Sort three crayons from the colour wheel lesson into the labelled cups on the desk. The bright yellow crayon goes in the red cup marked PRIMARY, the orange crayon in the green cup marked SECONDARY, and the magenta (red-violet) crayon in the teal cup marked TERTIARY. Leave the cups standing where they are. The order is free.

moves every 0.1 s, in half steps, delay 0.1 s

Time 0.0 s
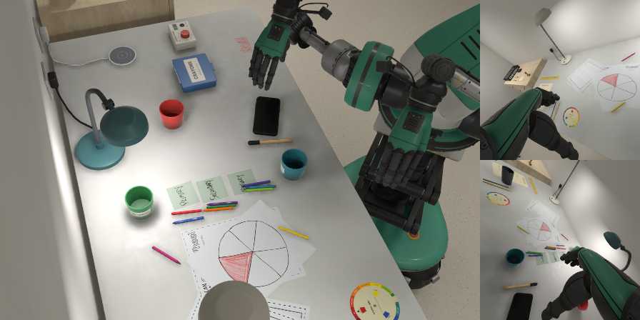C554 R534760516500600500456500410096t515488623i521606624m504606625r487607622l472604602e554778586 L593739428501600500544500590096t515512623i521394624m504394625r487393622l472396602e681723431

hold
Rm500498500
Ri498500500m500481499r500489501l500498501
Ri496500500m500456485r500458494l502476507
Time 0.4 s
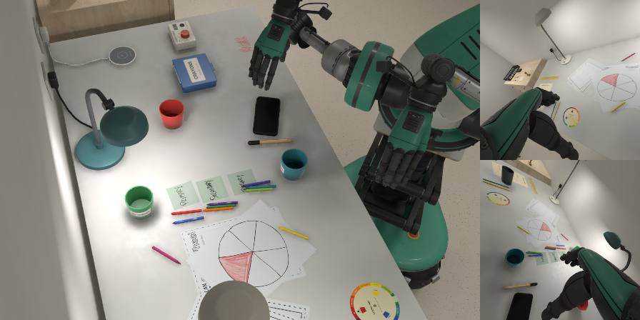C554 R534760516500600500456500410096t515488623i521606624m504605625r487606622l472604602e554778586 L593739428501600500544500590096t515512623i521394624m504394625r487393622l472396602e681723431

Ri495500500m502445462r502437467l506446496
Rm502459456r503450448l507439468
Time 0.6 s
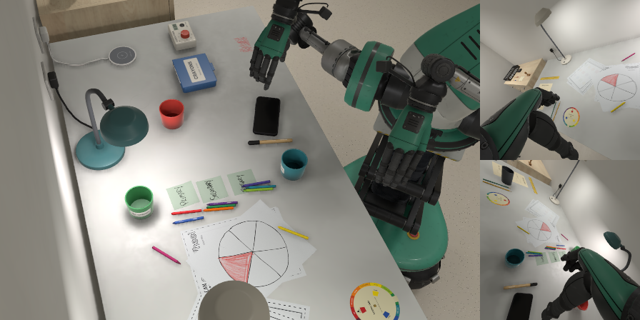C554 R534760516500600500456500410086t515488623i518605624m504572617r487577620l473589608e554778586 L593739428501600500544500590096t515512623i521394624m504394625r487393622l472396602e681723431

Ri498500500m502483469r502477457l505462455
Rl501489465
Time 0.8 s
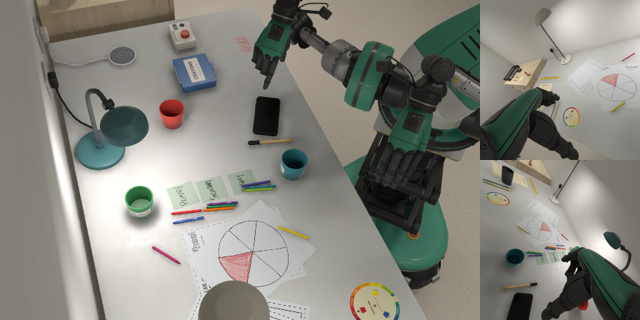C554 R534760516500600500456500410072t515488623i516604624m506545585r490540580l478541586e554778586 L593739428501600500544500590096t515512623i521394624m504394625r487393622l472396602e681723431

Rm500499494l500500486
Ri500499500m500500496r500501495l500501494
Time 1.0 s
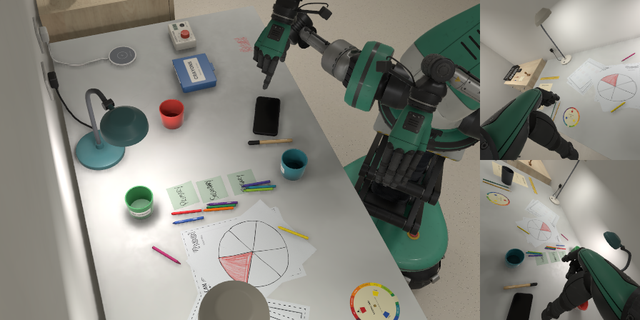C554 R534760516500600500456500410072t515488623i516605624m506544578r490539571l478538564e554778586 L593739428501600500544500590096t515512623i521394624m504394625r487393622l472396602e681723431

R492508487500498500500t500506501i500494501
R479520467500496500500t500511501i500489501
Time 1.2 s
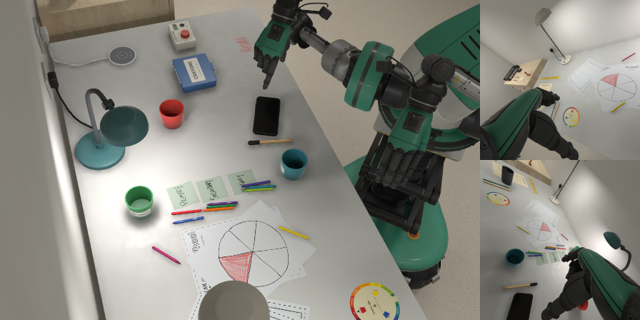C554 R534760515500600500456500410071t515488623i516604624m506544575r490540568l478539561e554778586 L593739428501600500544500590096t515512623i521394624m504394625r487393622l472396602e681723431

R466532446499488502500t500512501i500486498e481504482 L500500500
R459538432499480504500t500511499i500486492e472506474
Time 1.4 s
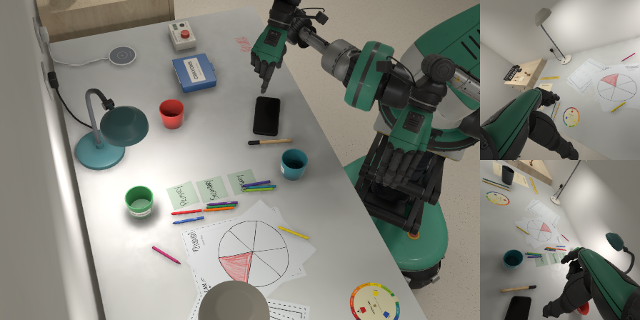C554 R531763511500600500458500409059t515496624i516596625m506544575r490540566l478539560e553778586 L593739428501600500544500590096t515512623i521394624m504394625r487393622l472396602e681723431

R454544424499474504500t500511493i500486484e472500474
R451548422499470504500t500512485i500489485e471494471
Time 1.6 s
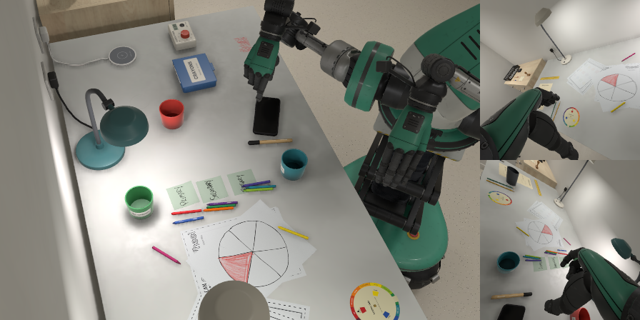C554 R526767504499600500466500406046t515503624i516585620m506544575r490540566l478539560e550779583 L593739428501600500544500590096t515512623i521394624m504394625r487393622l472396602e681723431

R449546421498468506500t501510484i501490491e467496466
R450548419498468506500t501509489i502490498
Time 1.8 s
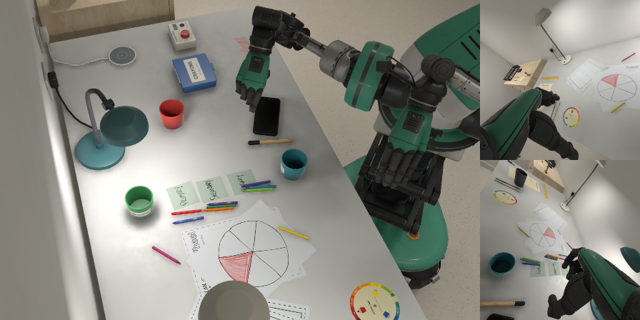C554 R521772496498600500476500403034t516512614i516577609m506544575r490540566l478539560e547778580 L593739428501600500544500590096t515512623i521394624m504394625r487393622l472396602e681723431

R450548416498468506500t501512495i501489500
R449550418498468506500t501511498i501488500
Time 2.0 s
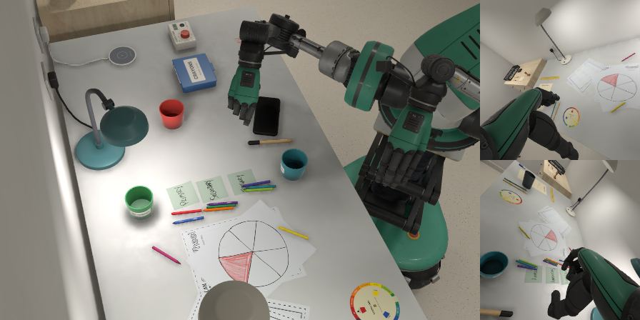C554 R516777487496600500488500401026t516517607i517571608m506544575r490540566l478539560e543777576 L593739428501600500544500590096t515512623i521394624m504394625r487393622l472396602e681723431

R450550419498468506500t501511500i500495500
R449550421497468505500t501507500i501495500
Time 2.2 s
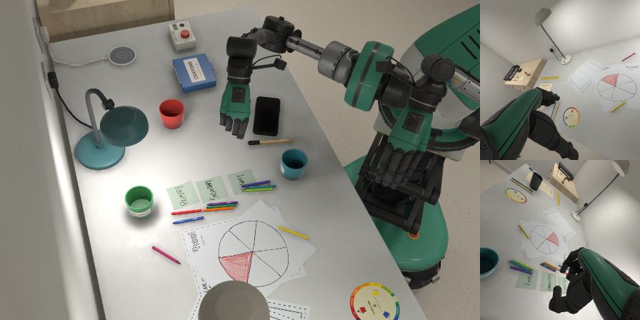C554 R510782479495600500499500400014t517525606i518564608m506544575r490540566l478539560e539776571 L593739428501600500544500590096t515512623i521394624m504394625r487393622l472396602e681723431

R451554422497468505500i500498500
R453560423498468506500t500500499i501497498l501500499
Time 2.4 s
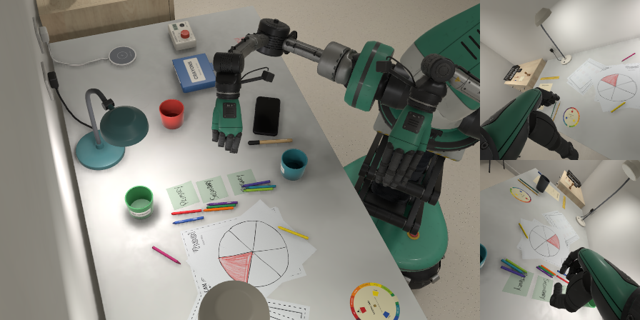C554 R503789469494600498514499401008t518530607i518562608m506544574r490540566l478539560e534773562 L593739428501600500544500590096t515512623i521394624m504394625r487393622l472396602e681723431

R453564426498466506500t500504497i502490495m500500497r500500498l501500498
R455568430498466506500t500502500i500499500m500500499r501500500l501500500
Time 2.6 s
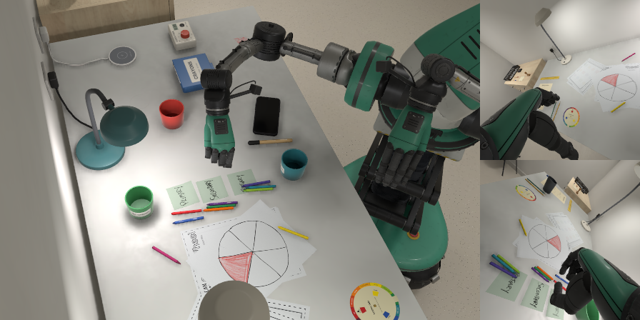C554 R500794463492600498522500403007t518530606i518561607m506544574r490540566l479539560e532772559 L593739428501600500544500590096t515512623i521394624m504394625r487393622l472396602e681723431

R460572437498470506500t500503499i500498500r500500499l500500499
R466572446497474505500t500500501i499505502m500500502r500500501l500500501e483484438
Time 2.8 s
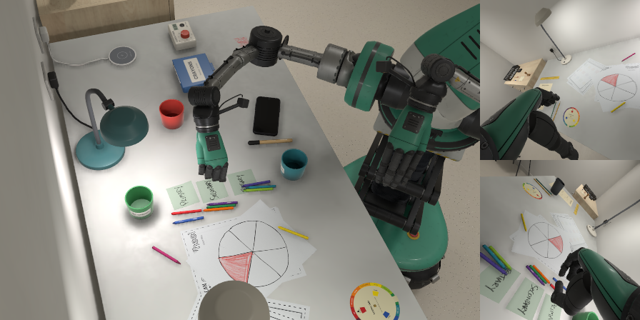C554 R495801456491600497534500406003t518533606i519557606m506544573r490540566l479539559e530770551 L593739428501600500544500590096t515512623i521394624m504394625r487393622l472396602e681723431

R472566455497482505500i499503501e488486446
R477556466498490503500e493486457
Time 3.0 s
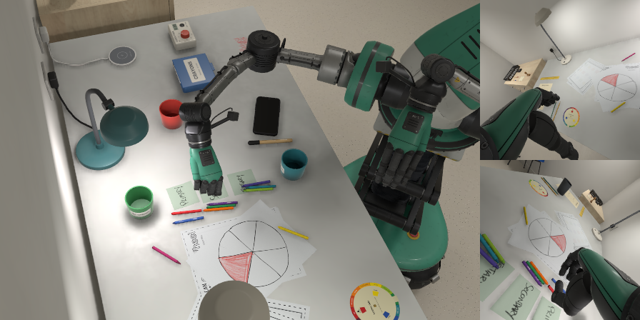C554 R492809450490599495542500409004t518533606i519559607m506544574r490540566l479539559e528769544 L593739428501600500544500590096t515512623i521394624m504394625r487393622l472396602e681722431

R486542478499494502500e497498472
hold
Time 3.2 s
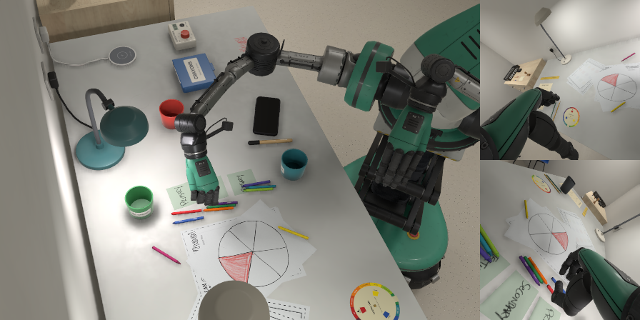C554 R490815447490599495545500411005t518533606i518561608m506544575r490540566l479539560e527767539 L593739428501600500544500590096t515512623i521394624m504394625r487393622l472396602e681723431

R500502500499500502500
hold
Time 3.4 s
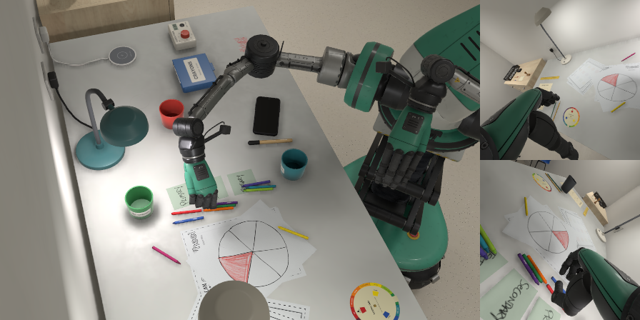C554 R489816447490599495546500411005t518533606i518561608m506544575r490540566l479539560e527767538 L592739428501600500544500590096t515512623i521394624m504394625r487393622l472396602e681723431

hold
R500512500
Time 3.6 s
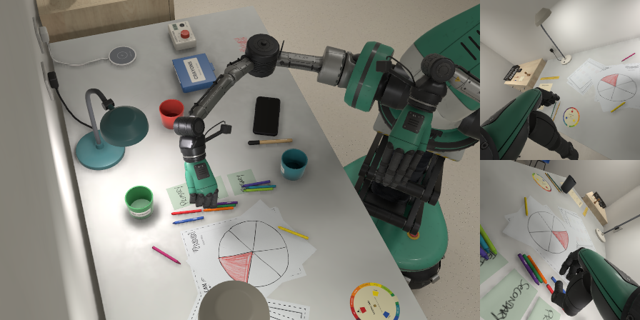C554 R489816447489599494545500411005t518533606i518561608m506544575r490540566l479539560e527767538 L593739428501600500544500590096t515512623i521394624m504394625r487393622l472396602e681723431

R501532498
R501544498
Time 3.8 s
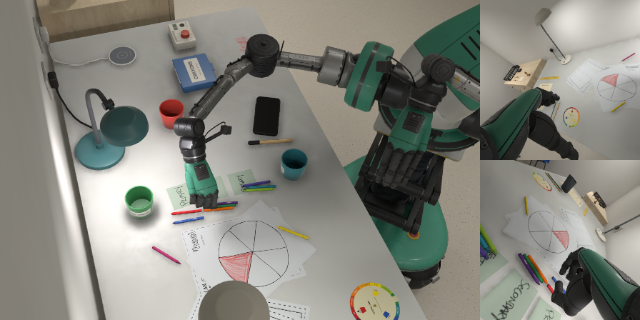C554 R489817447489599494545500411005t518533606i518561608m506544575r490540566l479539560e527767538 L593739428501600500544500590096t515512623i521394624m504394625r487393622l472396602e681723431

R503546499
R502542501
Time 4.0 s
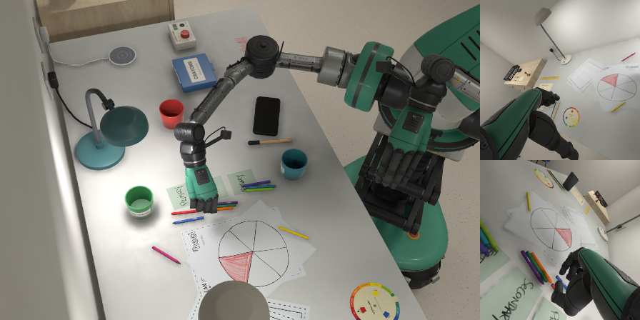C554 R489822446489599495545500411005t518533606i518561608m506544575r490540566l479539560e527768538 L593739428501600500544500590096t515512623i521394624m504394625r487393622l472396602e681723431

R502536501e499498497
R500528500e501494496
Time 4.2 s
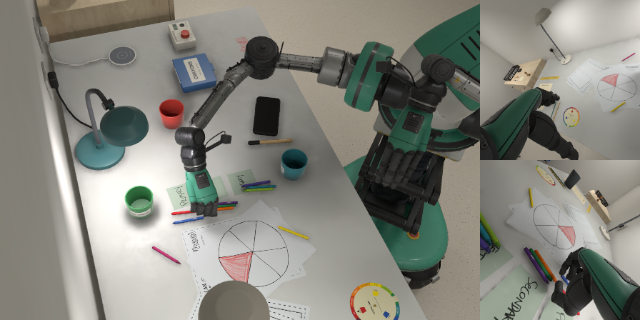C554 R489827447489599495545500411005t518533606i518561608m506544575r490540566l479539560e527769538 L593739428501600500544500590096t515512623i521394624m504394625r487393622l472396602e681723431

R500520500e499494494
R501516503500502500500
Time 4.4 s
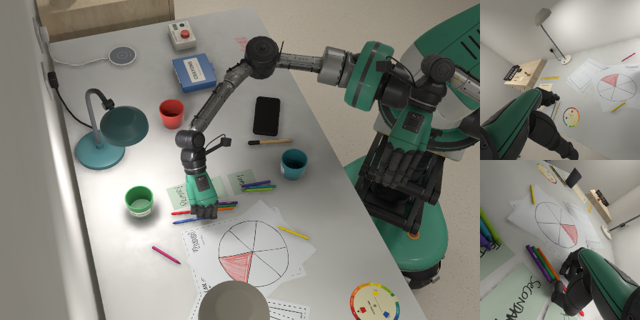C554 R489829446489599494545500411005t518533606i518561608m506544575r490540566l479539560e527768537 L593739428501600500544500590096t515512623i521394624m504394625r487393622l472396602e681723431

R500506500
hold
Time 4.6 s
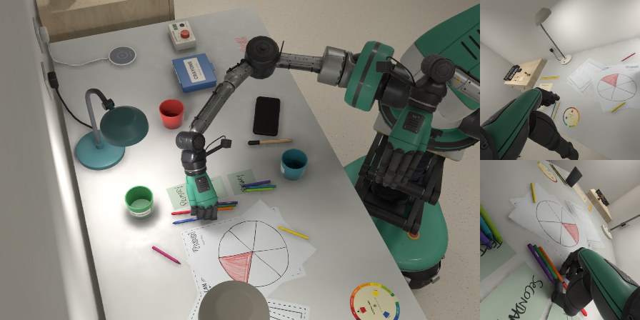C554 R489831446489599494545500411004t518533606i518560607m506544575r490540566l479539560e527768537 L593739428501600500544500590096t515512623i521394624m504394625r487393622l472396602e681723431

Ri500501501
hold
R500500500501504498500
R501500498502508497500i499502502
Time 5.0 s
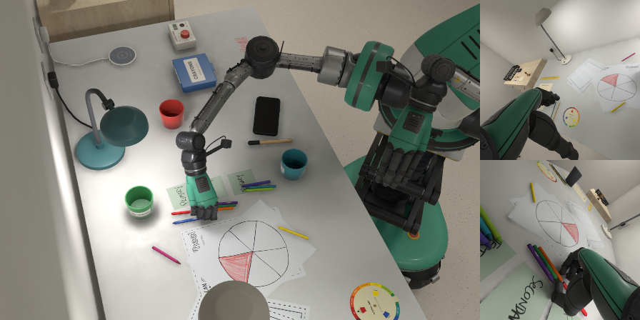C554 R489831446489599494545500411004t518533606i518560607m506544575r490540566l479539560e527768537 L593739428501600500544500590096t515512623i521394624m504394625r487393622l472396602e681723431

R505498496502518494500
R506498494503528492500
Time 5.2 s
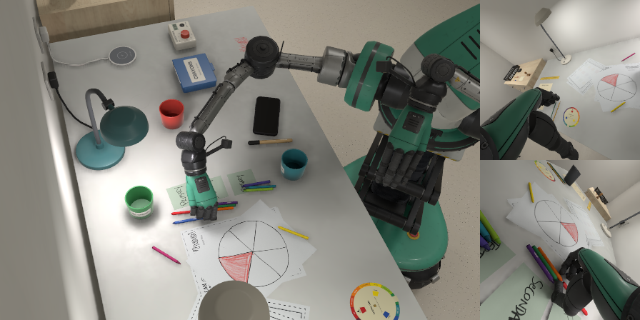C554 R489831446490599495542500409004t518533606i518560607m506544575r490540566l479539560e527768537 L593739428501600500544500590096t515512623i521394624m504394625r487393622l472396602e681723431

R507500497503534488500
R506500499503534488500
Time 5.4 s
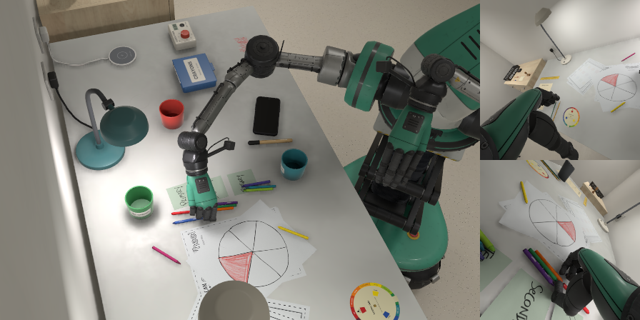C554 R490830446493600497533499406005t518533606i518561608m506544575r490540566l479539560e527768538 L593739428501600500544500590096t515512623i521394624m504394625r487393622l472396602e681723431

R504502501504530491500
R504506501502522494500
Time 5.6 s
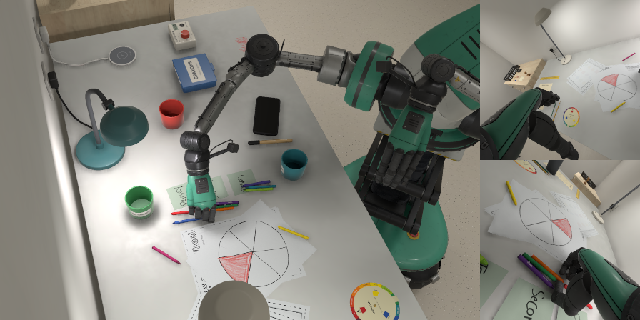C554 R491830446497600499521499402005t518533606i518561608m506544575r490540566l479539560e527768539 L593739428501600500544500590096t515512623i521394624m504394625r487393622l472396602e681723431

R502506501501512496500
R501506503501504498500
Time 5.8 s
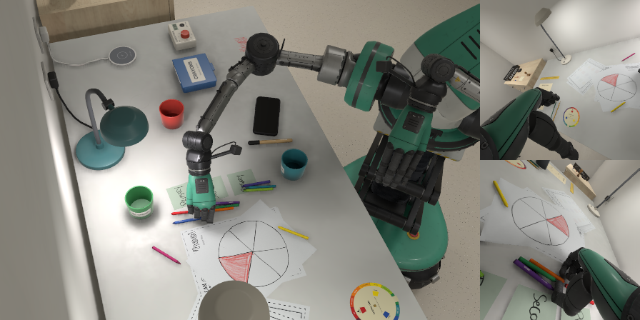C554 R491831446499600499513499401005t518533606i518561608m506544575r490540566l479539560e527768540 L593739428501600500544500590096t515512623i521394624m504394625r487393622l472396602e681723431

hold
hold
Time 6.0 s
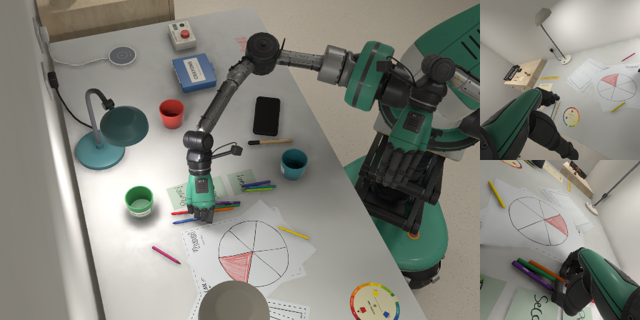C554 R491831446500600499511499401005t518533606i518561608m506544575r490540566l479539560e527768541 L593739428501600500544500590096t515512623i521394624m504394625r487393622l472396602e681723431

hold
Rt500502500i500498501
Rt500505500i501496500
Ri501495500
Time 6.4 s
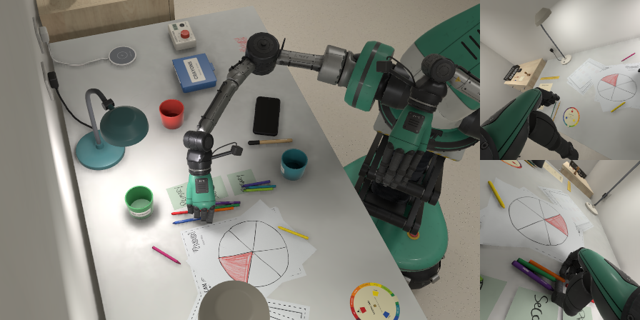C554 R491831446500600499510499401004t518533606i518561608m506544575r490540566l479539560e527768541 L593739428501600500544500590096t515512623i521394624m504394625r487393622l472396602e681723431

Ri500496500
Ri500496501
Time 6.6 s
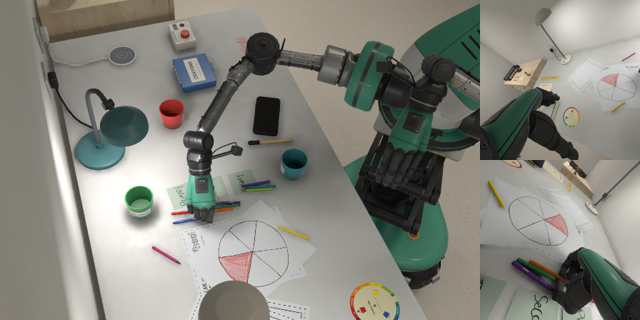C554 R491831446500600499510499401000t518536606i519558607m506544574r490540566l479539560e527768541 L593739428501600500544500590096t515512623i521394624m504394625r487393622l472396602e681723431

Rt500497500i499500500
Rt500500499i500498499m500500497r500500498l500500498
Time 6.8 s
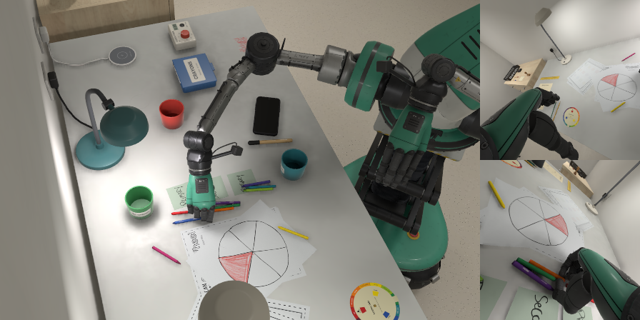C554 R491831446500600499510499401000t518536606i519556607m506544574r490540566l479539560e527768541 L593739428501600500544500590096t515512623i521394624m504394625r487393622l472396602e681723431

Rr500500497
R500502500t500502499i500497499m500500497l501500497
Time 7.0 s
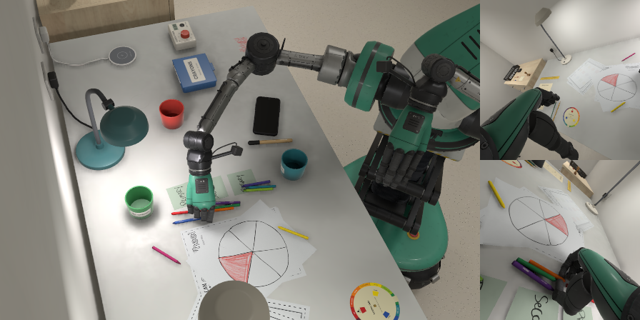C554 R491831446500600499510499401000t518536605i519556606m506544573r490540565l479539559e527768541 L593739428501600500544500590096t515512623i521394624m504394625r487393622l472396602e681723431

R500494500t500502499m500500497r500500497
R499486502m500500497r500500497l501501497
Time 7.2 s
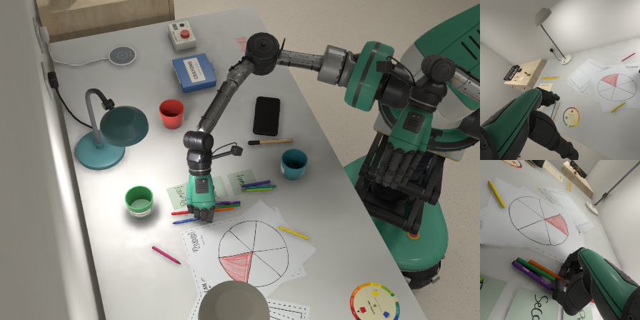C554 R491831446500600500511500401000t518536605i519555607m506544571r490540563l479539557e527768541 L593739428501600500544500590096t515512623i521394624m504394625r487393622l472396602e681723431

R501478503t500503499m500500497r500500497
R502470501i500497499m500500497r500500497l500500498
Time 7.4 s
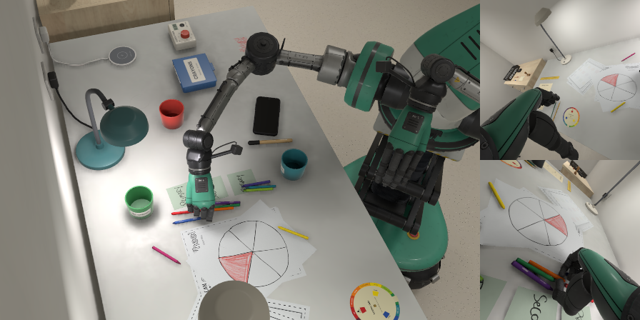C554 R491829446500600500511500401000t518536605i519555607m506544569r490540561l479540555e527768541 L593739428501600500544500590096t515512623i521394624m504394625r487393622l472396602e681723431

R500460500m500500497l500500498
R500448500501502503500m500500497r500501498
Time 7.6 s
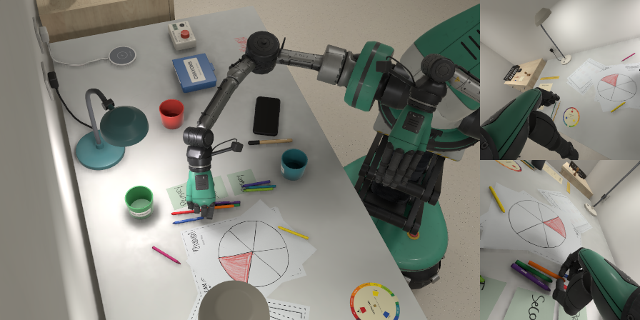C554 R491826446500600500511500401000t517537605i519555607m506544567r490540560l479540554e527767541 L593739428501600500544500590096t515512623i521394624m504394625r487393622l472396602e681723431

R500434500501504513500m500501498l500501499
R500424500503506521500l500501499
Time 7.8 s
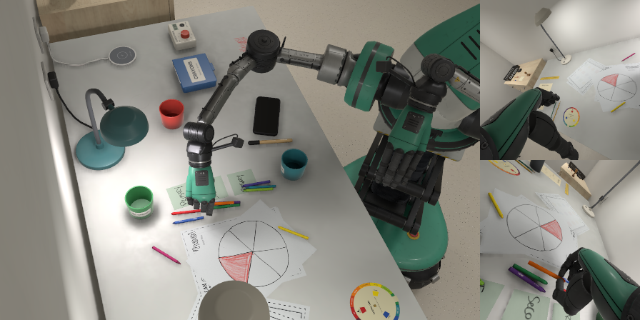C554 R491820446498600500510500400000t517537605i519555607m506544565r490540559l479540553e528767542 L593739428501600500544500590096t515512623i521394624m504394625r487393622l472396602e681723431

R497418501503510528500r499501499
R493416500502512533500
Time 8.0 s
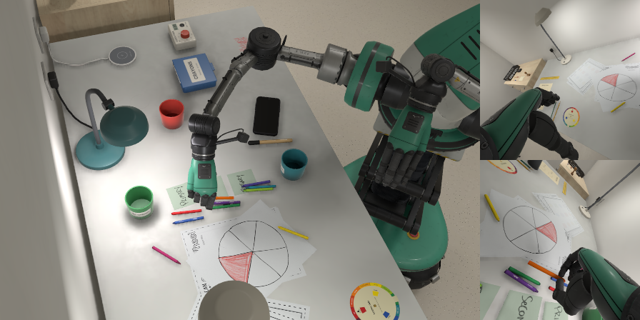C554 R490810446487599501506502400000t517537605i519555607m506545565r490541558l479541553e528765545 L593739428501600500544500590096t515512623i521394624m504394625r487393622l472396602e681723431

R483420501502512537500
R471426500503512538500
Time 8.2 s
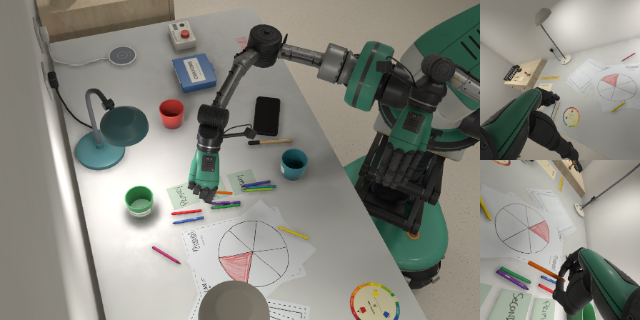C554 R488801446474597503501503400000t517537605i519555607m506545565r490541558l478541552e529764546 L593739428501600500544500590096t515512623i521394624m504394625r487393622l472396602e681723431

R456436502505512537500
R444446501503512535500
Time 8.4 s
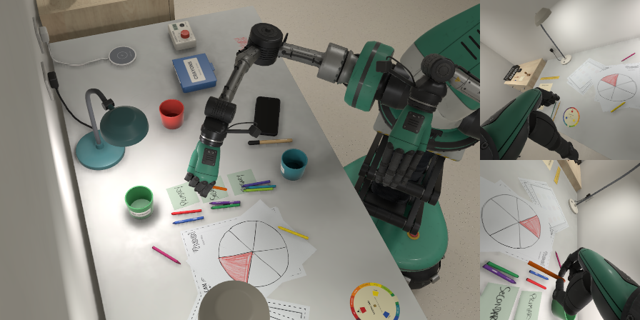C554 R485796446465593505497504400000t517537605i519555607m506545565r490541558l478541552e529763546 L593739428501600500544500590096t515512623i521394624m504394625r487393622l472396602e681723431

R434464502502512537500
R426482504502512537500
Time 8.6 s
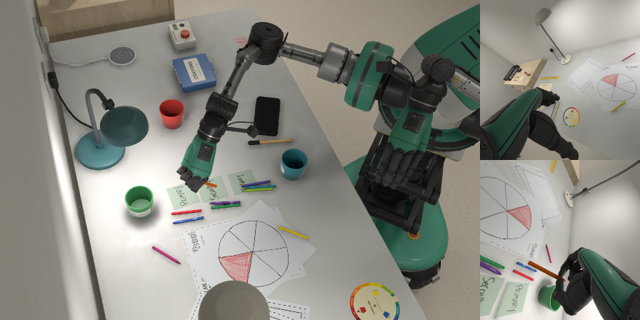C554 R478791447454588508492505400000t517537605i519555607m506545565r490541558l478541552e529761545 L593739428501600500544500590096t515512623i521394624m504394625r487393622l472396602e681723431

R421496503502512537500e496502485
R420502502502512537500
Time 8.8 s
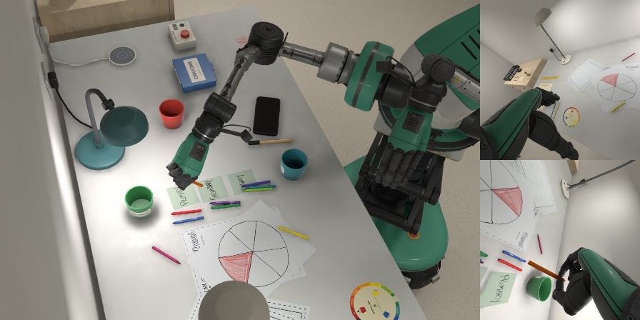C554 R470789447443581511487504401000t517537605i519555607m506545565r490541558l478541552e529761544 L593739428501600500544500590096t515512623i521394624m504394625r487393622l472396602e681723431

R418508504503512538500
R418510504503512538500
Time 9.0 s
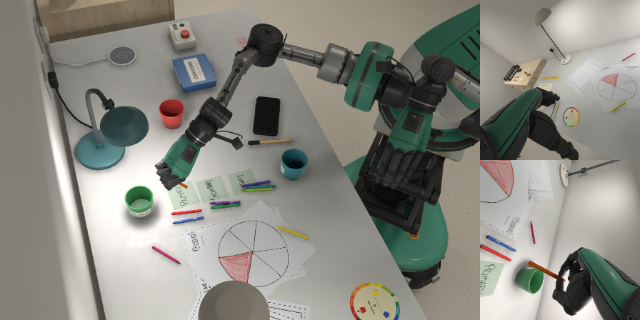C554 R459789448431571516481503402000t517537605i519555607m506545565r490541558l478541552e528761541 L593739428501600500544500590096t515512623i521394624m504394625r487393622l472396602e681723431

R421514503503510535500
R424516502502510530500
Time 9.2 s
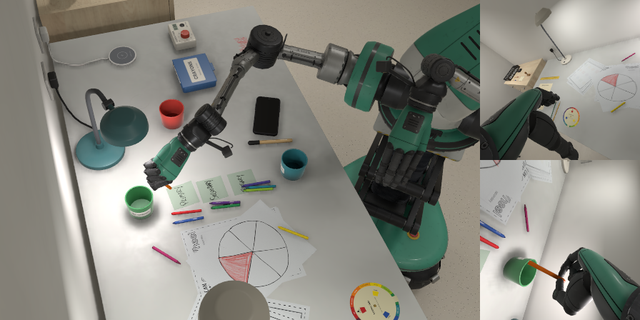C554 R452790449425564519478503403000t517537605i519555607m506545565r490541558l478541552e528760540 L593739428501600500544500590096t515512623i521394624m504394625r487393622l472396602e681723431

R431516502502506523500
R443514503500504514500
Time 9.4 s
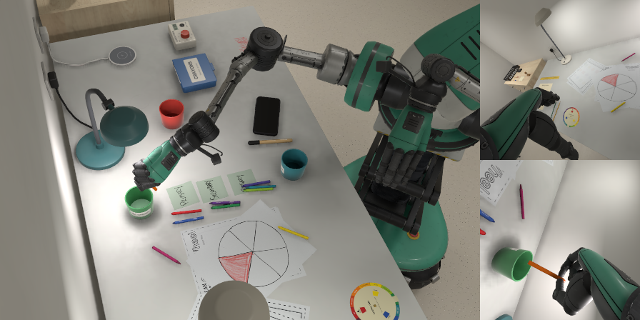C554 R444791449420556522474501403000t517537605i519555607m506545565r490541558l478541552e528760537 L593739428501600500544500590096t515512623i521394624m504394625r487393622l472396602e681723431

R467510502
hold
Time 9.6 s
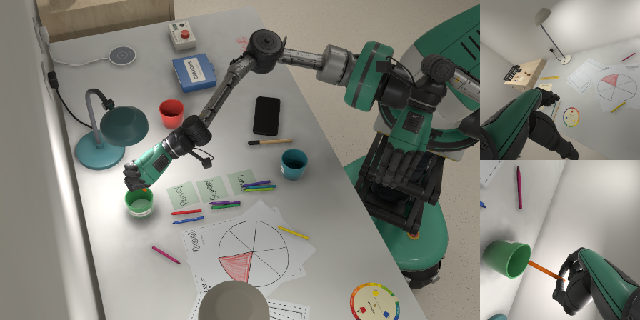C554 R439792449418553523473500404000t517537605i519555607m506545565r490541558l478541552e528760534 L593739428501600500544500590096t515512623i521394624m504394625r487393622l472396602e681723431

hold
Rt501502500i501496498r500501499
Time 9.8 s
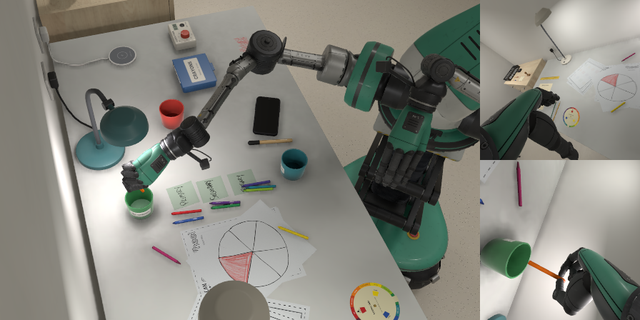C554 R438792449418552523473500404000t517537605i519555607m506545565r490541558l478541552e528760533 L593739428501600500544500590096t515512623i521394624m504394625r487393622l472396602e681723431

R500502500
R504518498
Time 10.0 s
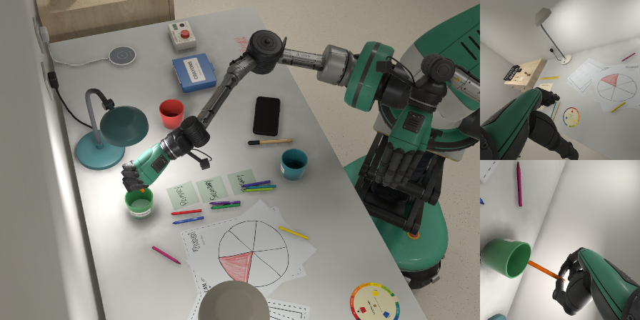C554 R439792449418552523473500404000t518537606i519555607m506545565r490542557l478541552e528760534 L593739428501600500544500590096t515512623i521394624m504394625r487393622l472396602e681723431

R511536495
R511550495
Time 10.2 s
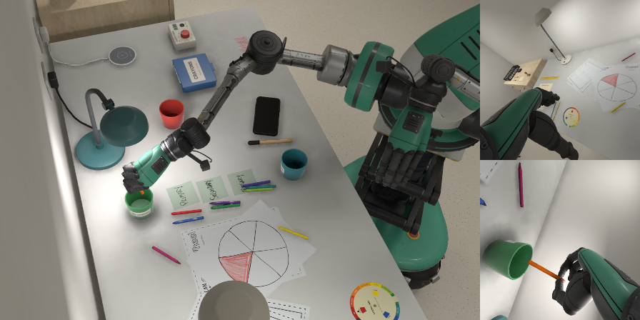C554 R439794449418553523473500404000t518536606i519554607m506545565r490542557l478541552e527760533 L593739428501600500544500590096t515512623i521394624m504394625r487393622l472396602e681723431

R507554497
R504554498
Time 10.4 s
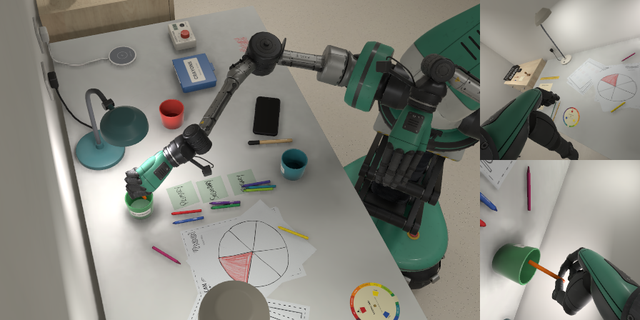C554 R440800449418552523473500404000t518536606i519554607m506545565r490542557l478541552e527761533 L593739428501600500544500590096t515512623i521394624m504394625r487393622l472396602e681723431

R503550499
R502540501e499514497
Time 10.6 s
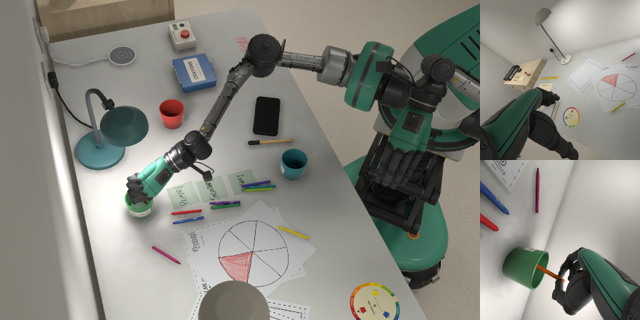C554 R440806448418552523473500404000t518536606i519554607m506545565r490542557l478541552e527762533 L593739428501600500544500590096t515512623i521394624m504394625r487393622l472396602e681723431

R500530500e500514500
R499518502t500501500i500499500
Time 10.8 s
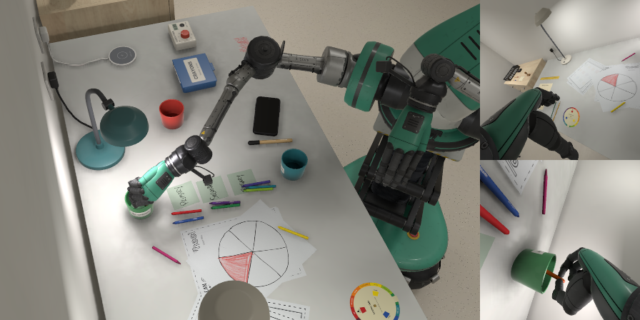C554 R440810448418552523473500404000t518536606i519554607m506545565r490542557l478541552e527764532 L593739428501600500544500590096t515512623i521394624m504394625r487393622l472396602e681723431

Rt500499500i500501500
Rt500498500
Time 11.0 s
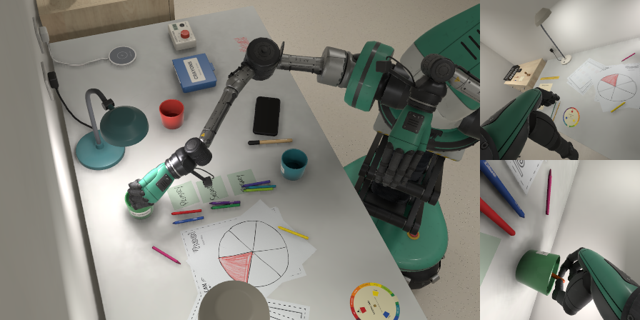C554 R440811448418552523473500404000t518536606i519554608m506545565r490542557l478541552e527765532 L593739428501600500544500590096t515512623i521394624m504394625r487393622l472396602e681723431

Rt500498500i500502500
Rt500497500i500503500
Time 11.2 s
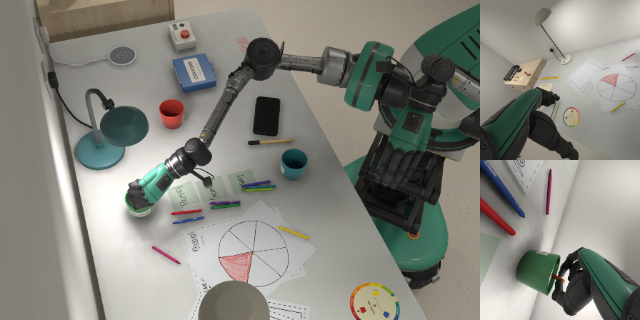C554 R440811448418552523473500404000t518535606i519555607m506545565r490542557l478541552e527765532 L593739428501600500544500590096t515512623i521394624m504394625r487393622l472396602e681723431

Rt500493500i499510500m500499504r500499504l500499503
Rt499493501i498510500m500499507l500499504
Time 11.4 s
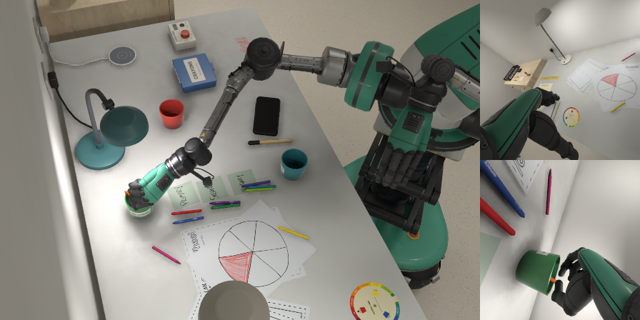C554 R440811448418552523473500404003t518533606i519557607m506545565r490542557l478541552e527765532 L593739428501600500544500590096t515512623i521394624m504394625r487393622l472396602e681723431

Rm500499507l500499503
Rt499498500m500500505r500500502l500500502
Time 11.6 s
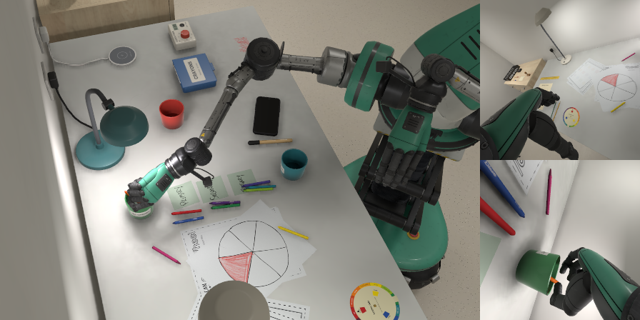C554 R440811448418552523473500404011t518528607i518565607m506544570r490541561l478540555e527765532 L593739428501600500544500590096t515512623i521394624m504394625r487393622l472396602e681723431

R500496500t500501499i500499500m500500503r500499505l501499504
R500478500r500500502l501500502
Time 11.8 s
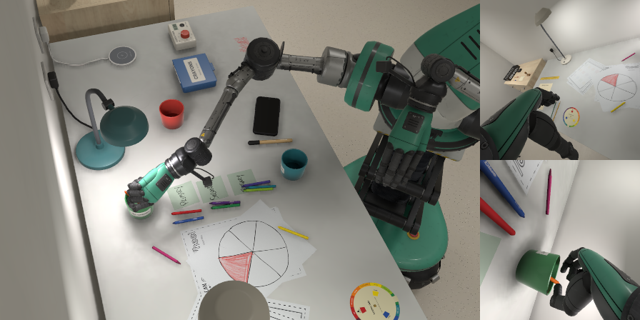C554 R440811448418552523473500404013t517527607i517567608m506544573r490541562l478540556e527765532 L593739428501600500544500590096t515512623i521394624m504394625r487393622l472396602e681723431

R503456499r500500502l501500502
R506438494r500500502l500500501
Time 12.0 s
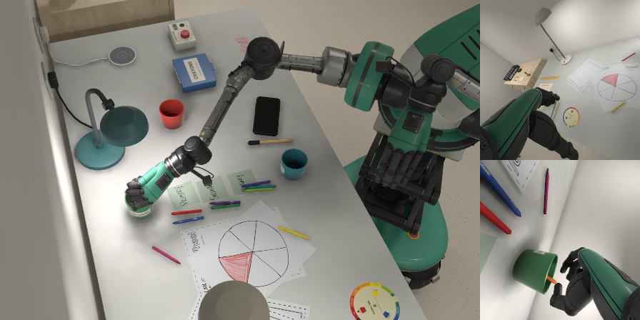C554 R440808448418552523473500404011t517528606i517565608m506543574r490541564l479539558e527764532 L593739428501600500544500590096t515512623i521394624m504394625r487393622l472396602e681723431

R512430486499502497500r500500502
R526432464497506491500r500499501
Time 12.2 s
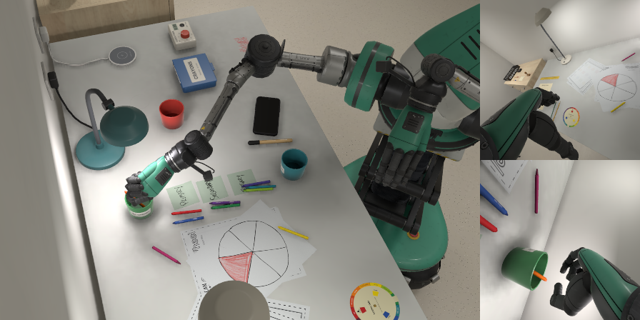C554 R441802448418553523473500404011t517529606i517565607m506543574r490541565l479539559e527763533 L593739428501600500544500590096t515512623i521394624m504394625r487393622l472396602e681723431

R541444446494512484500
R555468428492514480500
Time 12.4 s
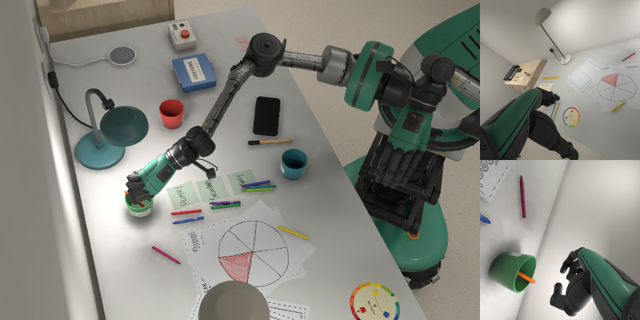C554 R444795444421556524470499404011t517529606i517565607m506543574r490540566l478539560e527760531 L593739428501600500544500590096t515512623i521394624m504394625r487393622l472396602e681723431

R559494422491514477500
R560514420491516477500
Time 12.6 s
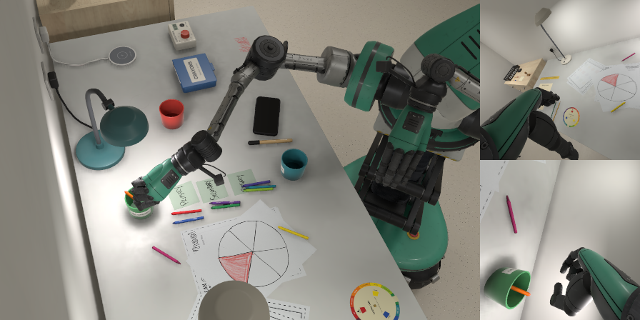C554 R450793436427563526465498406011t517529606i517565607m506543574r490540566l478539560e528756524 L593739428501600500544500590096t515512623i521394624m504394625r487393622l472396602e681723431

R558526423491516477500
R555540428491516477500e519510424
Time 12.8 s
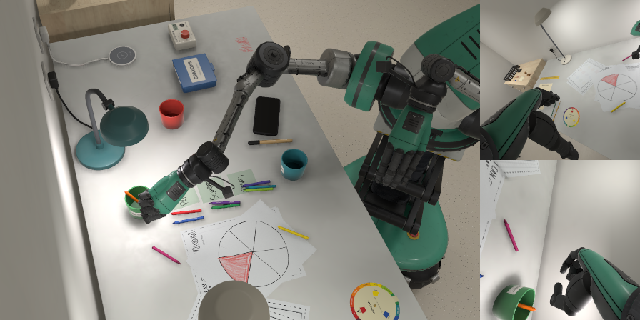C554 R456795427434570528460498408011t517529606i517565607m506543574r490540566l478539560e530755516 L593739428501600500544500590096t515512623i521394624m504394625r487393622l472396602e681723431

R551550433491514477500
R545558443490514479500
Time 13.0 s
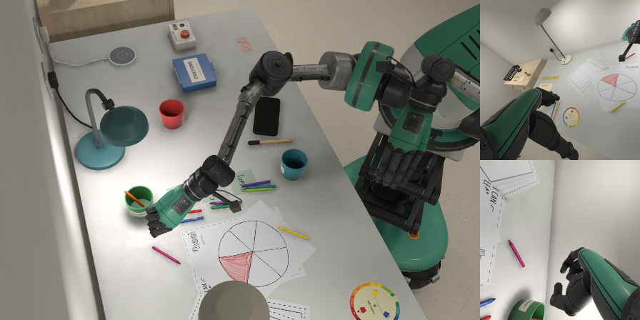C554 R463802418443577529453499412011t517529606i517565607m506543574r490540566l478539560e533756504 L593739428501600500544500590096t515512623i521394624m504394625r487393622l472396602e681723431

R535558454491512482500
R526556464494508487500
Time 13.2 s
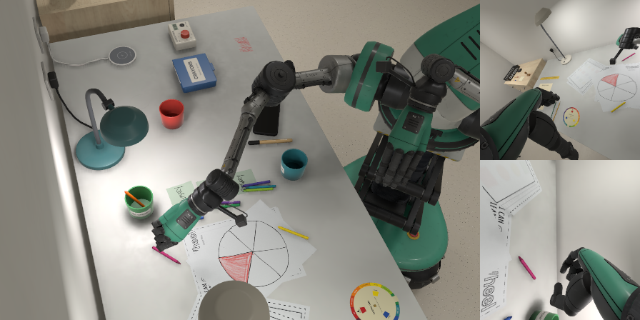C554 R466807414449581529450499413011t517529606i517565607m506543574r490540566l478539560e534757501 L593739428501600500544500590096t515512623i521394624m504394625r487393622l472396602e681723431

R520548473496506492500
R513528484
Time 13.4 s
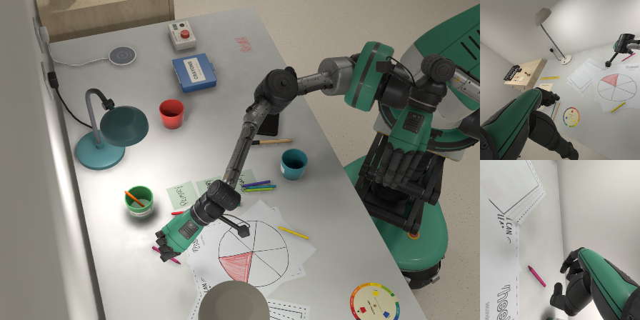C554 R469813411453583529448500415011t517529606i517565607m506543574r490540566l478539560e535760496 L593739428501600500544500590096t515512623i521394624m504394625r487393622l472396602e681723431

hold
hold
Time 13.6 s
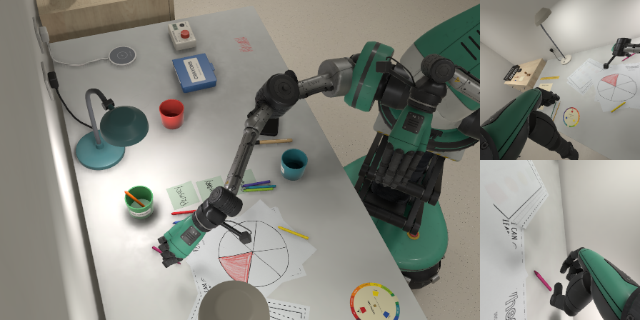C554 R470815409454584529447500415011t517529606i517565607m506543574r490540566l478539560e536761494 L593739428501600500544500590096t515512623i521394624m504394625r487393622l472396602e681723431

hold
hold
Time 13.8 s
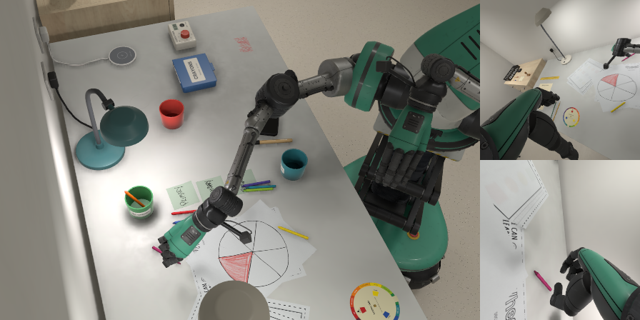C554 R470815409454584529447500415011t517529606i517565607m506543574r490540566l478539560e536761494 L593739428501600500544500590096t515512623i521394624m504394625r487393622l472396602e681723431

hold
R500512500495500489500
R500524500488500478500
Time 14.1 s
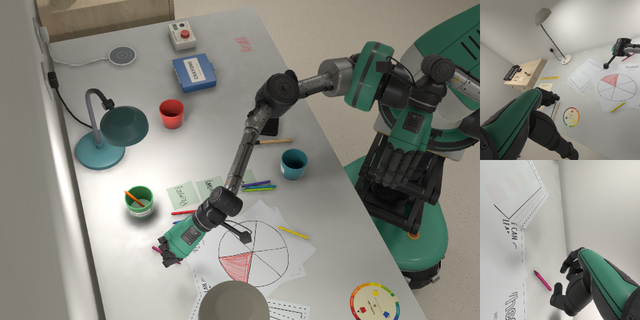C554 R470815409454584529447500415011t517529606i517565607m506543574r490540566l478539560e536761494 L593739428501600500544500590096t515512623i521394624m504394625r487393622l472396602e681723431

R497532501484500473500
R498530499483498472500
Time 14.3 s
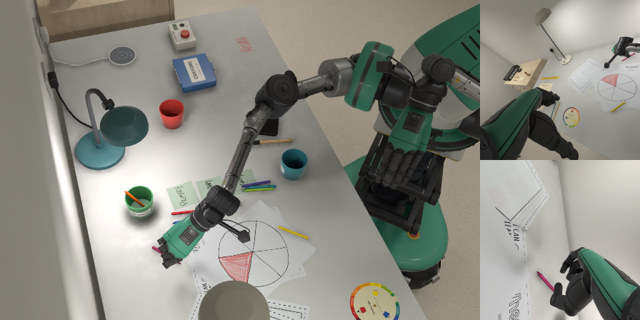C554 R470819409462589524447500415011t517529606i517565607m506543574r490540566l478539560e535764495 L593739428501600500544500590096t515512623i521394624m504394625r487393622l472396602e681723431

R497530501483500472500
R496530502483500475500
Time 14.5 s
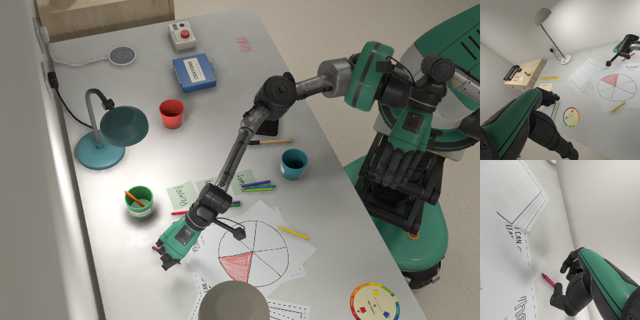C554 R470821409469593520447500415011t517529606i517565607m506543574r490540566l478539560e535765495 L593739428501600500544500590096t515512623i521394624m504394625r487393622l472396602e681723431

R497532501488500482500
R500532500
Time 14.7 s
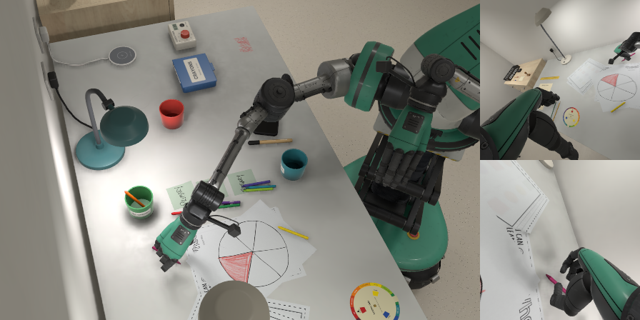C554 R470825409478597514447500415011t517529606i517565607m506543574r490540566l478539560e534768496 L593739428501600500544500590096t515512623i521394624m504394625r487393622l472396602e681723431

R503526499
R503520499
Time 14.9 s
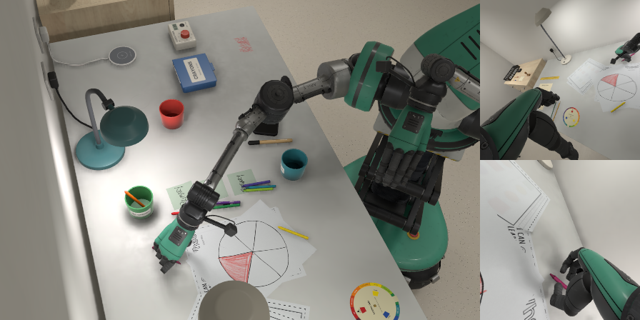C554 R470828409481598512447500415011t517529606i517565607m506543574r490540566l478539560e534770496 L593739428501600500544500590096t515512623i521394624m504394625r487393622l472396602e681723431

hold
hold
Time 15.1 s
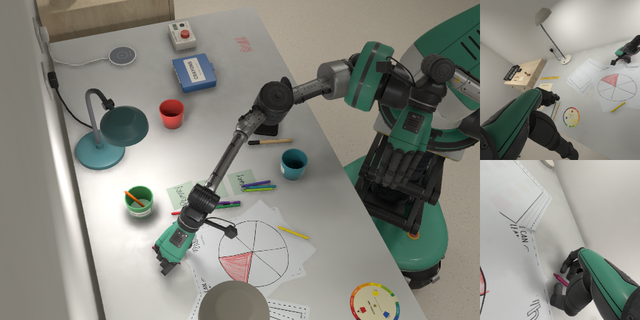C554 R470830409481598511447500415010t517529606i518565607m506543574r490540566l478539560e534770496 L593739428501600500544500590096t515512623i521394624m504394625r487393622l472396602e681723431

R499506502
Ri500501502
Rt500500501
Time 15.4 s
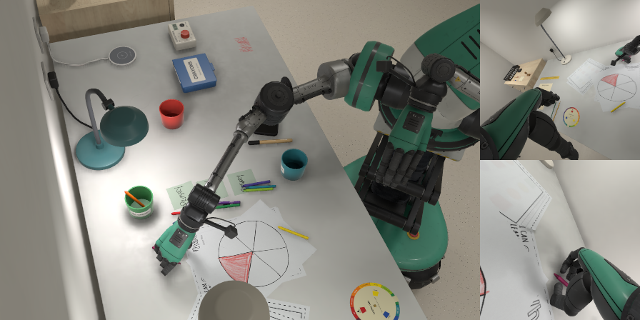C554 R470830409481598511447499415010t517529606i518565607m506543574r490540566l478539560e534771496 L593739428501600500544500590096t515512623i521394624m504394625r487393622l472396602e681723431

Rt500502501i500499502
Rt500505500i500496501
hold
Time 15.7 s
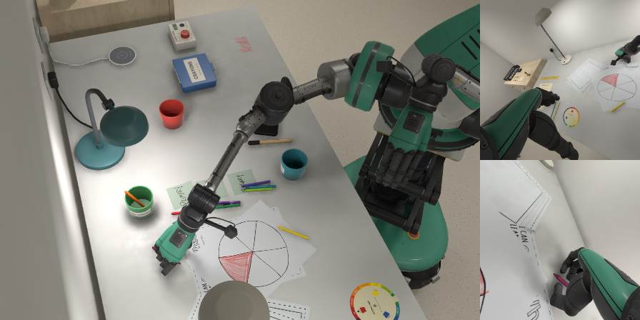C554 R470830408481598511447499415010t517529606i518564607m506543574r490540566l478539560e534771496 L593739428501600500544500590096t515512623i521394624m504394625r487393622l472396602e681723431

Ri500496501
R502506501t500502500i500496501
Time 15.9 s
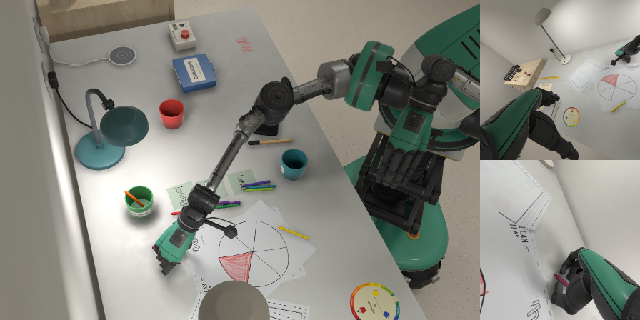C554 R470830408481598511447499415004t517533606i518561607m506543574r490540566l478539560e534771496 L593739428501600500544500590096t515512623i521394624m504394625r487393622l472396602e681723431

Ri500496501
Rt500502500i500496501
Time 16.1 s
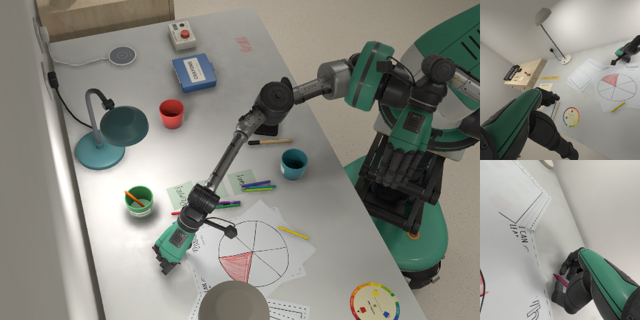C554 R470830408481598511447499415002t517534606i518559607m506543574r490540566l478539560e534771496 L593739428501600500544500590096t515512623i521394624m504394625r487393622l472396602e681723431

Rt500503500i500496501
Ri500496501
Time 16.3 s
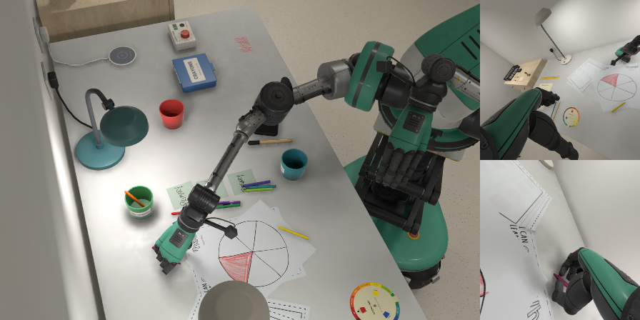C554 R470830408481598511447499415001t517535606i519557607m506543574r490540566l478539560e534771496 L593739428501600500544500590096t515512623i521394624m504394625r487393622l472396602e681723431

Rt500503500i500496501
R501508503t500499499i500499500
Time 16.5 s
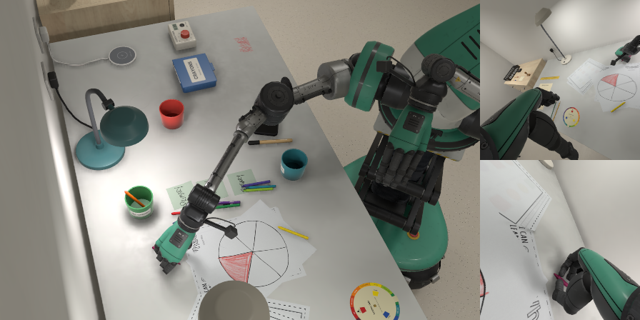C554 R470830408481598511447499415000t517536606i519556607m506543574r490540566l478539560e534770496 L593739428501600500544500590096t515512623i521394624m504394625r487393622l472396602e681723431

Rt501502498i501498498m500500498r500501498l501500498
R501508503m500500497r500500497
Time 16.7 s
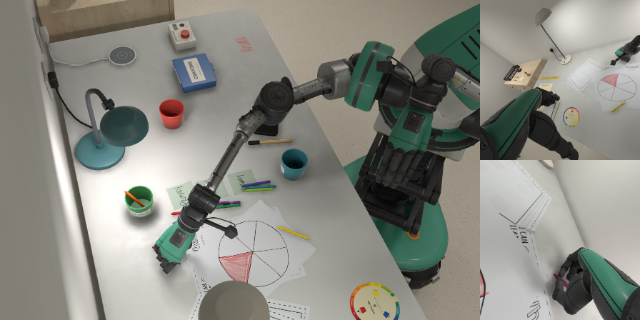C554 R471830408481598511447499415000t517536607i519555608m506543574r490540566l478539560e534770496 L593739428501600500544500590096t515512623i521394624m504394625r487393622l472396602e681723431

R501498503t500504498i500497499m500500497r500500497l501500497
R501488503t500503499m500500497r500500497
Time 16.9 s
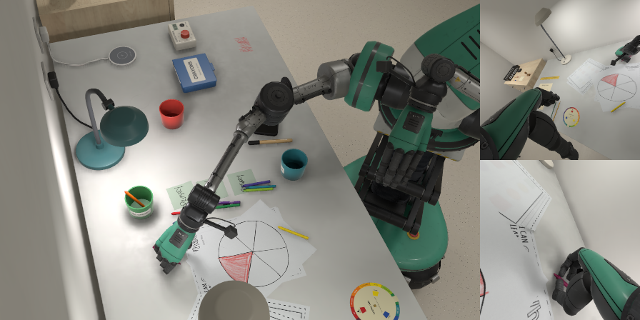C554 R470830408481598511447499415000t518536606i519555606m506544572r490540564l479539558e534771496 L593739428501600500544500590096t515512623i521394624m504394625r487393622l472396602e681723431

R499478502m500500497r500500497l501500497
R500470500t500502499i500498499m500500497r500500497
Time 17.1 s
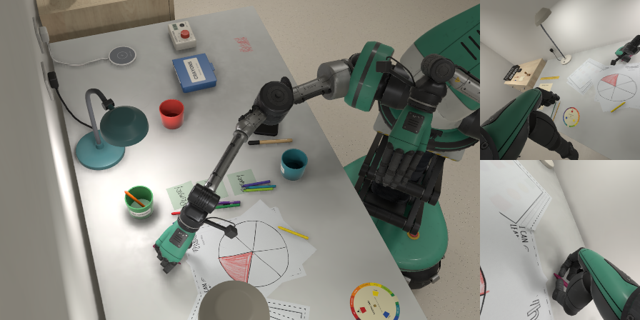C554 R470830409481598512447500415000t517536606i519555607m507544570r490540563l479539557e534770496 L593739428501600500544500590096t515512623i521394624m504394625r487393622l472396602e681723431

R502456501m500500497r500501498l500501498
R502444501499500497500m500500499
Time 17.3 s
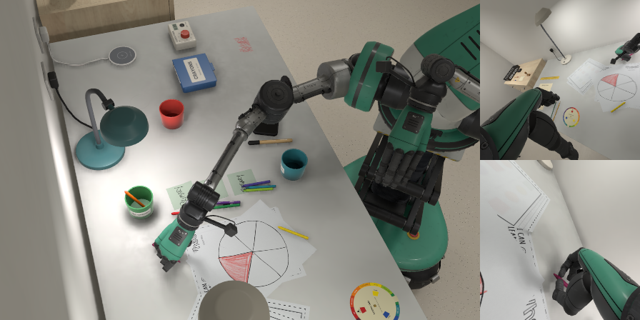C554 R470827409481598512447500415000t517536606i519555607m507544568r490540561l479539555e534769496 L593739428501600500544500590096t515512623i521394624m504394625r487393622l472396602e681723431

R501428503498498492500l500501500
R501416506496496485500
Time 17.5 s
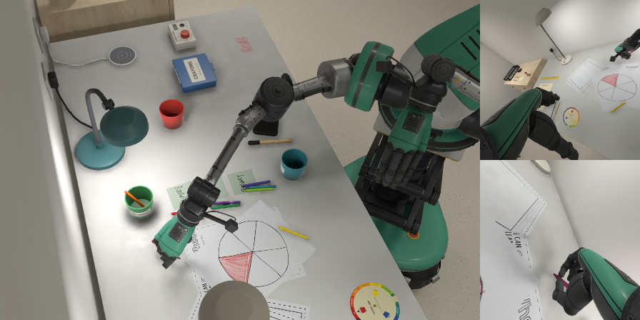C554 R471821409482598511447500415000t517536606i519555607m507544567r490541560l479540554e534767497 L593739428501600500544500590096t515512623i521394624m504394625r487393622l472396602e681723431

R507406514492494476500
R516404523489492469500
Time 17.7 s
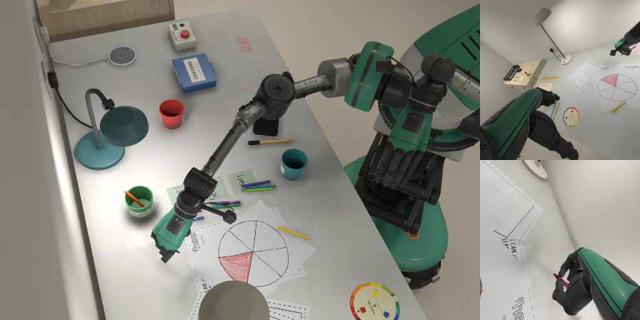C554 R471813409487599510448501414000t517536606i519555607m507544567r490541560l479540554e535764496 L593739428501600500544500590096t515512623i521394624m504394625r487393622l472396602e681723431

R527408535489490466500
R540420545488490463500
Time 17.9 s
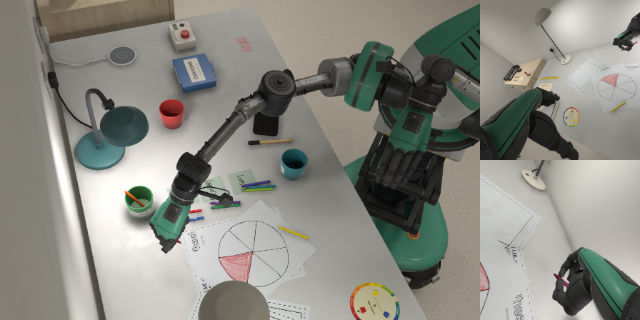C554 R474801412500600504452504412000t517536606i519555607m507544567r490541560l479540554e534760499 L593739428501600500544500590096t515512623i521394624m504394625r487393622l472396602e681723431

R552438556489490462500
R559456563489490462500i501497499
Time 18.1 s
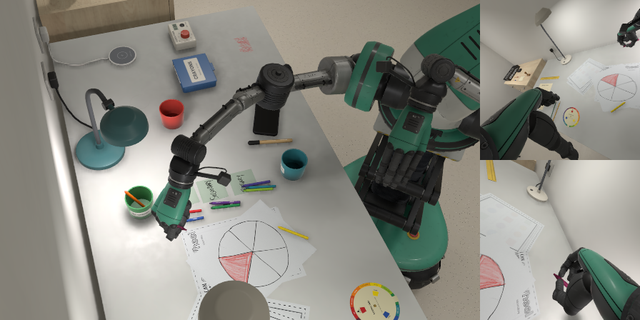C554 R477795415509600501455505411000t517536606i519555607m507544567r490541560l479540554e533759502 L593739428501600500544500590096t515512623i521394624m504394625r487393622l472396602e681723431

R565474569489492462500t501503499m500500499r500501499
R568486571489492462500l500501499
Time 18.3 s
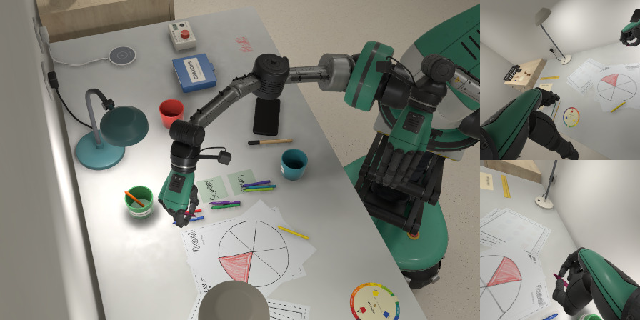C554 R484790421522598497459507409000t517536606i519555607m507544567r490541560l479540554e530758511 L593739428501600500544500590096t515512623i521394624m504394625r487393622l472396602e681723431

R571494574489490462500i500496498m500501498r500501498
R571500574489490462500t500504499l500501498
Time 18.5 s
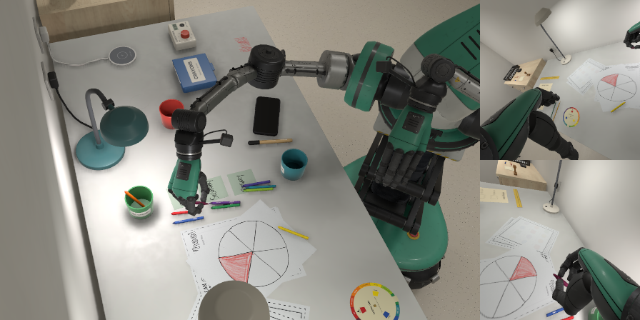C554 R491788428534594494462508408000t518536606i519555608m507544567r490542559l479541554e528760521 L593739428501600500544500590096t515512623i521394624m504394625r487393622l472396602e681723431

R570504572490490460500l500500499
R570506572490490460500
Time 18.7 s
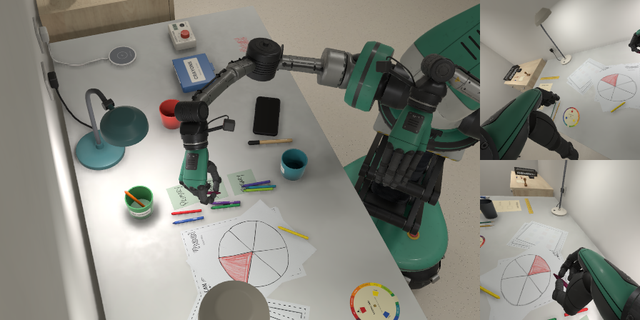C554 R499787435546588491466508406000t518536606i519554608m507544565r490542558l478541553e527763531 L593739428501600500544500590096t515512623i521394624m504394625r487393622l472396602e681723431

R572506572490490460500
R572506572488490461500
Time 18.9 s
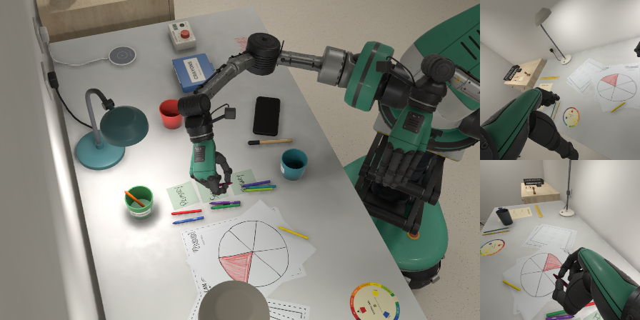C554 R507787442558581489471508405000t517536607i519554608m507545565r490542558l478541552e527766540 L593739428501600500544500590096t515512623i521394624m504394625r487393622l472396602e681723431

R572506572488490461500
R571508571489490462500
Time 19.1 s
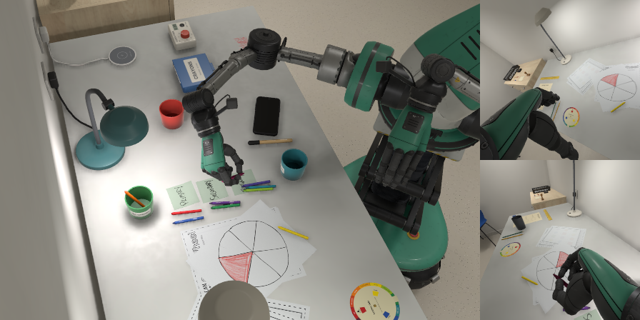C554 R514788449568572488475507403000t517536607i519554608m507545565r490542558l478541552e529769549 L593739428501600500544500590096t515512623i521394624m504394625r487393622l472396602e681723431

R572508569490490460500
R573510570490490460500e537538568
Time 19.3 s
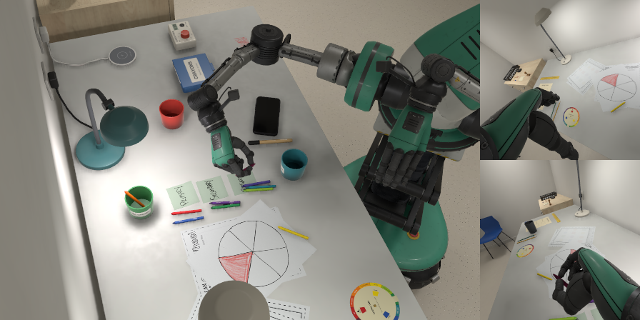C554 R522788456577562487479506402000t517536607i519554608m507545565r490542558l478541552e532772557 L593739428501600500544500590096t515512623i521394624m504394625r487393622l472396602e681723431

R573512570489490462500e541546568
R572514569488490463500e545552563
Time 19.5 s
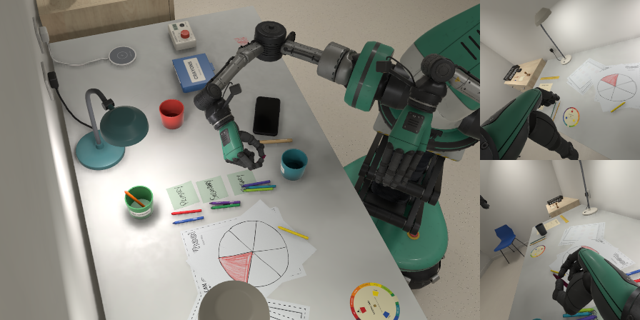C554 R530788463585551488483505402000t517536607i519554608m507545565r490542558l478541552e535776564 L593739428501600500544500590096t515512623i521394624m504394625r487393622l472396602e681723431

R570512565490492467500e548550558
R565514562495492475500e551558550
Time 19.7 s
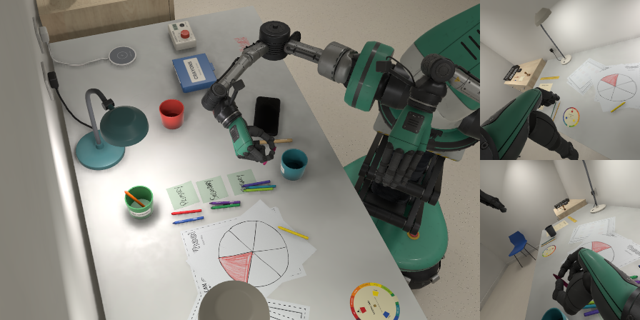C554 R538789470591539488487502401000t517536607i519554608m507545565r490542558l478541552e540781571 L593738428501600500544500590096t515512623i521394624m504394625r487393622l472396602e681722431

R557512552498494484500e548556539
R546510540498498492500e543548529
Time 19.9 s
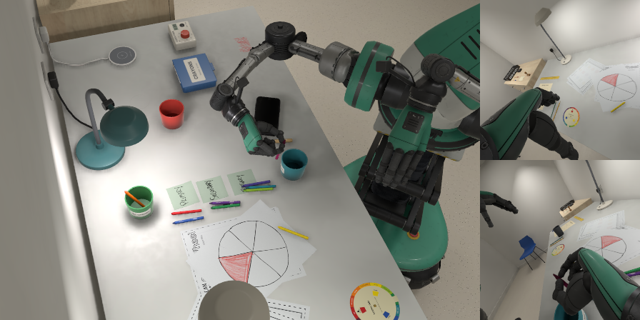C554 R546790478595529490490500401000t517536607i519554608m507545565r490542558l478541552e548790578 L593739428501600500544500590096t515512623i521394624m504394625r487393622l472396602e681723431

R528506523e528530516
Rt501503499i501497499e509512504
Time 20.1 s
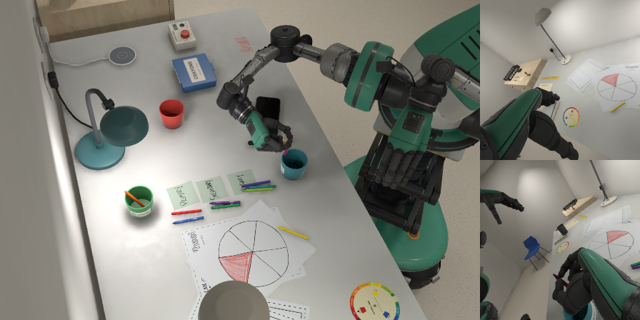C554 R550791481596527490490500401000t517536607i519554608m507545565r490542558l478541552e550792580 L593739428501600500544500590096t515512623i521394624m504394625r487393622l472396602e681723431

Rt500502499i500498499m500500501r500500501l501499501
R500500500500498500500m500499502
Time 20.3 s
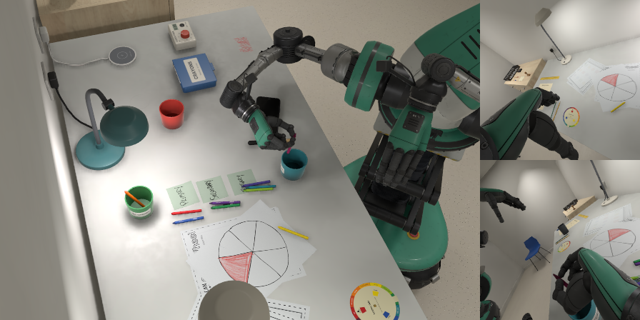C554 R551791482596527490490500401000t517536607i519554608m507545565r490542558l478541552e552794580 L593739428501600500544500590096t515512623i521394624m504394625r487393622l472396602e681723431

Rr500500502l501499502
hold
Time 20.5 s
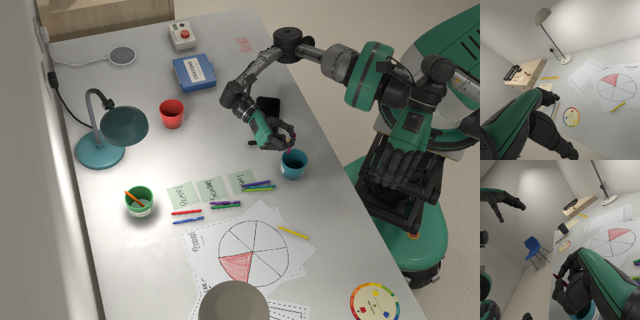C554 R551791482596527491490500400000t517536607i519555608m507544567r490542559l479540553e551794580 L593739428501600500544500590096t515512623i521394624m504394625r487393622l472396602e681723431

R501502498
R497508493500492493500e487504487
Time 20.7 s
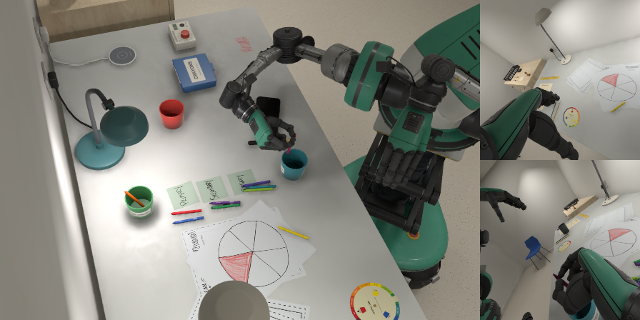C554 R551791482596527491490500400000t517536607i519555608m507544567r490542560l479540554e551794580 L593739428501600500544500590096t515512623i521394624m504394625r487393622l472396602e681723431

R493516488500486486500e476506472
R490526486500482481500e473512465
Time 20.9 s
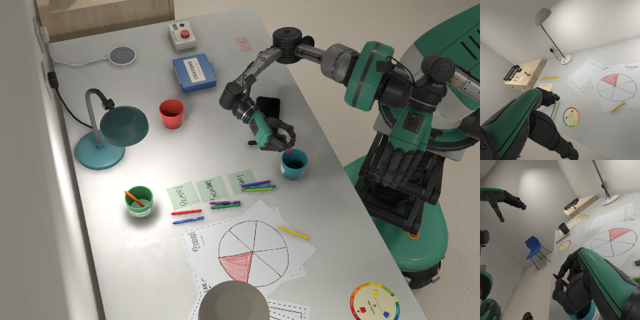C554 R551792482596525492492500400000t517536607i519555608m507544567r490542560l479540555e550794579 L593739428501600500544500590096t515512623i521394624m504394625r487393622l472396602e681723431

R492534487501484484500e475512465
R496542492499488490500e486518474
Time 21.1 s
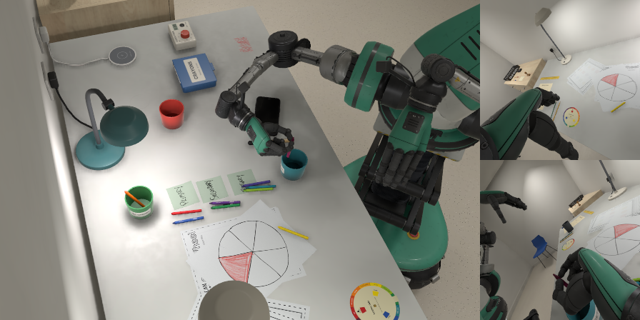C554 R550794480598519499499500400000t517536607i519555608m507544567r490542560l479540555e547795575 L593739428501600500544500590096t515512623i521394624m504394625r487393622l472396602e681723431

R498544496e498524484
R499546497e507530490
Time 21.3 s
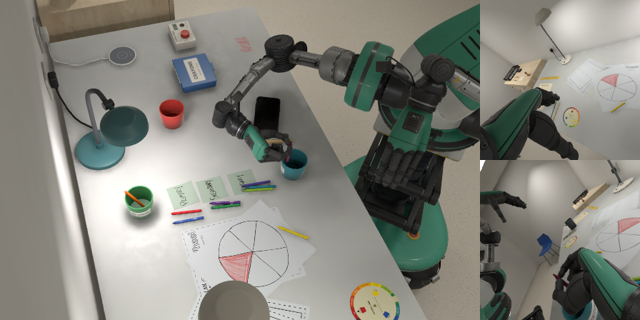C554 R549798480599514504504500400000t517536607i519555608m507544567r490542560l479540555e545797572 L593739428501600500544500590096t515512623i521394624m504394625r487393622l472396602e681723431

R500544500e513534492
R502536501e512530493
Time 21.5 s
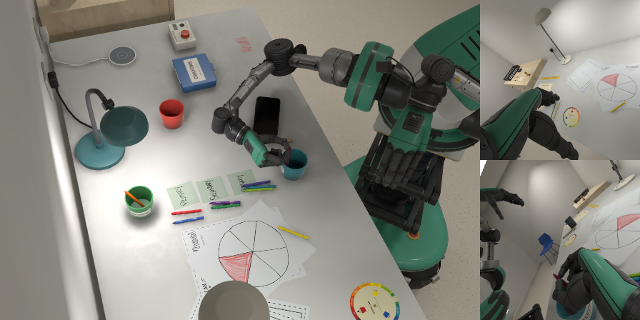C554 R549803479599514504504500400000t517536607i519555608m507544567r490542560l479540555e546800571 L593739428501600500544500590096t515512623i521394624m504394625r487393622l472396602e681723431

R502528501m500500501e509524494
R500518500t500501500i500499500e506520494
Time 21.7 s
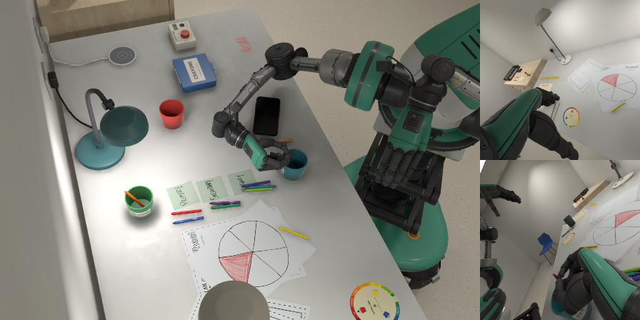C554 R549807479599514504504499400000t517536607i519555608m507544567r490542560l479540555e547803570 L593739428501600500544500590096t515512623i521394624m504394625r487393622l472396602e681722431

R498506499500500500500t500499500i500501500m500500499e506516494
Rt500498500i500502500m500500499
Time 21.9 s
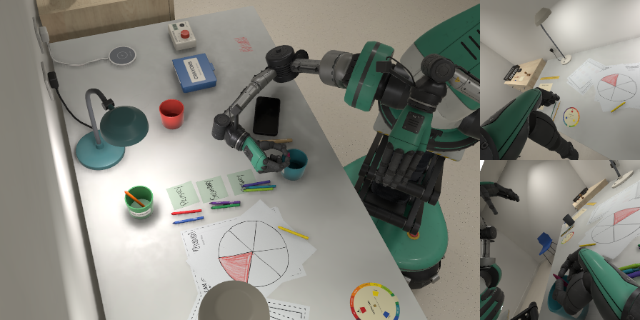C554 R549809479599514504504500400000t517536607i519555608m507543568r490542560l479540555e548805570 L593739428501600500544500590096t515512623i521394624m504394625r487393622l472396602e681723431

Rt500497500i500502500
R502500501t500497500i499503500m500500501
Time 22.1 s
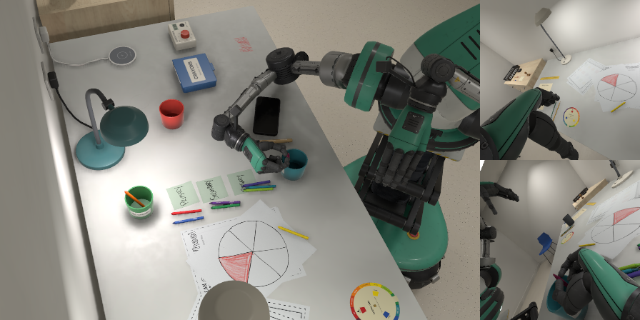C554 R549809479599514504504500400000t517535607i519556608m507544567r490542560l479540555e548806569 L593739428501600500544500590096t515512623i521394624m504394625r487393622l472396602e681723431

Rt500493500i499509500m500500504r500500502l500500502
Rt500493501i499510500m500500505
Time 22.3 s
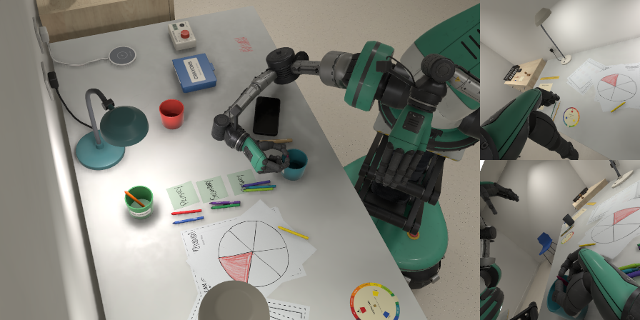C554 R549809479599514504504500400002t517533607i518557608m507543567r490542560l479540555e548806569 L593739428501600500544500590096t515512623i521394624m504394625r487393622l472396602e681723431

Rt500495500m500500505
Rr499500502l500500502
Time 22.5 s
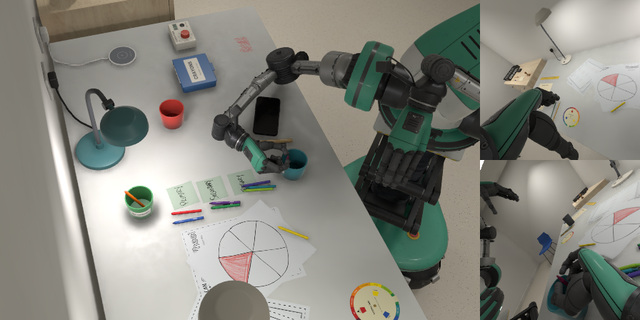C554 R549809479599514504504500400010t517529607i518564608m507543570r490542562l479540556e548806570 L593739428501600500544500590096t515512623i521394624m504394625r487393622l472396602e681723431

R500496500t500503499i500498499m499500503r500498504l500499503
R500480500t500503499i500497499m499500501
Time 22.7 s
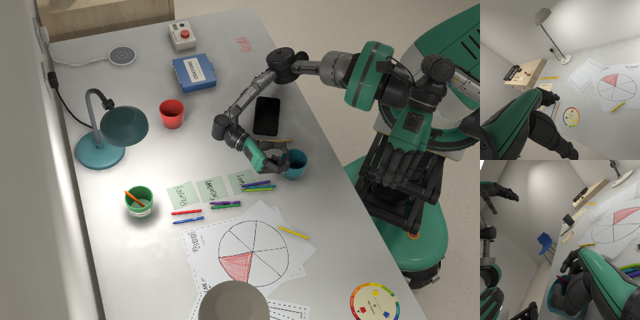C554 R549809479599514504504500400013t517527607i517567608m507543573r490542562l479540557e548806570 L593739428501600500544500590096t515512623i521394624m504394625r487393622l472396602e681723431

R501458498t500502500i500498500m500500501
R500436493501500503500t500500499i500499500
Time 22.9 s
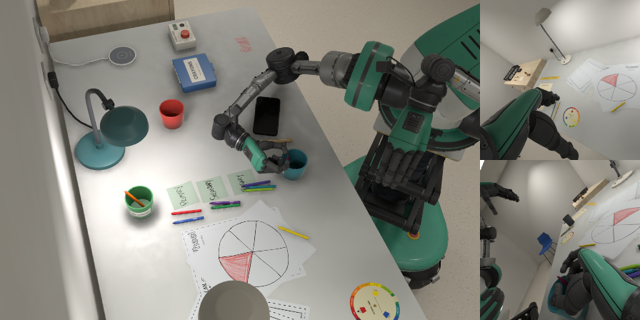C554 R549808479599514504504500400010t517529606i518565608m506543574r490540565l479539559e548806570 L593739428501600500544500590096t515512623i521394624m504394625r487393622l472396602e681723431

R498426484502502508500t501503499i501497499m500500498r500501498l500501498
R498434474503506521500t500499500i500499500m500501500r499500500l501500500
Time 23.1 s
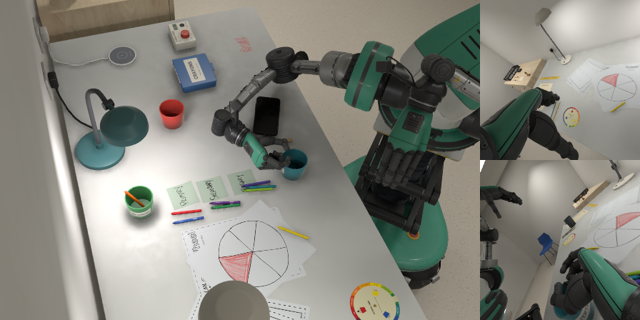C554 R549802479599515504504500400009t517530606i518565608m506543574r490540566l479539559e547805569 L593739428501600500544500590096t515512623i521394624m504394625r487393622l472396602e681723431

R496452466505508529500t500501500i500497499m500500499r499500500
R495470461506508535500t500499501i500501501m500500502r500500501l500500501
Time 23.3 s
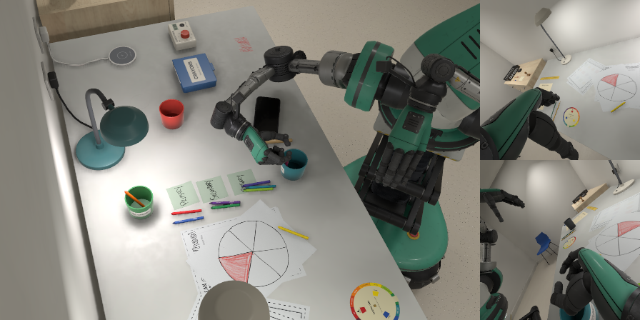C554 R549795476598521503502501400007t518531606i518563607m506543573r490540565l479539558e545802568 L593739428501600500544500590096t515512623i521394624m504394625r487393622l472396602e681723431

R494482458505510537500i500501500m500500501r500500501e473456487
R497492457505510537500e476456489
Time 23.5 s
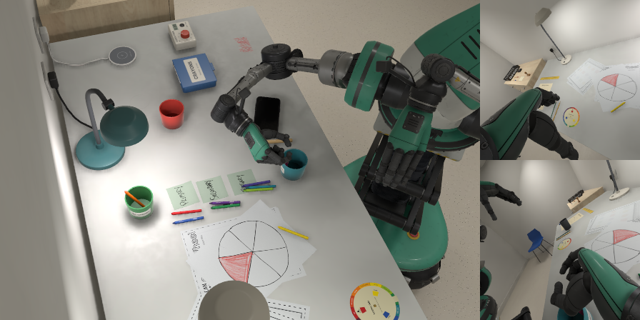C554 R548792472594533501499504400007t517530606i518562607m506543573r490540565l479539559e542798566 L593739428501600500544500590096t515512623i521394624m504394625r487393622l472396602e681723431

R497498457506510535500
R497504457506510535500
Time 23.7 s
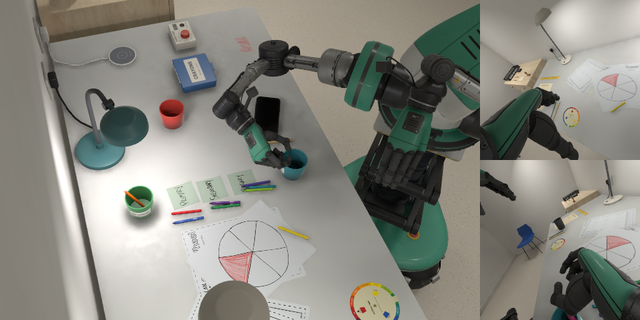C554 R547792466588548498495506400009t518530606i518564608m506543574r490540566l478539559e538791564 L593739428501600500544500590096t515512623i521394624m504394625r487393622l472396602e681723431

R497504457505510537500
R499508458506510538500
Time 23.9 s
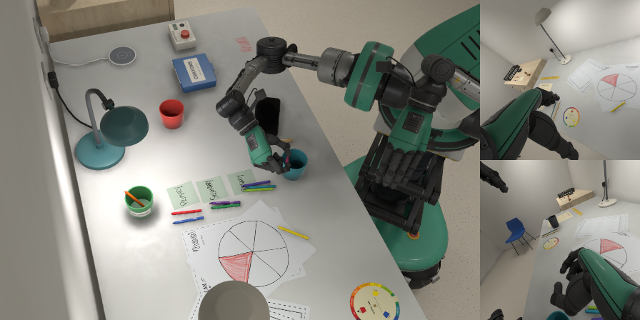C554 R546792463583556497491507401009t518530606i518564608m506543574r490540566l478539559e537789563 L593739428501600500544500590096t515512623i521394624m504394625r487393622l472396602e681723431

R499510458505510537500
R498514460505510537500
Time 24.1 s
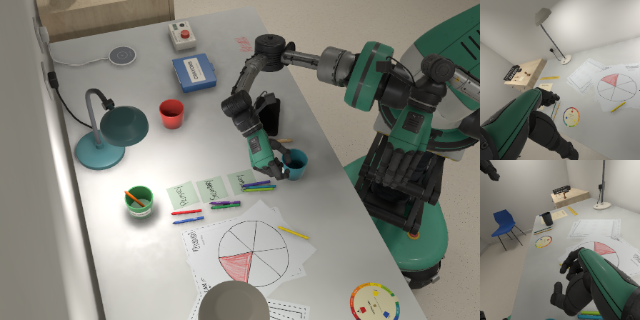C554 R546793458575566496487508401009t518530606i518564608m506543574r490540566l478539559e535785562 L593739428501600500544500590096t515512623i521394624m504394625r487393622l472396602e681723431

R498518460505510537500
R499520461505510537500
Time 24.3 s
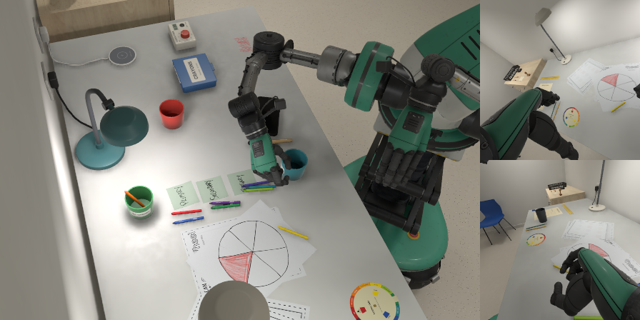C554 R545795454565576495483508402009t518530606i518564608m506543574r490540566l478539559e533781560 L593739428501600500544500590096t515512623i521394624m504394625r487393622l472396602e681723431

R500522464505510537500
R500524467506510538500
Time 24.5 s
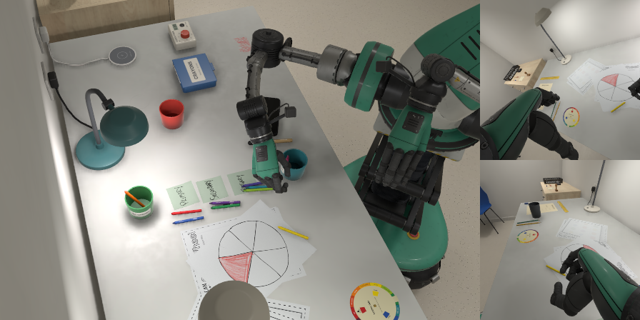C554 R544798450555584495479508403009t518530606i518564608m506543574r490540566l478539559e532777558 L593739428501600500544500590096t515512623i521394624m504394625r487393622l472396602e681723431

R502528468506510538500
R502530468505510537500
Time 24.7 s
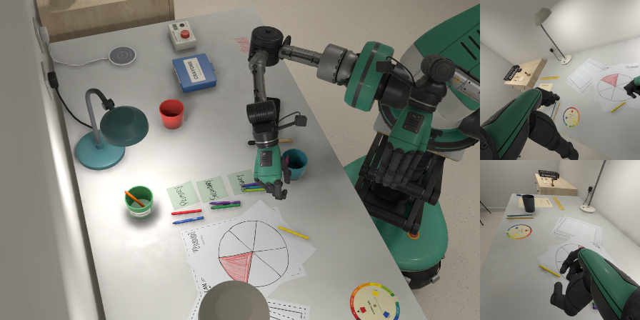C554 R544800446543590495474507404009t518530607i518564608m506543574r490540566l478539559e531773555 L593739428501600500544500590096t515512623i521394624m504394625r487393622l472396602e681723431

R501532469505510537500
R502534472506510535500
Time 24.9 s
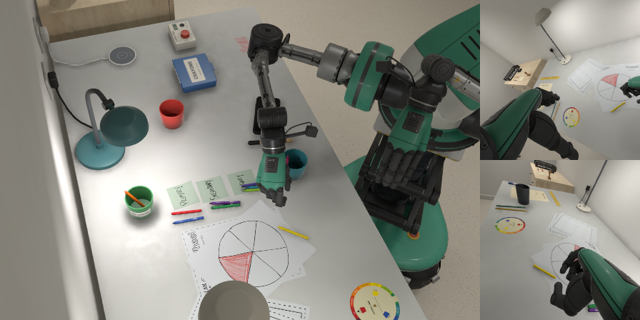C554 R543804443530595496470505405009t518530607i518564608m506543574r490540566l478539559e530768552 L593739428501600500544500590096t515512623i521394624m504394625r487393622l472396602e681723431

R502536472506510535500
R502542472503508531500
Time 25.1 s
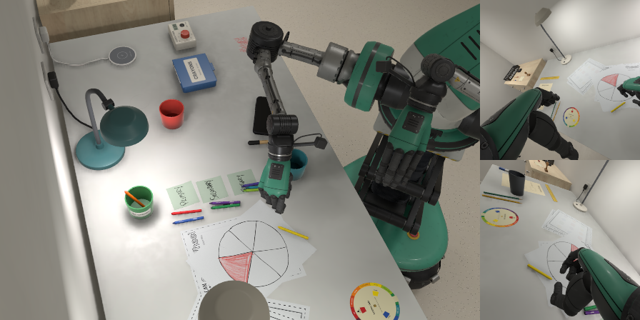C554 R543807440518598498466504406009t518530606i518564608m506543574r490540566l478539559e529764548 L593739428501600500544500590096t515512623i521394624m504394625r487393622l472396602e681723431

R500544474502506526500
R499532483
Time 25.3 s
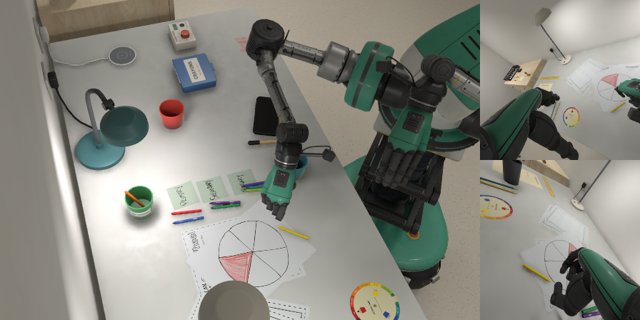C554 R542812437506600499463501407009t518530607i518564608m506543574r490540566l478539559e529758544 L593739428501600500544500590096t515512623i521394624m504394625r487393622l472396602e681723431

R500512493501500506500
hold
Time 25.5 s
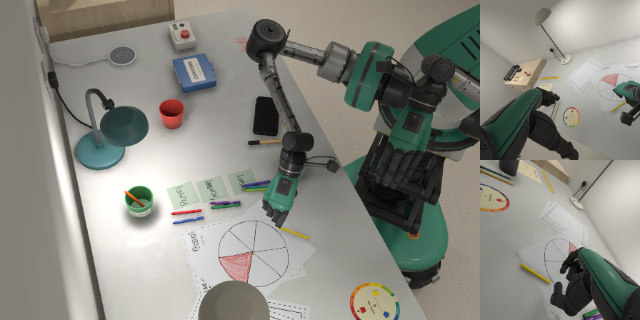C554 R542816435501600500462500407009t518530607i518564608m506543574r490540566l478539559e529756540 L593739428501600500544500590096t515512623i521394624m504394625r487393622l472396602e681723431

hold
hold
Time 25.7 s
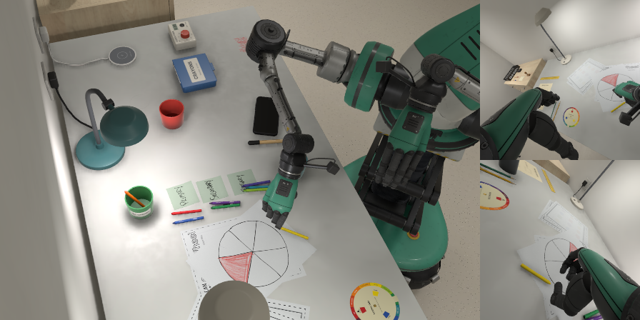C554 R542816434500600500462500407009t518530607i518564608m506543574r490540566l478539559e529755539 L593739428501600500544500590096t515512623i521394624m504394625r487393622l472396602e681723431

hold
R505518496e497506493
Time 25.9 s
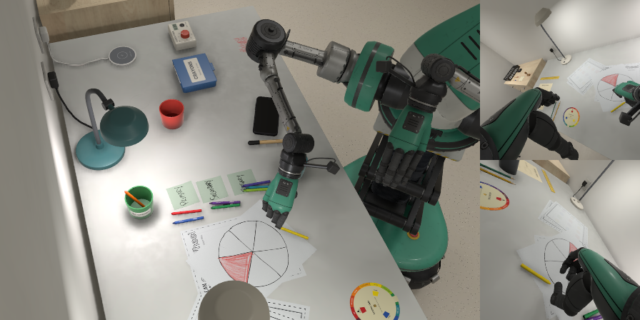C554 R542816434500600500462500407009t518530607i518564608m506543574r490540566l478539559e529755539 L593739428501600500544500590096t515512623i521394624m504394625r487393622l472396602e681723431

R509538494
R509550494
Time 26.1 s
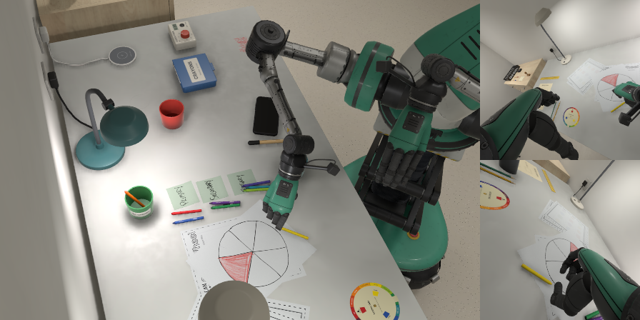C554 R543820434500600500462500407009t518530607i518564608m506543574r490540566l478539559e529756538 L593739428501600500544500590096t515512623i521394624m504394625r487393622l472396602e681723431

R506548494
R504542498498502499500
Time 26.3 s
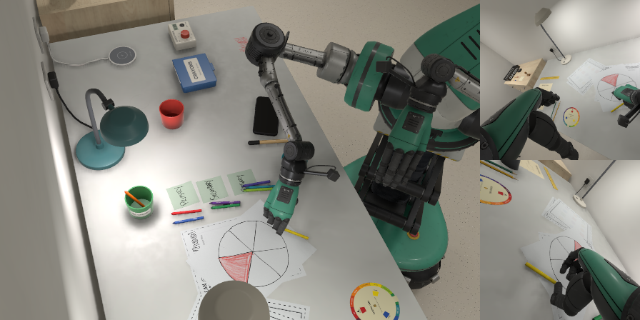C554 R543823433500600500463500407009t518530607i518564608m506543574r490540566l478539559e529756537 L593739428501600500544500590096t515512623i521394624m504394625r487393622l472396602e681723431

R501534498
R500526500
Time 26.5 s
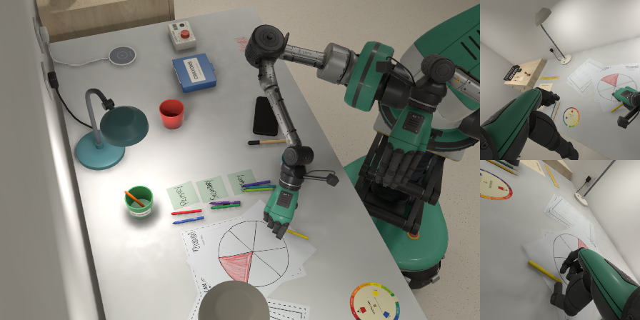C554 R543828433500600500462500408009t518530607i518564608m506543574r490540566l478539559e528756535 L593739428501600500544500590096t515512623i521394624m504394625r487393622l472396602e681723431

R500520500
R500512500
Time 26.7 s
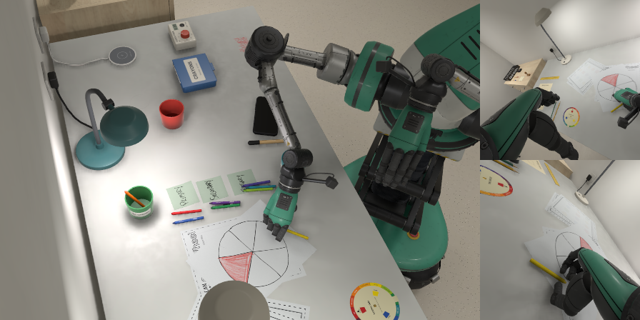C554 R543830433500600499462499408009t518530606i518564607m506543574r490540566l478539559e528757534 L593739428501600500544500590096t515512623i521394624m504394625r487393622l472396602e681723431

R501506503
hold
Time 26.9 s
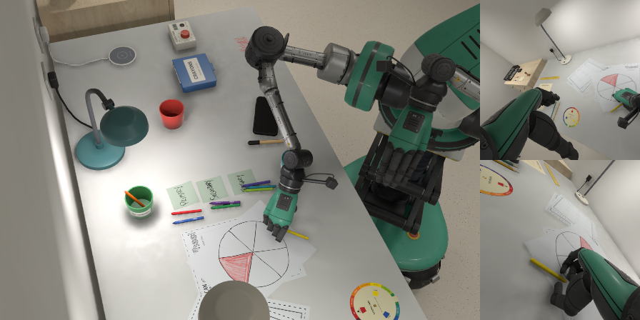C554 R543830433500600499462499408009t517530606i518564607m506543574r490540566l478539559e528757534 L593738428501600500544500590096t515512623i521394624m504394625r487393622l472396602e681723431

Ri500499501
hold
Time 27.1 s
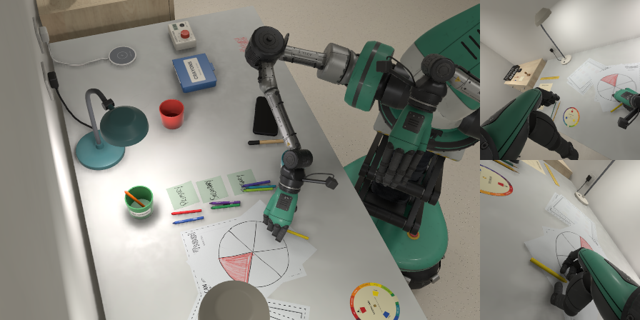C554 R543830433500600499462499408009t517530606i518564607m506543574r490540566l478539559e528757534 L593739428501600500544500590096t515512623i521394624m504394625r487393622l472396602e681723431

R499502502t500500501
R499498502t500503500i500498501
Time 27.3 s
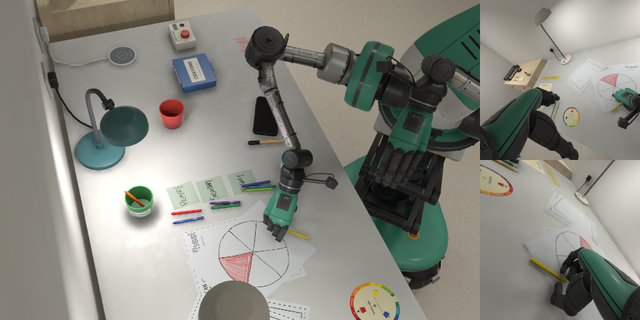C554 R543830433500600499462499408009t517530606i518564607m506543574r490540566l478539559e528757534 L593739428501600500544500590096t515512623i521394624m504394625r487393622l472396602e681723431

Rt500505500i500495501
hold
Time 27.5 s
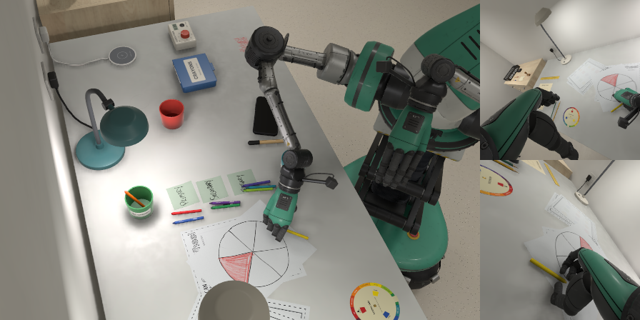C554 R543830433500600499462499408007t518531607i518563608m506543574r490540566l478539559e528757534 L593739428501600500544500590096t515512623i521394624m504394625r487393622l472396602e681723431

Ri501495500
Rt500502500i501495500
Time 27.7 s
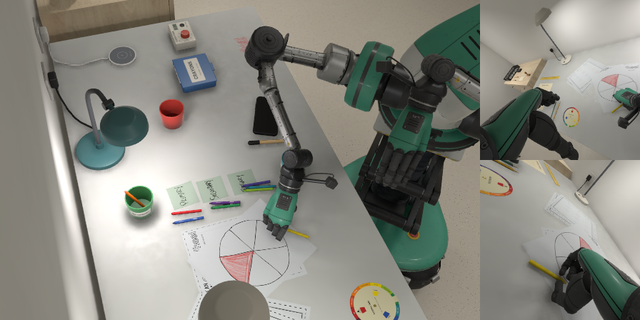C554 R543830433500600499462500408002t518534606i518559608m506543574r490540566l478539559e528757534 L593739428501600500544500590096t515512623i521394624m504394625r487393622l472396602e681723431

Ri501495500
Rt500502500i500495500
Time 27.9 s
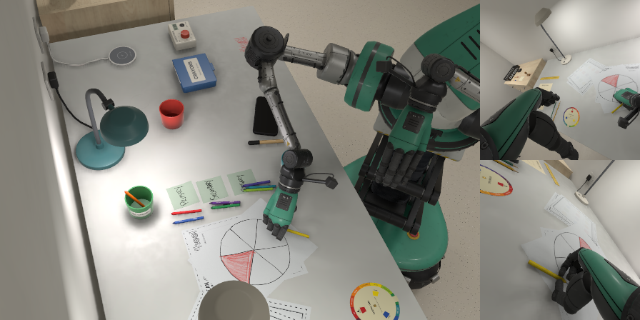C554 R543830433500600499462500408000t517535606i519556608m506543574r490540566l478539559e528757534 L593739428501600500544500590096t515512623i521394624m504394625r487393622l472396602e681723431

Rt500498500i500499500
Rt500502498i500497498m500500499r500500499
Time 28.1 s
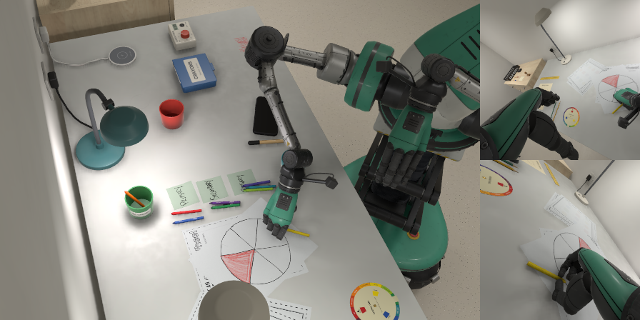C554 R543830433500600499462500408000t517535607i519554608m506543574r490540566l478539559e528757534 L593739428501600500544500590096t515512623i521394624m504394625r487393622l472396602e681723431

Rt501504498i501496498m500500497r500500497l501500497
R502498501
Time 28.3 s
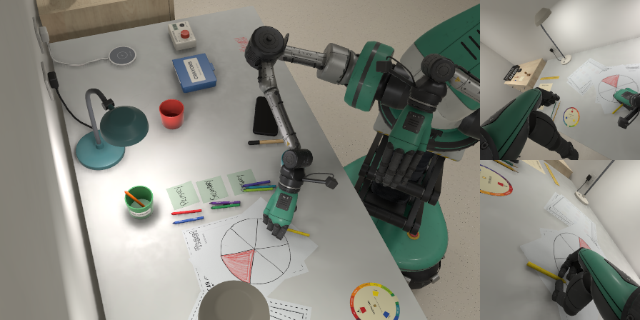C554 R543830433500600500462500408000t517535606i519554607m506544573r490540565l478539559e528757534 L593739428501600500544500590096t515512623i521394624m504394625r487393622l472396602e681723431

R502490501m500500497r500500497
R500482500m500500497r500500497l501500498
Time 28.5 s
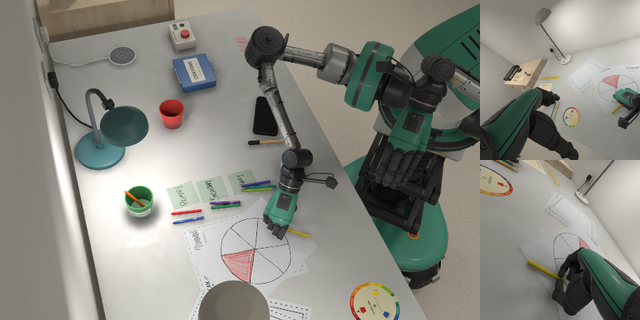C554 R543830433500600500462500408000t518536606i519554608m506544571r490540563l479539557e528757534 L593739428501600500544500590096t515512623i521394624m504394625r487393622l472396602e681723431

R500476500t500504498i500496498m500500497l500500498
R500472500m500500497r500500497l500500498
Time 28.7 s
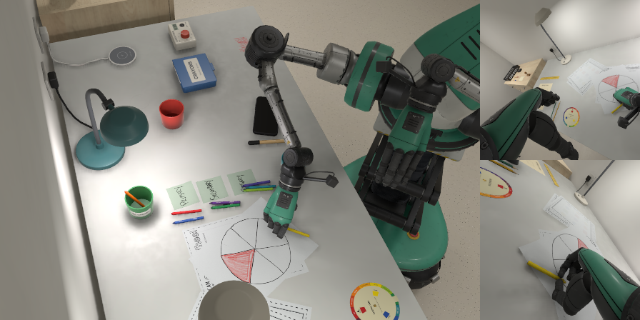C554 R543828433500600499462500408000t518536606i519554608m506544569r490540562l479539556e528756535 L593739428501600500544500590096t515512623i521394624m504394625r487393622l472396602e681723431

R500460500m500500497l500501498
R500446500502500501500
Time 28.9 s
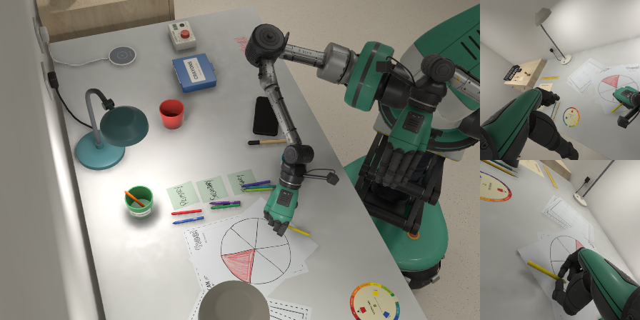C554 R543824433500600500462500408000t518536606i519554608m507544567r490540560l479540554e529756536 L593739428501600500544500590096t515512623i521394624m504394625r487393622l472396602e681723431

R499430502502502504500m500501498r500501498l500501498
R496418507506504506500
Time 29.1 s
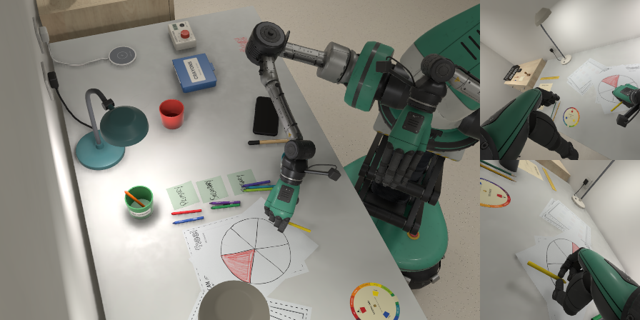C554 R543819433500600500462500408000t518536606i519554608m507544566r490540559l479540553e529755536 L593739428501600500544500590096t515512623i521394624m504394625r487393622l472396602e681723431

R489408517511508509500
R479404524514512514500m500500499r500502499e511468502
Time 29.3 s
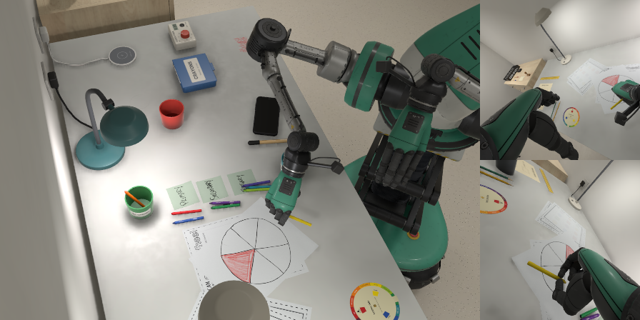C554 R543810434497600502460501408000t518536606i519554608m507545565r490541558l478541552e530753537 L593739428501600500544500590096t515512623i521394624m504394625r487393622l472396602e681723431

R465410539517516518500e508478510
R452422555518516519500
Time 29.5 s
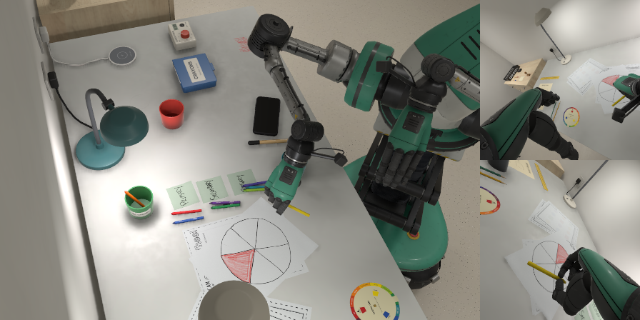C554 R540800437492599507455503411000t518536606i519554608m507545565r490542558l478541552e531749538 L593739428501600500544500590096t515512623i521394624m504394625r487393622l472396602e681723431

R441444567519516518500
R434462574519518518500
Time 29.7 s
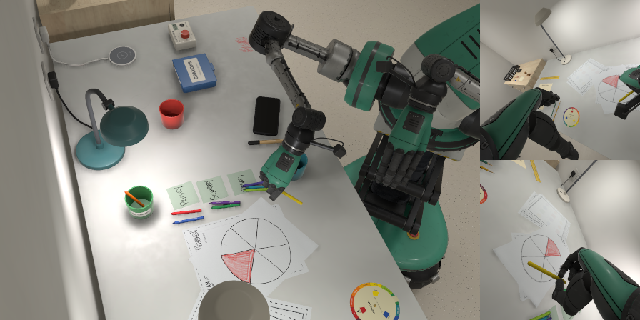C554 R535792444486598514450505414000t518536606i519554608m507544564r490542557l478541552e531748540 L593739428501600500544500590096t515512623i521394624m504394625r487393622l472396602e681723431

R428480580518518519500
R427492581518516519500
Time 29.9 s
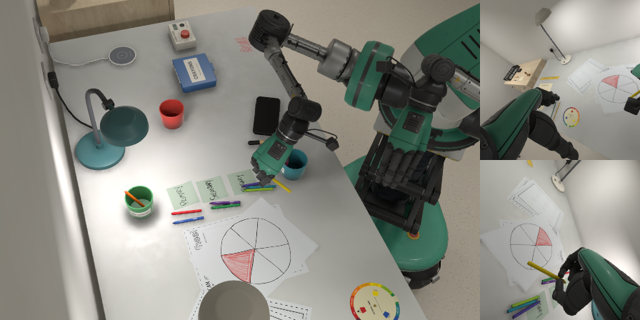C554 R528789452482596521444508417000t518536606i519554608m507544564r490542557l478541552e531750544 L593739428501600500544500590096t515512623i521394624m504394625r487393622l472396602e681723431

R429500582518516519500
R429502582520516520500
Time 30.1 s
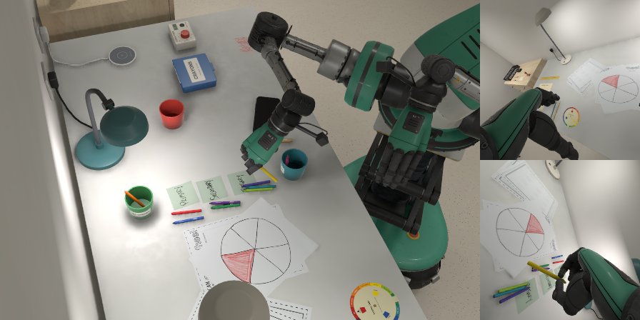C554 R520789461478593528439509421000t518536606i519554608m507544564r490542557l478541552e531755548 L593739428501600500544500590096t515512623i521394624m504394625r487393622l472396602e681723431

R426502583520518520500
R426502583518518519500
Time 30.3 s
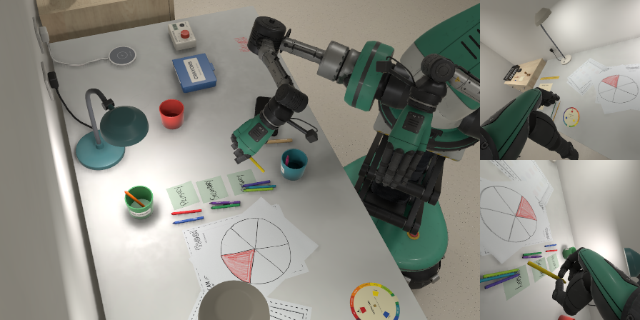C554 R513789470473590535434510425000t518536606i519554608m507544564r490542557l478541552e531762552 L593739428501600500544500590096t515512623i521394624m504394625r487393622l472396602e681723431

R426502583518518519500
R426502583520516520500
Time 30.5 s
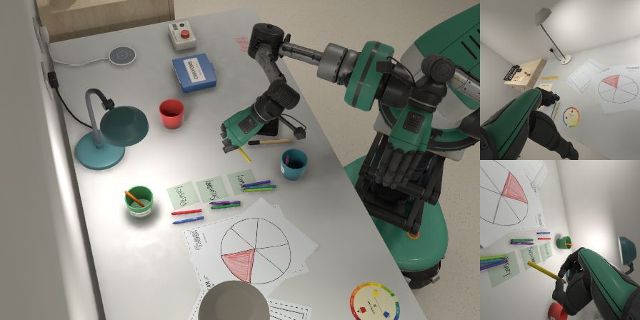C554 R505789478470586542429510430000t518536606i519554608m507544564r490542557l478541552e531770555 L593739428501600500544500590096t515512623i521394624m504394625r487393622l472396602e681723431

R426502583520516520500
R426504583520518520500e516558523
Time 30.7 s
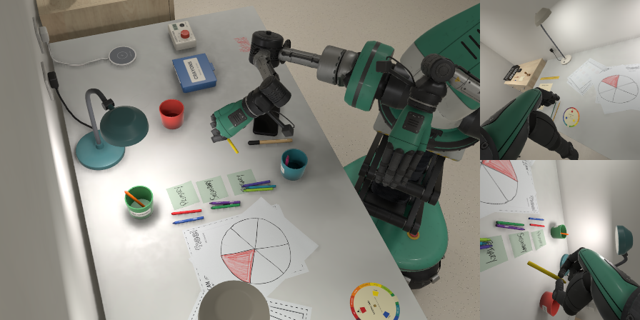C554 R496788490467580551424509436000t518536606i519554608m507544564r490542557l478541552e533782557 L593739428501600500544500590096t515512623i521394624m504394625r487393622l472396602e681723431

R426504583520518520500e518548524
R426504583519518522500e519540525
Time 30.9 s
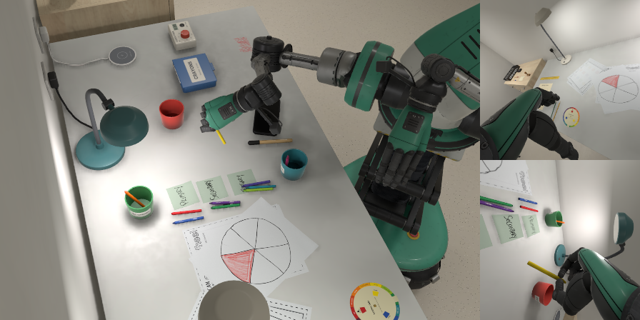C554 R490789496466575556420509440000t518536606i519554608m507544564r490542557l478541552e533784559 L593739428501600500544500590096t515512623i521394624m504394625r487393622l472396602e681723431

R426506583517516521500
R426508583518516519500
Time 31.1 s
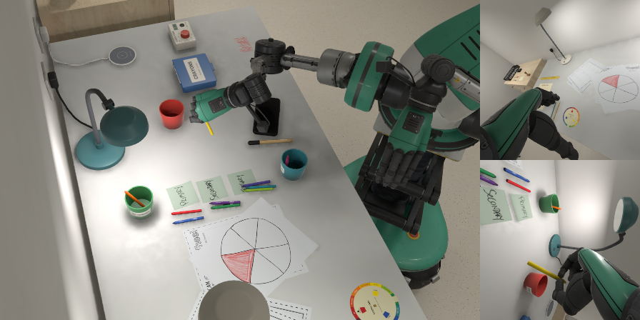C554 R483789505465569563416506446000t518536606i519554608m507544564r490542557l478541552e535789561 L593739428501600500544500590096t515512623i521394624m504394625r487393622l472396602e681723431

R426508583518516519500
R427510581518516519500
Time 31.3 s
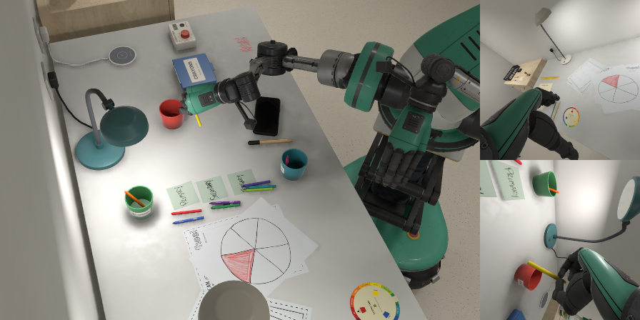C554 R475790514464563569413505451000t518536606i519554608m507544564r490542557l478541552e538793563 L593739428501600500544500590096t515512623i521394624m504394625r487393622l472396602e681723431

R433510576513512516500
R440510568511508512500
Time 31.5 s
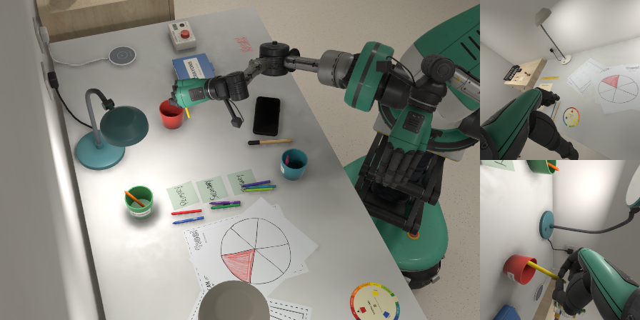C554 R468791522465557574410502456000t518536606i519554608m507544564r490542557l478541552e540795565 L593739428501600500544500590096t515512623i521394624m504394625r487393622l472396602e681723431

R451508556507504507500
R460506546504502505500
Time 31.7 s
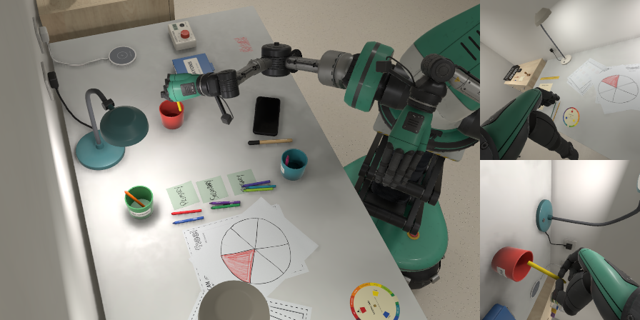C554 R462792530465554577409501458000t518536606i519554608m507544564r490542557l478541552e542798567 L593739428501600500544500590096t515512623i521394624m504394625r487393622l472396602e681723431

R478502526
R492502512
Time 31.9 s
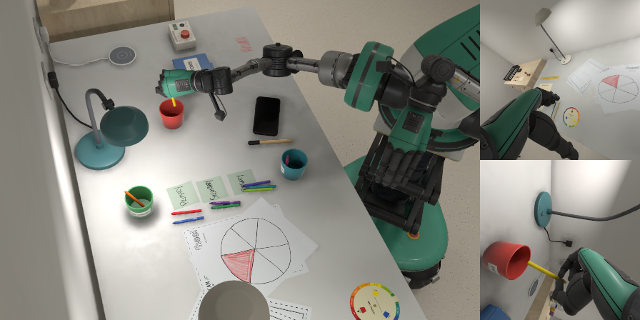C554 R459792533465553577409500459000t518536606i519554608m507544564r490542557l478541552e543799568 L593739428501600500544500590096t515512623i521394624m504394625r487393622l472396602e681723431

hold
hold
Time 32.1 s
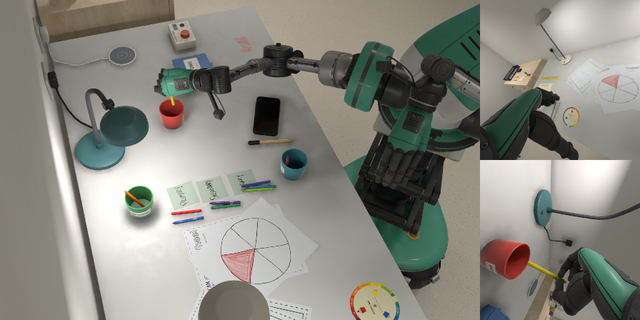C554 R459792534465553577409500458000t518536606i519554608m507544564r490542557l478541552e543799568 L593739428501600500544500590096t515512623i521394624m504394625r487393622l472396602e681723431

R502516494e501494503
R502536489
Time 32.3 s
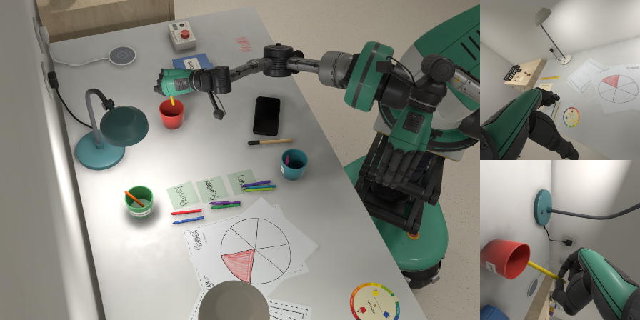C554 R459792534464553577409500458000t518536606i519554608m507544564r490542557l478541552e543799568 L593739428501600500544500590096t515512623i521394624m504394625r487393622l472396602e681723431

R504550491t500503499i501495497
R503556492
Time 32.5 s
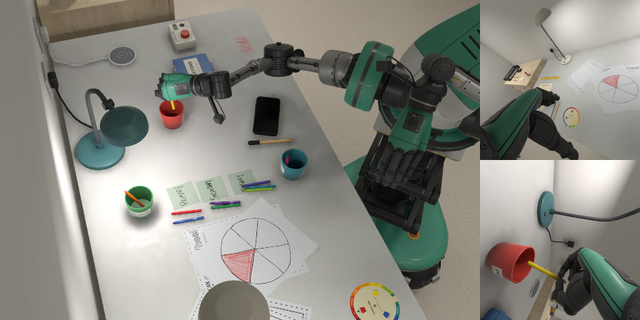C554 R459797533464552577409500458000t518536606i519554608m507544564r490542557l478541552e544799569 L593739428501600500544500590096t515512623i521394624m504394625r487393622l472396602e681723431

R501554496
R501550498
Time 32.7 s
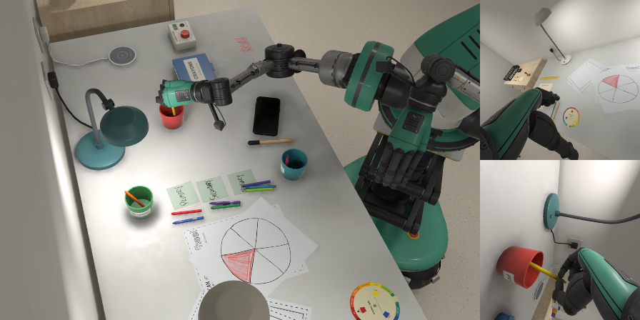C554 R459803532464552577409500458000t518536606i519553608m507544564r490542557l478541552e545801569 L593739428501600500544500590096t515512623i521394624m504394625r487393622l472396602e681723431

R502540501
R502532501t500503499i501496498
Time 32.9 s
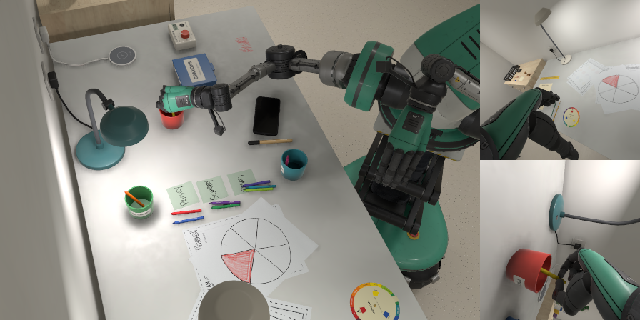C554 R459808532464552577409500458000t518536606i519553608m507544564r490542557l478541552e546802570 L593739428501600500544500590096t515512623i521394624m504394625r487393622l472396602e681723431

R500518500t500501500i500499499
Rt500499500i500501500
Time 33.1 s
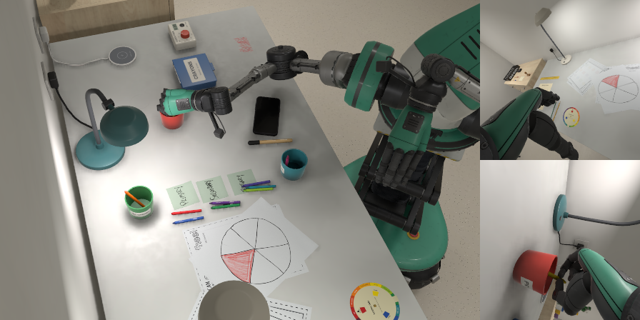C554 R459811532464552577409500458000t518536606i519553608m507544564r490542557l478541552e547803570 L593739428501600500544500590096t515512623i521394624m504394625r487393622l472396602e681723431

R500500500t500498500
Rt500498500i500502500
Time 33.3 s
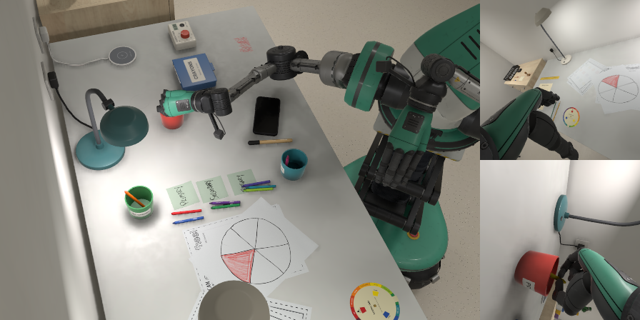C554 R459811532464552577409500458000t518535606i519554608m507544564r490542557l478541552e547804570 L593739428501600500544500590096t515512623i521394624m504394625r487393622l472396602e681723431

Rt500494502i499508500m500499503r500500502l500500502
Rt499490501i498512499m500499506r500499504l500499504
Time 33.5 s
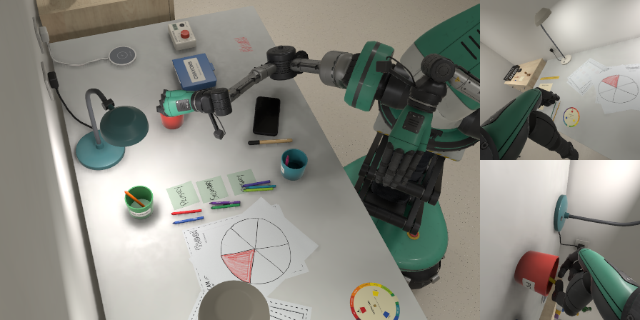C554 R459811532464552577409500458001t518534606i519555608m507544564r490542557l478541552e547804570 L593739428501600500544500590096t515512623i521394624m504394625r487393622l472396602e681723431

Rt500493501m500499507l500499503
R502480501t500498499m500500506
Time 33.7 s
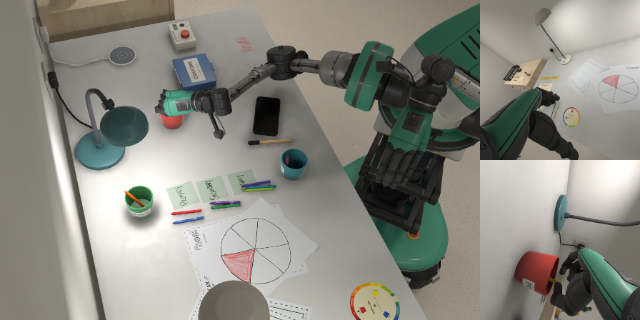C554 R459811532464552577409500458011t517527607i518564608m507543569r490542560l478540555e547804570 L593739428501600500544500590096t515512623i521394624m504394625r487393622l472396602e681723431

R502458501t500500499i500502500r500500502l500500502
R500434500t499494500i499506500m500500502
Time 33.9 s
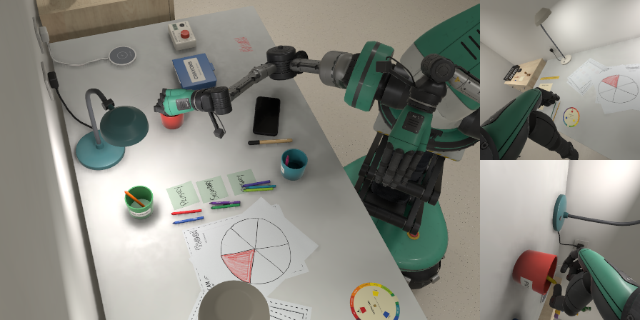C554 R459807532464552577409500458013t517527607i517567607m507543573r490541562l478540556e547803570 L593739428501600500544500590096t515512623i521394624m504394625r487393622l472396602e681723431

R500420500t498489501i499512500r500500502e478470490
R500406500t497486507i498516508r500500502l501500502
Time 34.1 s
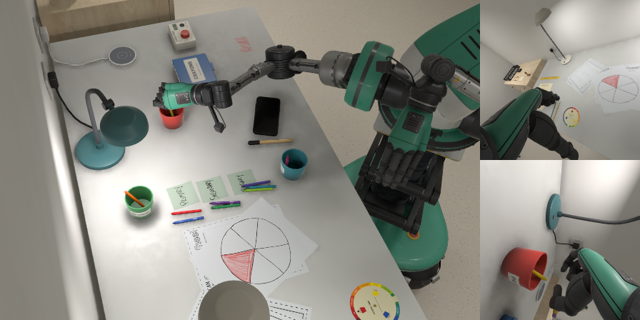C554 R459802532464552577409500458018t517523607i517570608m507543573r490541563l478540557e546802569 L593739428501600500544500590096t515512623i521394624m504394625r487393622l472396602e681723431

R504396498t498485513i498517516
R517404489t499483515i499516515r500500502
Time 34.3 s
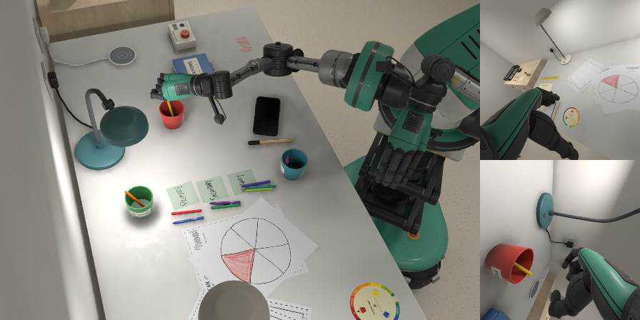C554 R459792532464553577409500458033t515514611i515581613m507543574r490541564l478540558e543798568 L593739428501600500544500590096t515512623i521394624m504394625r487393622l472396602e681723431

R533424476t501481510i500516508l500499501
R543462468t503483503i501511502r500499501
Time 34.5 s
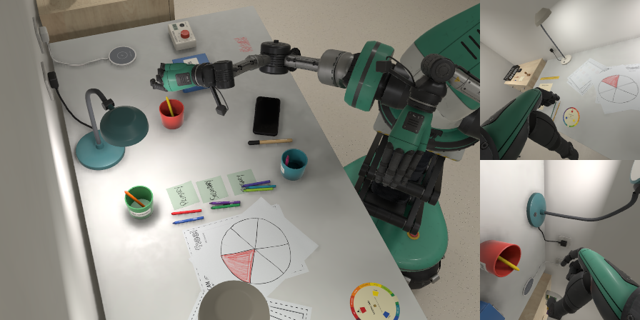C554 R461782530464553577409500458050t515503622i515593624m507543574r490541565l479540559e540795566 L593739428501600500544500590096t515512623i521394624m504394625r487393622l472396602e681723431

R545500465t501490500i501510499
R532516478t499494499r500499501
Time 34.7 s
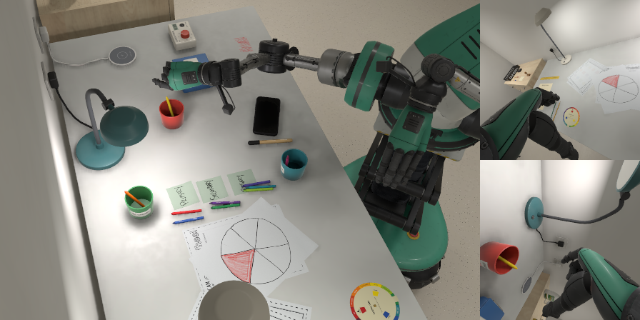C554 R466779527464553577409500458065t516492624i515601625m507543574r490541565l478539559e539792565 L593739428501600500544500590096t515512623i521394624m504394625r487393622l472396602e681723431

R514508490i500503499
hold
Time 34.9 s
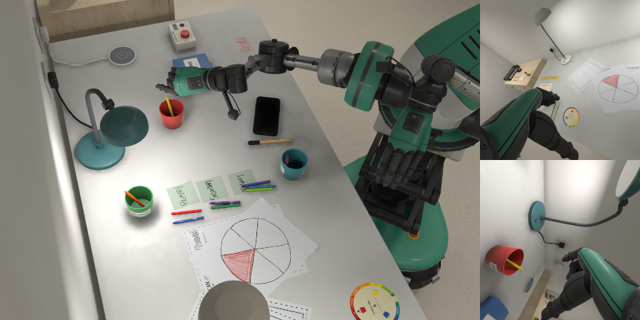C554 R469781524464552577409499458071t515489623i516606624m507543574r490540566l478539559e539793565 L593739428501600500544500590096t515512623i521394624m504394625r487393622l472396602e681723431

hold
hold
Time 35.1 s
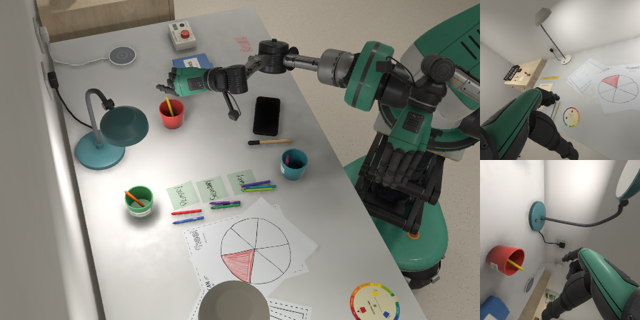C554 R469781524464553577409500458071t515488623i515605624m507543574r490540566l478539559e539793565 L593739428501600500544500590096t515512623i521394624m504394625r487393622l472396602e681723431

hold
hold
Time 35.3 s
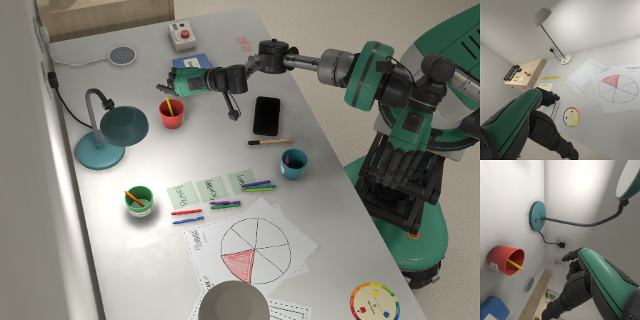C554 R469781524464553577409500458071t515488623i515606624m507543574r490540566l478539559e539792565 L593739428501600500544500590096t515512623i521394624m504394625r487393622l472396602e681723431

hold
hold
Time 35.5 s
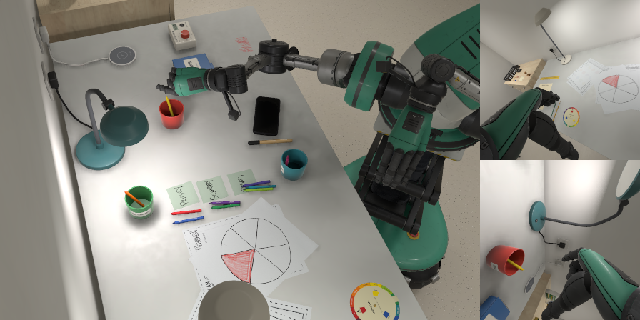C554 R469781524464553577409500458071t515488623i515606624m507543574r490540566l478539559e539792565 L593739428501600500544500590096t515512623i521394624m504394625r487393622l472396602e681723431

hold
hold
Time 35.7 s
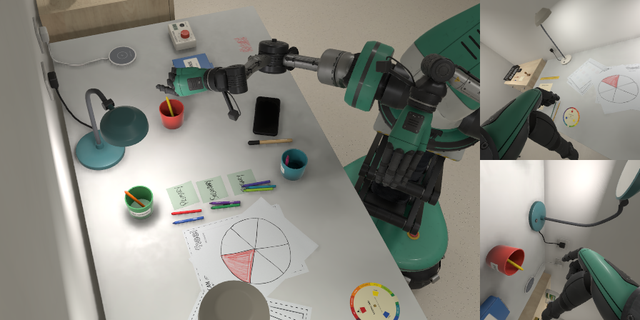C554 R469781524464553577409500458071t515488623i515606624m507543574r490540566l478539559e539792565 L593739428501600500544500590096t515512623i521394624m504394625r487393622l472396602e681723431

done
